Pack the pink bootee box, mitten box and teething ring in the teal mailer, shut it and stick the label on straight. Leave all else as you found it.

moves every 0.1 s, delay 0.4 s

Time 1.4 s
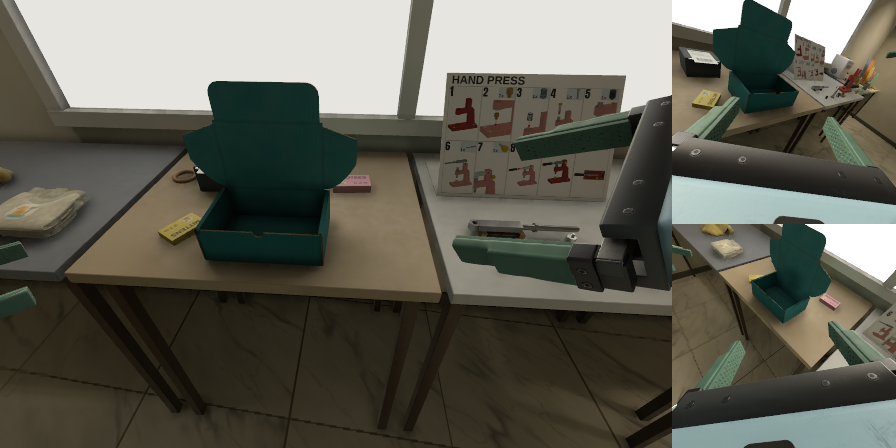C539 R532537303445550566559468574110e622558268 L413566308571512570571488430110e379607209 E503538

hold
B501501501
B505505502
B511510505
B517515507
B522520510
B526525511
B530528513
B533531515
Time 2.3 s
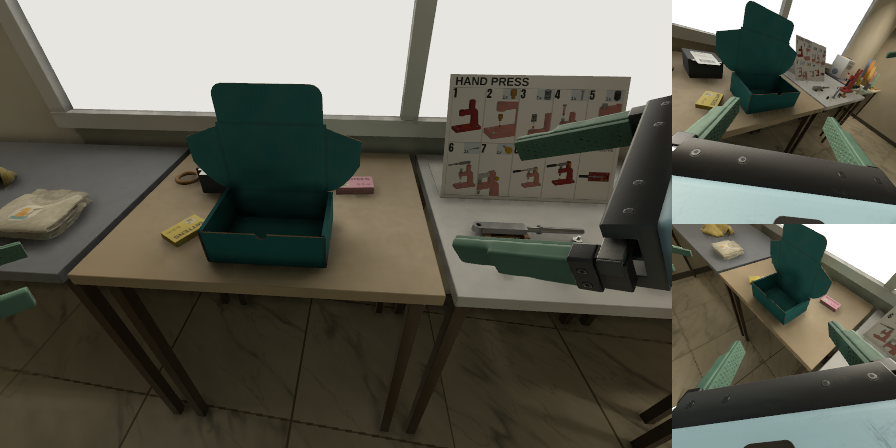C539 R532537303444550566559468574110e621558269 L413566308571512570571488430110e379607209 E503538

B536534516
B538536517
B539537518
B539537518
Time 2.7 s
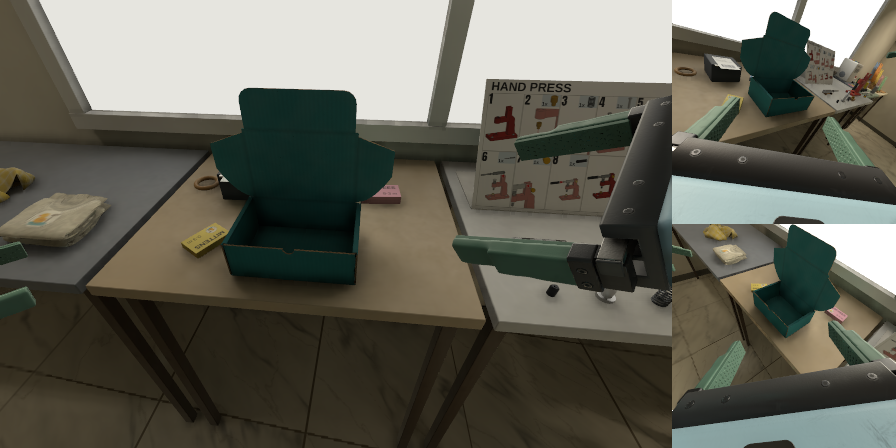C539 R532537303444550566559468574110e622558268 L413566308571512570571488430110e379607209 E503538

B539537517
B538536517
B536534516
B534532515
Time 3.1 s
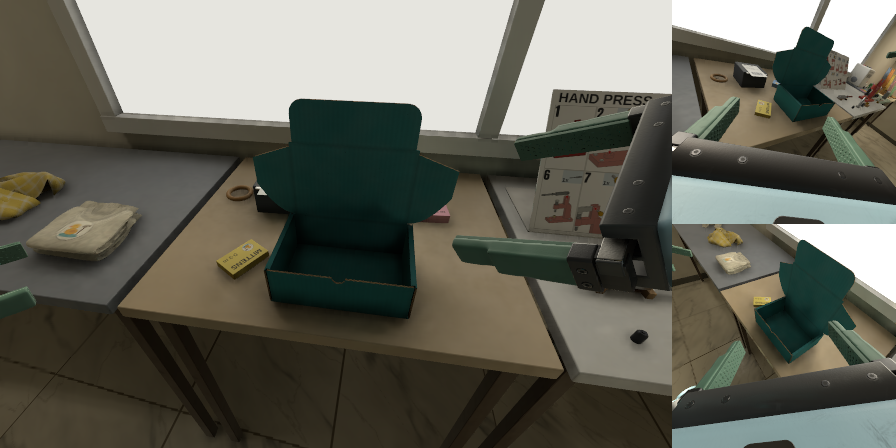C539 R532537303445550566559468574110e619558271 L413566308571512570571488430110e377607210 E503538

B531529514
B527525513
B523521510
B518517508
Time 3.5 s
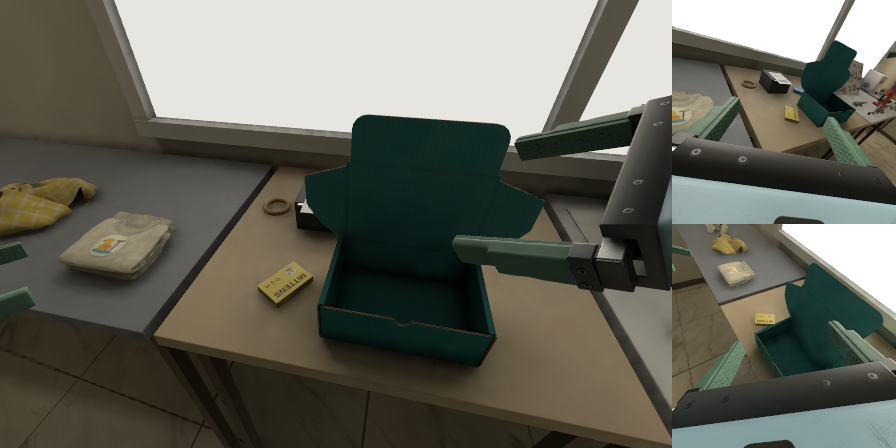C539 R532537303445550566559468574110e620558270 L413566308571512570571488430110e378606210 E503538

B513512506
B508507504
hold
hold
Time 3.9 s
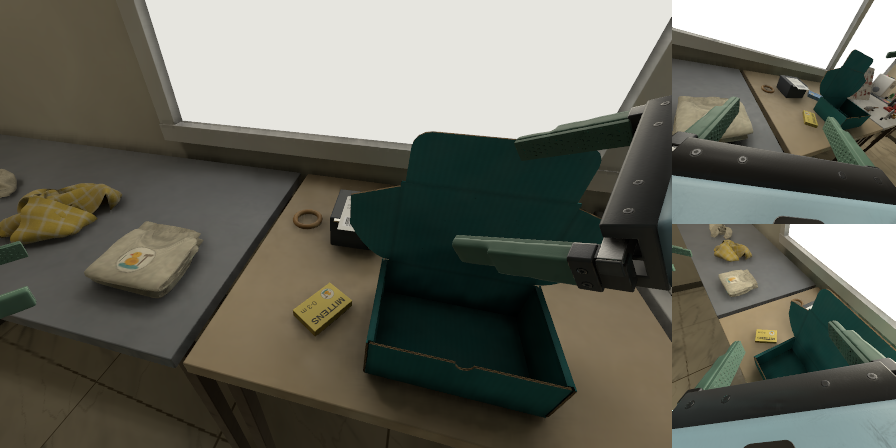C539 R532537303445550566559468574110e622558268 L413566308571512569571488430110e380607209 E503538

hold
hold
hold
E496501
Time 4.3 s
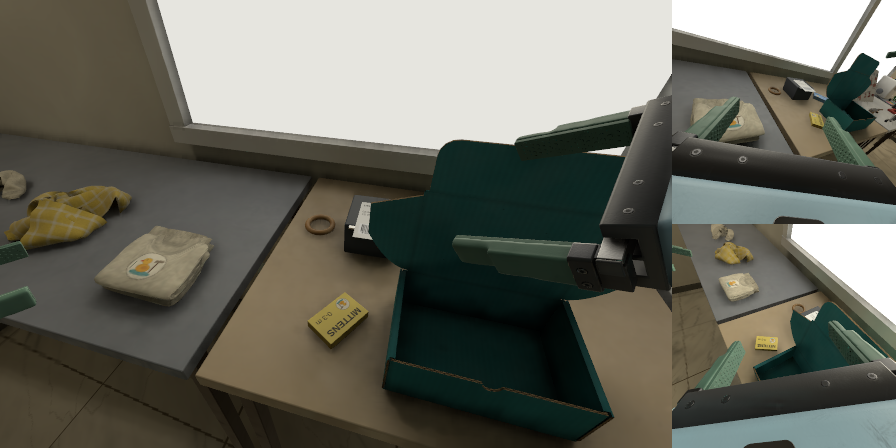C539 R532537303445550566559468574110e622558268 L413566308571512569570488430110e380607209 E503538

E476504
E445510
E413516
E394520
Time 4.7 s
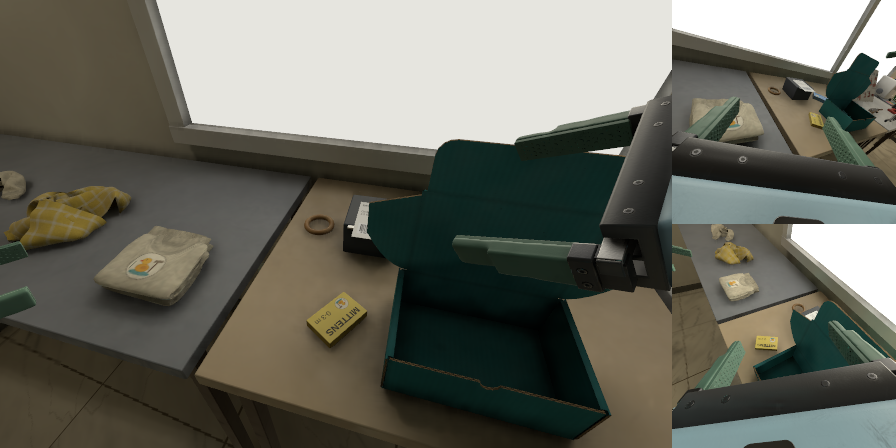C539 R532537303445550566559468574110e622558268 L413566308571512570571488430110e379607209 E503538

E394519
E416515
E449509
hold
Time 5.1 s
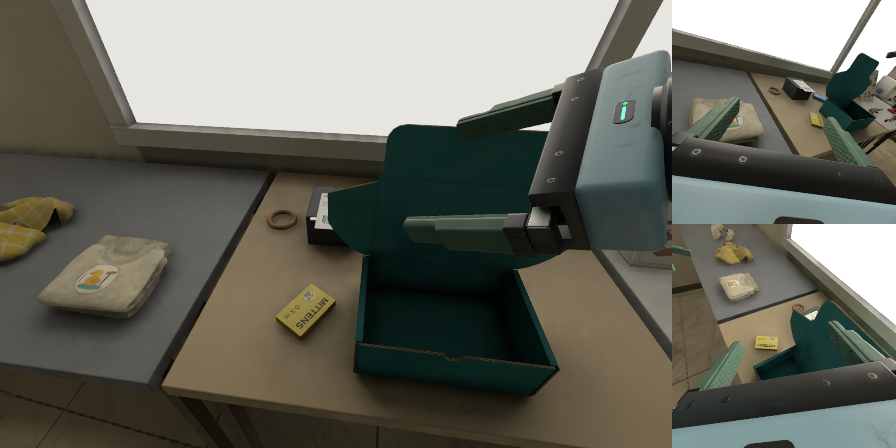C540 R522537307436550558549468581110e615558284 L403565296561512578579488440110e383606193 E495540

hold
hold
hold
hold
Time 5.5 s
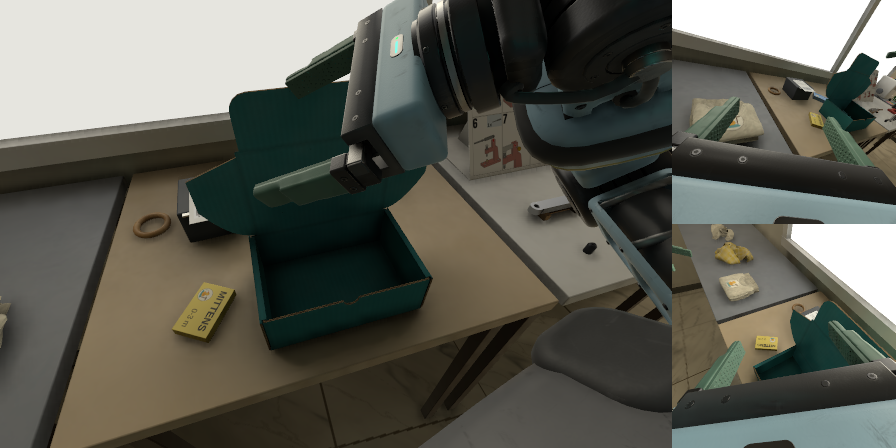C545 R488535309418550527511468594110e582556327 L384564251524512596597488478110e408604149 E471544

hold
R498494515499504500500
R496487532498508500500
R495484543497510500500
R495483549497511500500
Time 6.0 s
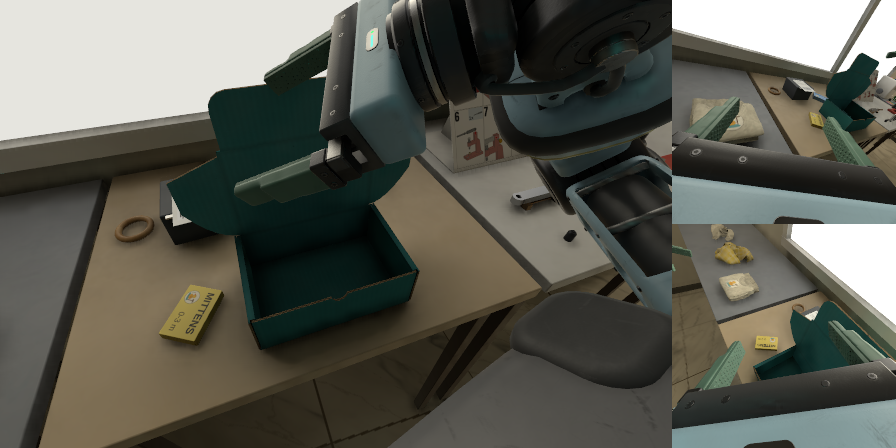C545 R484535309417550523507468595110e577556331 L383563245519512598598488483110e412604144 E468545

R496486552496511499500
R497489553496511498500
R499494554495511498500
R501500553495509498500
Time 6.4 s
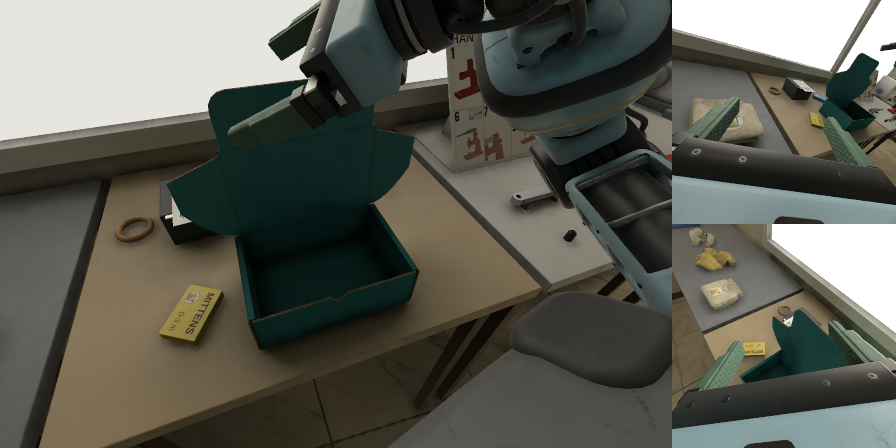C545 R482529323420551531518471594110e576554331 L383563245519512598598488483110e412604144 E468545

R504509551494507497500
R508518548493505496500
R513527543493502496500
R517534537493500496500
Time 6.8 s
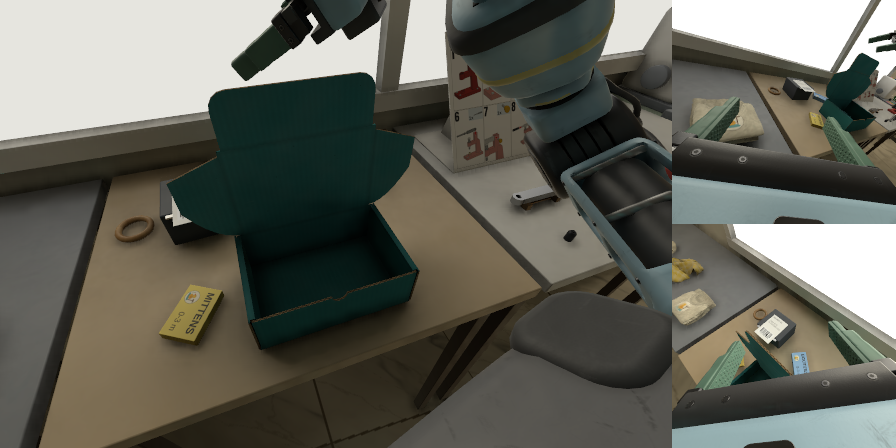C545 R481526346427556539532477592110e573550332 L383563245519512598598488483110e412604144 E468545

R521538530493498496500
R525539526494497495500
R527540523495496496500
R529540520495495497500
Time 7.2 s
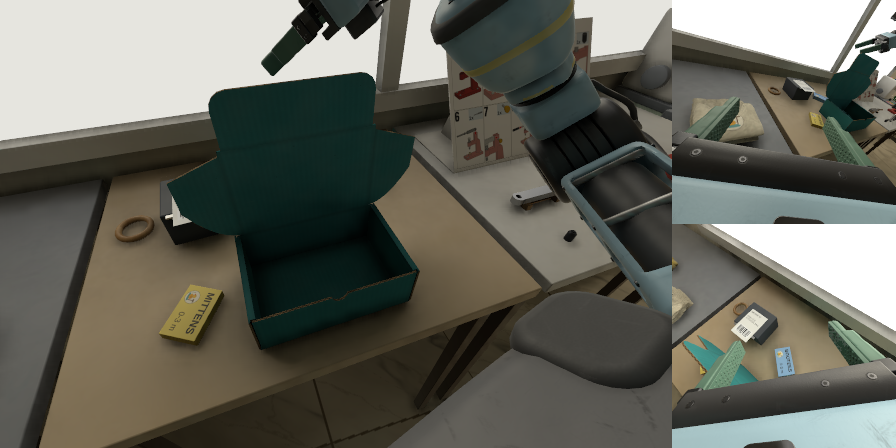C545 R485535366433565536535485592110e574552332 L383563245519512598598488483110e412604144 E468545

R530540518495495497500
R531539517496495497500
R531540515496494497500
R530542514497494497500
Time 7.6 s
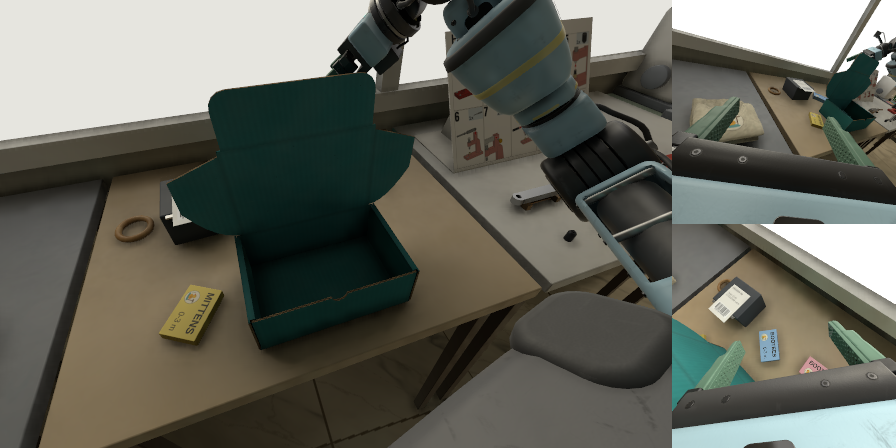C545 R496552377436572527530491595110e581558330 L383563245519512598598488483110e412604144 E468545

R527544512497495498500
R524545511497495498500
R515547509498496498500
R505548507499497498500
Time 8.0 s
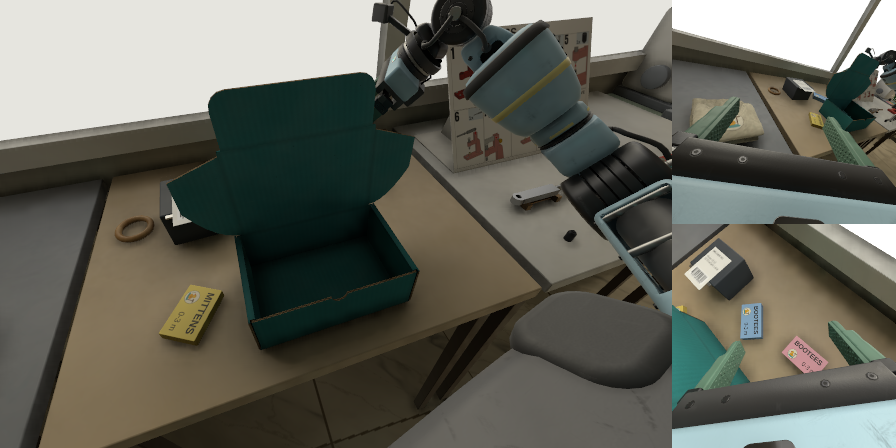C545 R509570384437576516521497598110e589563326 L383563245519512598598488483110e412604144 E468545

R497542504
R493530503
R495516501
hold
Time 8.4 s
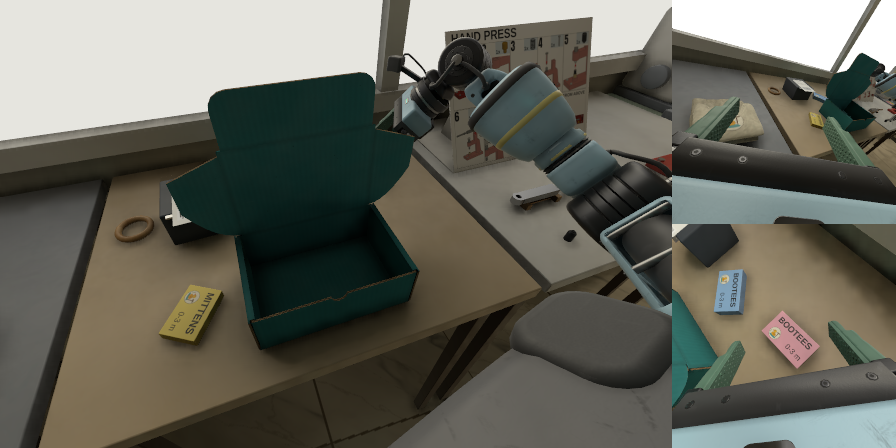C545 R518590389439578509514500599110e593568323 L383563245519512598598488483110e412604144 E468545

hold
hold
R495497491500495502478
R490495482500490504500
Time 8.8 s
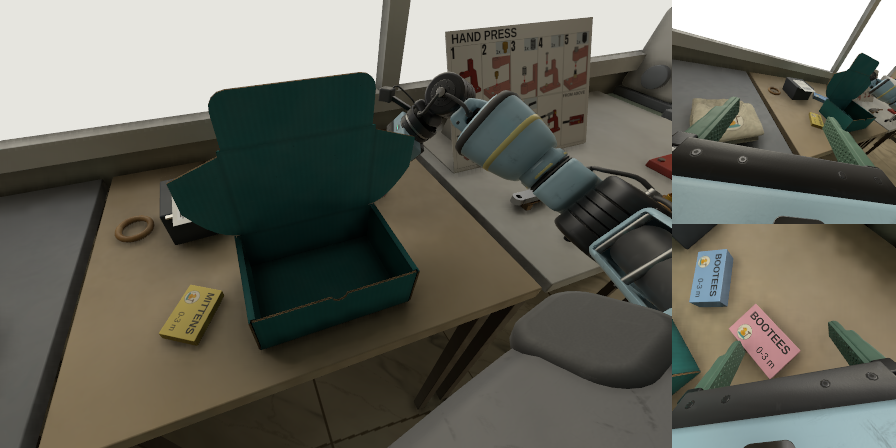C545 R516601390439579508513500599110e591573323 L383563245519512598598488483110e412604144 E468545

R489495479500485504500
R491495480500482503500
R495496484500482502500
R499497488500482500500
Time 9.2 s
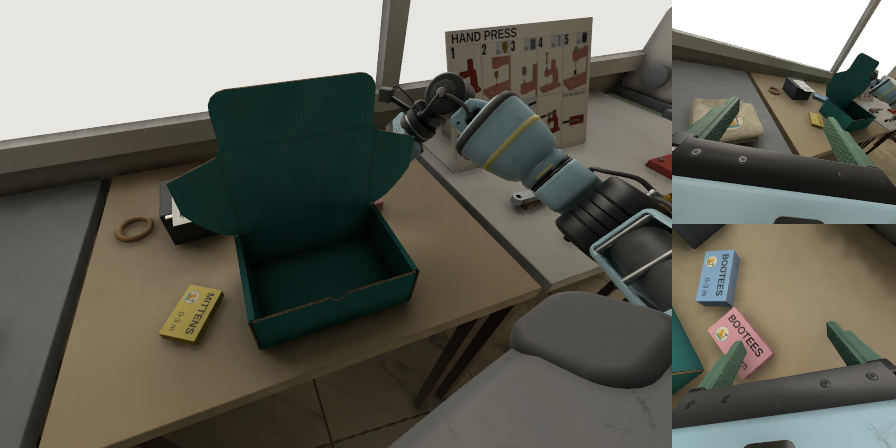C545 R515600388438578506510500600106e591573322 L383563245519512598598488483110e412604144 E468545

R502497491501482498500
R503498493501482497500
R502504495501486497500
R499509497501491497500
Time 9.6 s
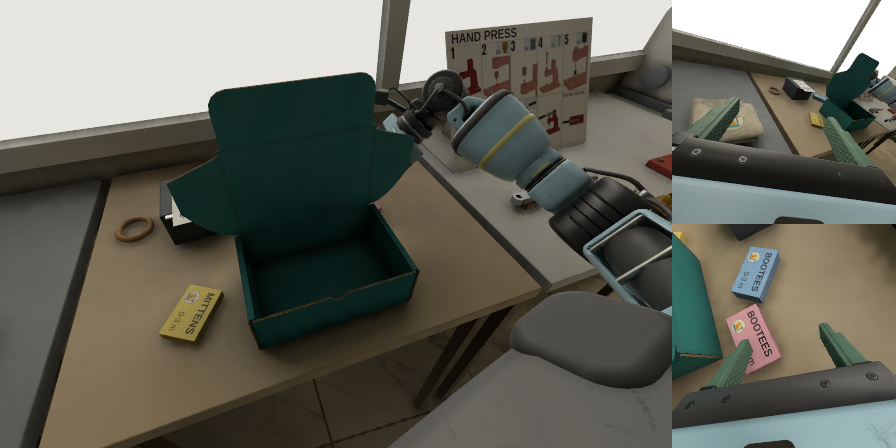C545 R512598379435575488482500598088e589573323 L383563245519512598598488483110e412604144 E468545

R499508498
R500503500500499499500
hold
hold
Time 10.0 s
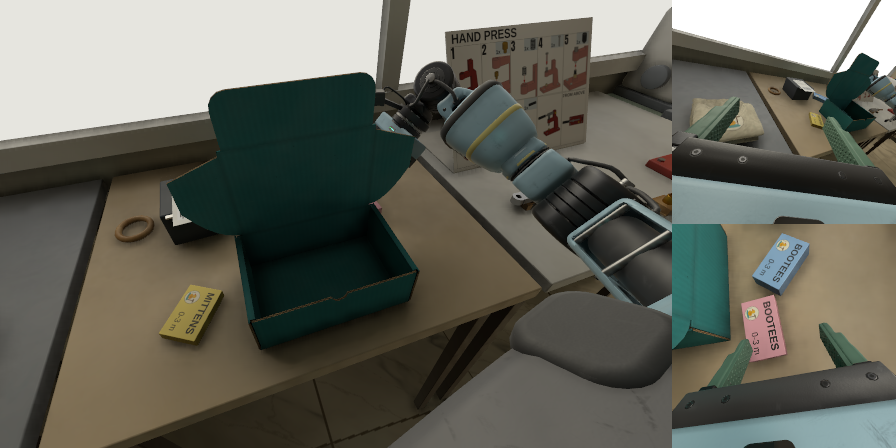C545 R513599377442578475460500592088e583571326 L383563245519512598598488483110e412604144 E468545

R498497488
R495495477
R495498477
R495503482
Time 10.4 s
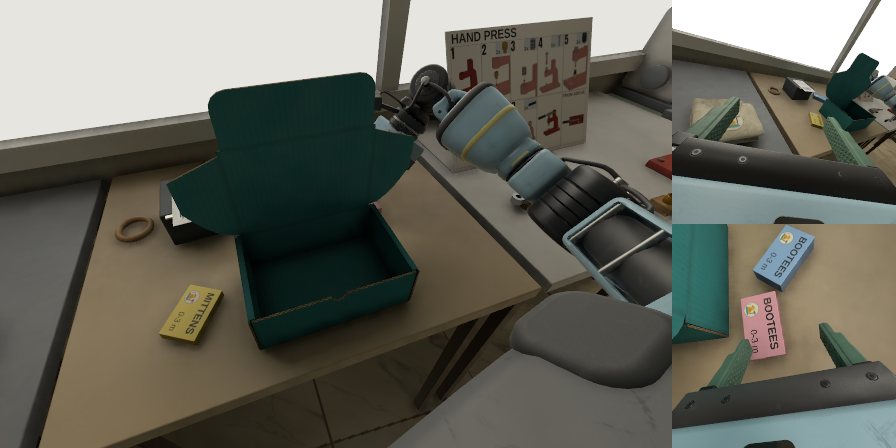C545 R512600376444579474458500591088e582571326 L383563245519512598598488483110e412604144 E468545

R497504490
hold
hold
R496509499500501500488
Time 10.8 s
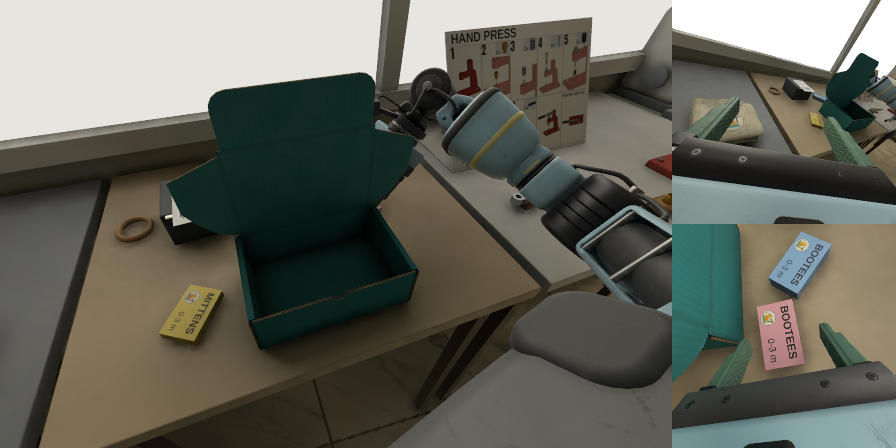C545 R511600368444579474458500591088e587573324 L383563245519512598598488483110e412604144 E468545

R492517497
R491520496
R493516497
R497510498
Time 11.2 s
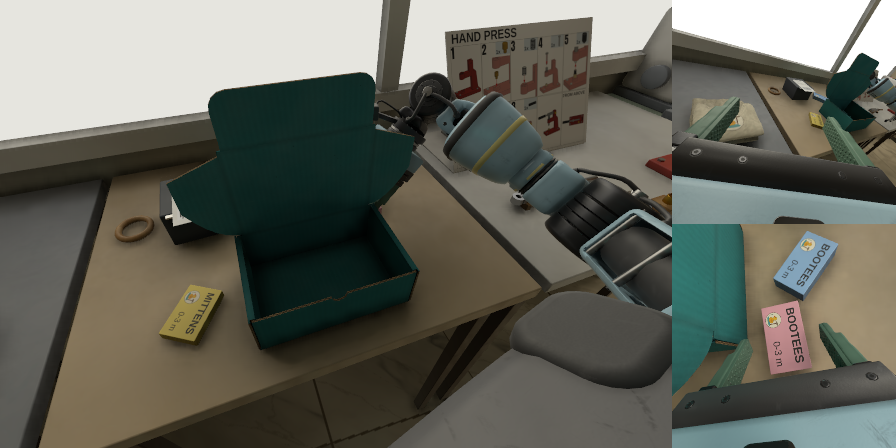C545 R510601367444579474458500591088e588574323 L383563245519512598598488483110e412604144 E468545

hold
R500500500
hold
R500500500500500500497
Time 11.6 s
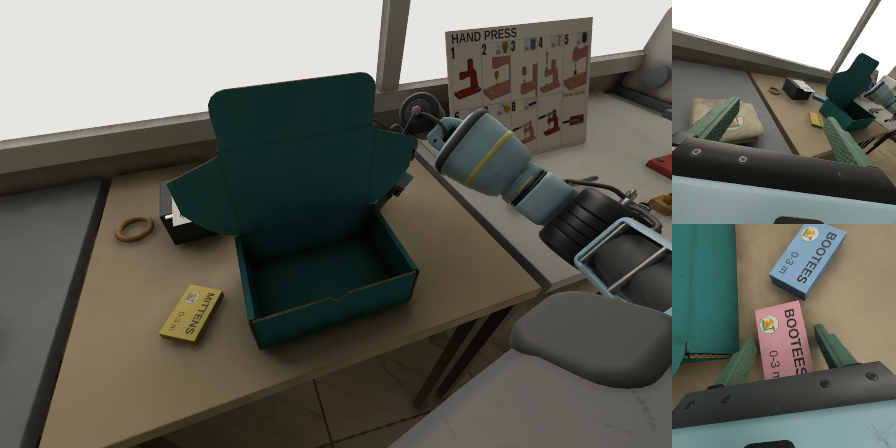C545 R507608365444579474459500591076e587577322 L383563245519512598598488483110e412604144 E468545

R500500500
R500500500500500500497
R500500500500500500497
hold
R500500500500500500497
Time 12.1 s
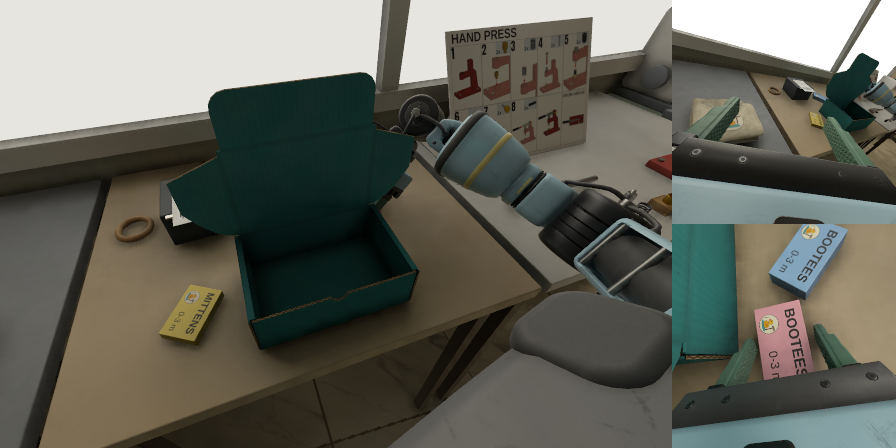C545 R507608365444579474459500591073e587577322 L383563245519512598598488483110e412604144 E468545

hold
R500500500500500500497
hold
R500500500500500500497
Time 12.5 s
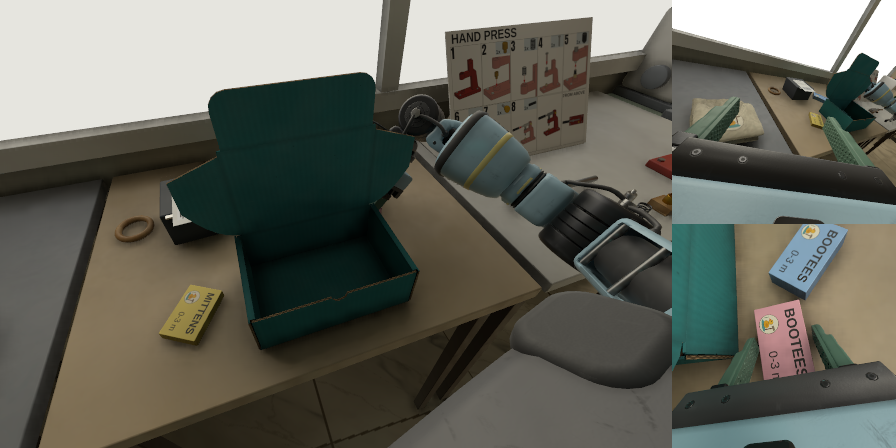C545 R507608365444579475459500591067e587577322 L383563245519512598598488483110e412604144 E468545

hold
R500500500500500500497
hold
R500500500500500500497
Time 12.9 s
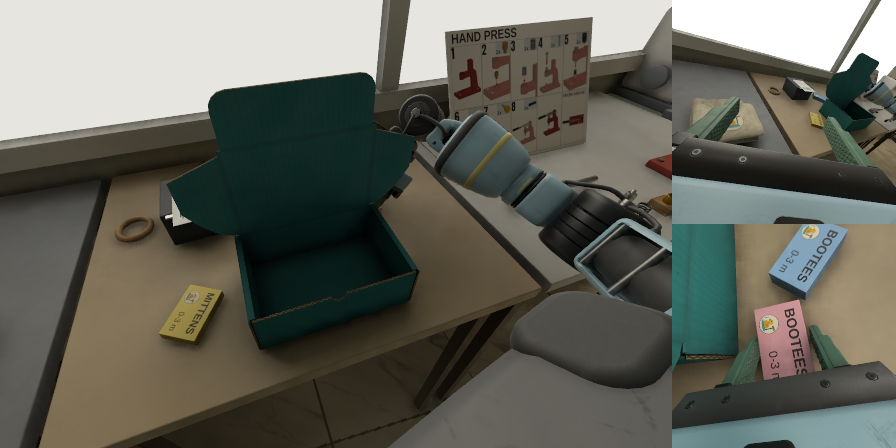C545 R507608365444579474459500591064e587577322 L383563245519512598598488483110e412604144 E468545

hold
R500500500500500500497
R500498500
R502487501500500500497
R506475501
R519469502501499499500
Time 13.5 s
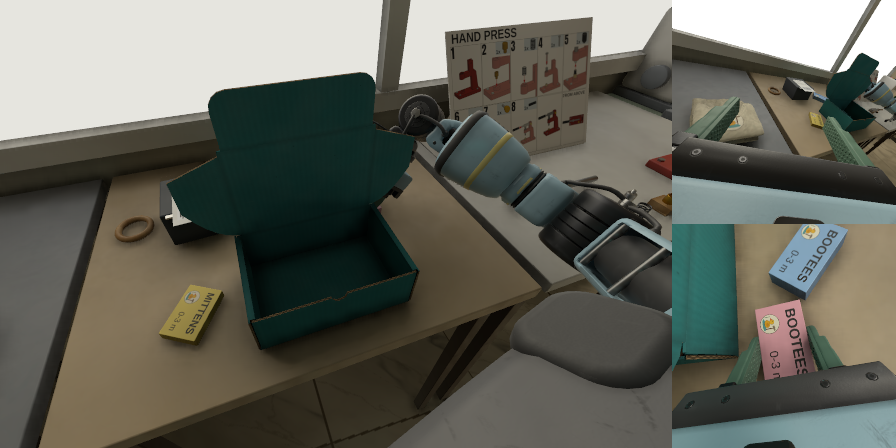C545 R507608365444579475459500591057e587577322 L383563245519512598598488483110e412604144 E468545

R532470502501498498500
R544480500501497497500
R551491496502497496500
R554497490502497495500
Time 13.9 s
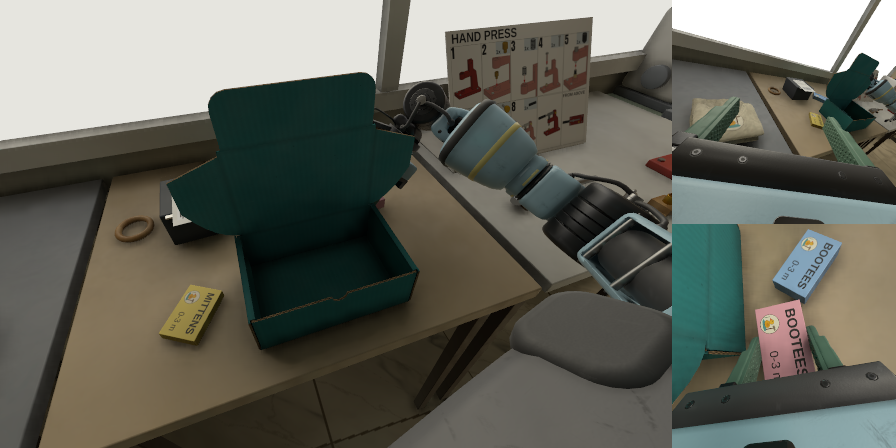C545 R508603365444579475459500591057e588575323 L383563245519512598598488483110e412604144 E468545

R550495484501498496500
R538488474500501497500
R523481464499503499500
R501476459499504501500
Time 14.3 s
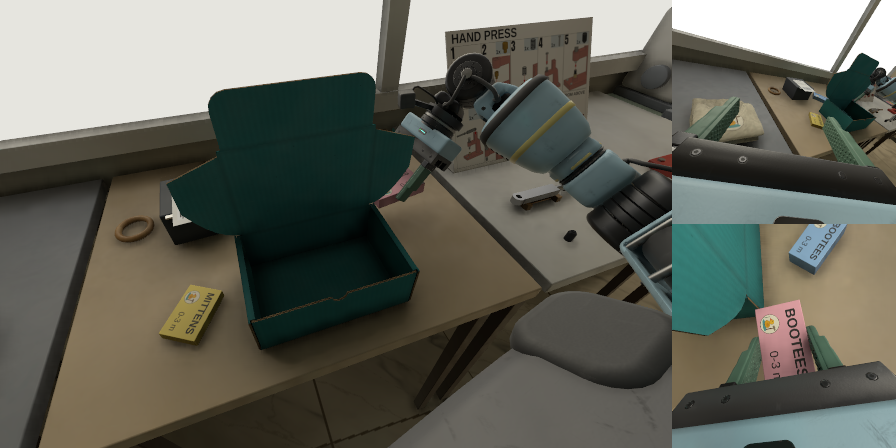C545 R528594365449582475455500589057e599569320 L383563245519512598598488483110e412604144 E468545

R483475459499505502500
R470478462498504502500
R462481466498503503500
R457484470499502503500
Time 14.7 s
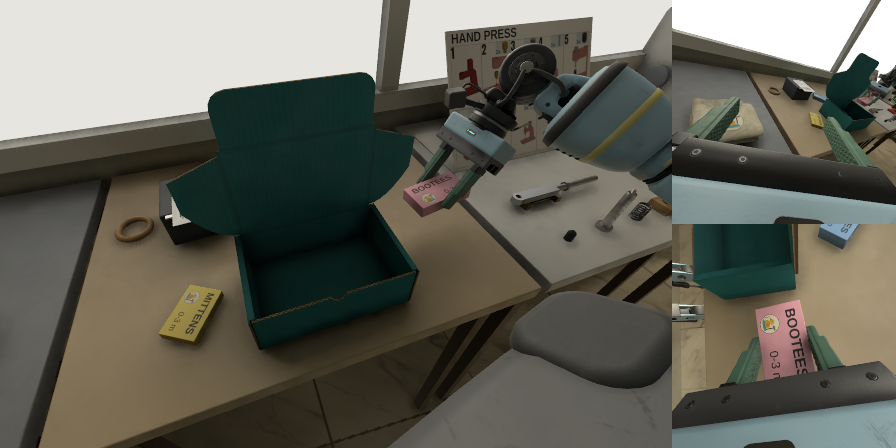C545 R542588352452584476457501590057e617560311 L383563245519512598598488483110e412604144 E468545

R455487472499502502500
R453490474499501502500
R452492475499501502500
R451496476499501502500
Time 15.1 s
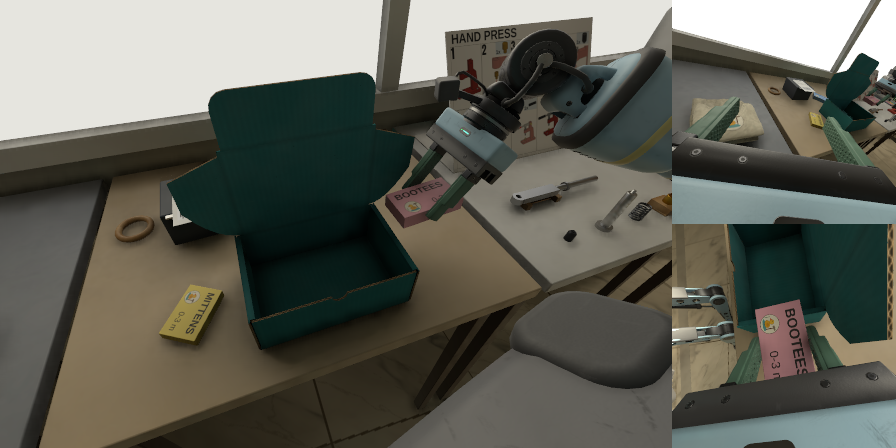C545 R529579336448582478462501593057e620556308 L383563245519512598598488483110e412604144 E468545

R451500478500501502500
R453507481500500502500
R457513484500500502500
R468520489
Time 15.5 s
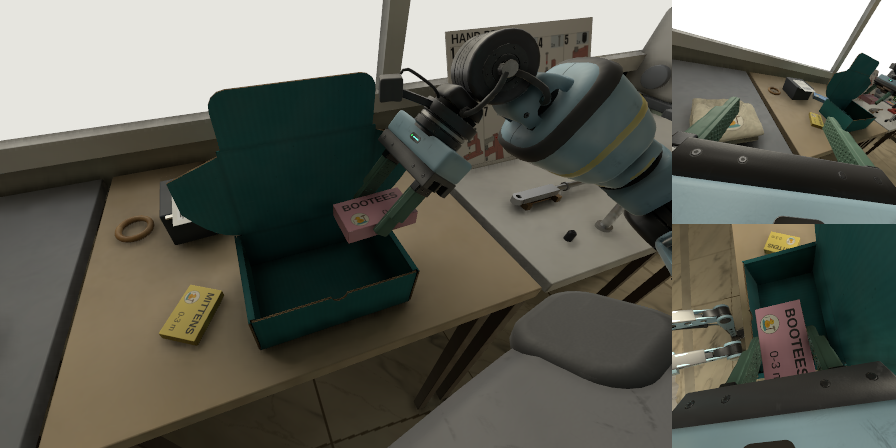C545 R508575325445581478464501593057e607565317 L383563245519512598598488483110e412604144 E468545

R481522495
R492515499
hold
hold
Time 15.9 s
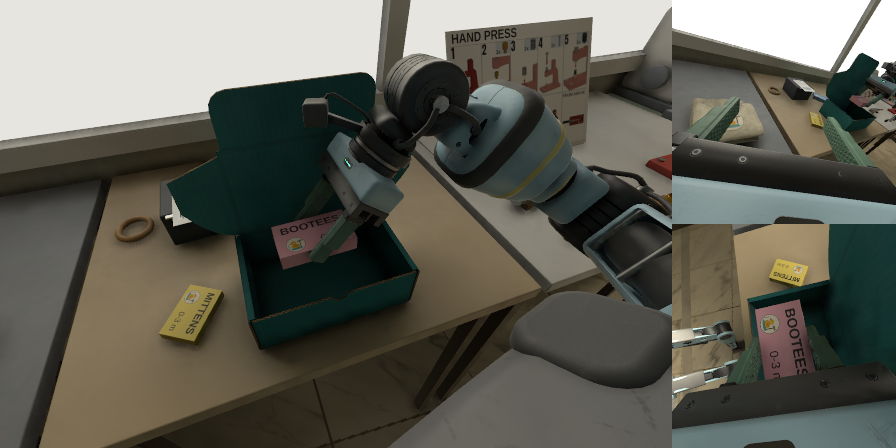C545 R489579316443579478464500593057e589572324 L383563245519512598598488483110e412604144 E468545

R500500500500500501497
R500500500
hold
hold
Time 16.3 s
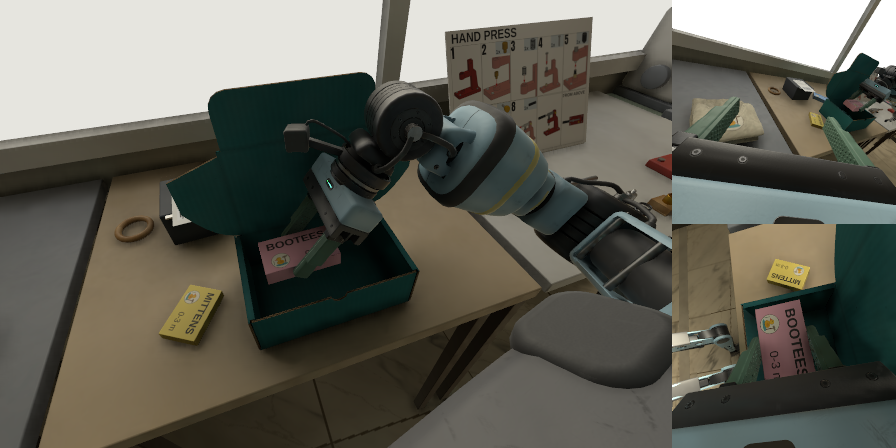C545 R486584316443579478465500594057e585575323 L383563245519512598598488483110e412604144 E468545

hold
R499513501
R497527501
R495534502e504511494
R494534503
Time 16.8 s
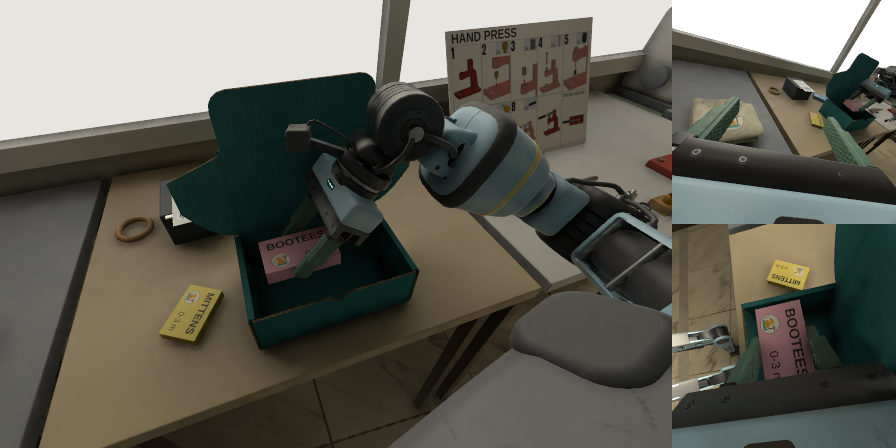C545 R486584316442579478465500594057e586576323 L383563245519512598598488483110e412604144 E468545

R495532502
R497528501
R498522501500501500500
R499516501
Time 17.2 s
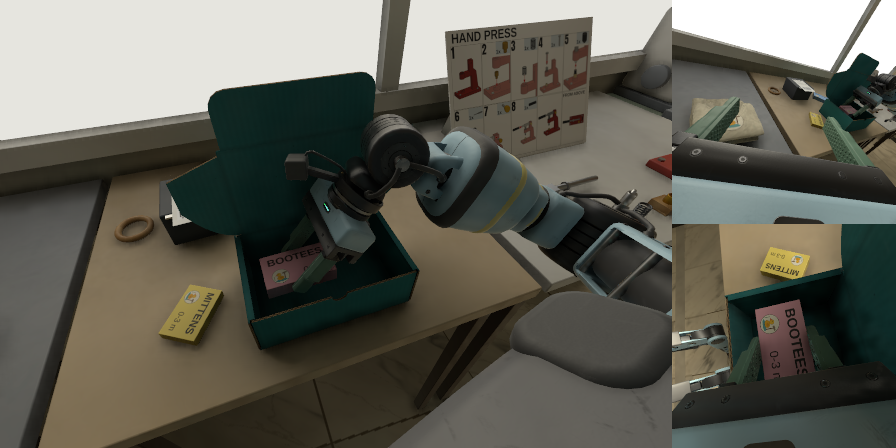C545 R484595316442579478464500593057e587579321 L383563245519512598598488483110e412604144 E468545

R500509500
R500502500
hold
hold
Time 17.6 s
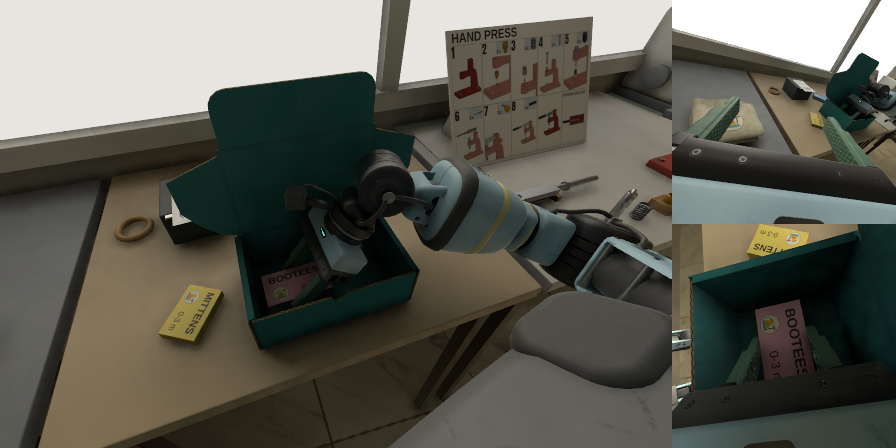C545 R483606317442579478465500594057e588583319 L383563245519512598598488483110e412604144 E468545

R500501500500500499514 L511505512495502502476
L522510526490505504500
L530513535487506505500
L535516538485506505500
L536516537486505506500e464469518
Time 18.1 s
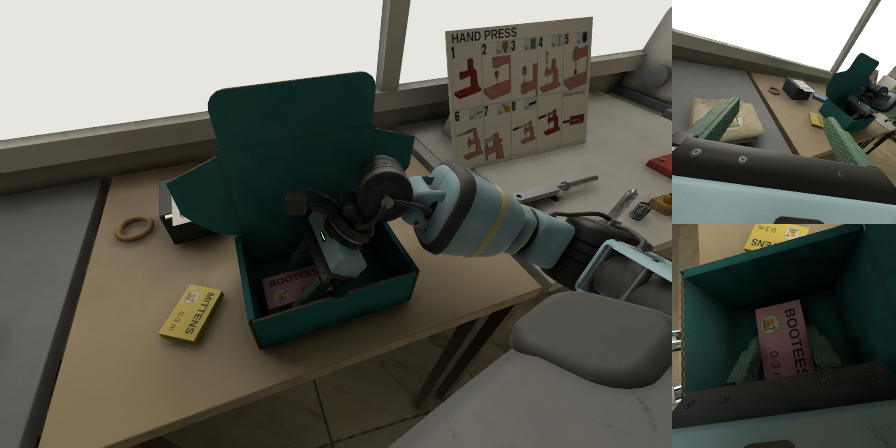C545 R483607317442578478465500594057e588584318 L383563245519512598598488483110e412604144 E468545

L534515535487505506500e467473526
R501491500 L533515533488504505500e473483536
R503479499 L534515532489502505500e482498548
R505467498500500501500 L537514532490501505500e490508558
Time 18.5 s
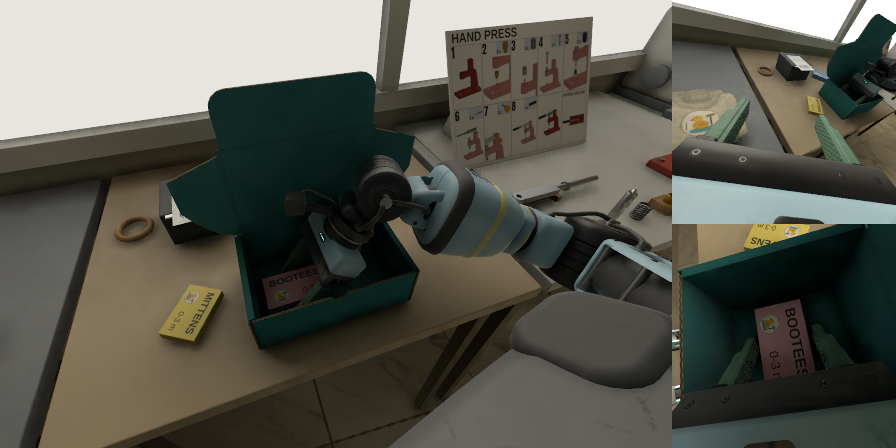C545 R483608317443579478465500594071e587584318 L397570261525534591597491476086e399594146 E468545

R507457496 L540513533490501505500e496511564
R510450495499500502500 L542512533490500505500e503511568
R513448495498501504500 L543511532491498504500
R517449494497502507500 L544511530492497504500
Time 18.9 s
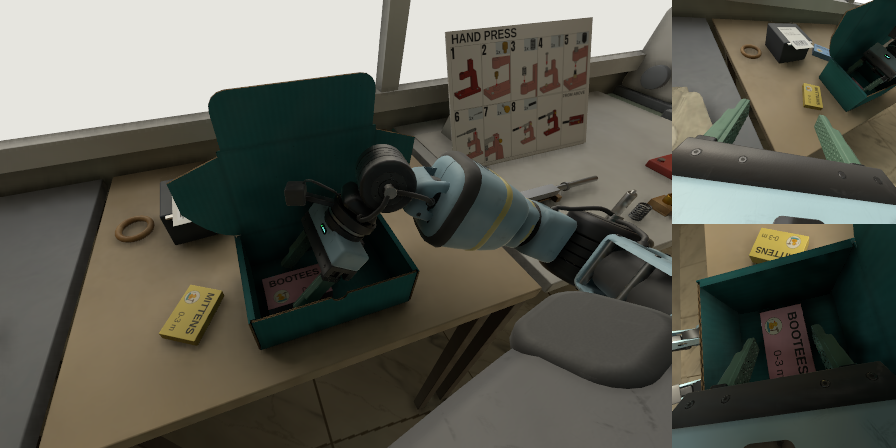C545 R484602317442579479465500594071e588583319 L411576276525551582596494474086e388587161 E468545

R522450492496503510500 L544513529493496504500
R525452491496504512500 L538521527494496503500
R526453491496505511500 L528533526496497502500
R527453491497505509500 L517537522498498501500
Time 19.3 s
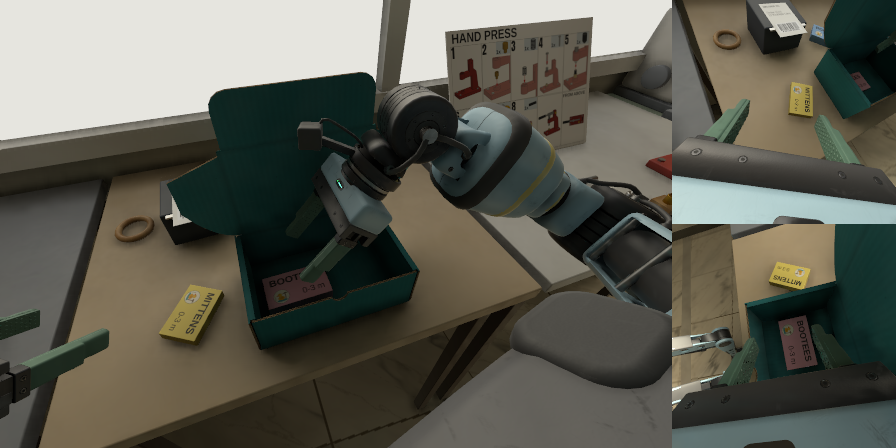C545 R488580315438576478467500594071e589575322 L429582290520564574597497476086e388592190 E468545

R528454490498506508500 L508534516499499500500
R529456490499506506500 L503524509
R529457490499506504500e531471482 L501511503
R527461490499506503500
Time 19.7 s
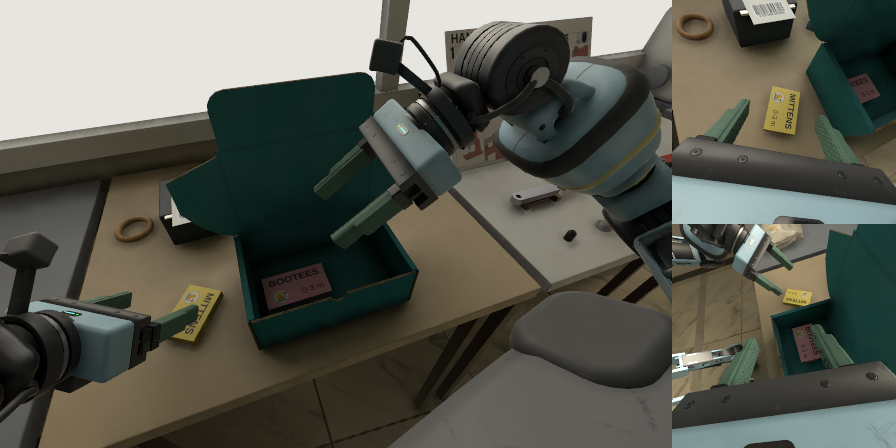C545 R499559311426564479473501596071e602567319 L444593302513570570598500481086e398596210 E468545

R522469491500506502500
R514480494
R506491498500501501500
hold
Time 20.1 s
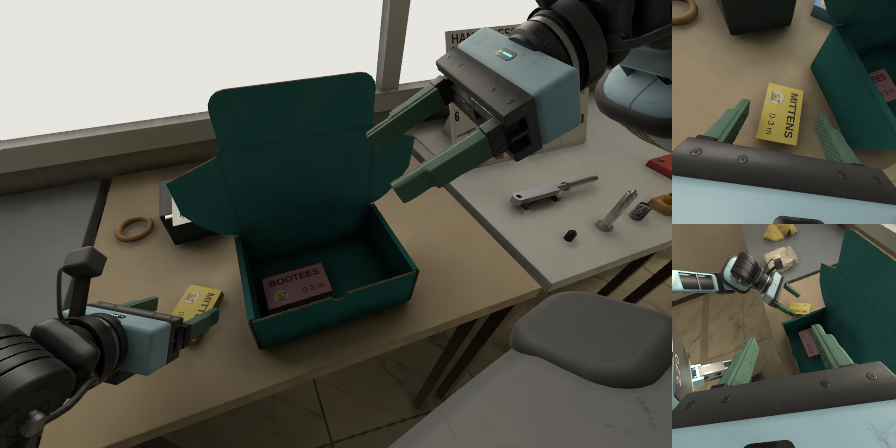C545 R510542308420558485482500598071e616556312 L445601306513571569598500481086e402600210 E468545

hold
hold
L500506505500500500488
L500513509
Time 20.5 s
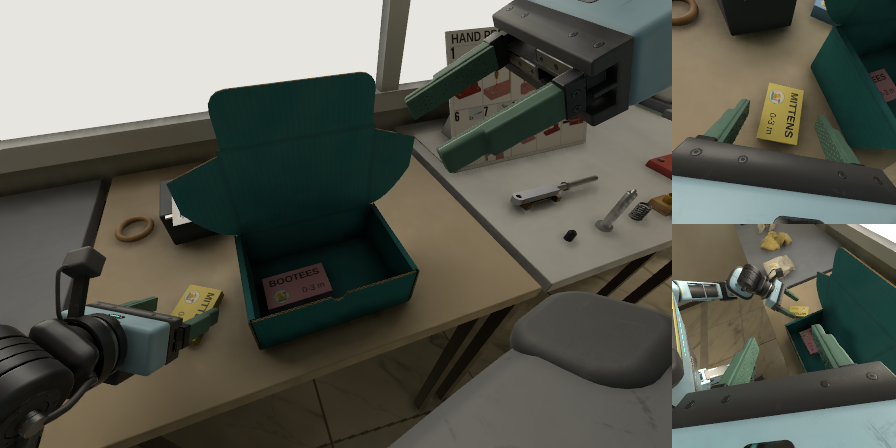C545 R517532305418556490487500599071e623549307 L445601305513571570598500481086e402600210 E468545

L501515509
L501513507
hold
L500502501
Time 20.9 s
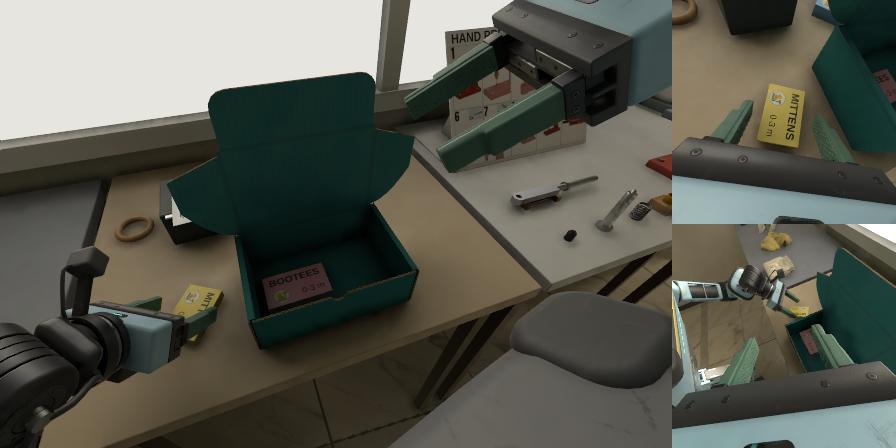C545 R517532305418556490487500599071e623549307 L445603307513571569598500481074e402601211 E468545

L500500500
hold
L500500500500500500497
hold
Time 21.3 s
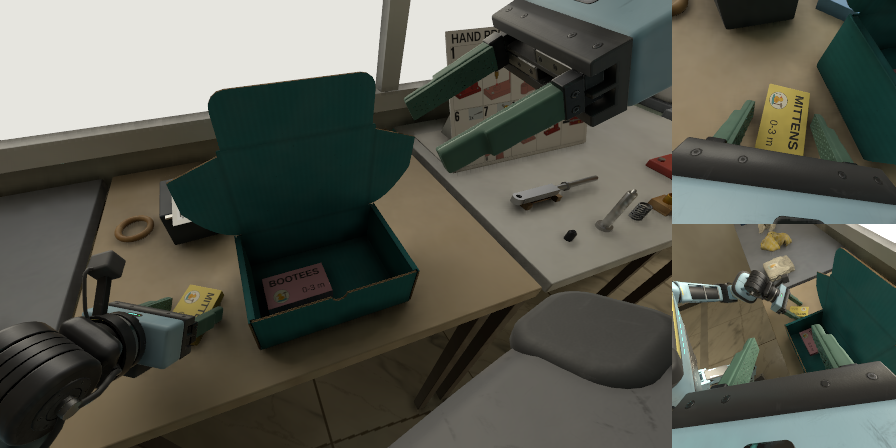C545 R517532305418556490487500599071e623549307 L445607309513571569598500481074e404602210 E468545

L500500500500500500497
hold
L500500500500500500497
hold
L500500500500500500497
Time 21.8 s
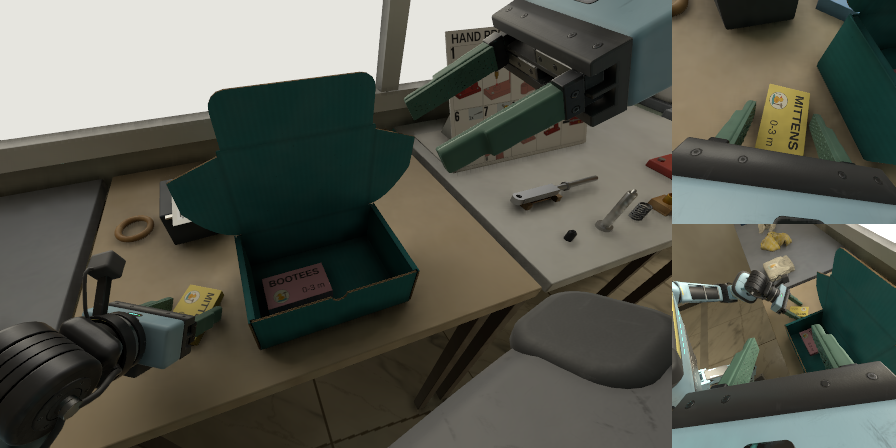C545 R517532305418556490487500599071e623549307 L445607309513571569598500481071e404602210 E468545

hold
L500500500500500500497
hold
L500500500500500500497
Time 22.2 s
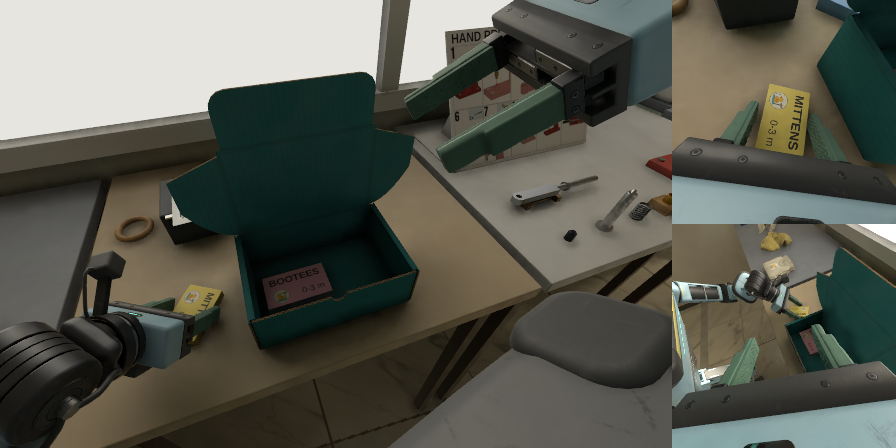C545 R517532305418556490487500599071e623549307 L445607309513571570598500481062e404602210 E468545

hold
L500500500500500500497
hold
L500498499500500500497
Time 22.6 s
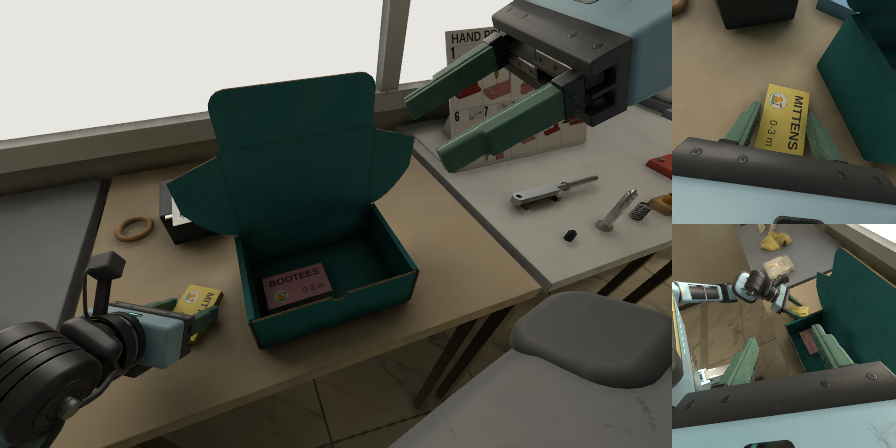C545 R517532305418556490487500599071e623549307 L445607309513571570598500481059e404602210 E468545

L500488498
L500475497500501500497
L505463496500504500500
L510457495500508500500
L519461498500513500500
L526469502500516500500
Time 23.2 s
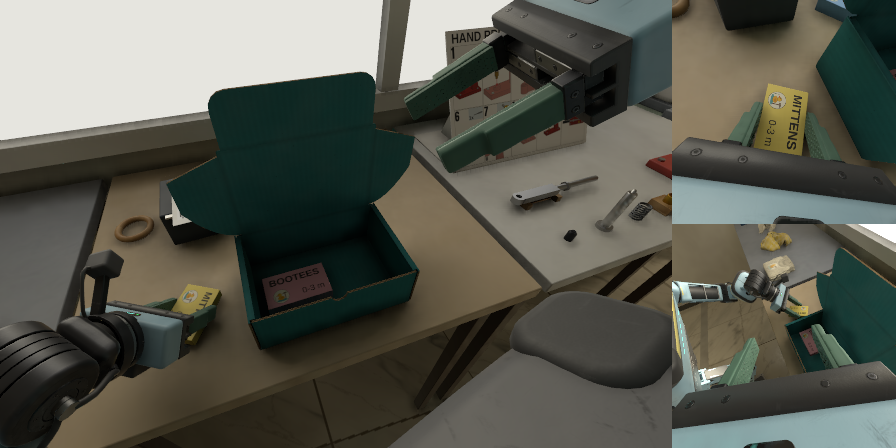C545 R517532305418556490487500599071e623549307 L445605309513571569598500481055e403602211 E468545

L531476506500518499500
L535479509500518499500
L540481511500518499500
L543483511500518500500
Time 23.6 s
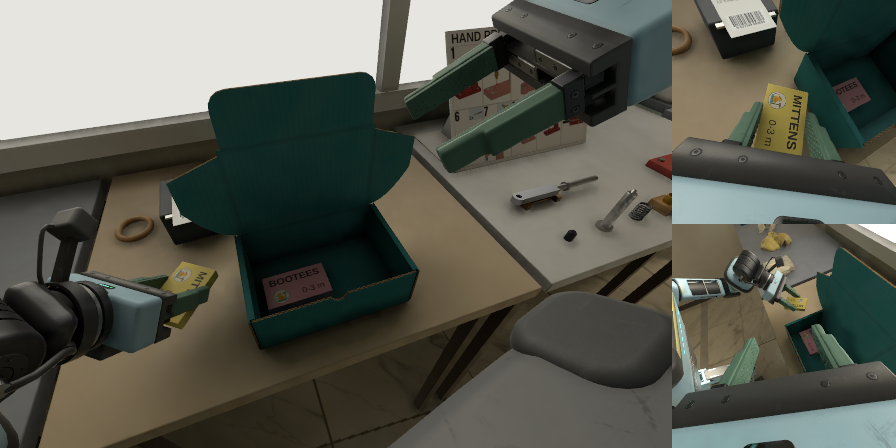C545 R517532305418556490487500599071e623549307 L448590307519571568596500473054e401594219 E468545

L545485512500518500500
L546486512500518499500
L545488511500517499500
L542490510500517500500
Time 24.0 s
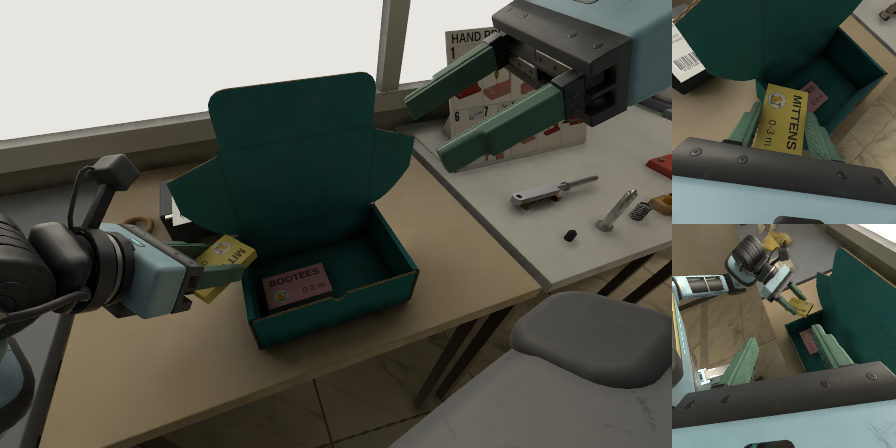C545 R517532305418556490487500599071e623549307 L465579311539571559584499445054e405588231 E468545

L539494510501518500500
L537499510501518500500
L535510511501516500500
L530519511501514500500
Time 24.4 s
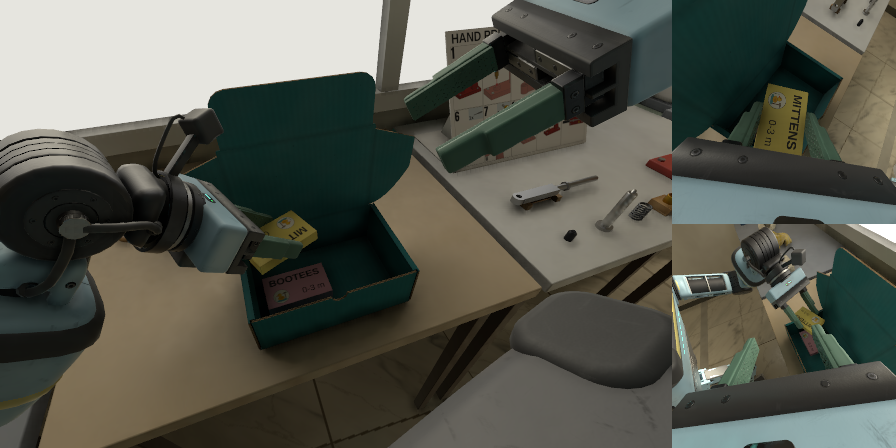C545 R517532305418556490487500599071e623549307 L482573316552571548568499427054e415581244 E468545

L520525508501509500500
L510525506501504500500e511512498
L503516503
hold
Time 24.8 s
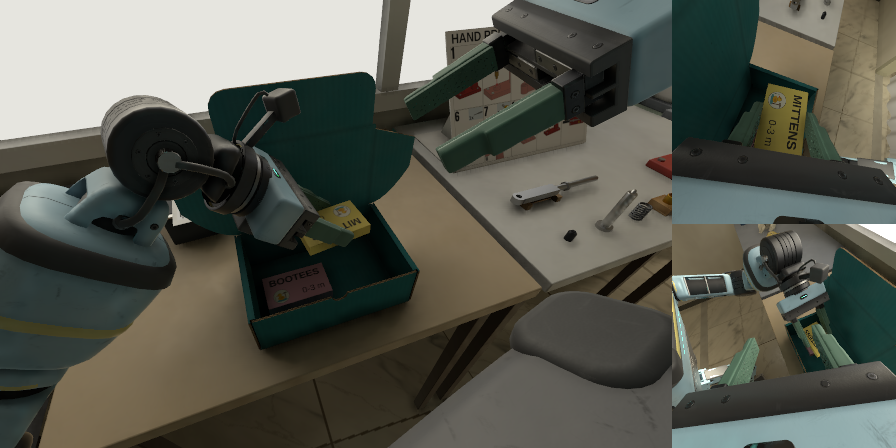C545 R517532305418556490487500599071e623549307 L501573321563571530544499410054e426576253 E468545

L499500500500500500500
hold
hold
L500513500
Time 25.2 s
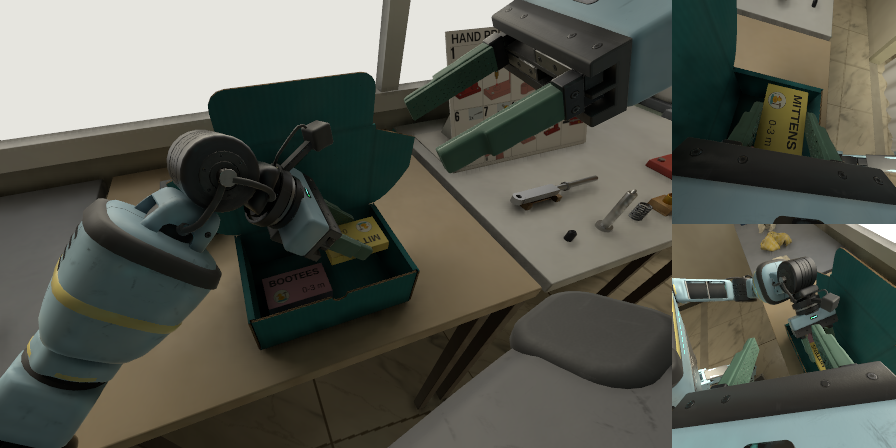C545 R517533305418556490487500599071e623549307 L507583324566571525535500406054e432579253 E468545

L501526501
L501534502
L502534503
L502532503
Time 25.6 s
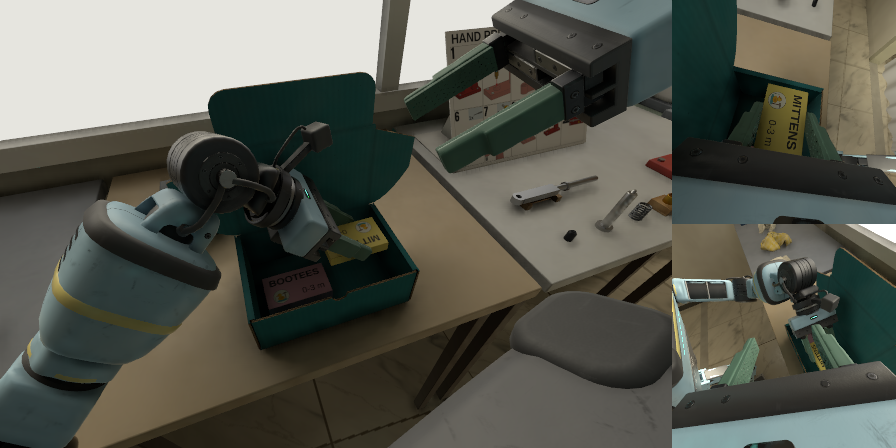C545 R517533305418556490487500599071e623549307 L507583324566571525535500406054e432579253 E468545

L501527503
L501521502
L500517501
L500510501
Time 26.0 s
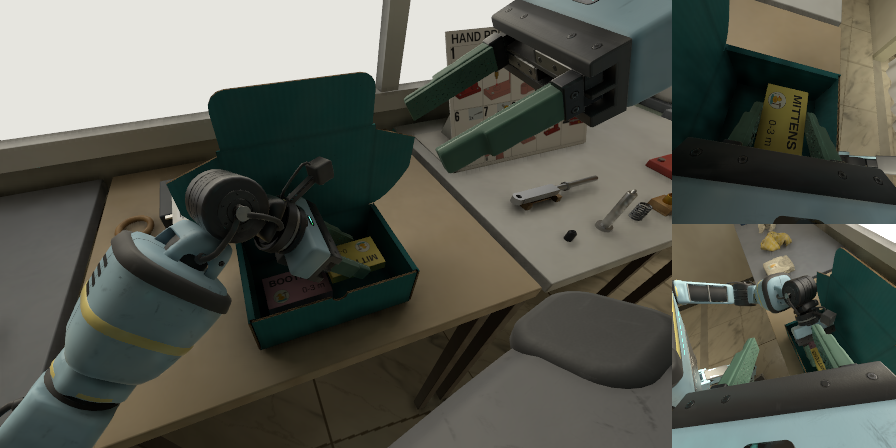C545 R517533305418556490487500599071e623549307 L507594324566571525535500406054e432585250 E468545

hold
hold
hold
L500501500500500501514
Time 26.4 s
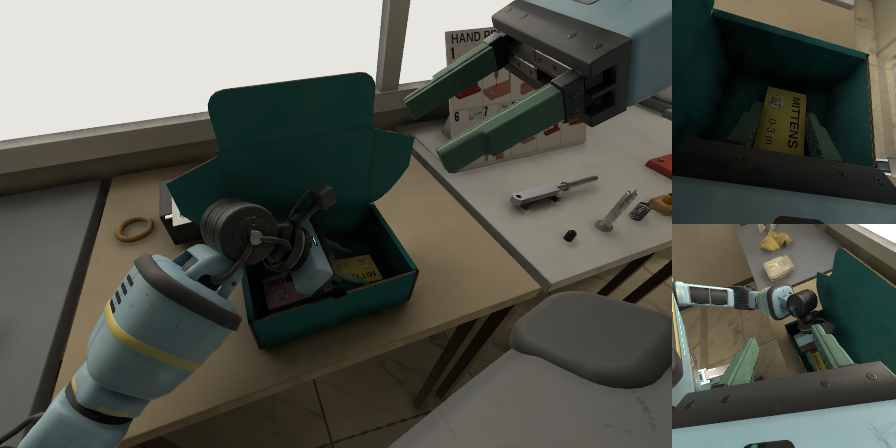C545 R517533305418556490487500599071e623549307 L508605326566570525535500406055e433589248 E468545

hold
hold
hold
L500493499
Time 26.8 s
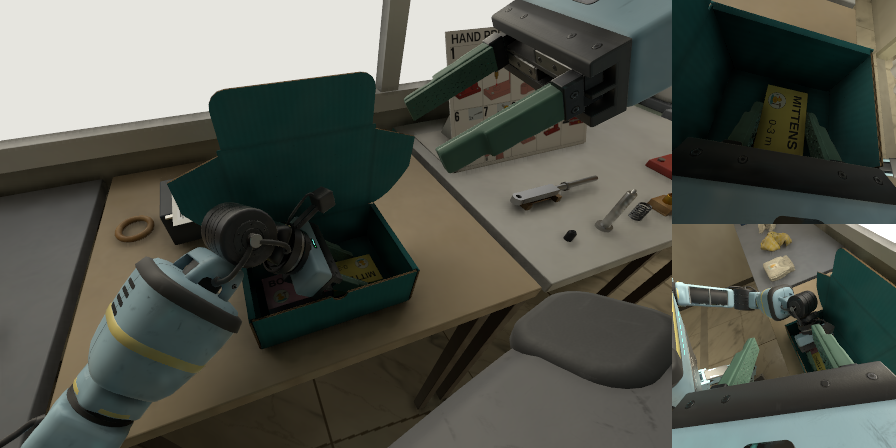C545 R517533305418556490487500599071e623549307 L508606326567570525535500406055e433590248 E468545

L499481497
L497468495500500499500
L495459493e494488505
L489457491500499498500
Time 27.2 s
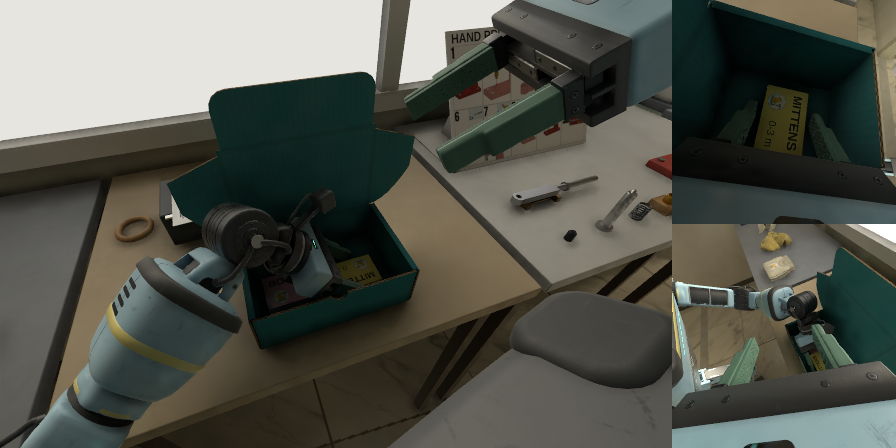C545 R517533305418556490487500599071e623549307 L508606326566571525535500406069e433589248 E468545

L481459487501496496500
L470468484502493495500
L461480481503492494500
L457491480503491494500
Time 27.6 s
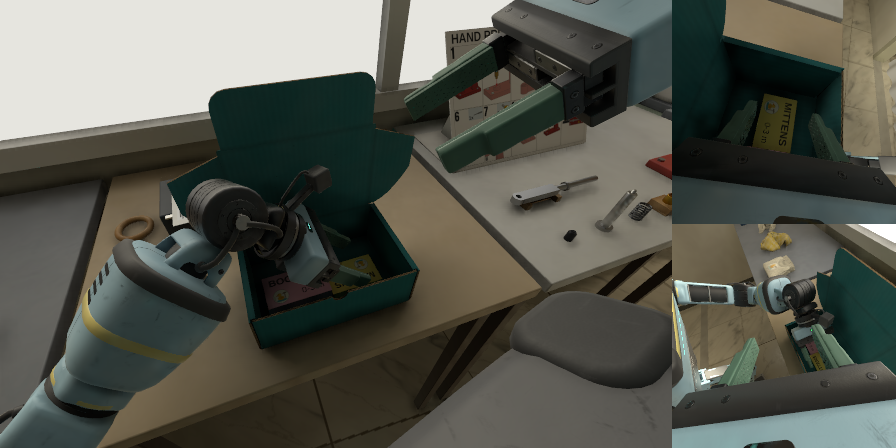C545 R517533305418556490487500599071e623549307 L507596324566570525535500406069e431585250 E468545

L455497480503490494500
L454499480502489496500e472518463
L454499479501489498500
L455499479501490499500
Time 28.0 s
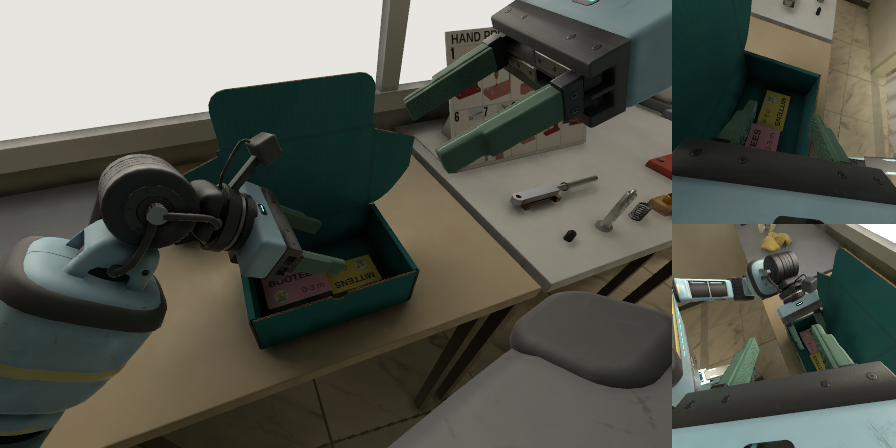C545 R517533305418556490487500599071e623549307 L495580317568565534544500410069e420586244 E468545

L454499478501490499500
L454498478500490499500
L454498478500490499500
L455498478500490499500
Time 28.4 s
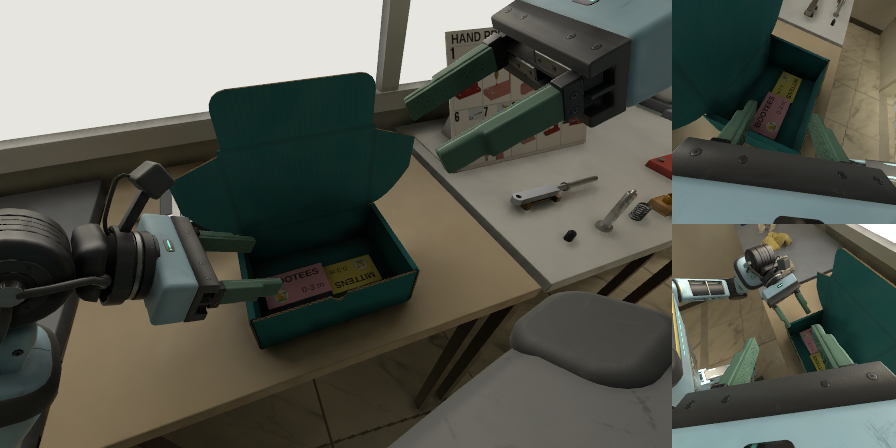C545 R517533305418556490487500599071e623549306 L475579307566559547558500419069e407593228 E468545

L455498478500490500500
L455497478500490500500
L455497478501491500500e488497459
L459498479501492500500
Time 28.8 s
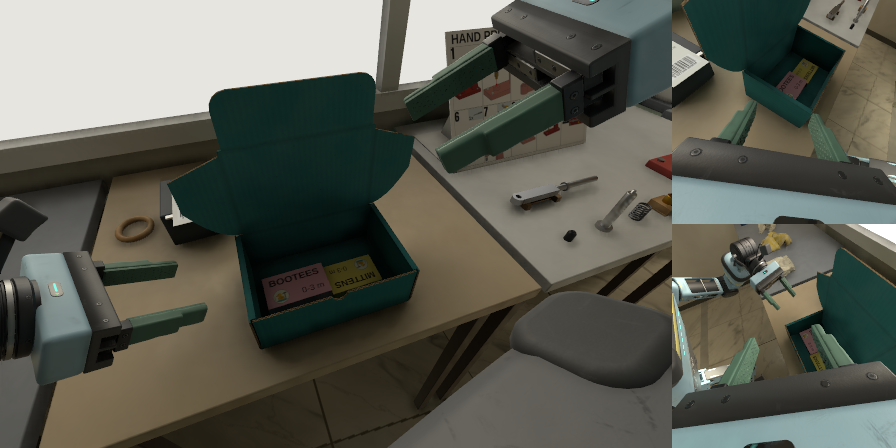C545 R517533305418556490487500599071e623549306 L455578297558557557570500429069e397595211 E468545

L467499483500493500500
L478499489500495499500
L491499496
L498500500
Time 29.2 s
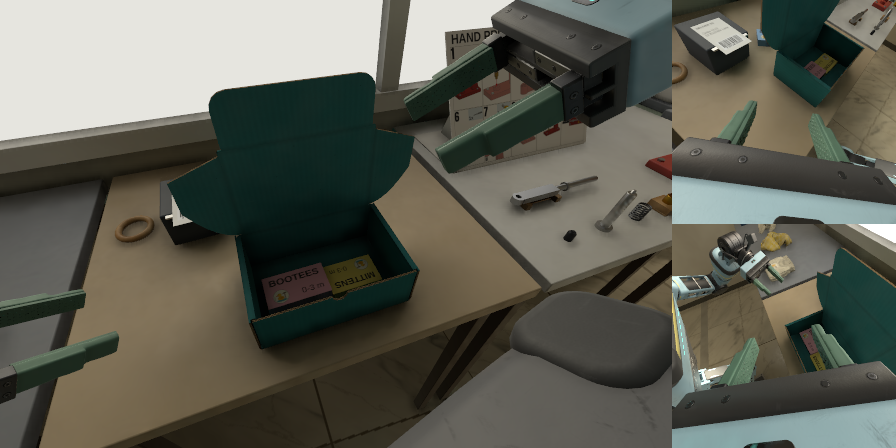C545 R517533305418556489487500599071e623549306 L435577287550556566580500440069e390593192 E468545

hold
L500500500
B496498496
B486492485
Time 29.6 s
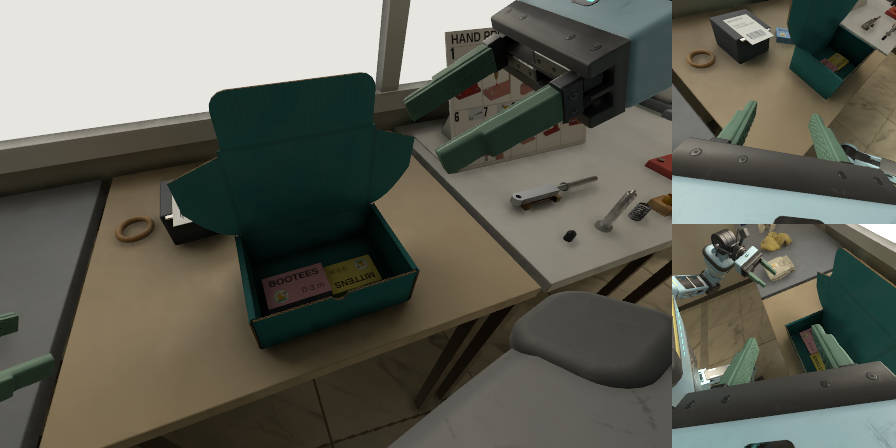C545 R517533305418556490487500599071e623549307 L425576282545556570584500446069e388592183 E468545

B472485470
L504498498500500501500 B460479458
L504498498 B454476452
B454477452
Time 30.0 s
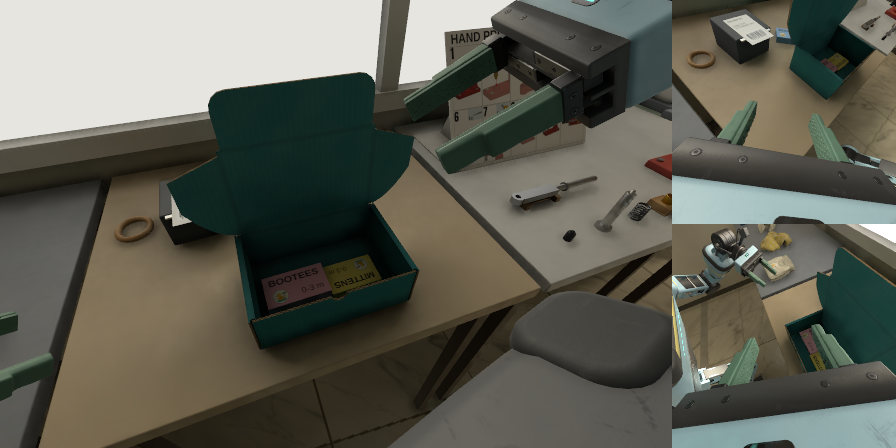C545 R517533305418556490487500599071e624549306 L425576282545556570584500446069e388592182 E468545

B460480458
B472485469
B486493484
hold
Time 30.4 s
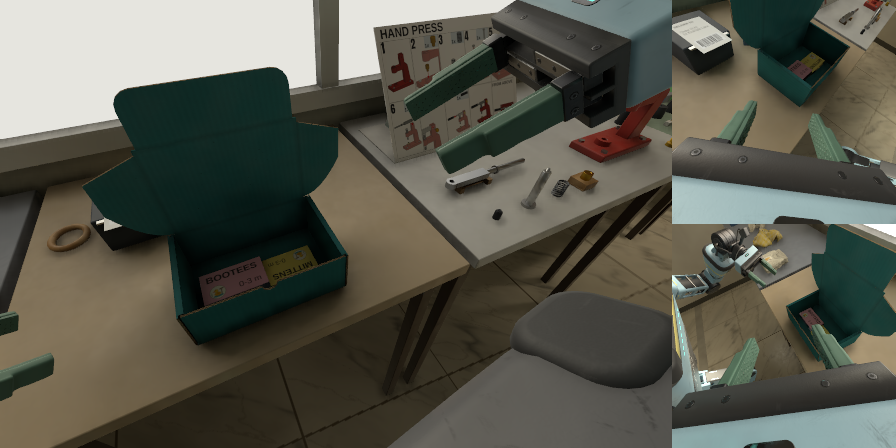C545 R517533305418556490487500599071e628549303 L425576282545556570584500446069e390592184 E468545

hold
hold
hold
hold
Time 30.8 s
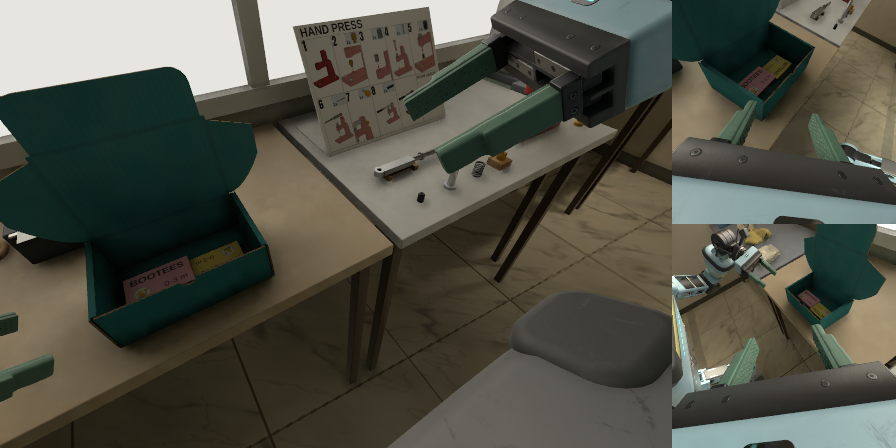C545 R517533305417555490487500599071e622549307 L425576282544556570584500446069e387592183 E468545

hold
hold
hold
hold
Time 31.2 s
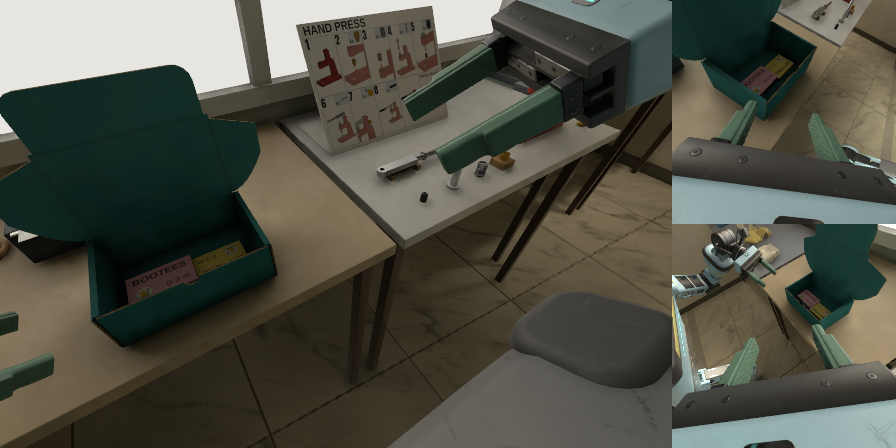C545 R517533305418556490487500599071e623549306 L425576282545556570584500446069e388592183 E468545

E512498
E539493
E571487
E595483
E600482
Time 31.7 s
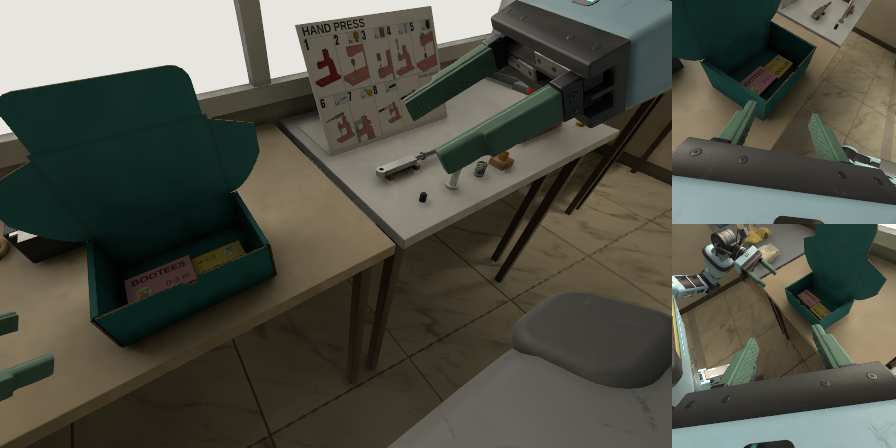C545 R517533305418556490487500599071e623549306 L425576282545556570584500446069e388592183 E468545

E584485
E553490
hold
hold
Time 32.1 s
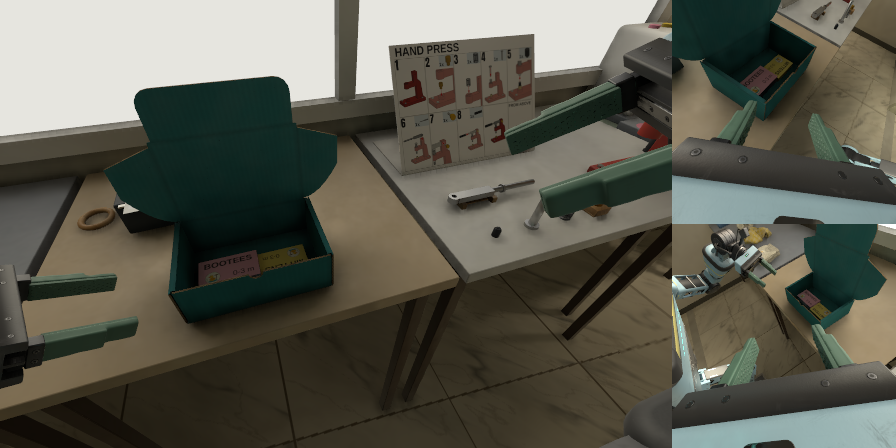C542 R539534297418556514517500599071e641550266 L444577302563556553564500423069e379593218 E485542

hold
hold
hold
hold
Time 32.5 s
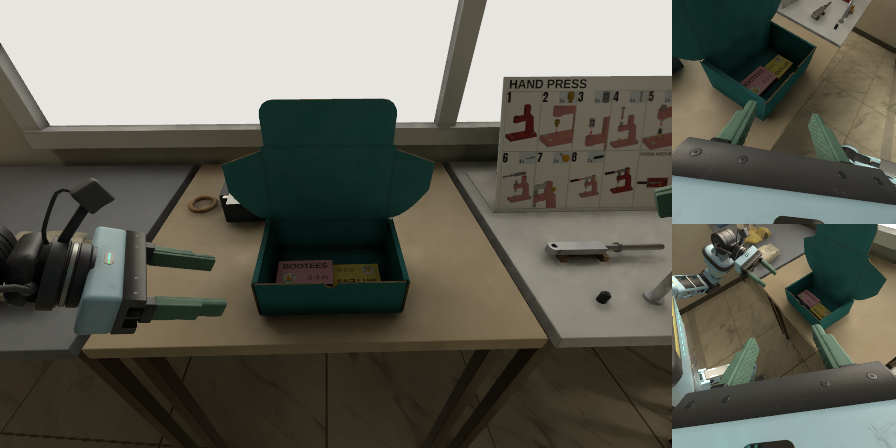C540 R553535285424556533540500592071e646551232 L463578313574556537545500411069e380594246 E499539

L491501515500494500530
L482502531500489500500
L476502542499485500500
L473502547499482500500
L471502550500481500500
L470503550500481500500
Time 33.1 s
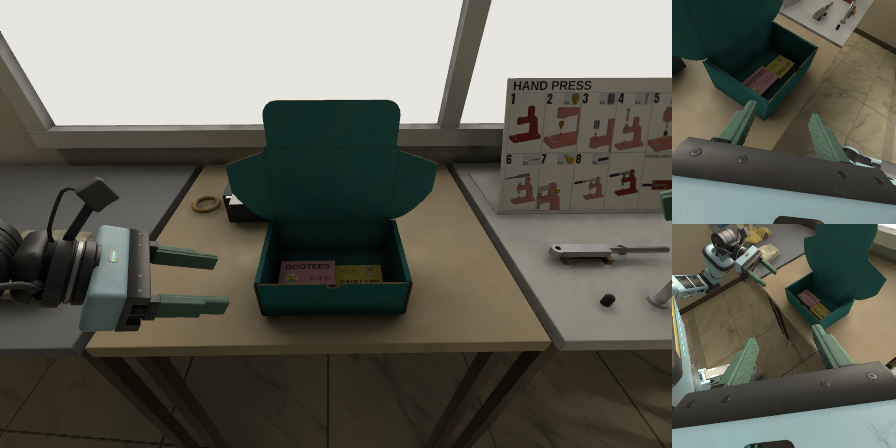C540 R554535285424556533540500592071e646551232 L462579315573556539547500412069e380594247 E499539

L471504549500481500500
L471504549500481501500
L471504548500481501500
L473504546500481501500
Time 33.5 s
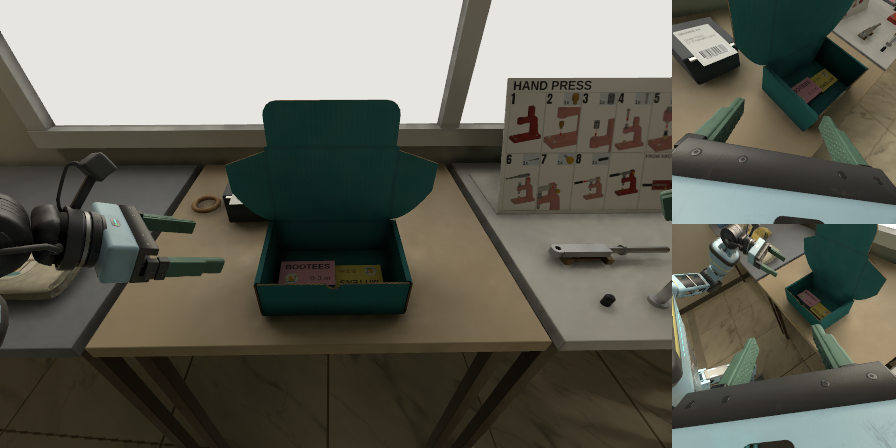C540 R554535285424556533540500592071e646551232 L450579335561556555568499426099e381592251 E499539

L474504543500481501500
L476504540500481500500
L478505537500481500500
L480507536500481501500
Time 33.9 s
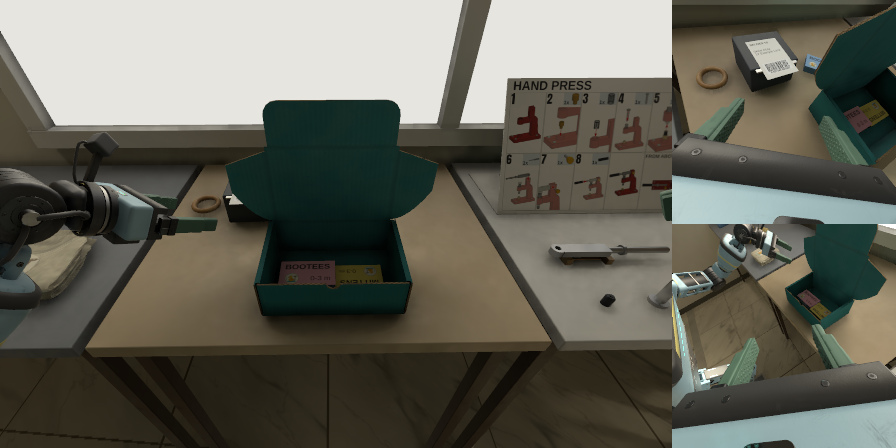C540 R554535285424556533540500592071e646551231 L437581356543557570585499448099e385591258 E499539

L482510536500481501500
L484516535500482500500
L487527533500486500500
L491536530500490500500
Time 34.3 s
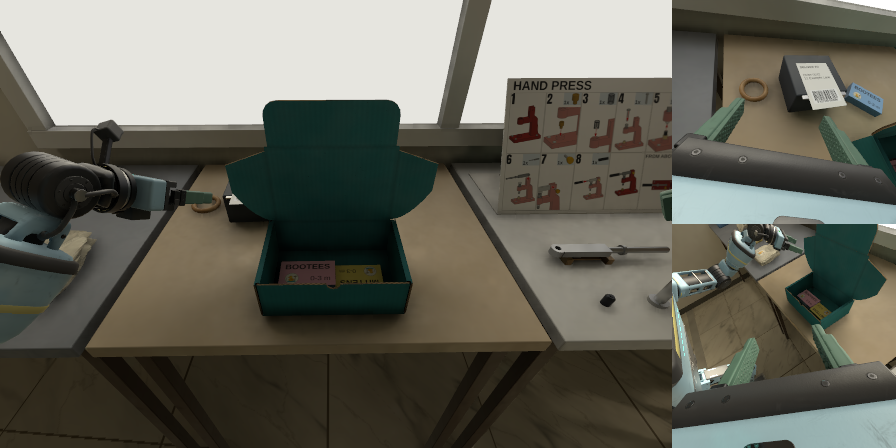C540 R554535285424556533540500592071e646551231 L426583374522557579596499474099e392589266 E499539

L496535524
L499528516501498500500
L500516508
hold
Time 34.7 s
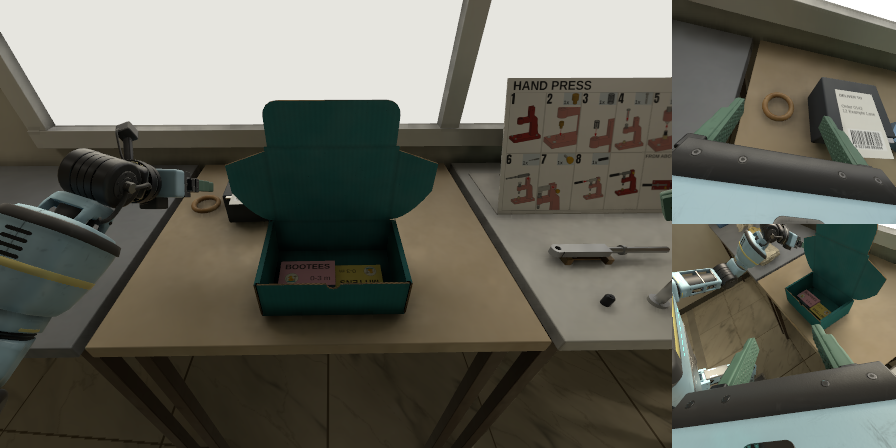C540 R554535285424556533540500592071e646551231 L419590389501558582600500498099e401587274 E499539

hold
hold
L504506508500500500488
L507512515e511489511
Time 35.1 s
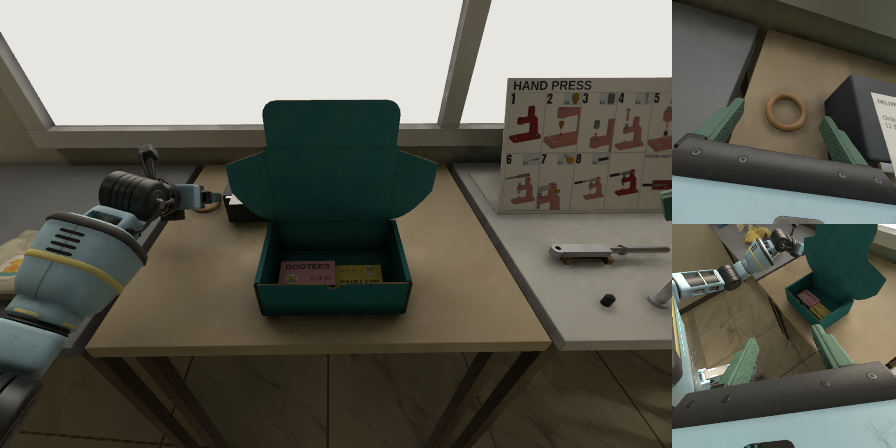C540 R554535285424556533540500592071e646551231 L418602396498557582600500503099e407587276 E499539

L505516516e512489512
L500515513e511492509
L500510506
L501502502
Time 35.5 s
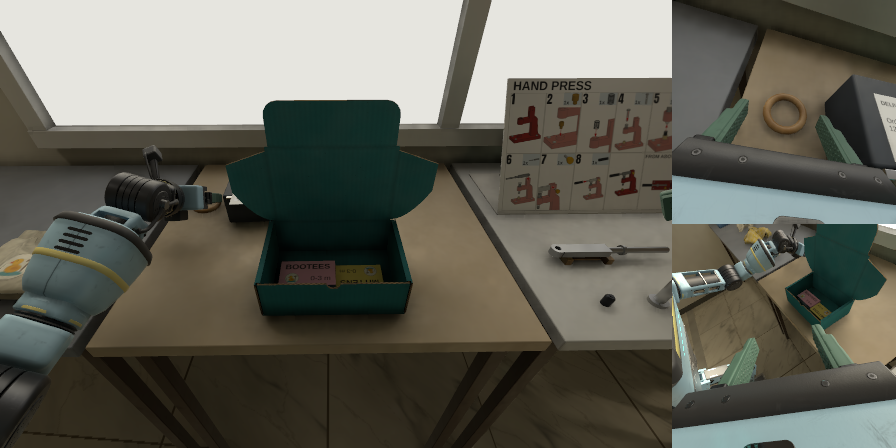C540 R554535285424556533540500592071e646551232 L419604399498557582600500503087e409587277 E499539

hold
hold
L500500500500500500497
hold
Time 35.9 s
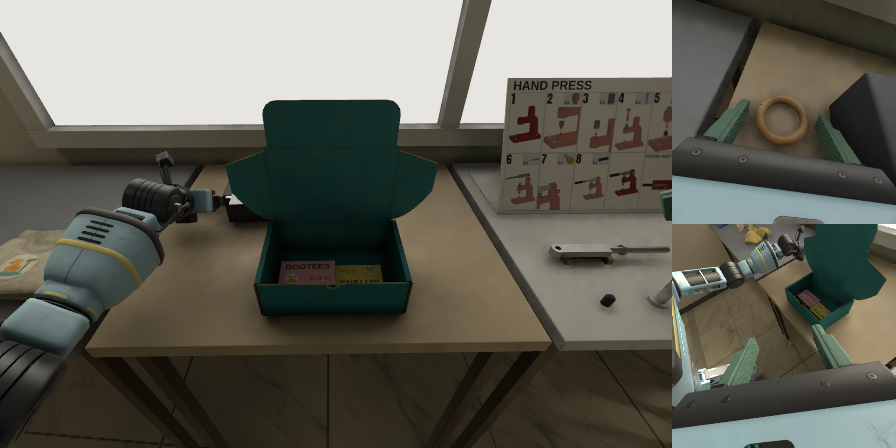C540 R554535285424556533540500592071e646551231 L419609403498557582600500503087e413583281 E499539

L500500500500500500497
hold
L500500500500500500497
hold
L500500500500500500497
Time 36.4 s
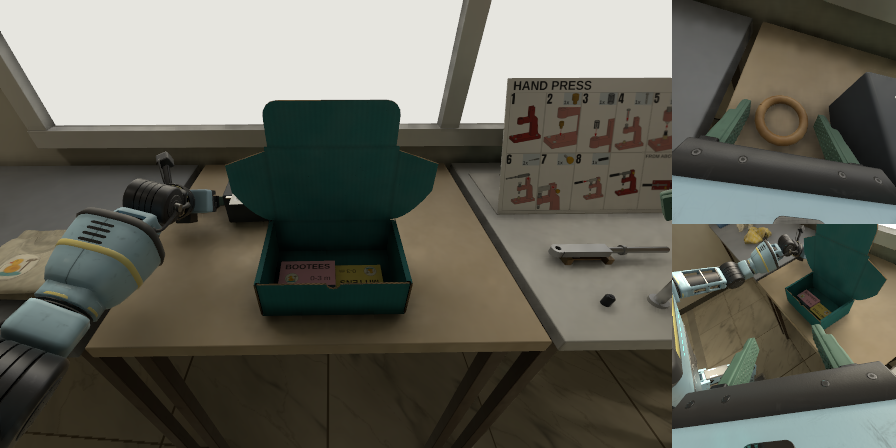C540 R554535285424556533540500592071e646551231 L419609403498557582600500503084e413583281 E499539

hold
L500500500500500500497
hold
L500500500500500500497
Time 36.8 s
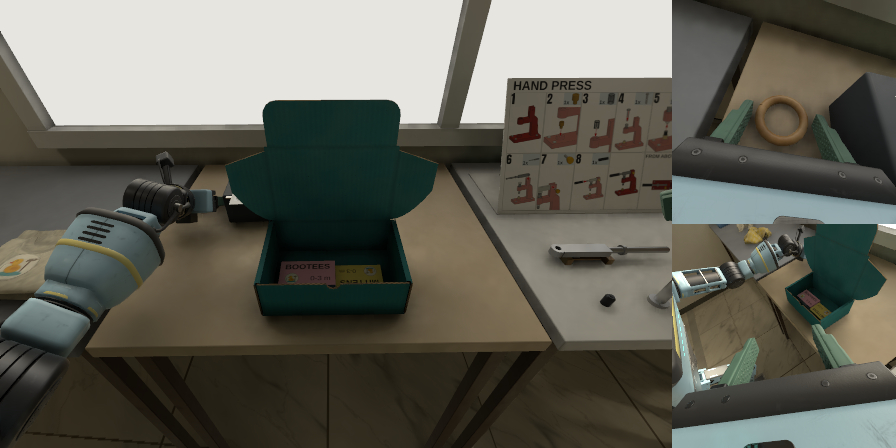C540 R554535285424556533540500592071e646551231 L419609403498557582600500503078e413583281 E499539

hold
L500500500500500500497
hold
L500500500500500500497
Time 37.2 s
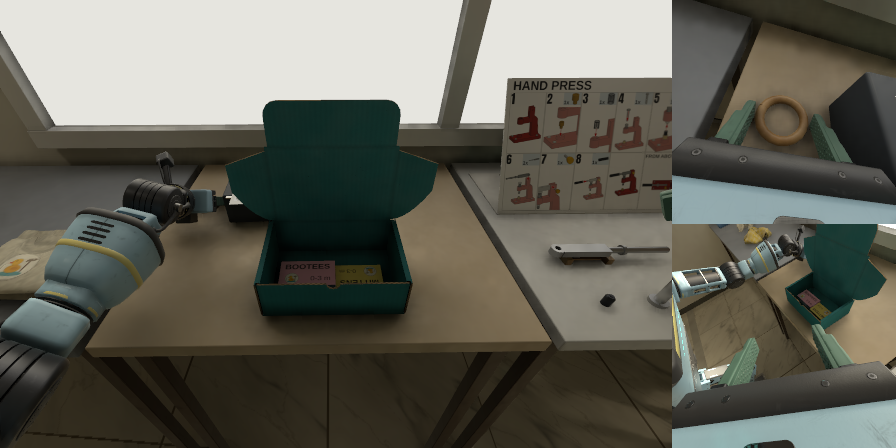C540 R554535285424556533540500592071e646551231 L419609403498557582600500503072e413583281 E499539

hold
L500498499500500500497
L500487498
L500476494500501500500
L502468484500504500500
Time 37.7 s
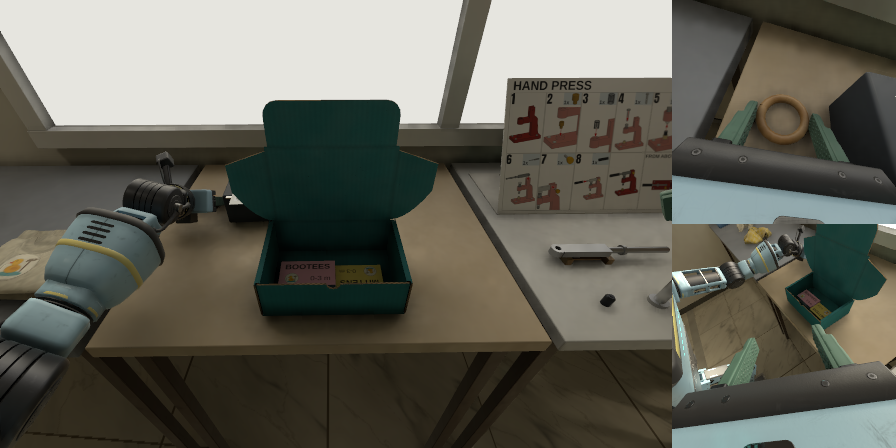C540 R554535285424556533540500592071e646551231 L419609403498557582600500503067e413583281 E499539

L505467472499508500500
L508471463499512499500
L511478457499516499500
L513483456499518499500
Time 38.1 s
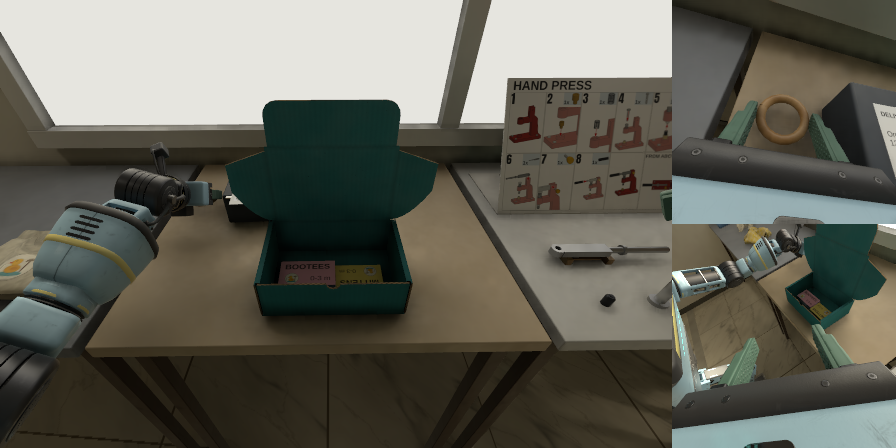C540 R554535285424556533540500592071e646551231 L420601401499557582600500502067e411583280 E499539

L515487457500518499500
L517489458500519499500
L519490458499519499500
L522489459499519499500
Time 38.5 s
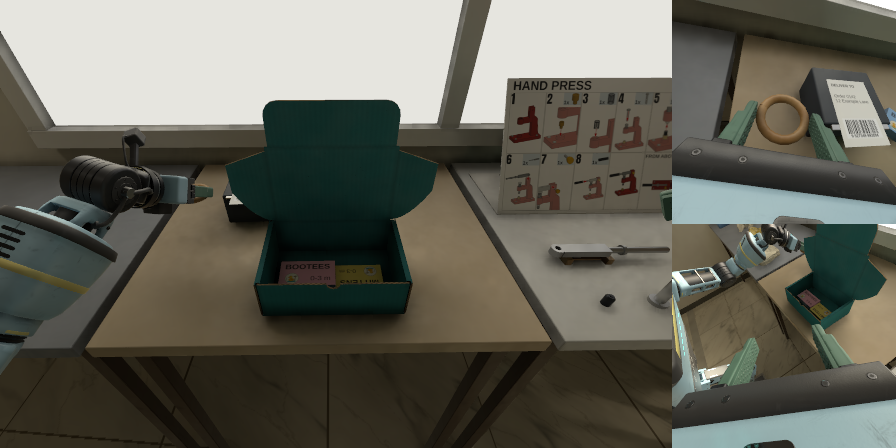C540 R554535285424556533540500592071e646551231 L424590384515558580598499483067e398586272 E499539

L525489461500519499500
L530490462501518499500
L534489464501518499500
L538488468501519500500
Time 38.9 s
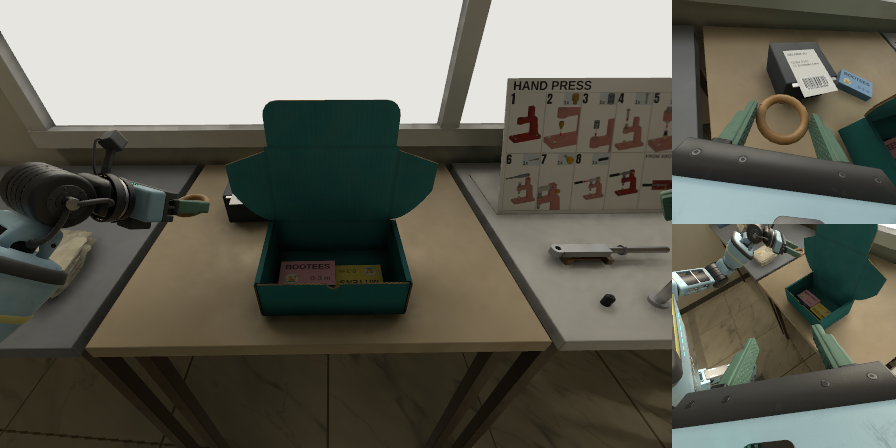C540 R554535285424556533540500592071e646551231 L432585366536558573590498457067e387587262 E499539

L542488472501519500500
L546488476500518499500
L547488480500518499500
L548488485501518499500
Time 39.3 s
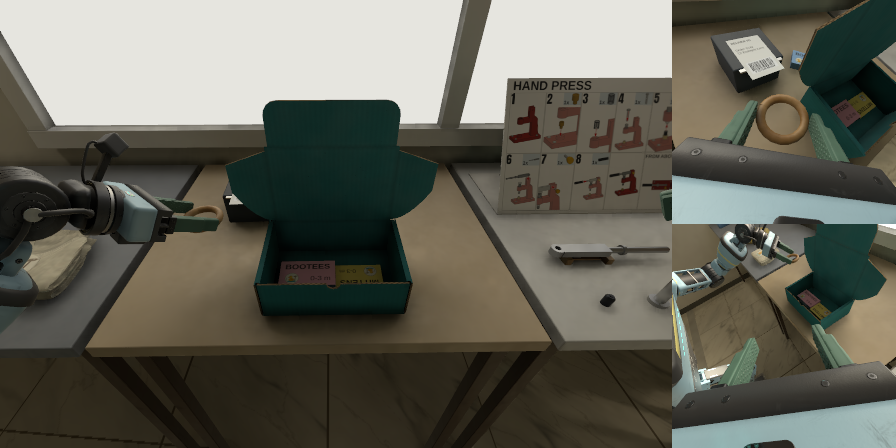C540 R554535285424556533540500592071e646551232 L443581352553557563577498437067e382587257 E499539

L549490489501518500500
L549490493500518500500
L549491495500518500500e536495527
L548494497500518500500
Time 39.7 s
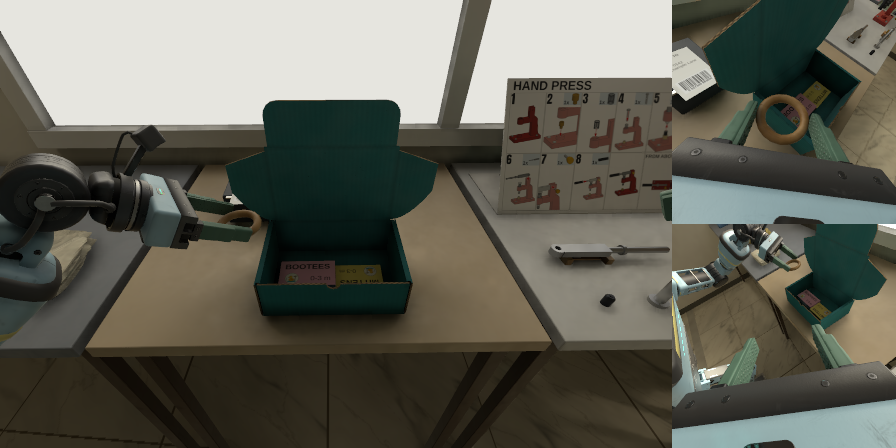C540 R554535285424556533540500592071e646551232 L465575341570556544554498416067e387587263 E499539

L548499500501518501500
L546507502501517501500
L542515503500514501500
L530521504500509500500
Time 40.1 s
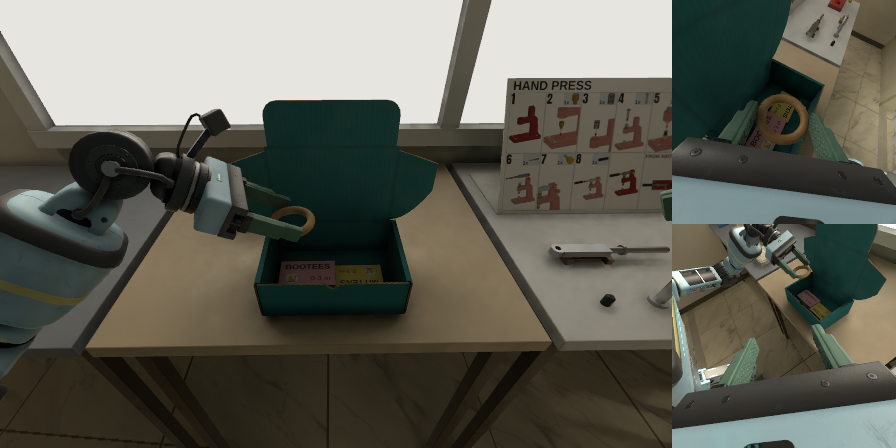C540 R554535285424556533540500592071e646551231 L487571338579556524529499404067e400585274 E499539

L516522504501505500500
L505515502
L501505500500500500500
L500500500
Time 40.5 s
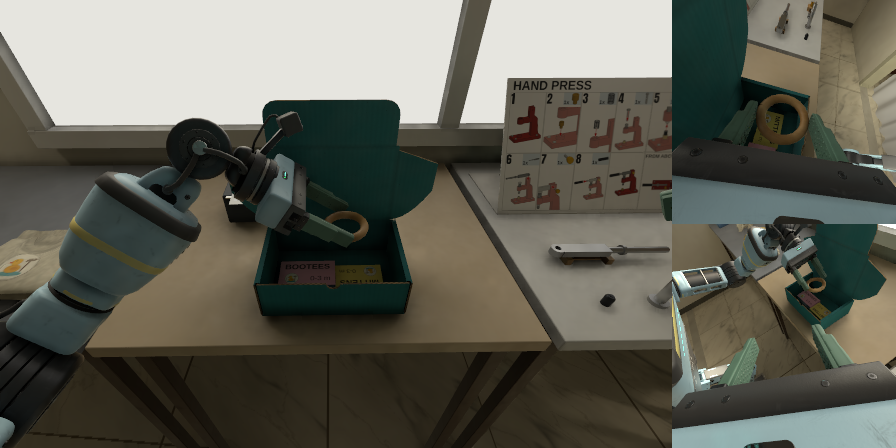C540 R554535285424556533540500592071e646551231 L504574339582558506508499400067e416582283 E499539

hold
L500502500
L501513501
L502525503
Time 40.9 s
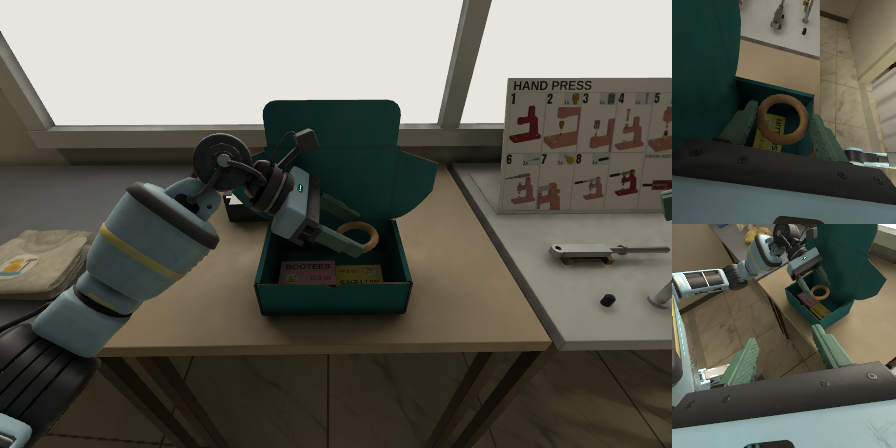C540 R554535285424556533540500592071e646551232 L508580340582558503503500400067e420583283 E499539

L504533504
L504534504
L503532504
L502527503
L501522502
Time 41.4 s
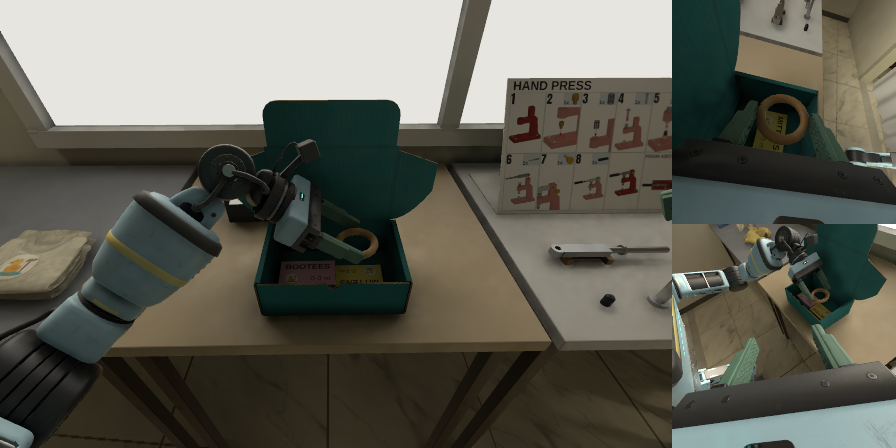C540 R554535285424556533540500592071e646551232 L509586340582558502503500400067e421586282 E499539

L501516501
L500509500
hold
hold
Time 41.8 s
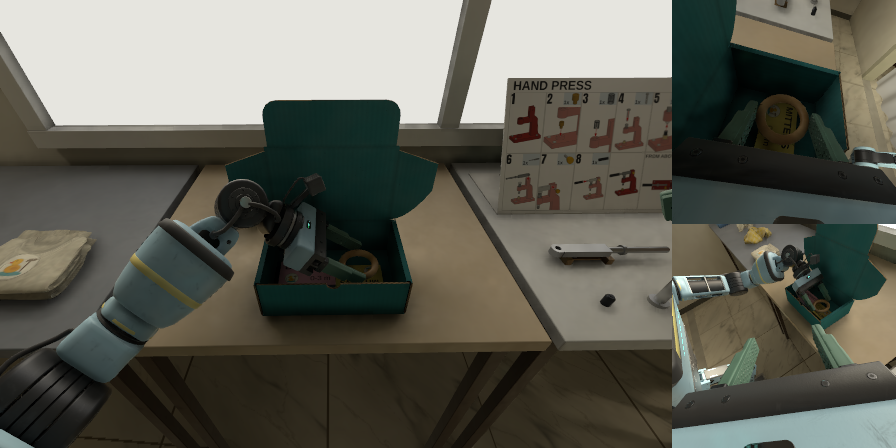C540 R554535285424556533540500592071e646551231 L510599342582557502503500400067e422591280 E499539

hold
hold
L500500500500500500515
hold
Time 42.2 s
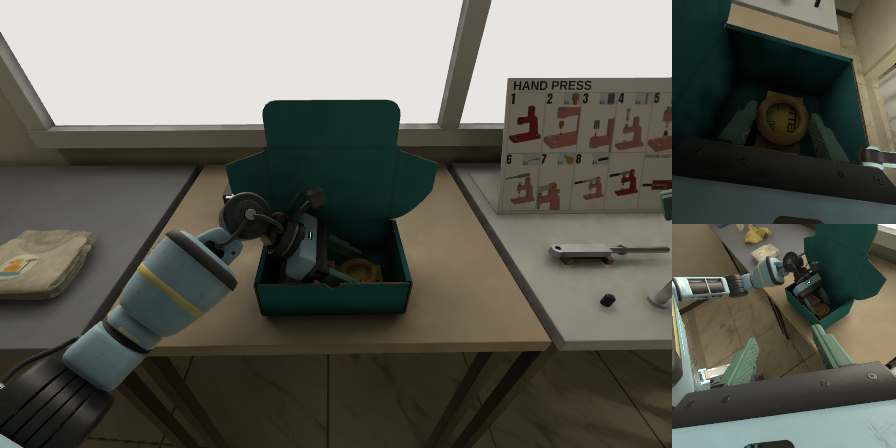C540 R554535285424556533540500592071e646551231 L510604342582557502503500400067e423592279 E499539

hold
hold
L500498500
L499488499
L498476497
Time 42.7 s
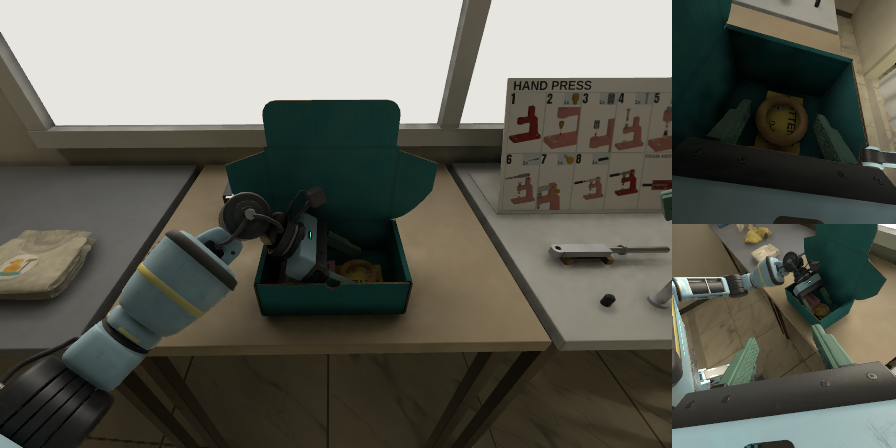C540 R554535285424556533540500592071e646551231 L510604342582557502503500400082e423592279 E499539

L495465496e496490505
L493459495
L488456494500499500500
L483457492500497500500
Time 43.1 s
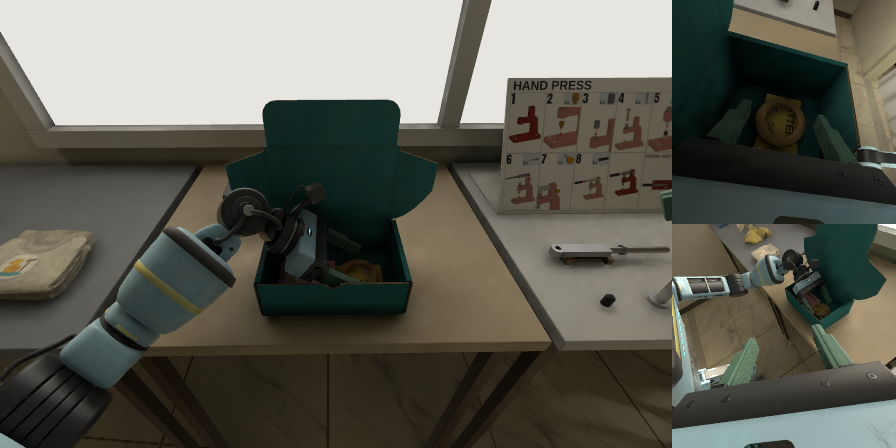C540 R554535285424556533540500592071e646551231 L510600342582557502503500400082e422591279 E499539

L474463491500495500500
L465470489500493500500
L460476489500491499500
L458480489500489499500
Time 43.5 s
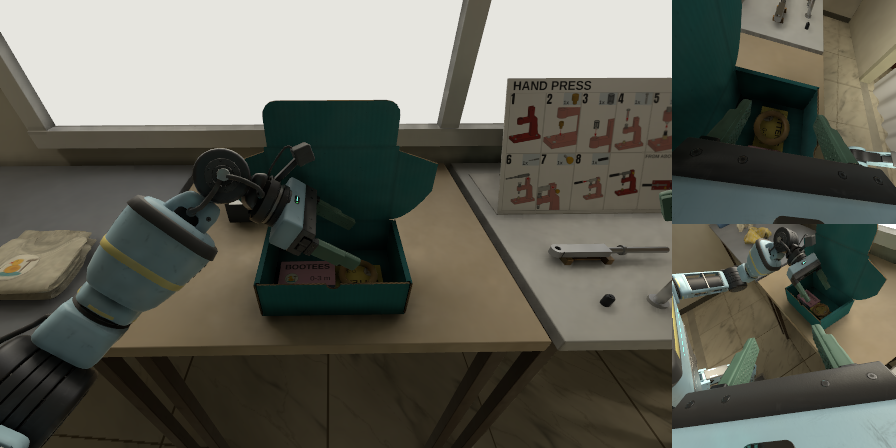C540 R554535285424556533540500592071e646551231 L507585340582558503504500400082e419586281 E499539

L457481489500488499500
L457480489500488500500
L458480489500488500500e470496482
L460481489499488499500
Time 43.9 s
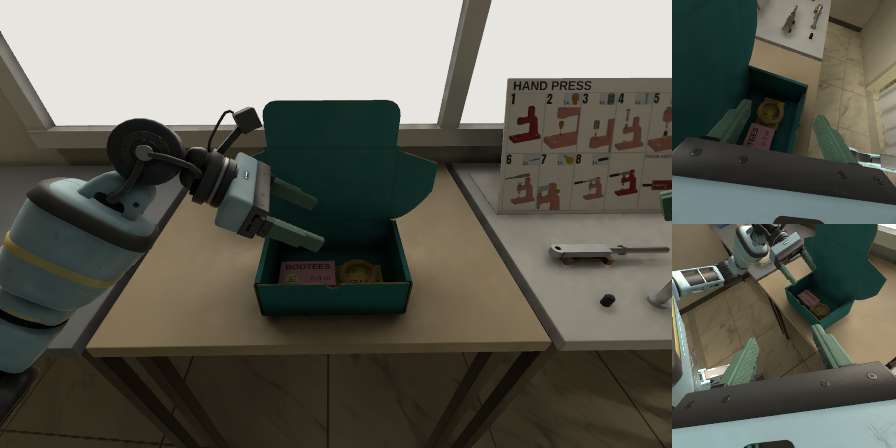C540 R554535285424556533540500592071e646551231 L493571335581557513515500401082e407583279 E499539

L467484491499490499500
L475487494500492500500
L487494497
L496498499500499500500
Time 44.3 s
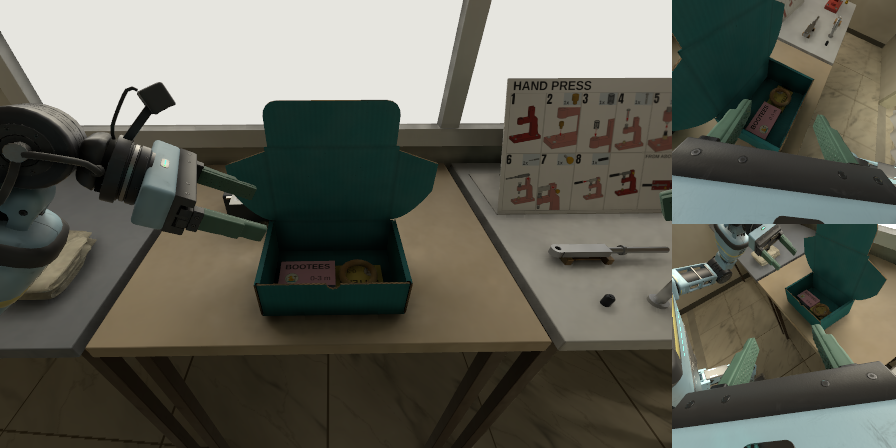C540 R554535285424556533540500592071e646551231 L472561329577556530536500407082e392581270 E499539

L500500500
hold
L500501500
R500505500e500505501 L500506501e498503500
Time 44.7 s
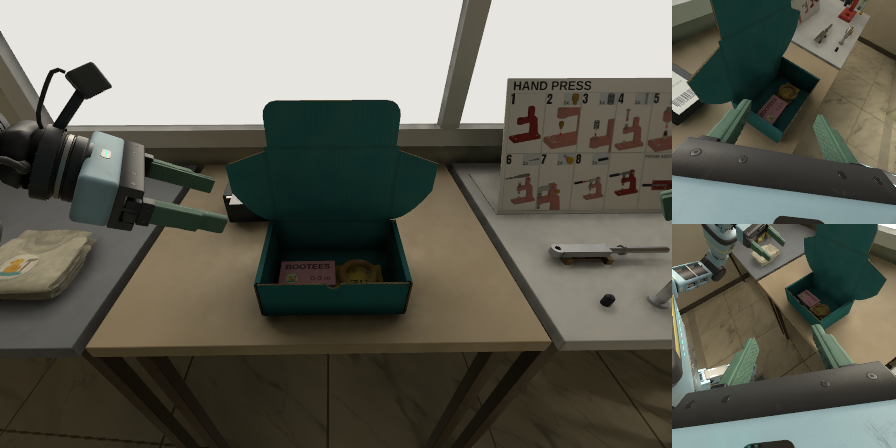C540 R554535285424556533540500592071e646551232 L463557327574556537545500411082e384579265 E499539

R500513501e500513502 L500514501e496509500
R500521501e500520501 L500521501e495516500
R500526501499500500500e501524499 L500525500e495520499
R501527500e500527500 L500527500e495521499
R501525500500500500500e500528502 L501525500e496520500
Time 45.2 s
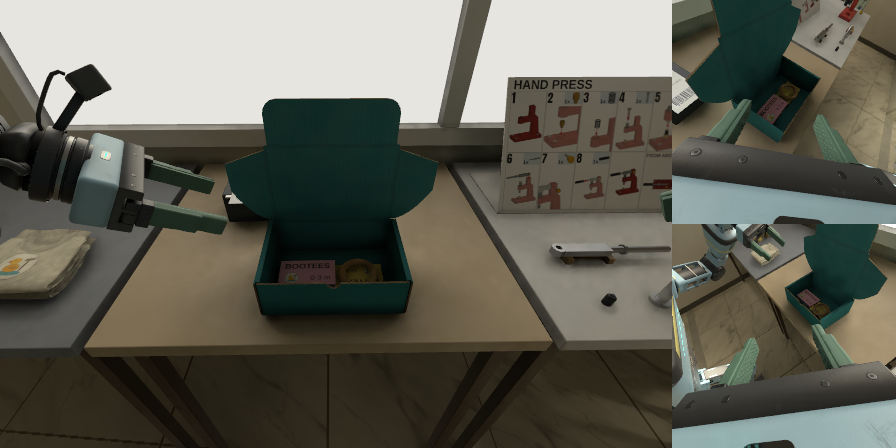C540 R554535285424556533540500592071e646550231 L463557327574556537545500411082e383578264 E499539

R500523500e500527503 L500522500e497519501
R500519500e500523503 L500518500e497518502
R500514499e501515500 L500514499e498516504
R500507498501500500500e502504496 Le498510505
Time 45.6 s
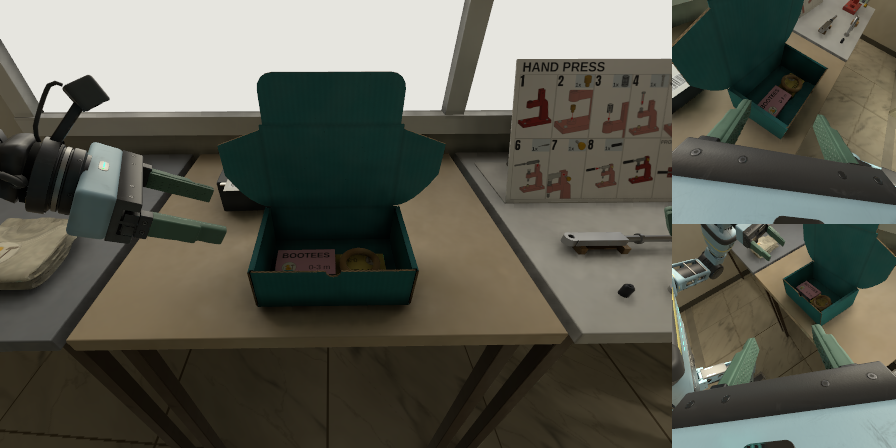C540 R554537283424556533540501592071e646551229 L463559324574556537545500411082e381577261 E499539

hold
hold
L500500500
hold
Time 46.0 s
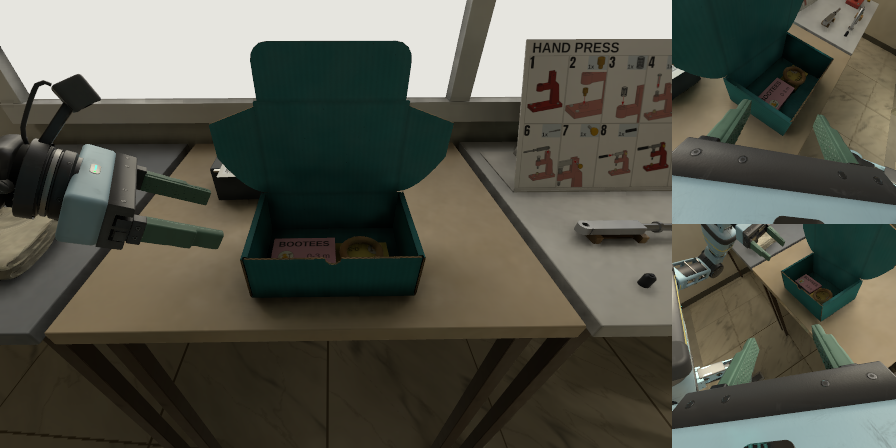C540 R554535280424556533540500592071e646551227 L463558321574556537545500411082e380576259 E499539

hold
Re499506505
Re497514513
Re494518520
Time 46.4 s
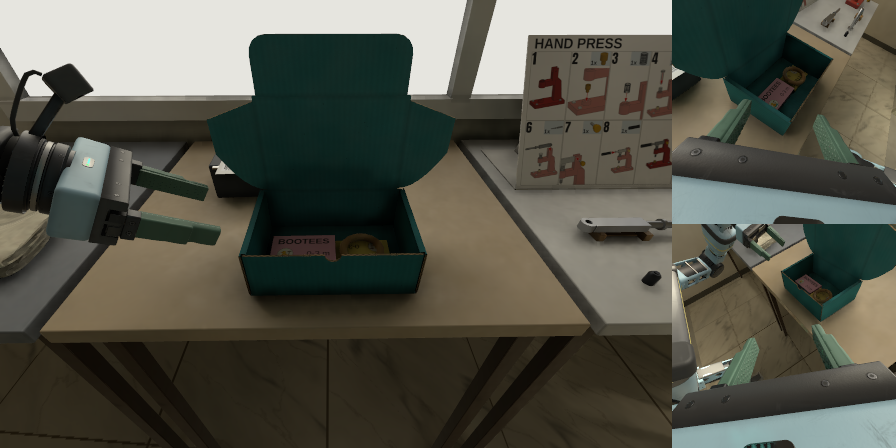C540 R554534279424556534540499592071e646550226 L463556321574556537545500411082e380576259 E499539

Re492519523
Re491520523
Re489519524
Re492513517
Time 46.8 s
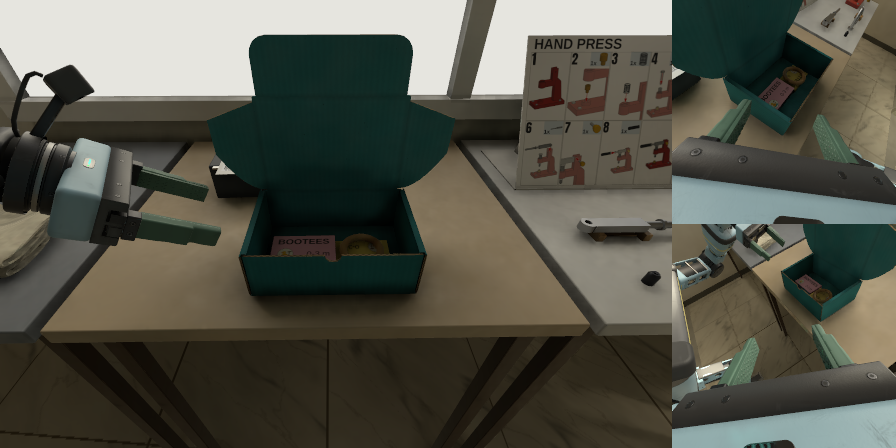C540 R554534279424556534540500592071e646553229 L463556321574556537545500411082e380576259 E499539

hold
hold
R500501502500500500461 L502498501500500500460
R500503514499498499500 L510489506500498500460
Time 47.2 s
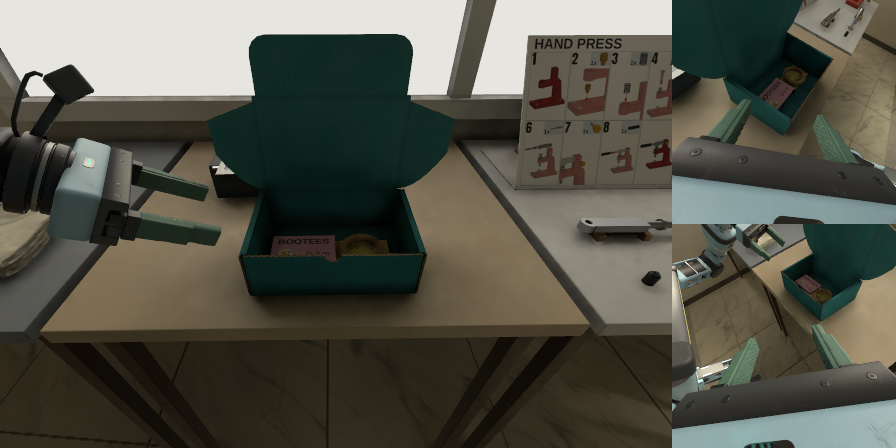C540 R554534279424556534540499592071e641561239 L463556321574556537545500411082e380576259 E499539

R499505528499495498500 L519478512499496500460
R500506540499494497500e486502530 L526469517499494501460
R500507546499493497500 L530465520499493501460
R500508548500493497500 L531463522499493500471
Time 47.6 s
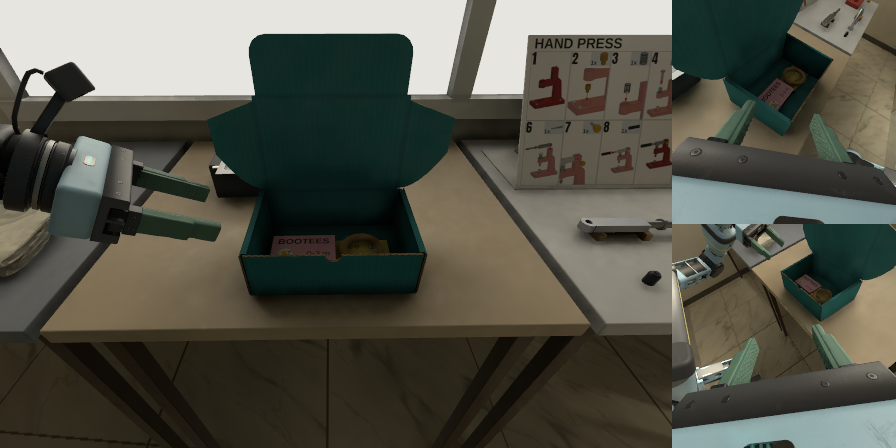C540 R554534280424556533540500592071e641563240 L464555321574556537545500411065e380575260 E499539

R500509549500493497500 L531463522499493500500
R500509549500493497500 L531462522500493500500
R501509549500493497500 L531463524500494501500
R502509549500493497500 L530464525500494501500
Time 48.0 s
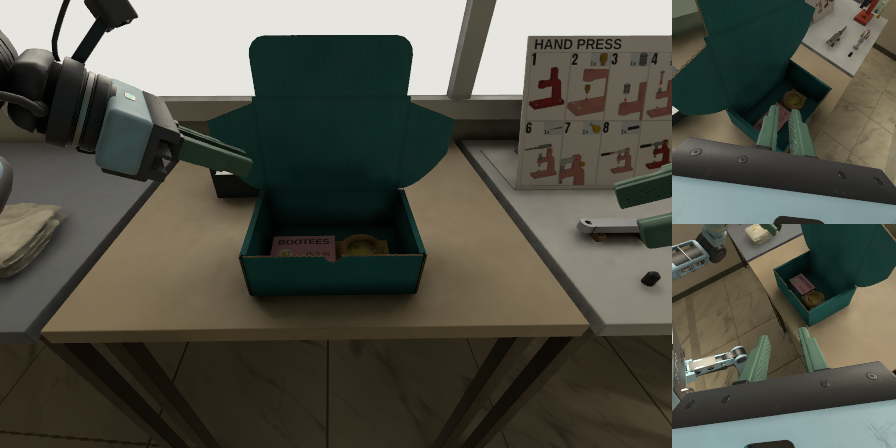C540 R554537298424560524530500595032e635563252 L475542329570557543553499415008e390567273 E499539

R503509549500492497500 L530465526500493501500
R503509548500492497500 L529466529500493501500
R504509548500493497500 L529467531499493501500
R503509547500493497500e474476524 L528472532499493501500
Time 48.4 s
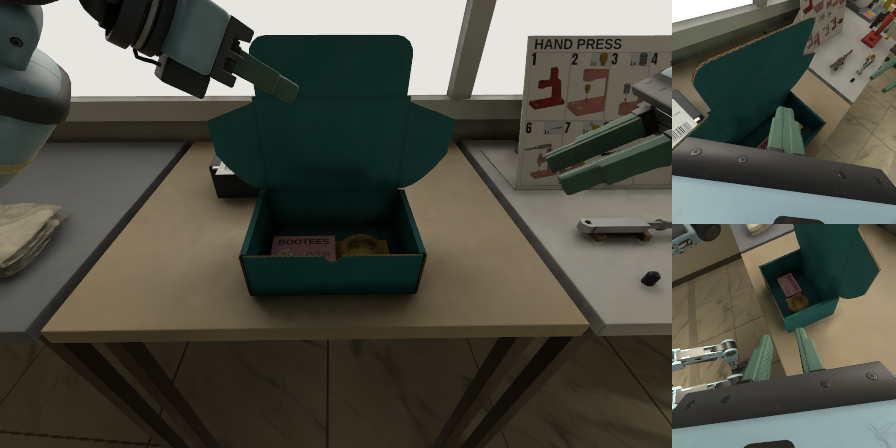C540 R554541319424563515519499598032e625564266 L489525340565559549561499421000e405552285 E499539

R502509545500493497500e472471523 L528478533500494501500
R493512541500494496500e466473523 L530493531500495501500
R480515536500495497500 L532510528500495501500
R469514525500497498500 L524522519
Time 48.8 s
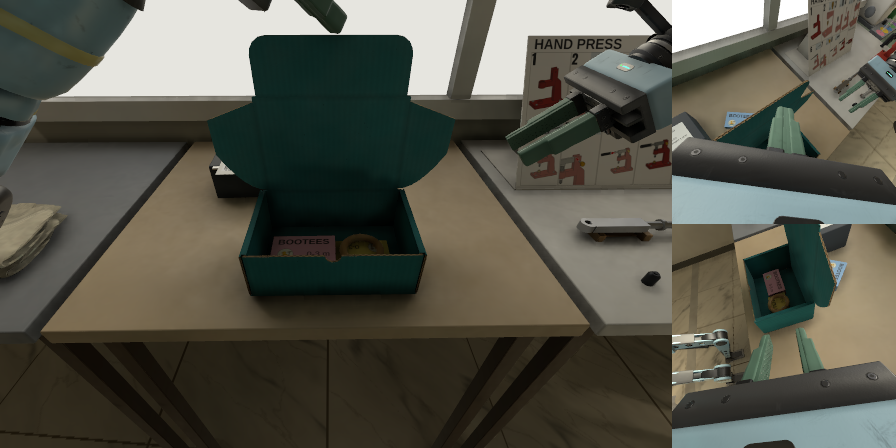C540 R555545340426567505507500600032e612559278 L501511352558561554569499428000e423535290 E499539

R462511512 L512527508
R464508504501500499500 L503520502
R471505501 L501508500
R483502499
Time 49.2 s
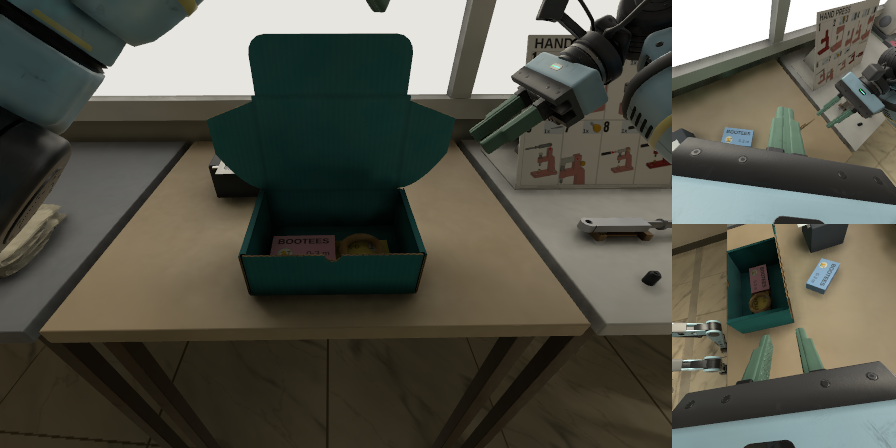C540 R550551356429570497497501600032e597547288 L514510364552562558574500433000e442523289 E499539

hold
R500500500
hold
R500500500500500501468
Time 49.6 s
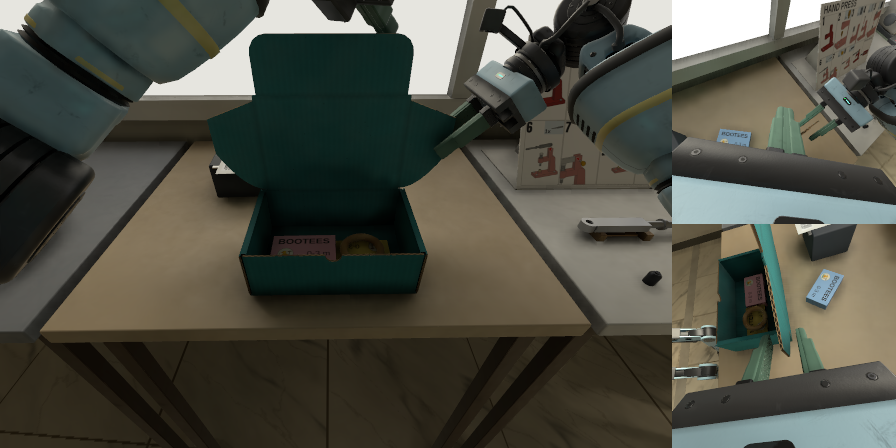C540 R536554358430571497497500600032e589547291 L516516365553562559574500433000e442528290 E499539

R501500502
R503501504500500500500
hold
hold
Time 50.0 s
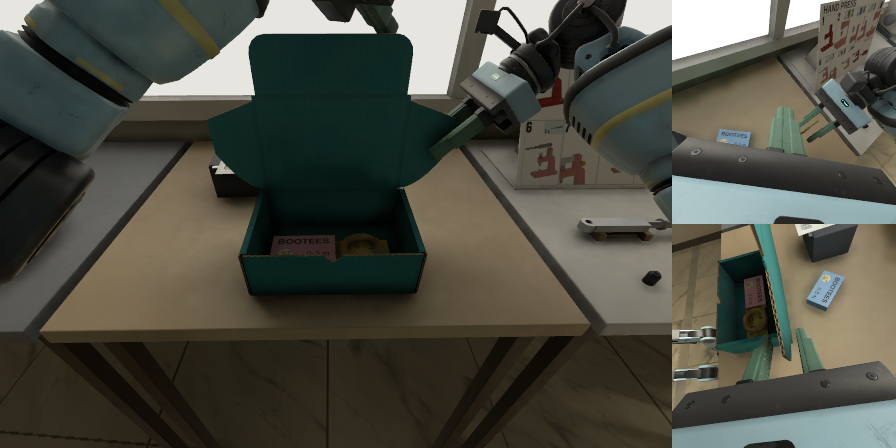C540 R535554358429571498497500600032e589548291 L516516365553562559574500433000e442528290 E499539

hold
hold
hold
R500500500500500500504 L500503489
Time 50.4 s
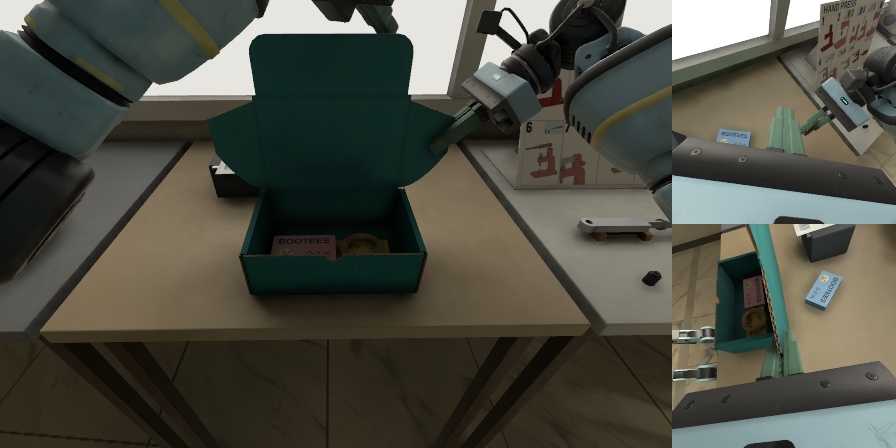C540 R536554359429570498497500600002e588547292 L516516365553562559574500433000e442528290 E499539

L500506477
L500509473
L500513474
L500519476
L500524479
L500528484
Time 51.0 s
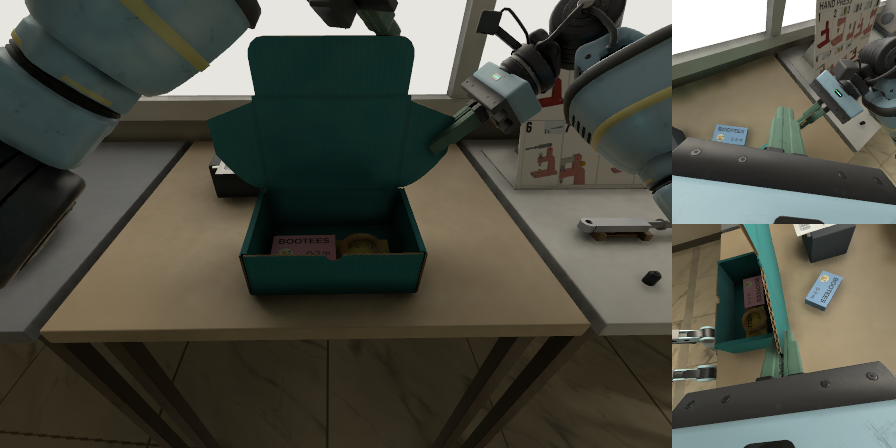C540 R536554359429570498496499600002e588547292 L516517359553561559574500433000e439531291 E499539

L501529488
L500531495
L500529500
L500520502
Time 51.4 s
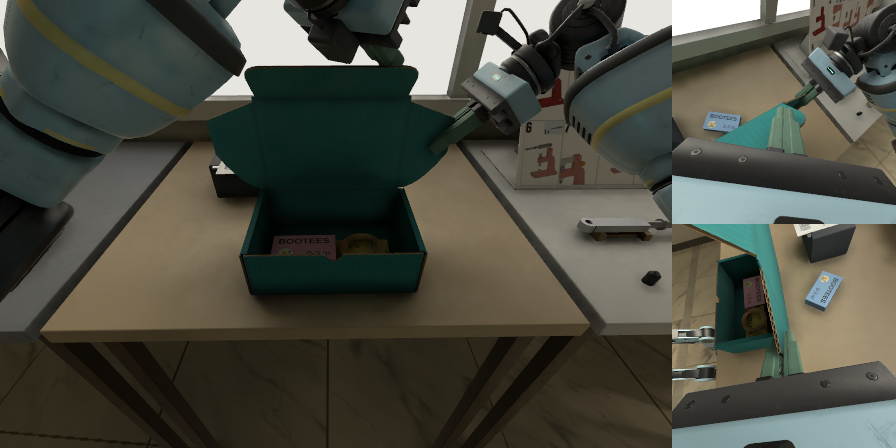C540 R536554359429570498496499600002e589547292 L517524349553561559574500433000e432537291 E499539

L500507502
L497489499
L491475497
L483468498e497483499
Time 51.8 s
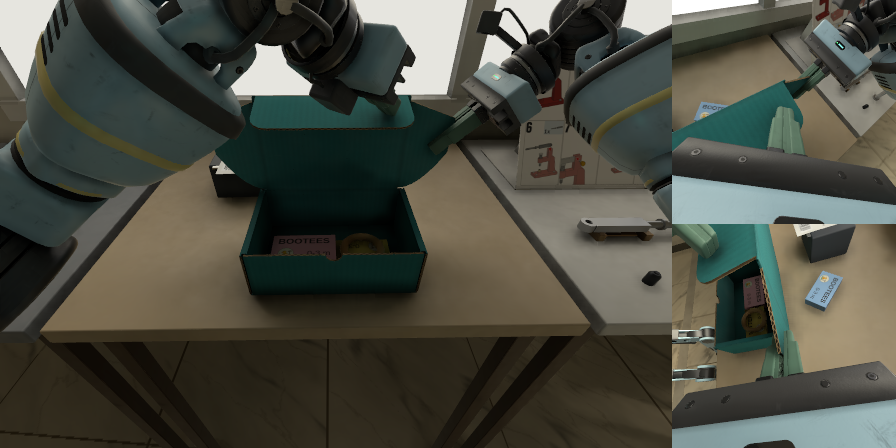C540 R536554359429570498496500600002e589547292 L517535347553561559574500433000e429545291 E499539

L477467498
L471469499
L470473499
R500500500 L481485500
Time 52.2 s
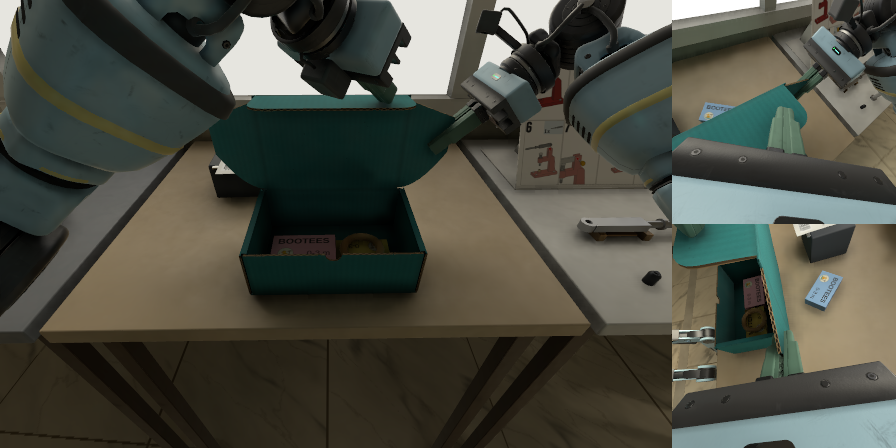C540 R536554359429570498497500600002e588547292 L514528346553561559574500433000e428543291 E499539

L494495500
hold
hold
L486500506500503501532
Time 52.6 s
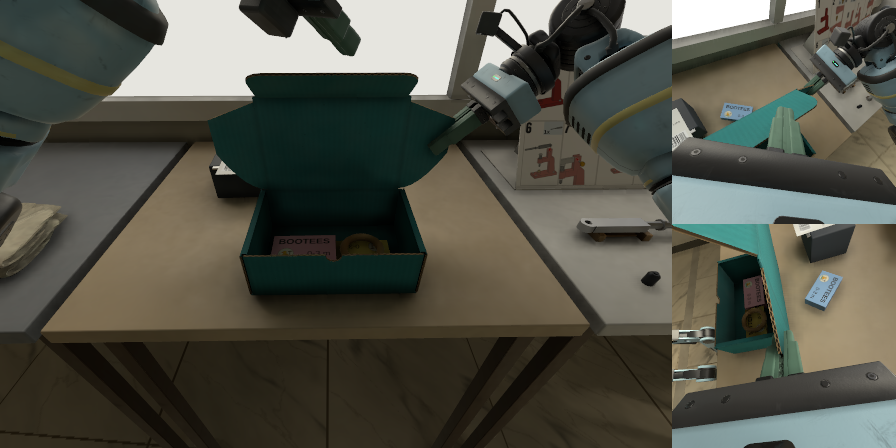C540 R536554359429570498497500600002e588547292 L502516346553561559574500433000e423537290 E499539

L471500512500507501500
L459500516500511502500
L454502516500513502500
L452505515500514502500
L452509514499514502500
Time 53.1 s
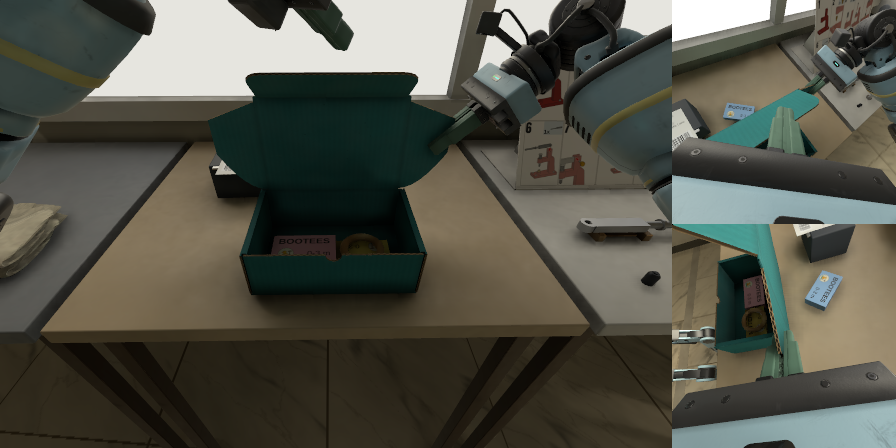C540 R536554359429570498497500600002e588547292 L500516346553562558573501432002e421536290 E499539

L453514511499515502500
L454519508500516501500
L455525505500517501500
L457529502499517502500
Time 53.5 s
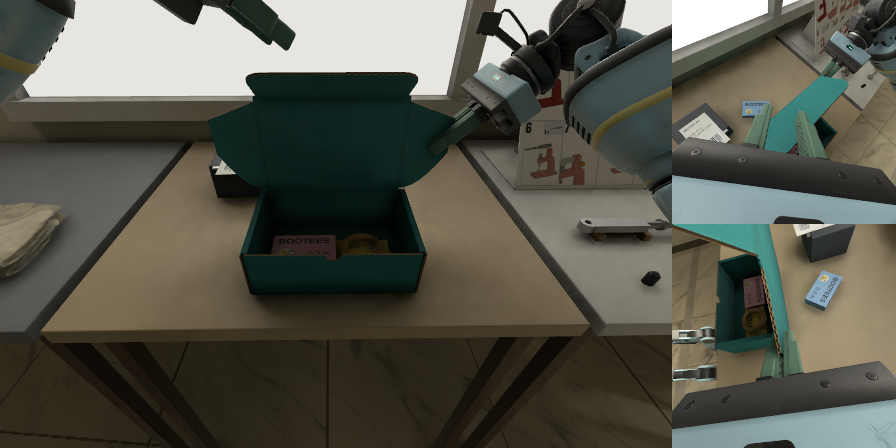C540 R536554359429570498497500600002e588547292 L480517353561564546559502419032e412538287 E499539

L460533500499517502500
L465537498499516503500
L475542497499516504500
L489544497499515504500
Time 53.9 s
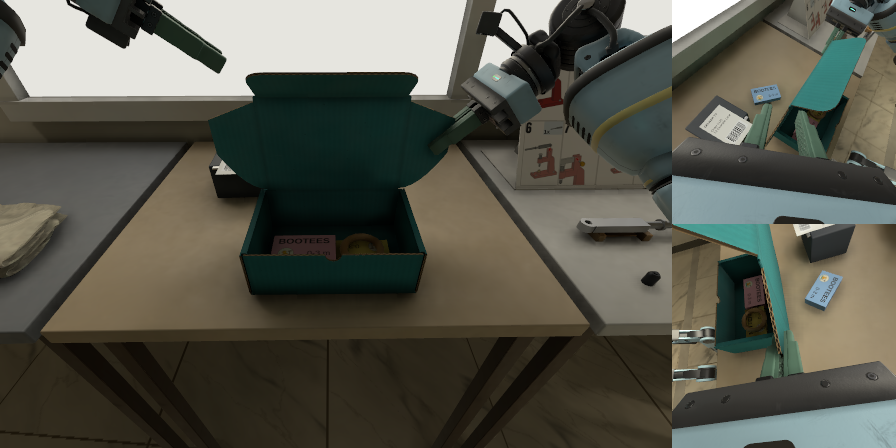C540 R536554359429570498497500600002e588547292 L460525356570566529538501407032e405540285 E499539

L513535498500510503500
L532521499500504502500
L536511500
L528505501
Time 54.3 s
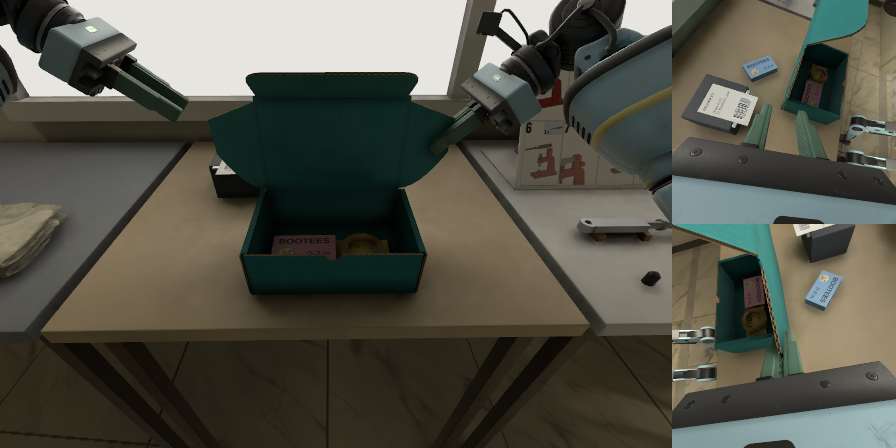C540 R536554359429570498497500600002e588547292 L445540355572569510513500401032e402543284 E499539

L515502501500500500500
hold
hold
hold
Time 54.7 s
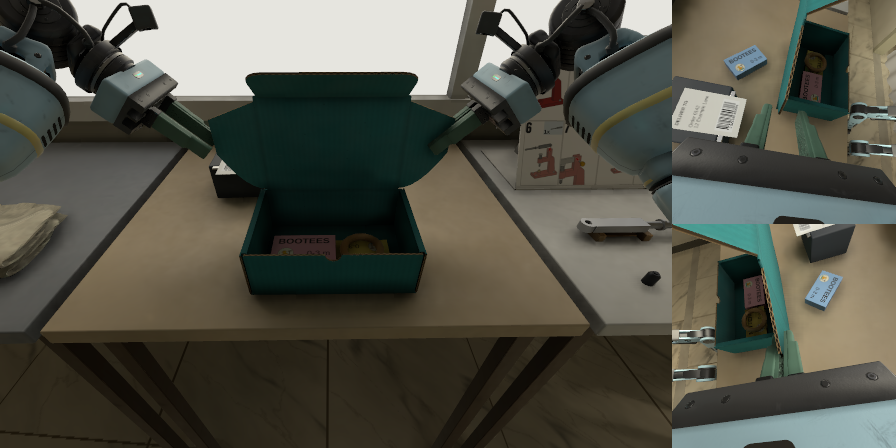C540 R536554359429570498497500600002e588547292 L453551355571571503504500400032e406549285 E499539

hold
L502501502500500500468
L503502505
L503502504
hold
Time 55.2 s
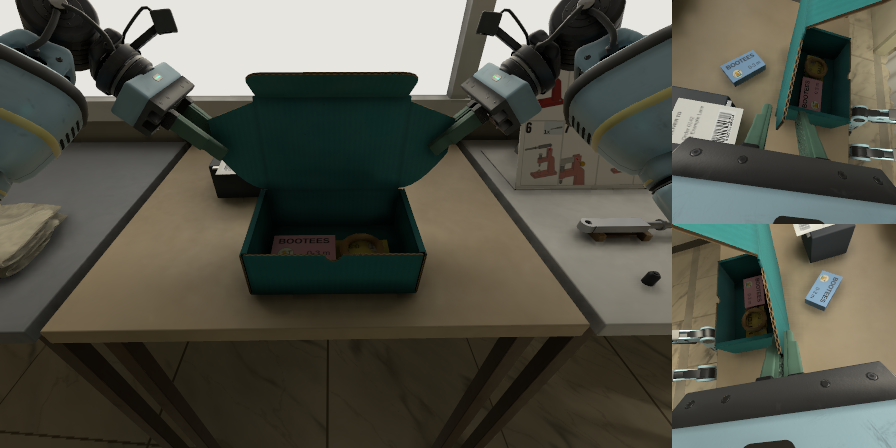C540 R536554359429570498497500600002e588547292 L459552355571571503504500400032e408549286 E499539

hold
hold
hold
hold
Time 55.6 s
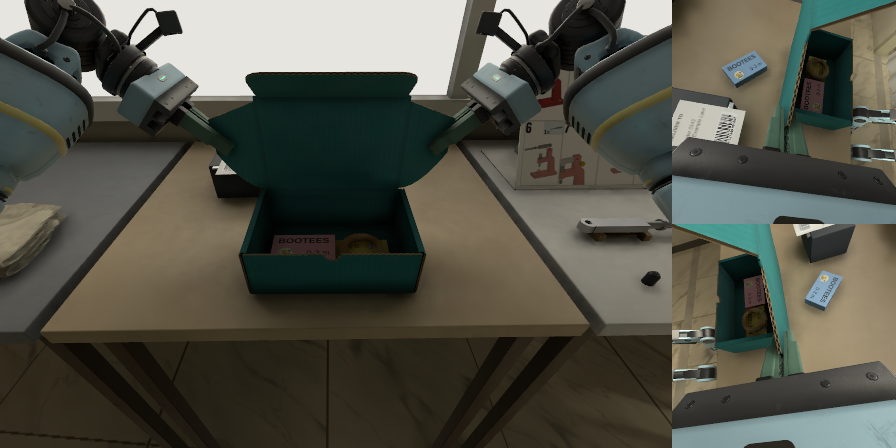C540 R536554359429570498497500600002e588547292 L460552356571571503504500400002e410549287 E499539

R500500498500508500508 L500500498500493500508e492513496
R500500495500516500500 L501500495500485500500
R500500493500518500500 L502500493500482500500
R500500493499518500500 L502499492499481500500
R499500494499519500500 L502499493499481500500
R498500494500519500500 L502499493500481500500
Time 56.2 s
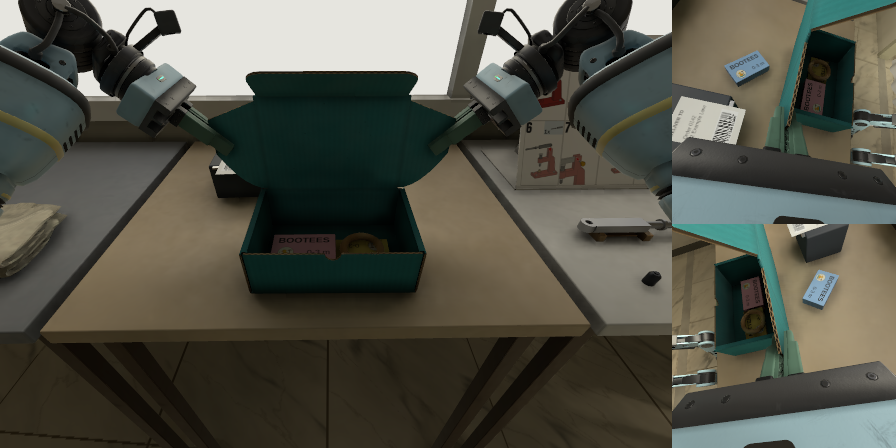C540 R536554358429570501502500600002e591549291 L460552356570571506508500400002e408550286 E499539

R498500494500519500500 L502500494500481500500
R497500494499519500500 L503500494499482500500
R497500494499519500500 L504500494499482500500
R496500495499519500500 L504500494500481500500
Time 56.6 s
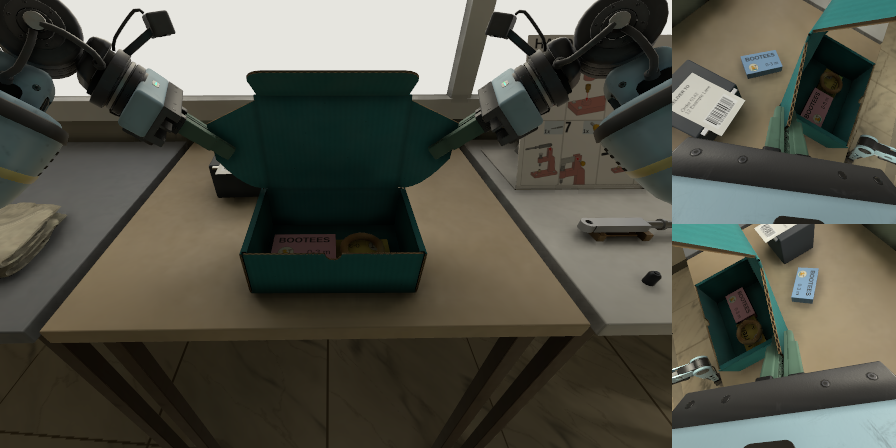C540 R536554355432570521529500596003e601556286 L461552353566571525535500406003e400558281 E499539

R496501495499519500500 L504500495500481500500
R496501495499519500500 L504500496499481500500
R496501495499519500500e496501502 L505500496499481500500
R495501496499519500500 L506500496499481500500
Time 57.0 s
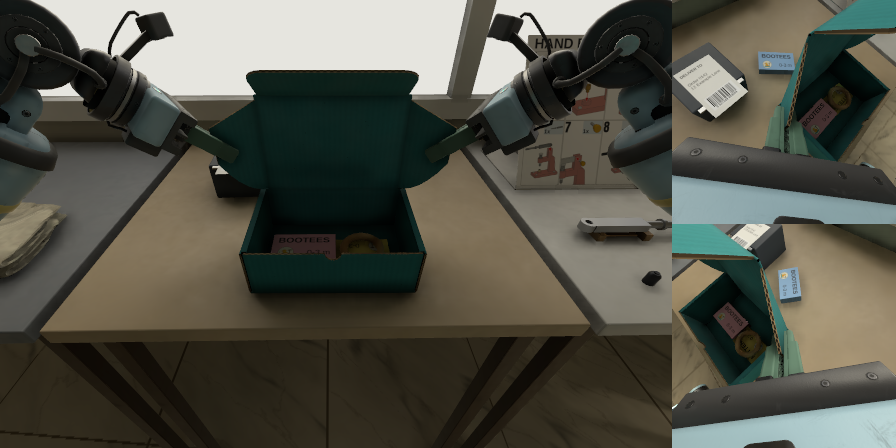C540 R534554352442570541558500582003e606559282 L462552350555571545563500422003e395561278 E499539

R494501497500519500500 L506500496500481500500
R494501497500519500500 L506500497500481499500
R494501497499519500500 L506501497499482499500
R494501497499519500500 L507501497499482500500
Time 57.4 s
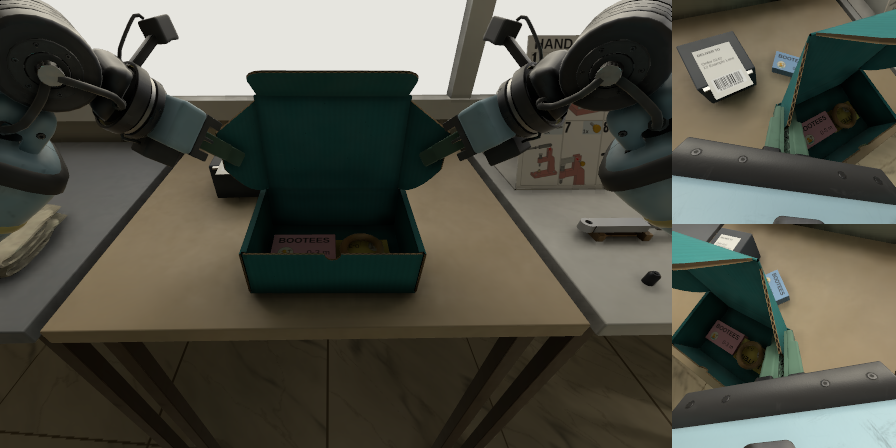C540 R532554350454570554576500565003e607559282 L464552348542571557580500440003e394561278 E499539

R494502497500519500500 L507501497500481500500
R493503497501519500500 L507502497501481500500
R493503496501519501500 L507503496501481499500e512485508
R493505495502518501500e488488507 L507504495502482499500e506479506
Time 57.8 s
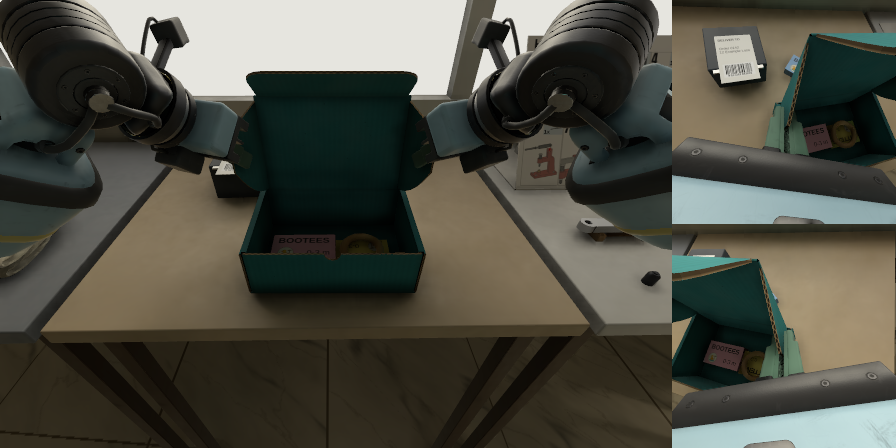C540 R530554349474570566593500537003e602558285 L467552347522570567595500468003e399560280 E499539

R495509492506514501500e499487502 L505508491505487498500e499485502
R498513488509509502500e508494497 L503512488509492498500e493494498
R500517487510503501500e514499494 L501516487511496499508e488499494
R501519488511500501500e517501492 L500518488511499500500e485501493
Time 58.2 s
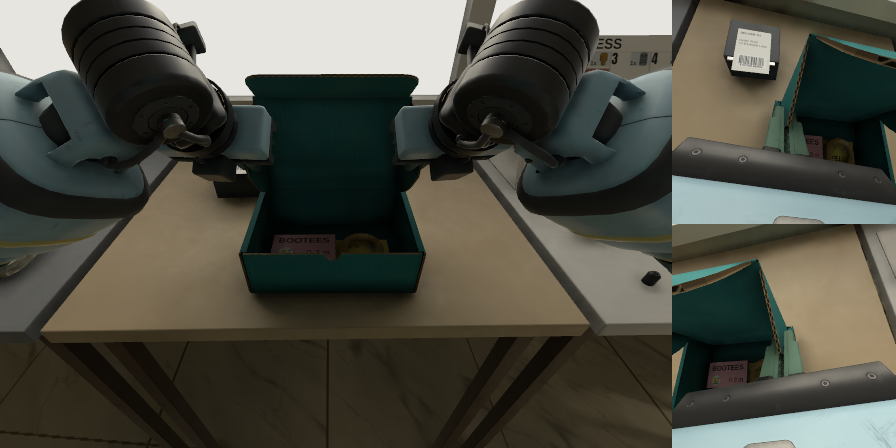C540 R527554347491569572599500513003e595556289 L470552345504569573600501493003e405556284 E499539

R502520490511499500500e515507492 L499519489511501500500e486506493
R502519492510499500508 L499517491510502501500
R502513496505499500500 L499511495506501501500
R501507499
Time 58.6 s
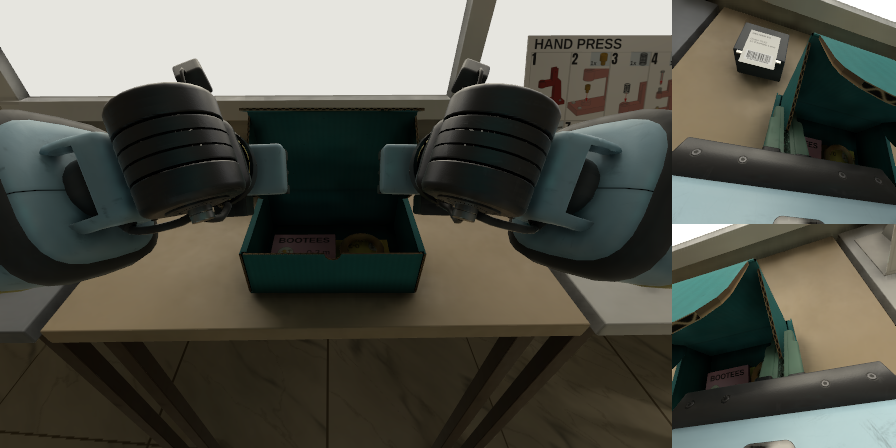C540 R526559342500556583600501500003e597553288 L471558340495556583600499507003e403552284 E499539

hold
hold
hold
hold
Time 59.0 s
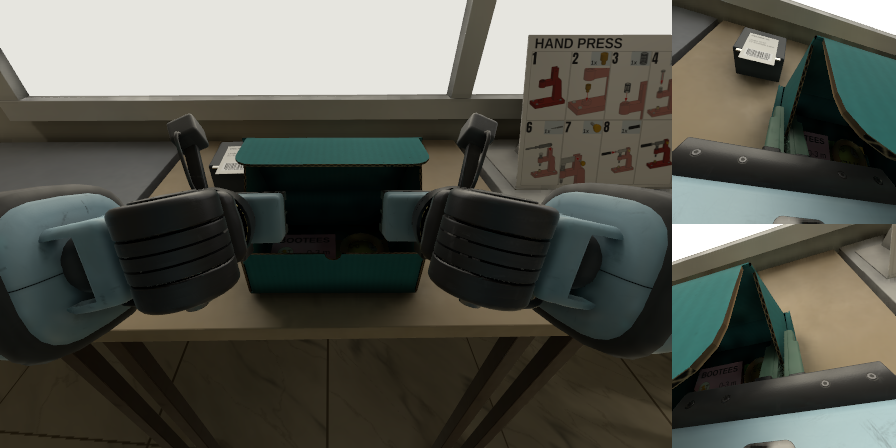C540 R526564339498545590600501502004e602556285 L471563337496545589600499504003e398555281 E499539

L500500500499500500517
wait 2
L501500501
L501498492e499494500
L501495477e496482500
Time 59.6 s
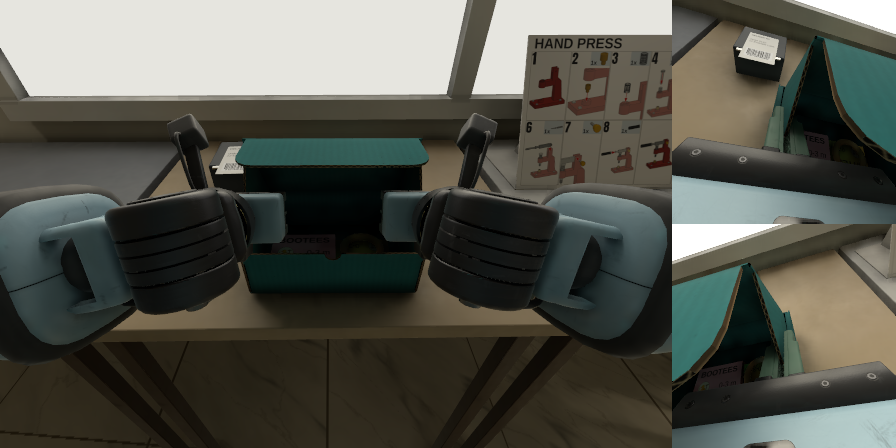C540 R526564339498545589600501502003e602556286 L471563337496545589600499504004e398555281 E499539

L496492464e492470498
L488490457e485462493
L482482471497501500500e479456485
L479471499493502501500e478463481
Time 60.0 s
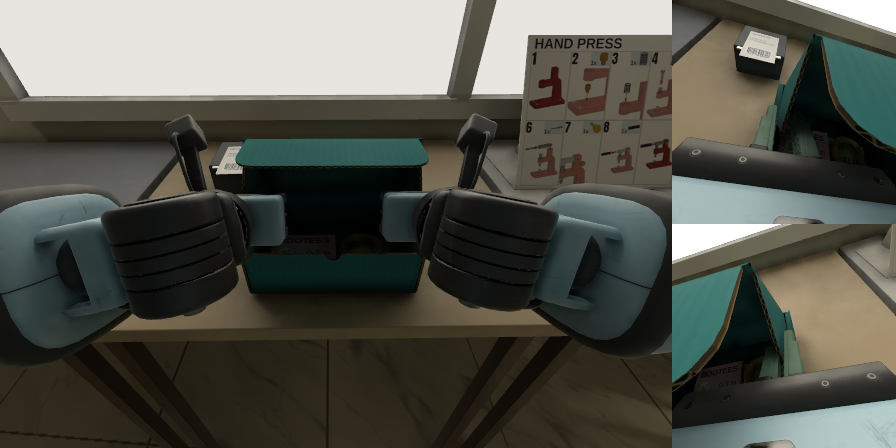C540 R526565339498545589600501502003e602556285 L471562334496545589600499504020e398554281 E499539

L482462520491503502500e481472483
L489459529490504502500
L501456525493507501500
L515454514497511500500
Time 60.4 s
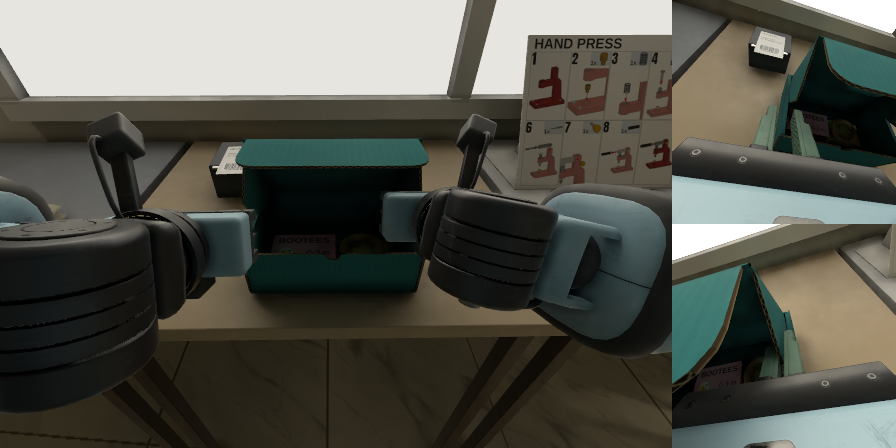C540 R526565339498545589600501502003e602556286 L466556321497547588600500503020e392539278 E499539

L529460501500514499500
L543471490501517499500
L551484487502517499500
L555493490502517498500
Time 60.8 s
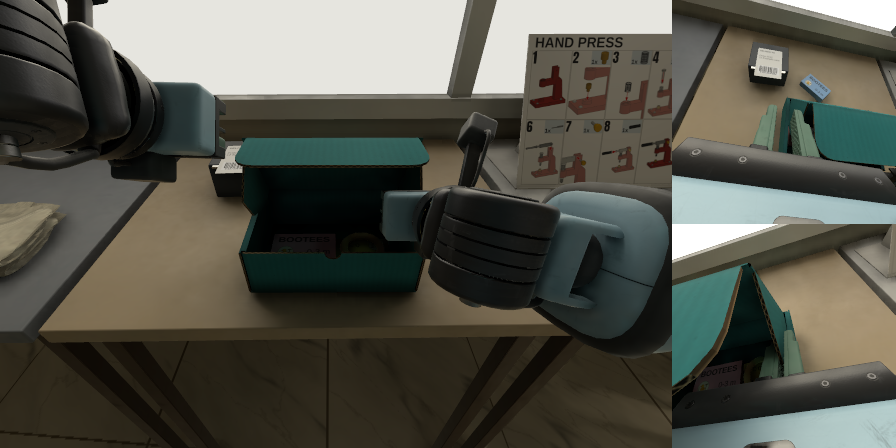C540 R526564339498545589600501502003e602556285 L463537331503558582600502495020e388528273 E499539

L548504499501514499500
L533516508501508499500
L518523512500504499500
L508523509
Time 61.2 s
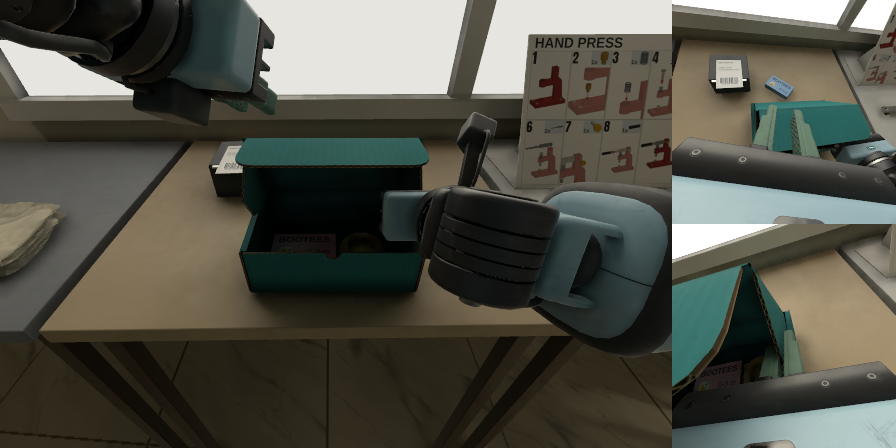C540 R526564339498545589600501502003e602556286 L482526327524557579596501471020e396523277 E499539

L502516505
L500507501
hold
L500500500
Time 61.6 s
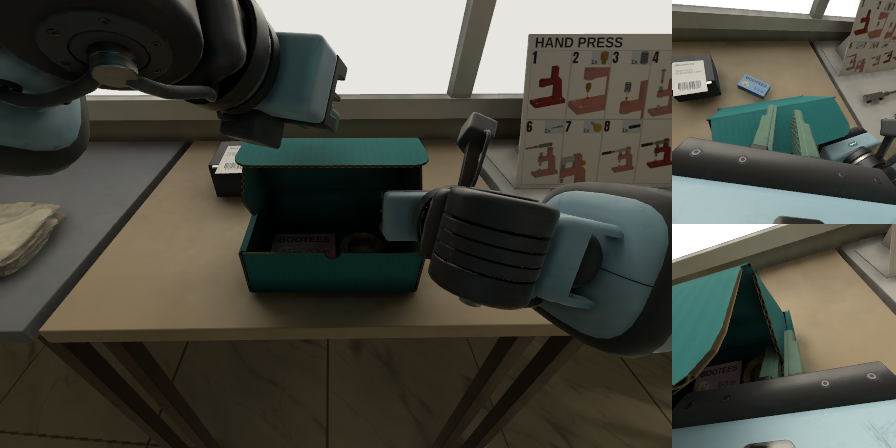C540 R526564339498545589600501502003e602556285 L495533331533556576592500460020e404527282 E499539

hold
R500501500500500500540
R500501500500500500540
R500501500500500500540
R500500501500500500540
R500500500500500500540
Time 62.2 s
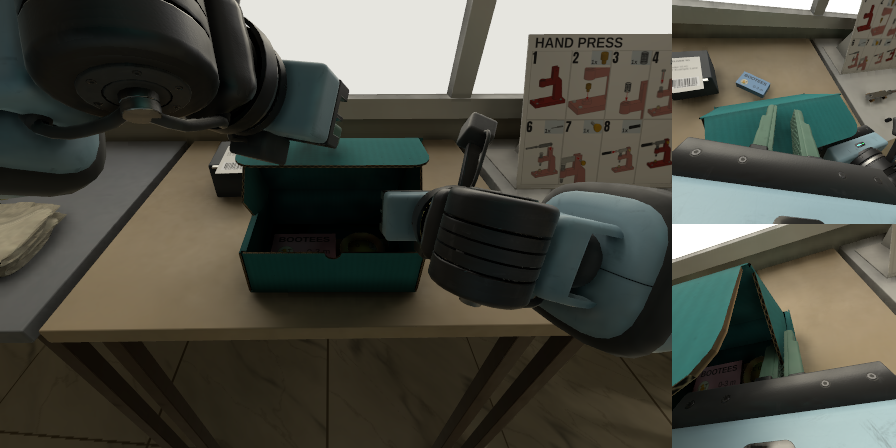C540 R526564339498545589600501502003e602556285 L495536331533556576592500460020e404529283 E499539

R500500500500500500536
hold
hold
hold
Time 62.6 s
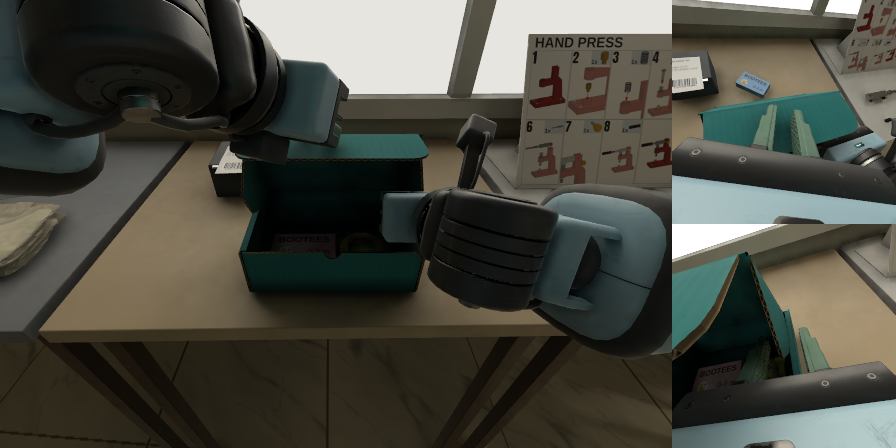C540 R526565339498545589600501502044e602556285 L495536331533556576592500460020e404529283 E499539

hold
R500498492
R500495477e502488500
R505493464e510476497
R514491458499499501500e517479492
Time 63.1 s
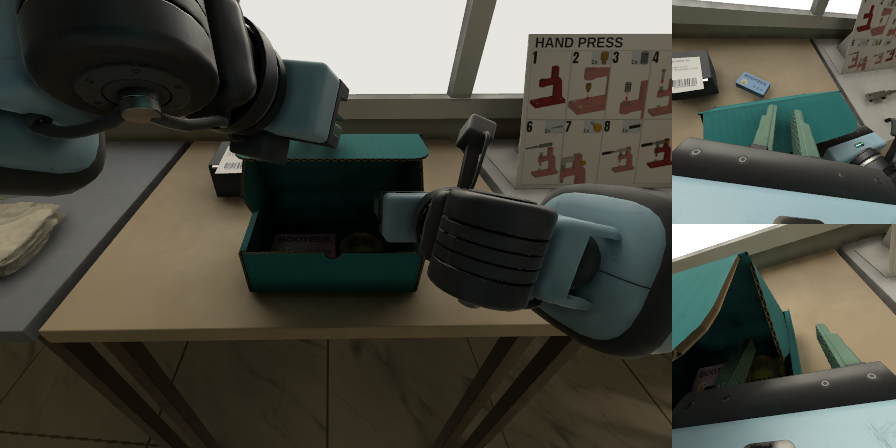C540 R526565339498545589600501502080e602556285 L495536331533556576592500460020e404529283 E499539

R526494471496496502500e532490480
R538499498493492504500e553498461
R544501519491489505500e560500448 L501503499
R543502529490487506500e550499448 L501508494
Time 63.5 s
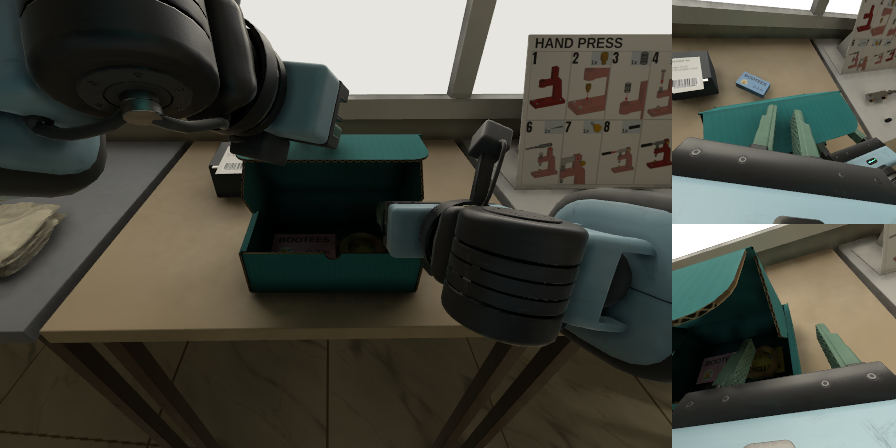C540 R527563330498545589600501502080e604551285 L495536331533556576592500460020e404530283 E499539

R539501533490486506500 L500512491
R536501535489486505500 L499513491
R531501537489485506500 L499512491
R524501537490485507500 L499512491
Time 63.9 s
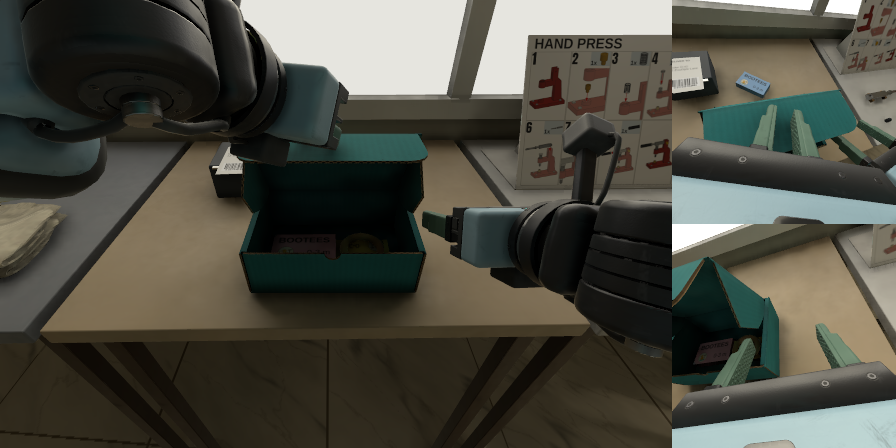C540 R541562327486552584599507512080e623549271 L495537331534556576592500460020e403530283 E499539

R511501535492485508500 L500513491
R496500531493485508500 L500513491
R482499526493485509500 L500513492
R471497519493485510500 L500514492
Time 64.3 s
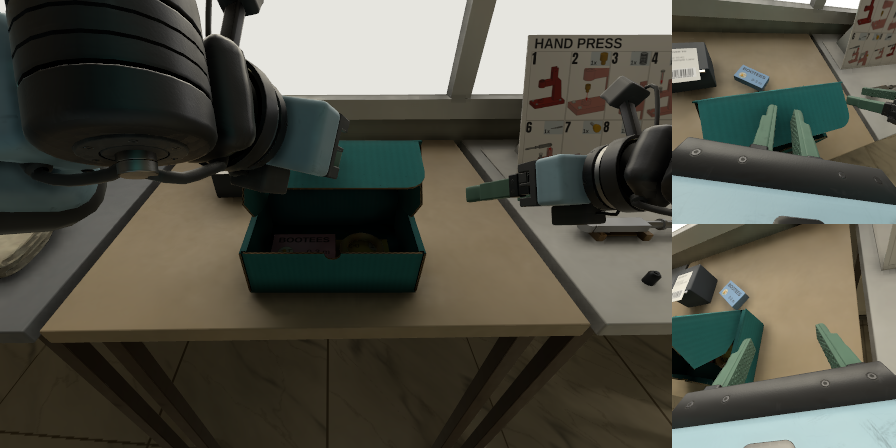C540 R557563342465563569594518530080e634548258 L496541327534556576592500460020e403532283 E499539

R464496512493486510500 L500511494
R461494506492486509500e471500527
R460492501491485508500 L500502500
R459491497491484507500
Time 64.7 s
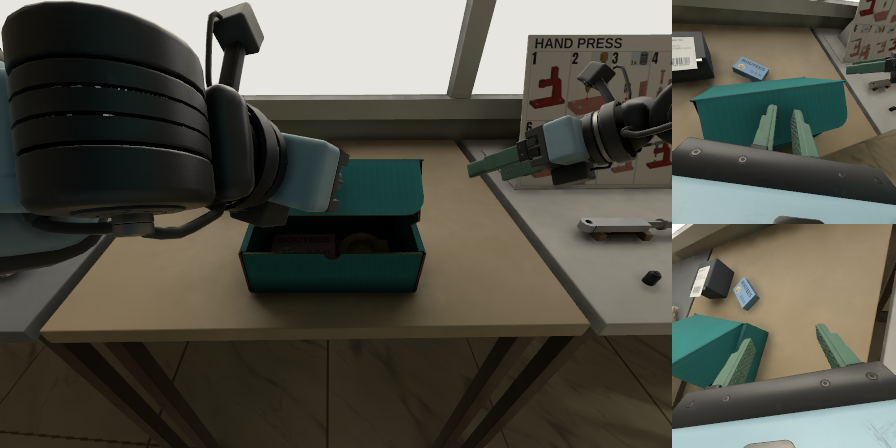C540 R558563354446565553583532545080e627550266 L496545323533556576592500460020e402534283 E499539

R456494494491485505500
R453498492491485504500
R455507492493487503500
R462519495495492501500
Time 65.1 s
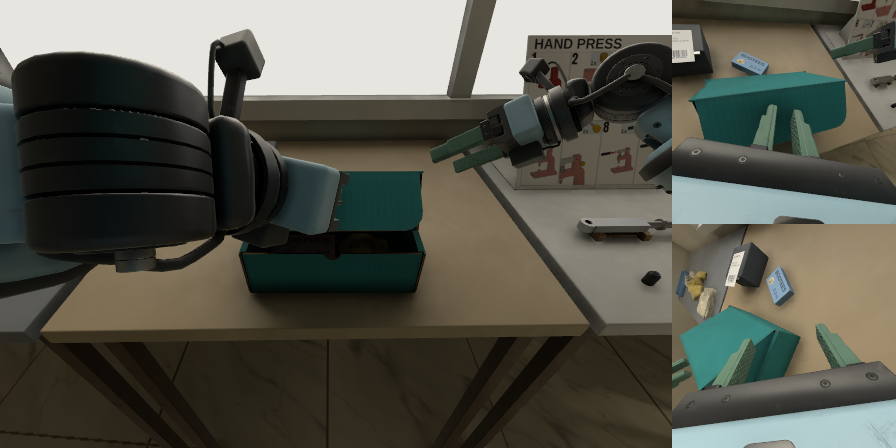C540 R543561359427561531566550556080e614551278 L496549321533556576592500460020e402536283 E499539

R473525498497496500500
R484524500
R493517500
R498508500
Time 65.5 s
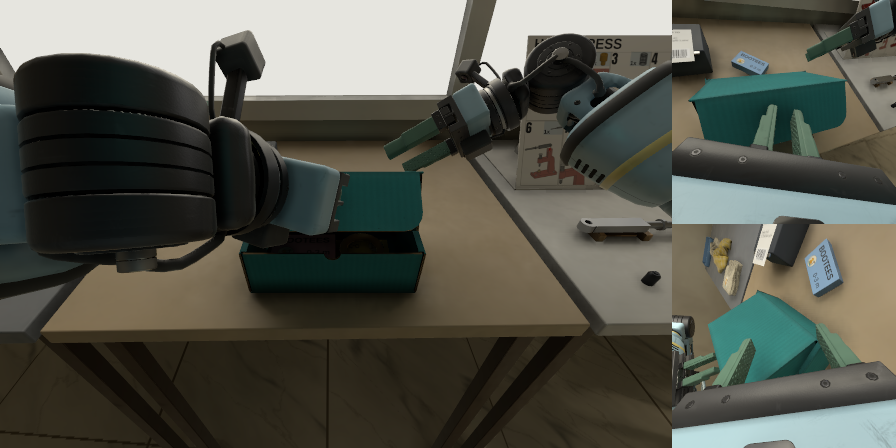C540 R523559356418558505548562562080e598551288 L496549322533556576592500460020e402536283 E499539

hold
hold
hold
R500502498500500499500 L502489498502505500500
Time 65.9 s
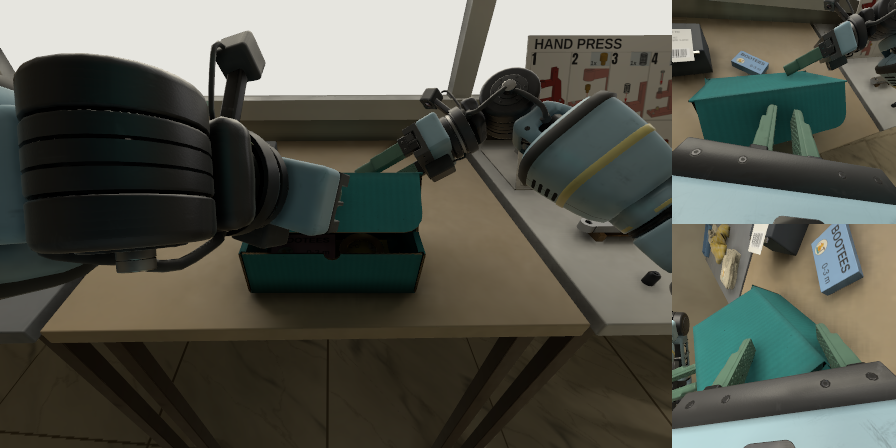C540 R513568355418557499544565562080e592555290 L496549321533556576592500460020e402536283 E499539

L505481495502510499500e493492495
L513485490501513499500e497493497
L520495485501513500500e503497501
R501499500 L523502483501511500500e508504505
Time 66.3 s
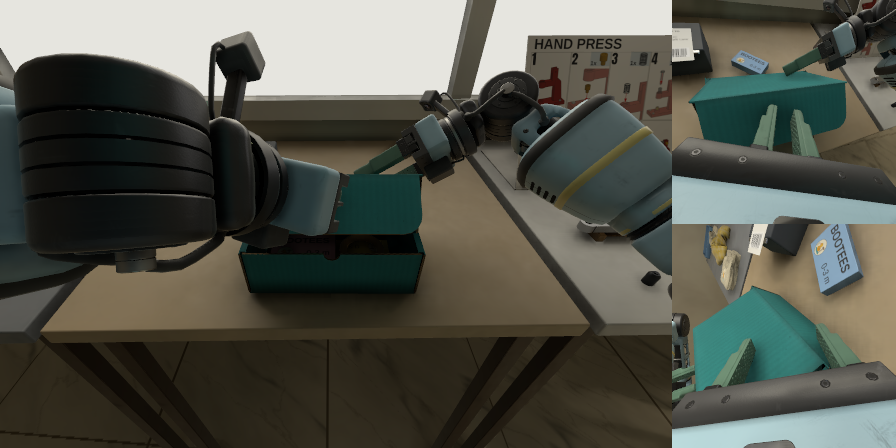C540 R512569355418557499544565562080e592555290 L496549321534556575591500459020e402536283 E499539

L522506483501509499500e508505505
L518511486501507499500
L513516489501506499500
R500501500500501500500 L507521496
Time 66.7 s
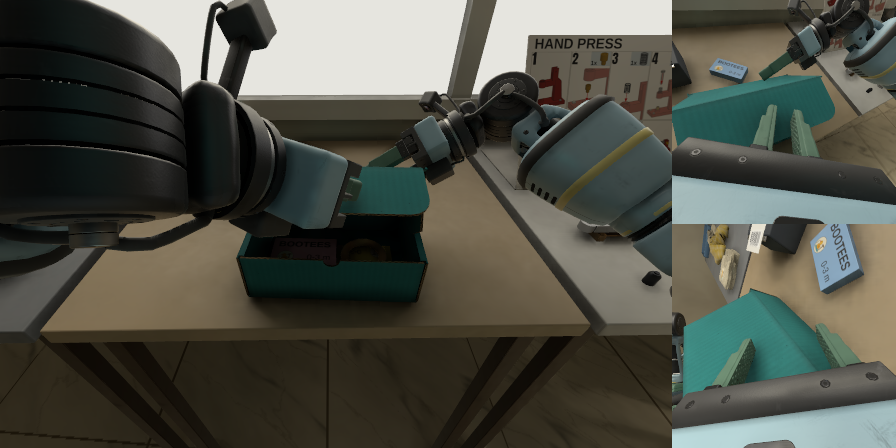C540 R512569355418557499544565562080e593555290 L502544316547554569582501443020e401533282 E499539

L502523504
L500521512501500498500
L499517519503500497500
L499513524504500496500
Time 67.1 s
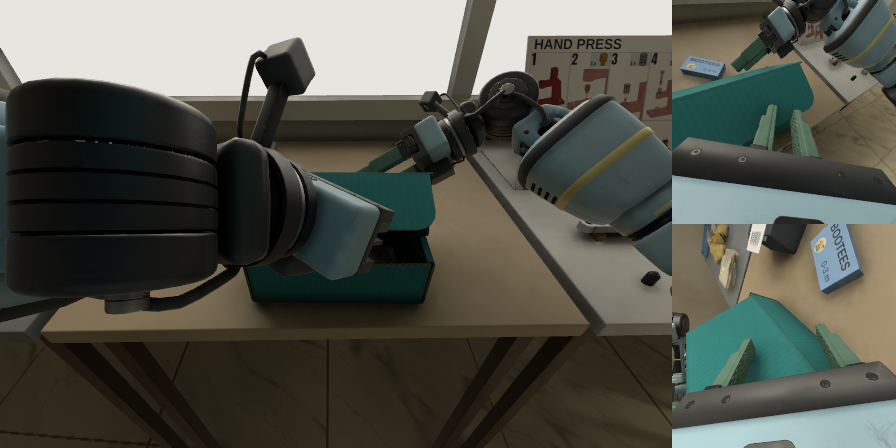C540 R512569355418557499544565562080e593555290 L509548311554553565577501436020e404537284 E499539

L499508525504500496500e494512497
L499504516
L499501507
hold
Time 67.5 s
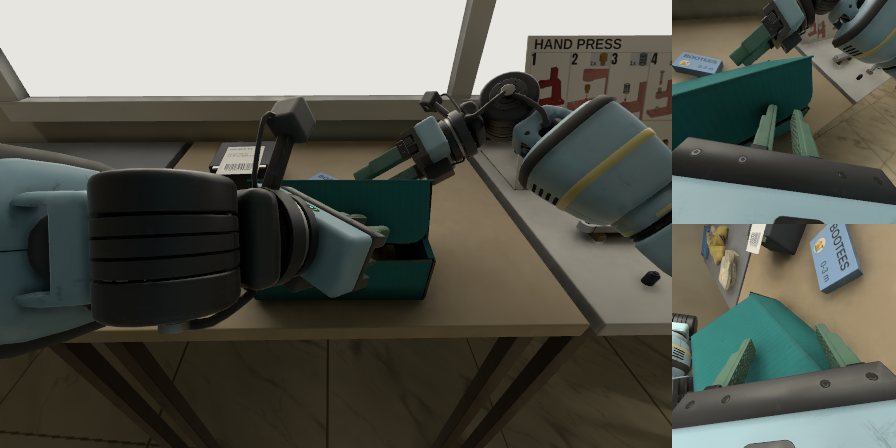C540 R512569355418557500545565562080e593555289 L509558317557549566576500435020e403545284 E499539

L499500503
L499500503500499500500
R500506500500498499500 L499503505500498500500
R500509500 L499506506
R499511499500498499500 L499509505500498500500
R499511499 L499509502
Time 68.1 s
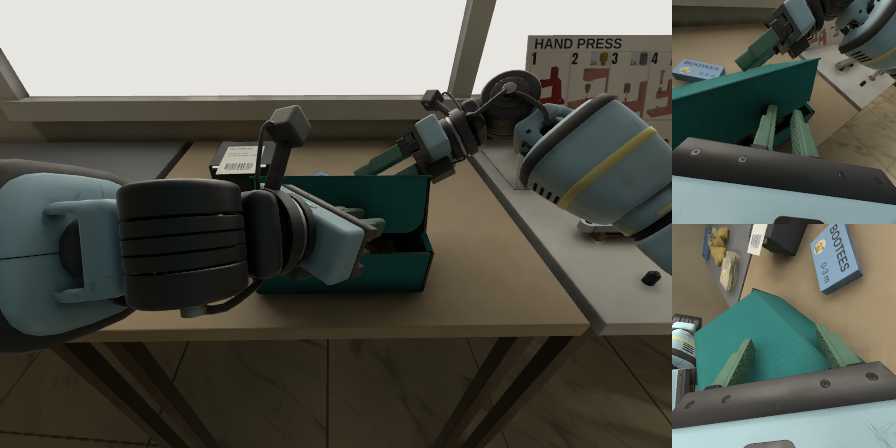C540 R513568355418557500545565561080e593555289 L509559322558546567576500434020e401548283 E499539

R499511499 L499507499
R499510499 L499505498
R500510498 L499504497
R500511499 L499503496
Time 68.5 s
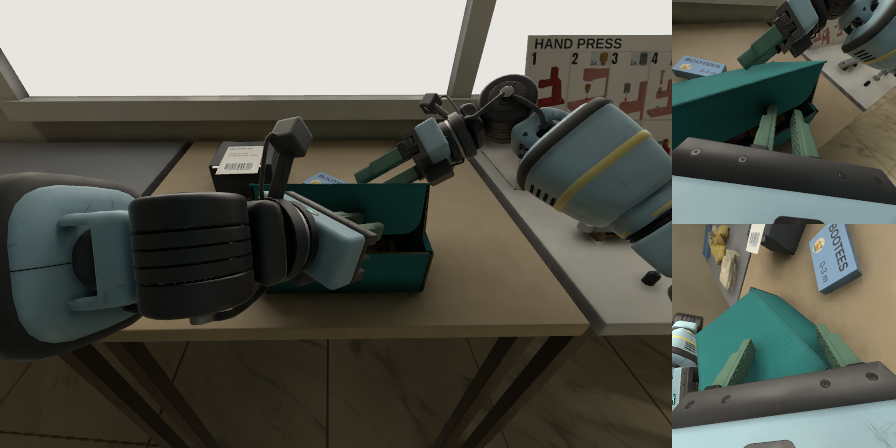C540 R513570355417556498544566562080e592556290 L509562322557545568577500436019e401550283 E499539

R500512499501499498500 L499503495
R500513500 L499502494
R500514500 L499499491
R499514500 L499497489e500495500
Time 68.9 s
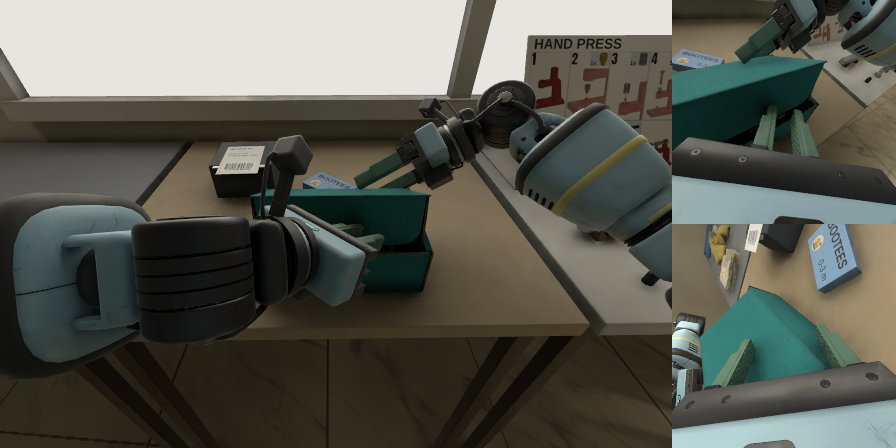C540 R513571355417556498543566561081e592557290 L509564320557545568577500436019e401552283 E499539

R500510499 L498495488
R500510500 L495493491
R500510500 L492493497
R500509501 L491492502
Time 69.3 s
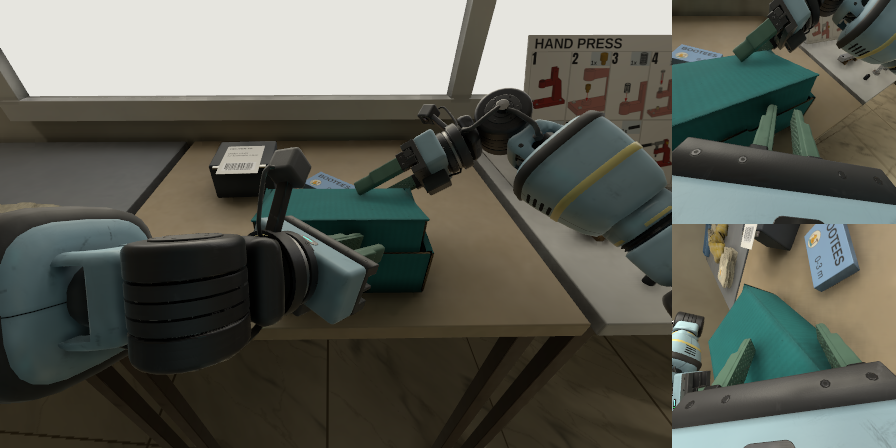C540 R513574355417556498543566562081e592558289 L509565316557545569577500436020e402553283 E499539

L494494503
hold
R500505501
hold
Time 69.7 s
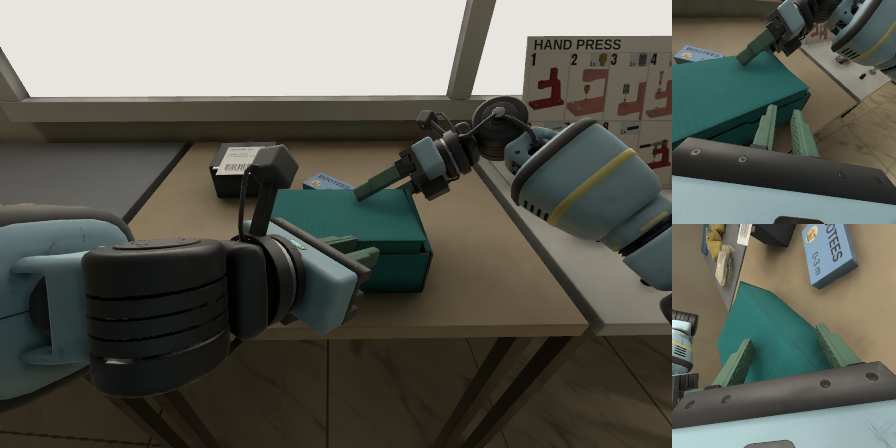C540 R512576355417556498543566562081e592559289 L507563314557545569577500437020e400551283 E499539

hold
hold
L500501501
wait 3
L495502509500500501500
L491504518499500501500
L490506521498500501500
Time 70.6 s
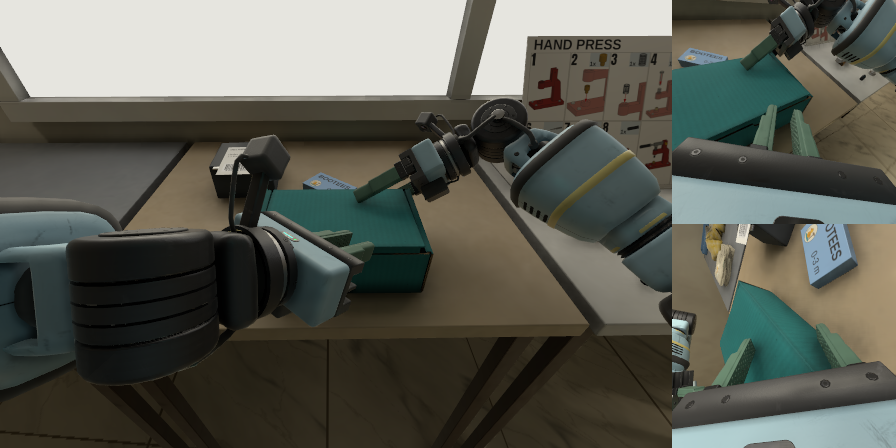C540 R512577355417556497543566562081e592560289 L506561314557545569577500436020e398550282 E499539

L491508519e491500495
L492511517499500501500
L494514514
L496515509
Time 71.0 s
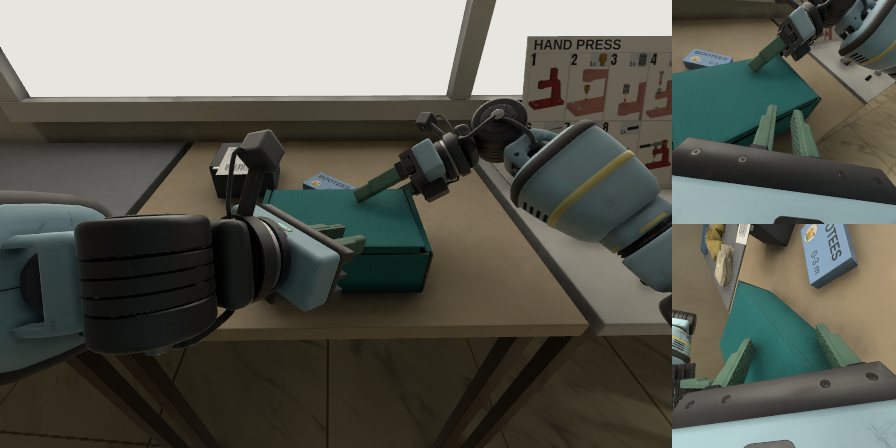C540 R513577355417556497543566562081e592560289 L503563319556547568577500436020e396551281 E499539

L499514505
L500509502
hold
hold
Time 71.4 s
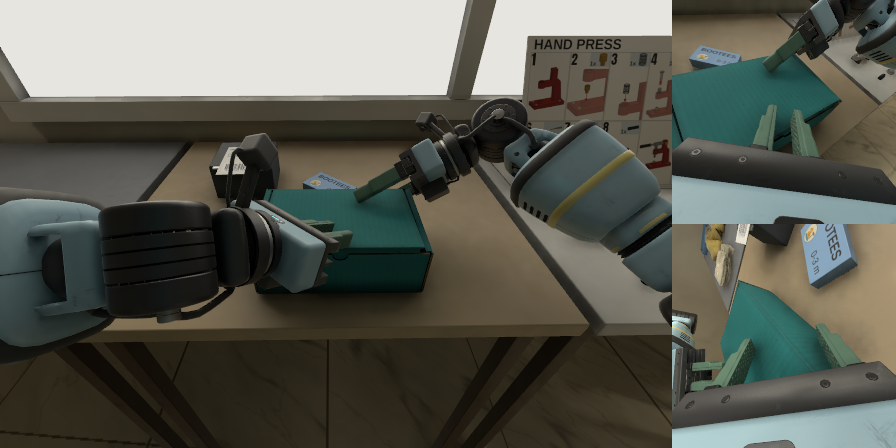C540 R513577355417556497543566562081e592560289 L500567325556548568577500436020e394552279 E499539

R501485502500500500460 L494491498498500500512
R504469504501500500460 L486480497497499499500
R509458509505501499460 L476476500495496494500e479486487
R513460516509501498460 L468483505492493491500e475492482
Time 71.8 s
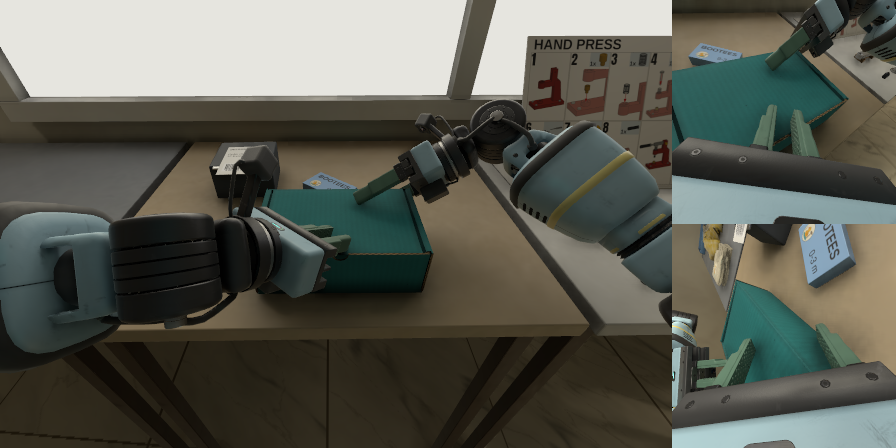C540 R513578355418557498543565562080e592560289 L500570326556547568577501436020e393554278 E499539

R512471523513502497460 L468490510490491489500e477499482
R508484526517503496463 L472495513490491488500e482502484
R507489519518503494500 L475497514490491488500
R509488508517503493500 L476499514490491488500
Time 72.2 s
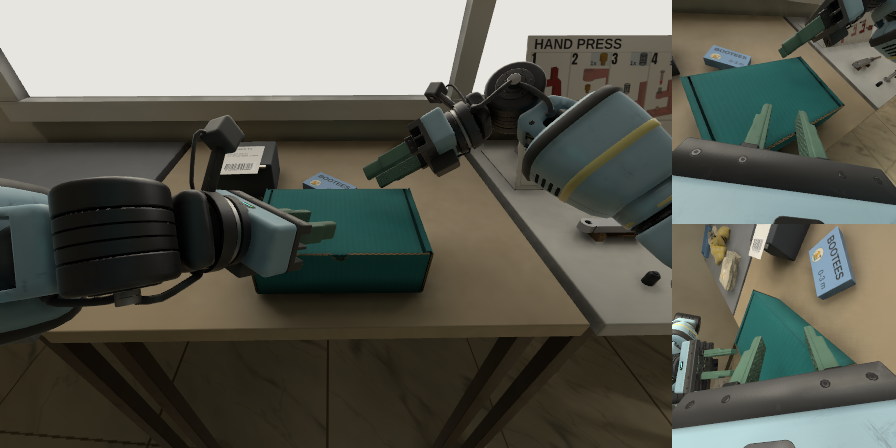C540 R515564358418558501545561565044e592554290 L492562326556548567580492440032e388550275 E499539

R512486493517504492500 L477500514490491488500
R515484479517504491500 L477500515490491488500
R517481468516504491500 L477500515490491488500
R516480462515505492500e542488474 L477501515490491488500
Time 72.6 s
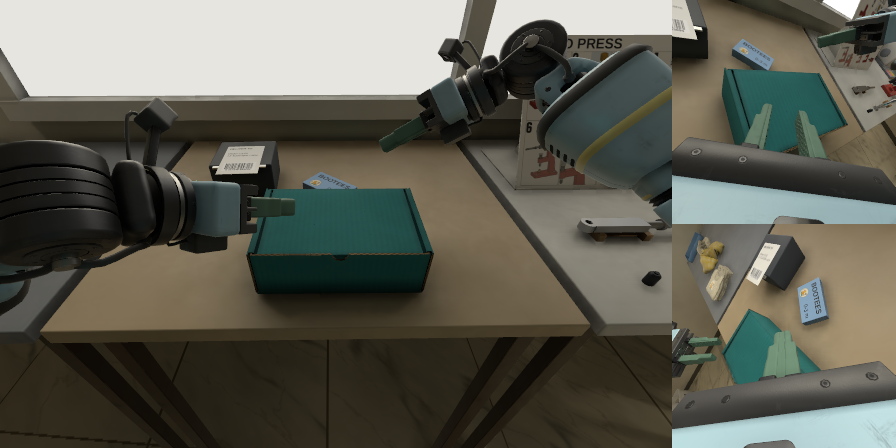C540 R519557367423561519551541576000e592547290 L480560331555548568583469454032e380551267 E499539

R513483464513504493500e534488475 L476502516490492488500e491500490
R510488471510502495500 L475501516490492488500
R505493484505501497500 L475501516490491488500
L476503516490491488500
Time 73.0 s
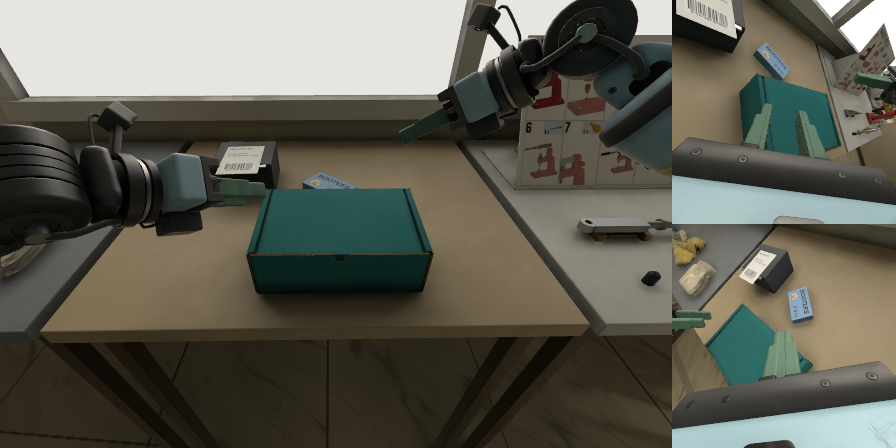C540 R526549357433563539559514579000e607544283 L469560337555548568581448472032e375553262 E499539

L477503516490492487500
L477503516490492487500
L477504516490491488500
L478504516490491488500
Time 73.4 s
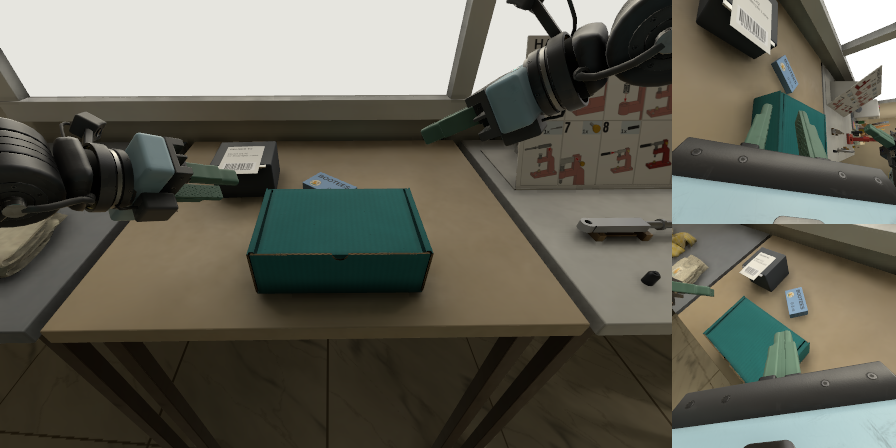C540 R530544347438561549563500578000e618541275 L460561343555548568573433488032e372553258 E499539

L479506516490492488500
L480508517490492488500
L483511519490492488500e502503502
L487514521490492488500e505504506
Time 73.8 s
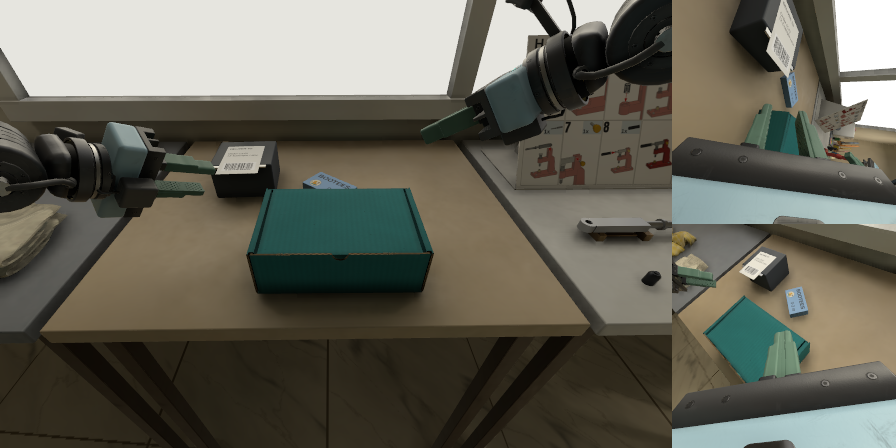C540 R530544347438562549562500578000e618540275 L450562350556548568559419508032e370555256 E499539

L494518520493494491500e508507509
L501519517496497495500
L503512510
hold
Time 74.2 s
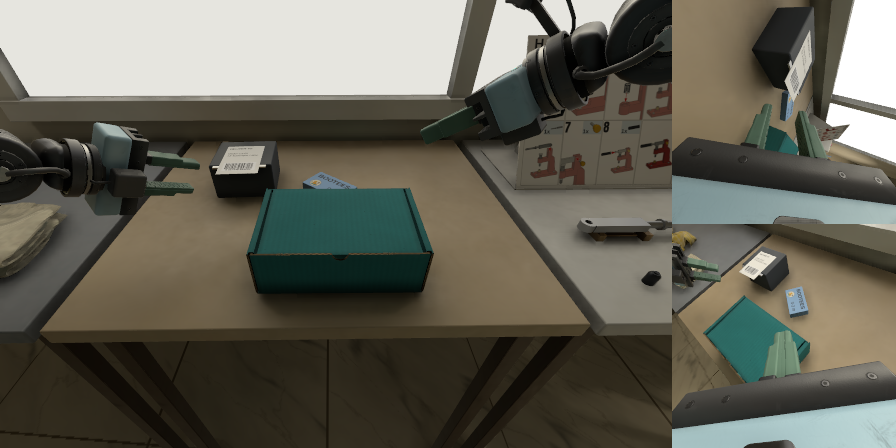C540 R530544347438562549562500578000e618540275 L441566359557547567538412529032e371557256 E499539

L500500500500499500500
hold
hold
hold
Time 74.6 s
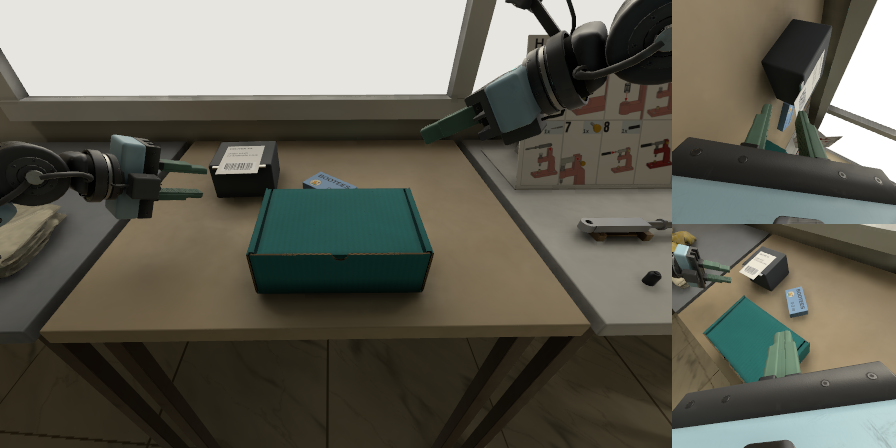C540 R530544347438562549562500578000e618540275 L440572364557547567531412536032e374560260 E499539

hold
hold
L499499500
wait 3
L504500506500501500500
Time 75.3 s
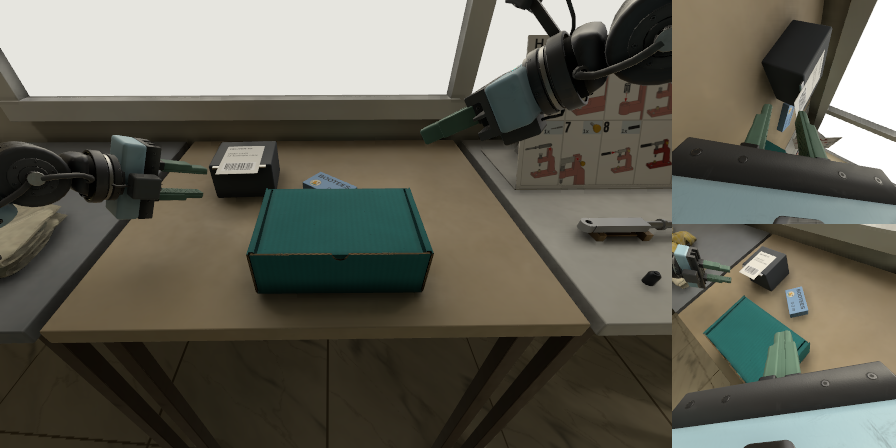C540 R530544347438562549562500578000e618540275 L440572364557547567530412536032e374560260 E499539

L508500513
L510500516
L509500515
L509500513
L508501511
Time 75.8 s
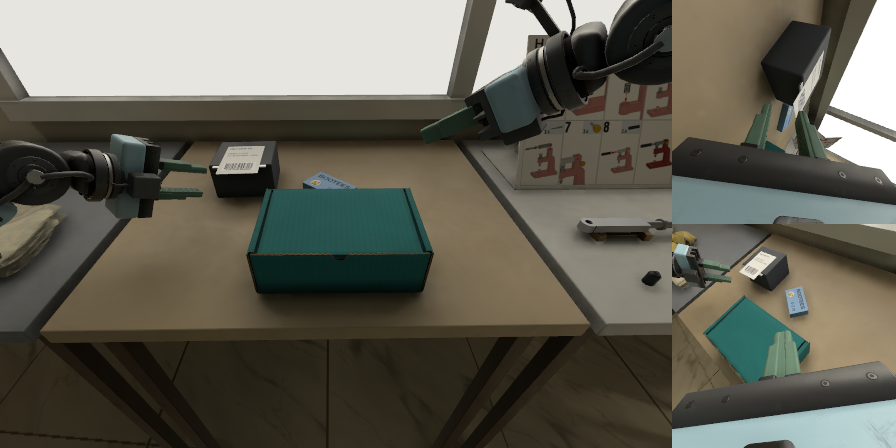C540 R530544347438562549562500578000e618540276 L441572365557547567530412536032e375560261 E499539

L504501506500500500500
hold
hold
hold
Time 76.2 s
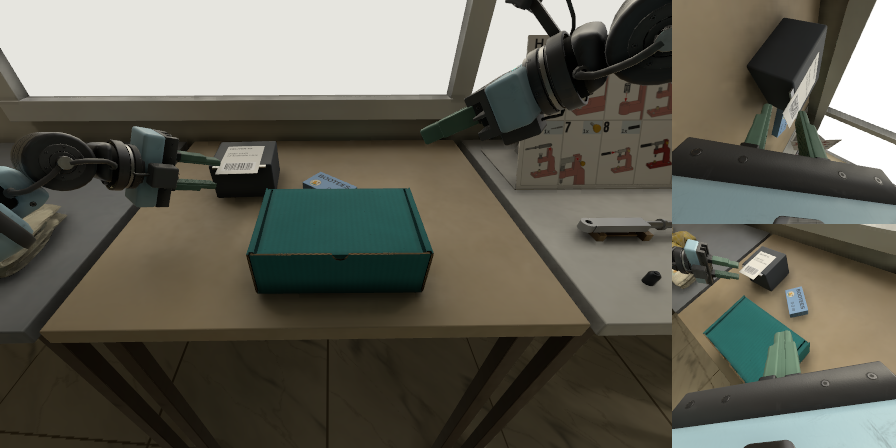C540 R530544347438562549562500578000e618540275 L445572372558547567531412536032e380560266 E499539

L500500500500500500468
hold
hold
hold
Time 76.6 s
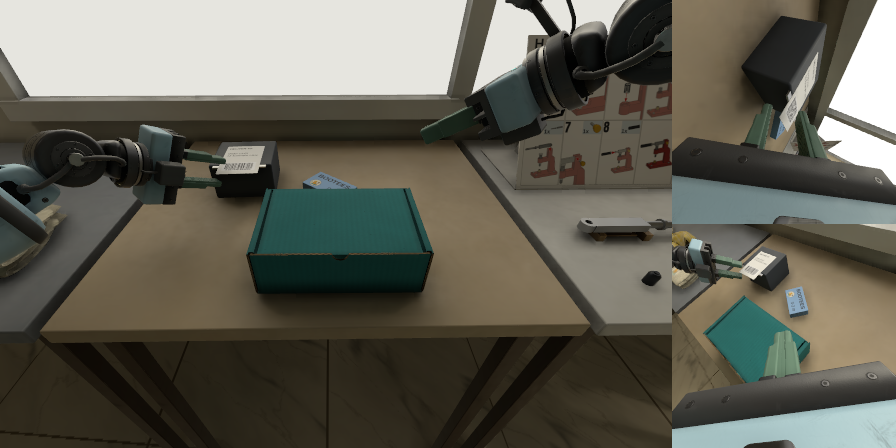C540 R530544347438562549562500578000e618540275 L446572373558547567531412536032e382560268 E499539

hold
hold
L500507499
L500499499
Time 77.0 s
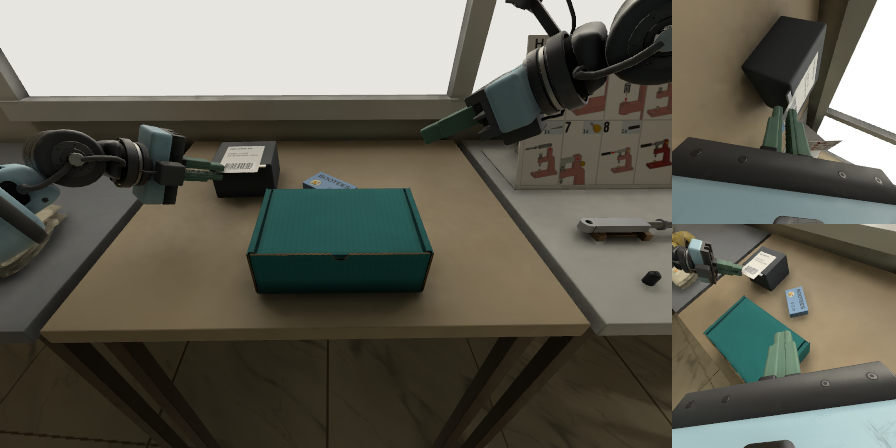C540 R530544347438562549562500578000e618540275 L446571373558547567531412535004e382560268 E499539

L501489497
L504478491498501501500
L508468485500501499500
L515473480502500498500
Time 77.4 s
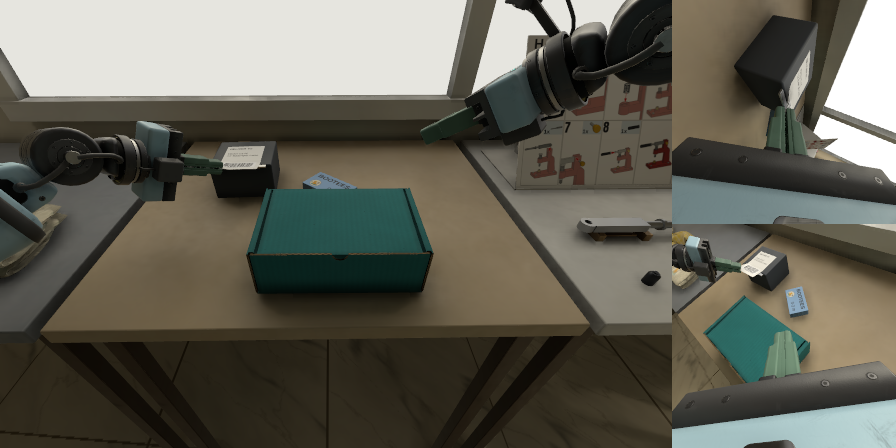C540 R530544347438562549562500578000e618541276 L446570374558544568529410533001e381560268 E499539

L523482475503501497500
L528488472504501496500
L530492471505501495500
L530495471505501495500e495503494
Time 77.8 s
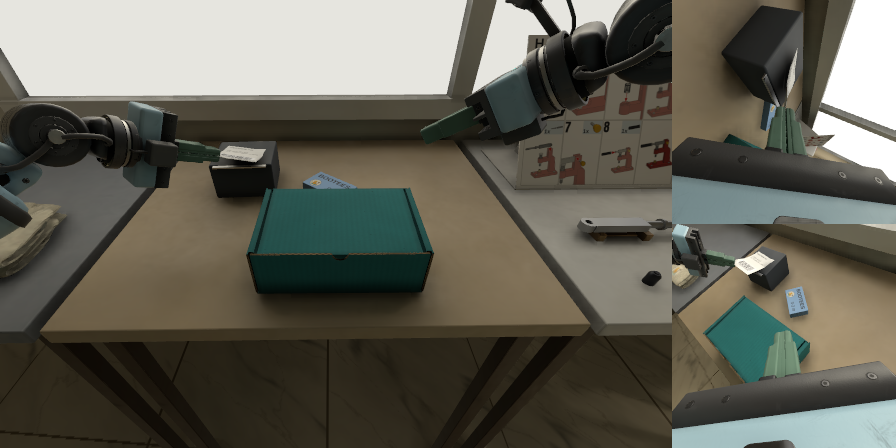C540 R530544347438562549562500578000e618540276 L448561371559545567530411534000e380556268 E499539

L530496472505502495500e497505496
L531496472505502495500e500509498
L531498472505501495500
L531498471505501496500
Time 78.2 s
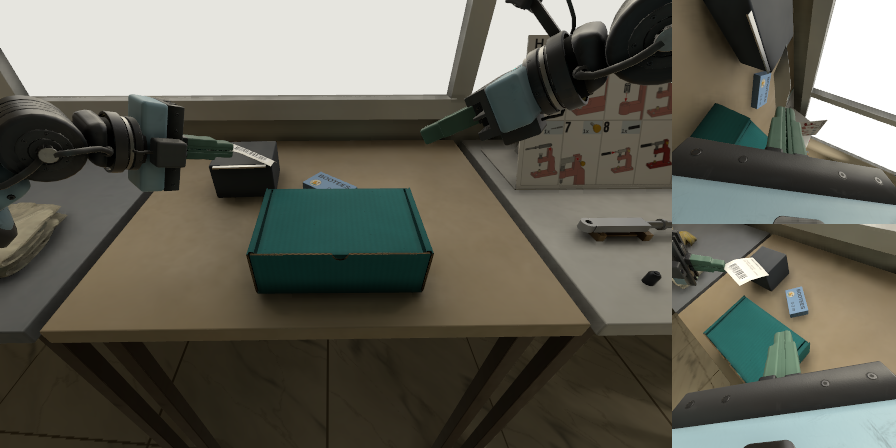C540 R530544347438562549562500578000e618540275 L457555361561539569526408529000e377556264 E499539

R498502500 L530498471505501496500
R486506502 L530497472505501495500e510520504
R472511504 L529499473505501495500
R461518505 L528502474505501495500
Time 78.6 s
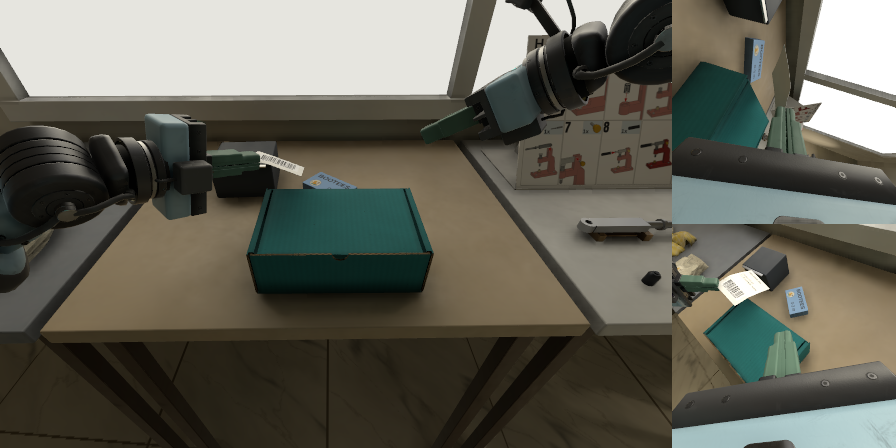C540 R530544347438562549562500578000e618540275 L471553349565529571519404521000e377560263 E499539

R458522505 L525507476504501495500
R464523503 L516513484503501497500
R474519502 L507518493e509526492
R486511501 L502513498e506518493
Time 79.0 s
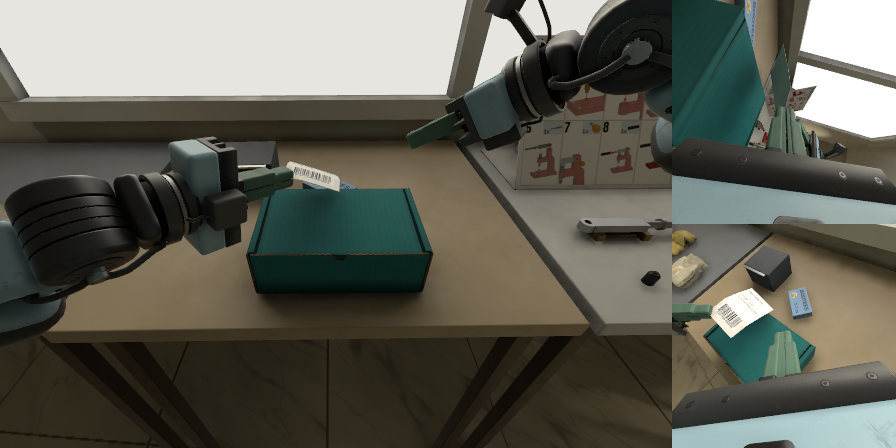C540 R523547348438562549562500578000e614541278 L486552335567517572512401512000e382569265 E499539

Le502507497
hold
hold
R494508500 L502506500500497500500
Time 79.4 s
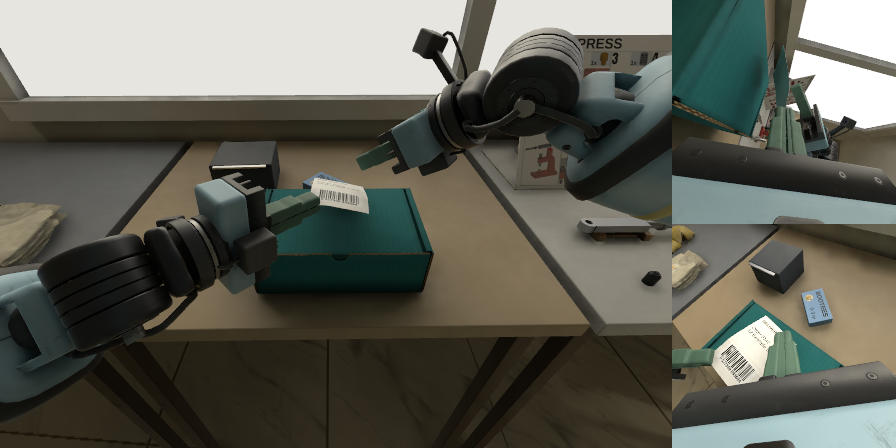C540 R509555349438562549562500578000e605544285 L493556328569511572508401508000e388582264 E499539

R487515500 L502511500500494500500
R485520499 L502513499500495500500e515526492
R487520499 L501512499500497500500e514527490
R490519500 L500508500
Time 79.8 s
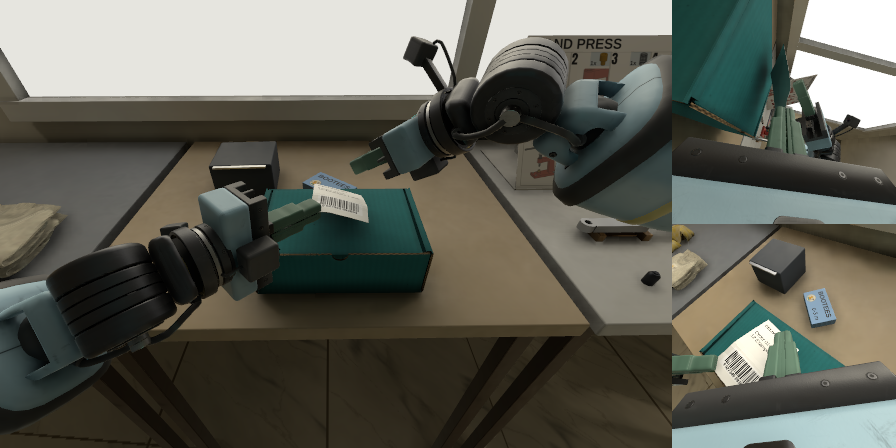C540 R507557349438562549562500578000e604545285 L493559328569511572508401508000e389583264 E499539

R493518500500501500500 L500503500
R496515500e499504500
R499512500
R500507500
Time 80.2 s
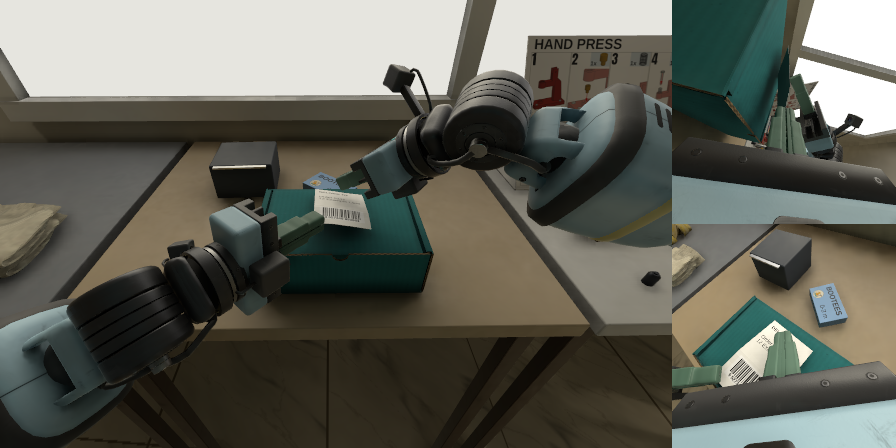C540 R502565349438562549562500578000e601548287 L494564327564511576507401508000e394593261 E499539

L500500500500500499500
hold
R501507501
L500499500500500500528
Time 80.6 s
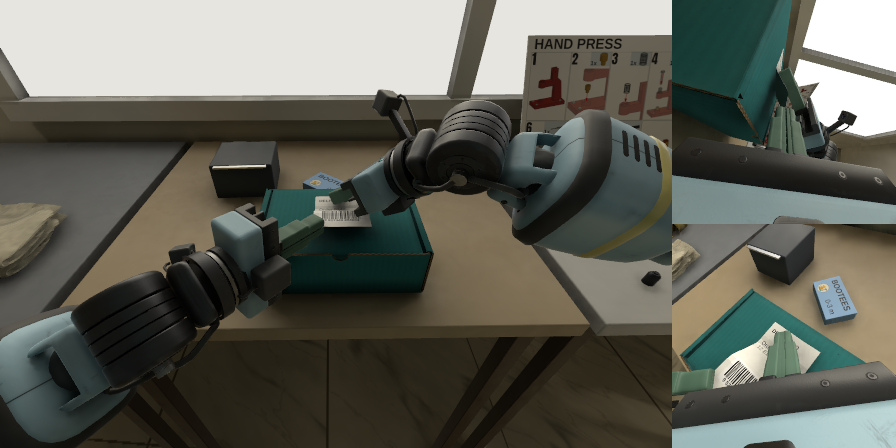C540 R499570349438561550563500578000e600551287 L494565327564511576507401508000e395594260 E499539

L500498500
L500497500
L500498501
L499498502
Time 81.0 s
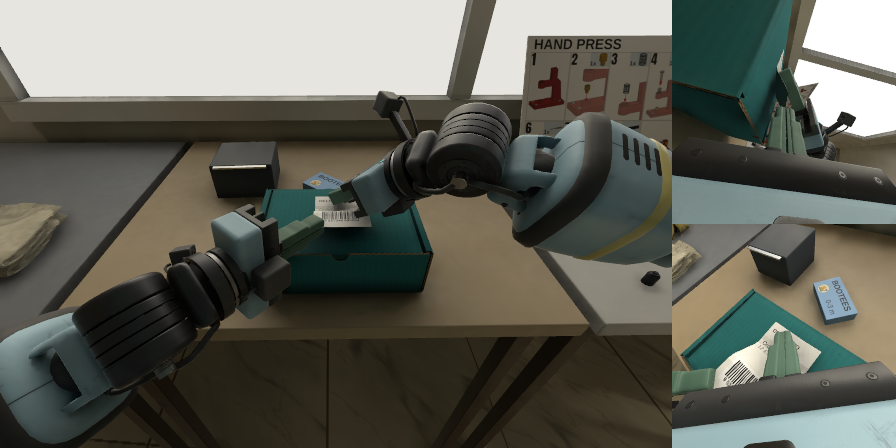C540 R499570349438560550563500578000e600551287 L494565328564511576507401508000e395594260 E499539

L499498501
L498498500
L491498495
L482498490
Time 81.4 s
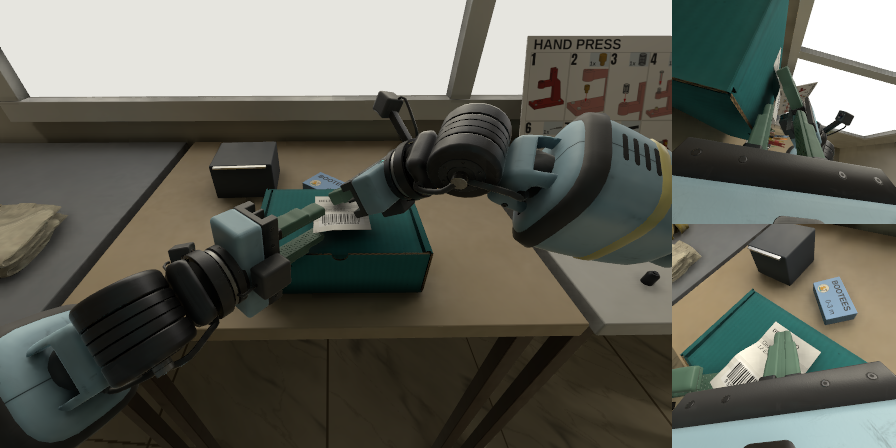C540 R499570349438560550563500578000e600551287 L494564327564511576507401508028e395594261 E499539

L474496487e472490483
L470494486e467485480
L468492486e466482478
R501507500 L468491488e467479476
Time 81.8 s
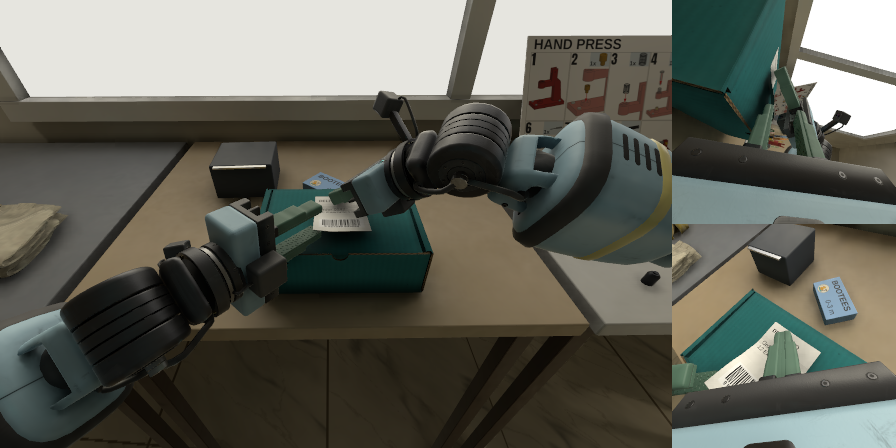C540 R499570349438560550563500578000e600551287 L492562326563511577507401508028e394593260 E499539

R501507492 L471490491e470478477
R500508484 L476491493e476479480
R500508481 L486495496e486487488
R501508481
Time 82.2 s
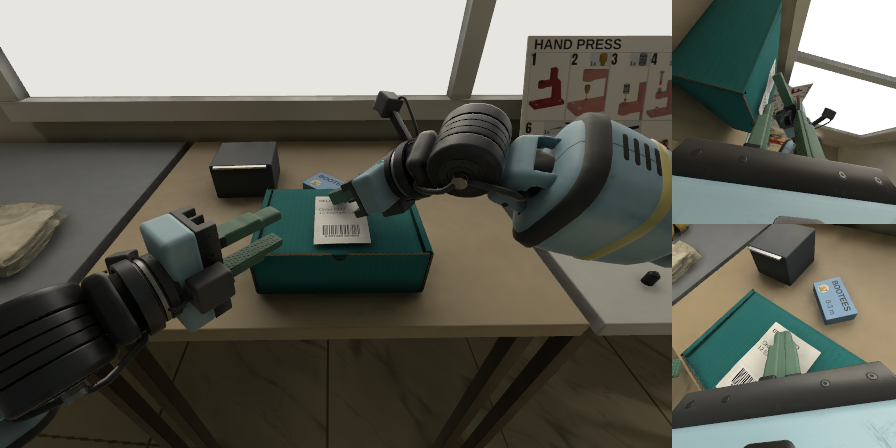C540 R499570349438560550563500578000e600551287 L480560320563511577506401508028e381588251 E499539

R501508480 L500500502
R501509480
R500509480
R500508480
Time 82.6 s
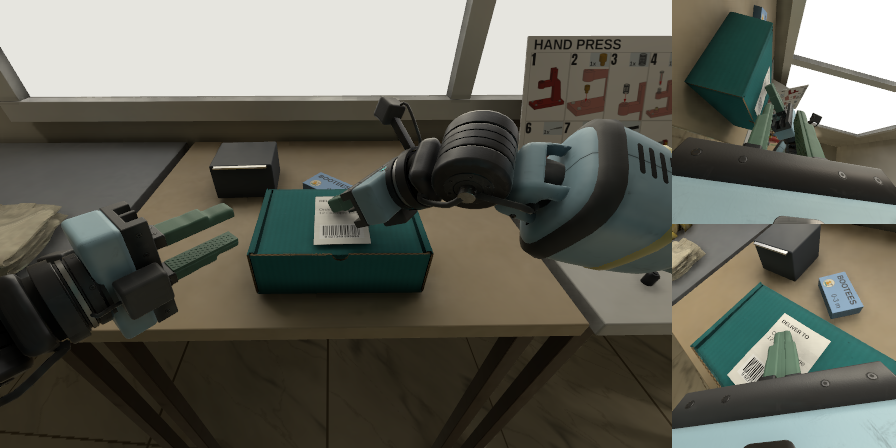C540 R499570343438560550563500578000e602551286 L470556317563511577506401508028e370579243 E499539

R500509480
R501509482
R501508489
hold
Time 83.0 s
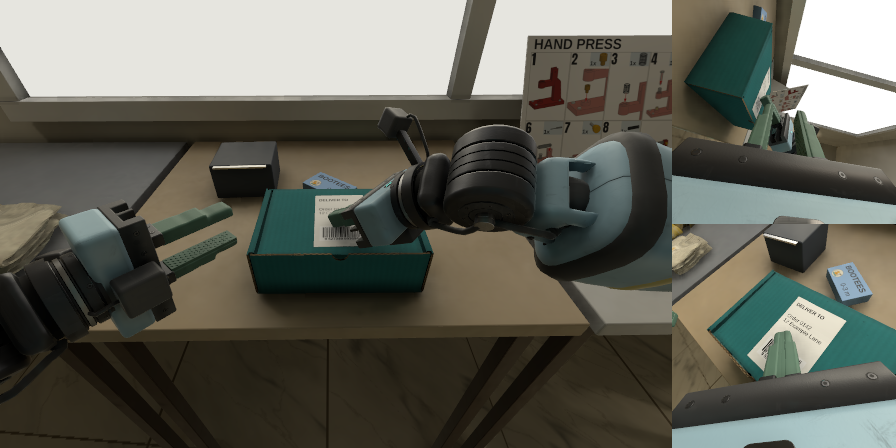C540 R499571334438560550563500578000e605552284 L470556317563511577506401508028e370579243 E499539

hold
hold
hold
hold
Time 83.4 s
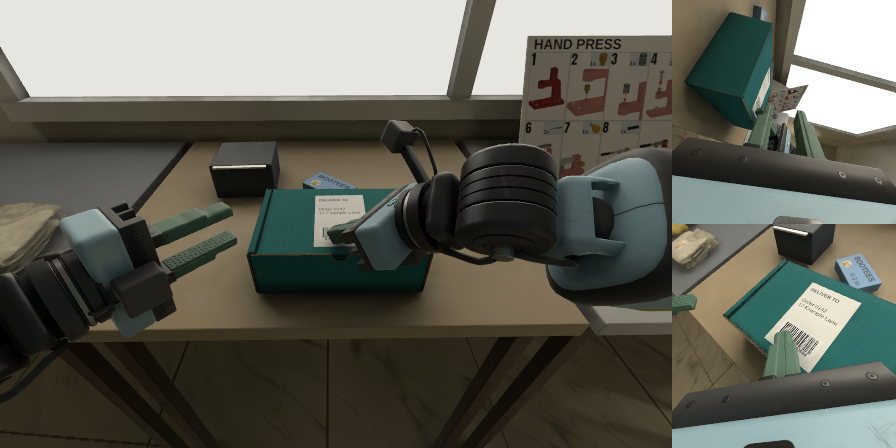C540 R499571327438560550563500578000e607553283 L470556317563511577506401508028e370579243 E499539

L500501501
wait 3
R505499499498500499540e502492499 L496492504502501504532
R510489497498500499540 L491484509504501509500
R518477495500500499540 L487479513506501512500
R525472491500500499540 L486477516507502514500
R530471488500500500528 L486477518507503515500
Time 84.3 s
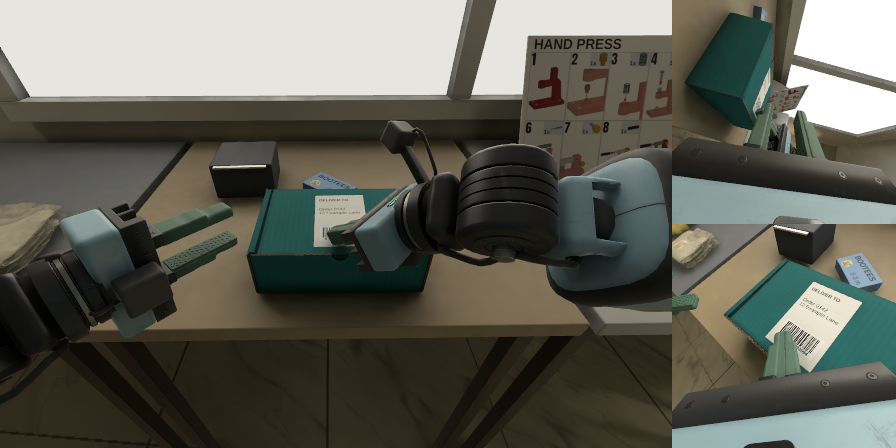C540 R499571327438560550563500578000e607553283 L470556317564511576507401508030e370579243 E499539

R534472488 L487479518507503514500
R535475488 L490482515506502512500
R533477488e525488475 L492487512505502509500
R528482490e520490478 L495493506502501505500
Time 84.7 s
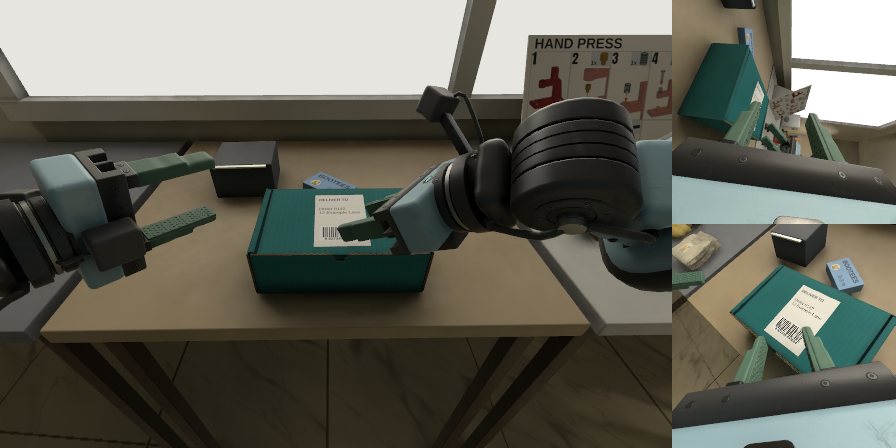C540 R508561324438561549563500578054e613547280 L464546323563516576526404499060e367568245 E499539

R521486493e513494484 L498498502
R511493497e506497492 L500501500500500500500
hold
R500500500
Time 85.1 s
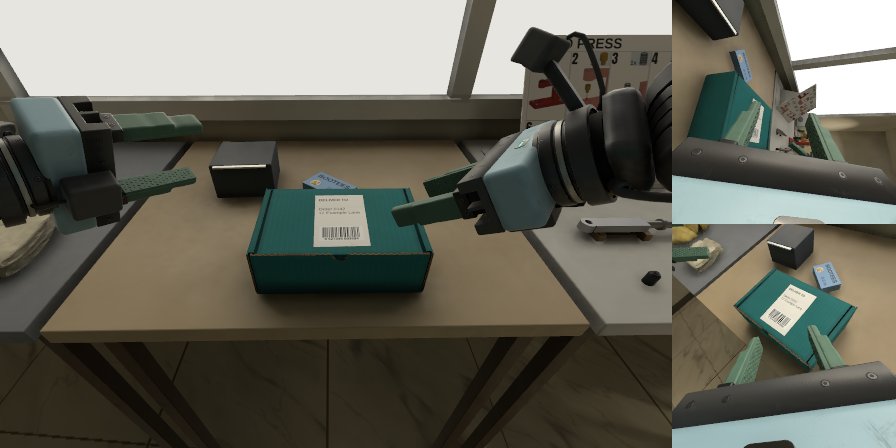C540 R523550319438561550563500578060e624542270 L459540329563521575541409490060e366559248 E499539

hold
hold
hold
hold
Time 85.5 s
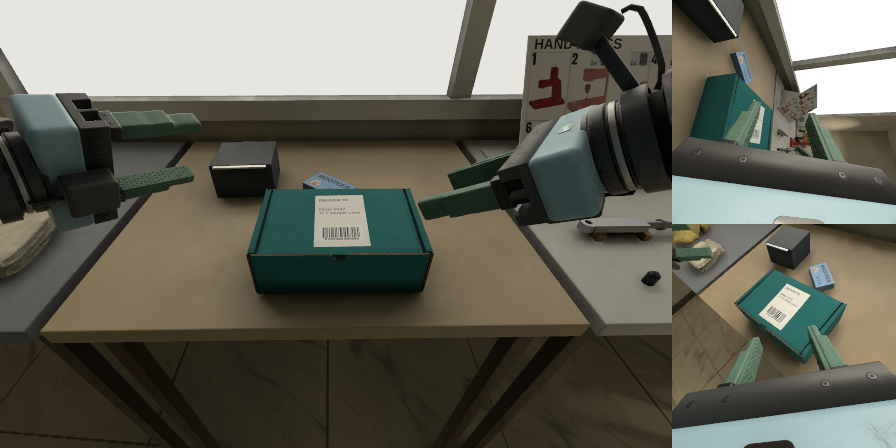C540 R527548317438561549563500578060e628541265 L459540329563521575542410490060e366559248 E499539

hold
hold
hold
hold
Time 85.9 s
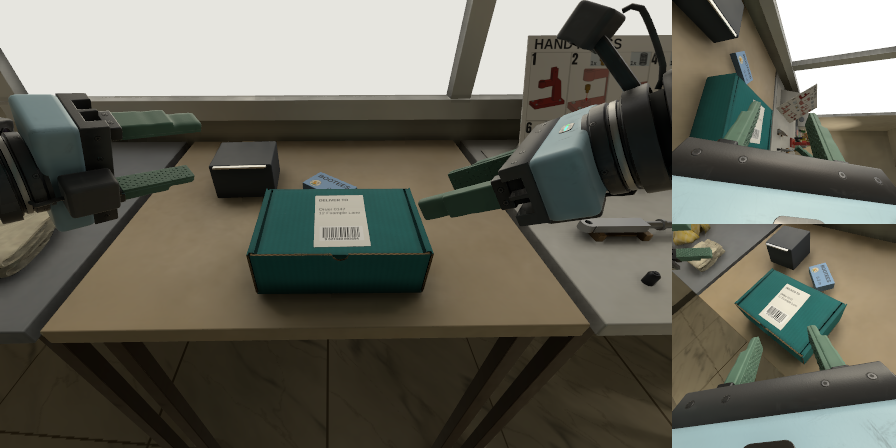C540 R527548317438561549563500578060e628540265 L459540329563521575542410490060e366559248 E499539

hold
hold
hold
hold
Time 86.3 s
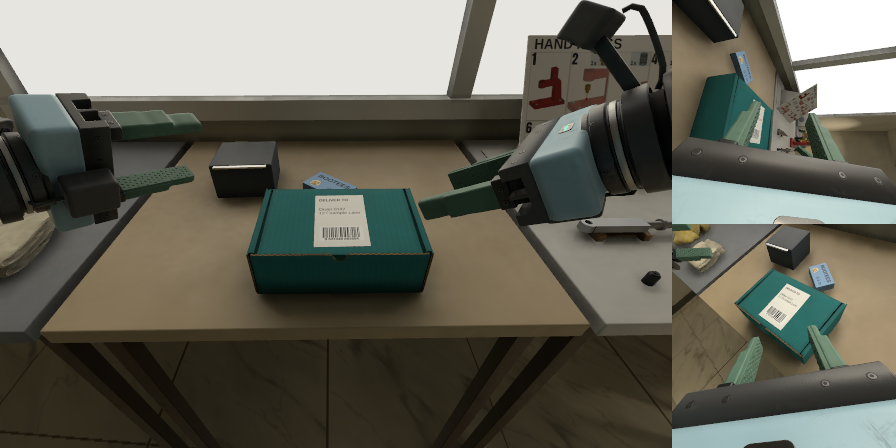C540 R527548317438561550563500578060e628540265 L459540329563521575542410490060e366559248 E499539

done
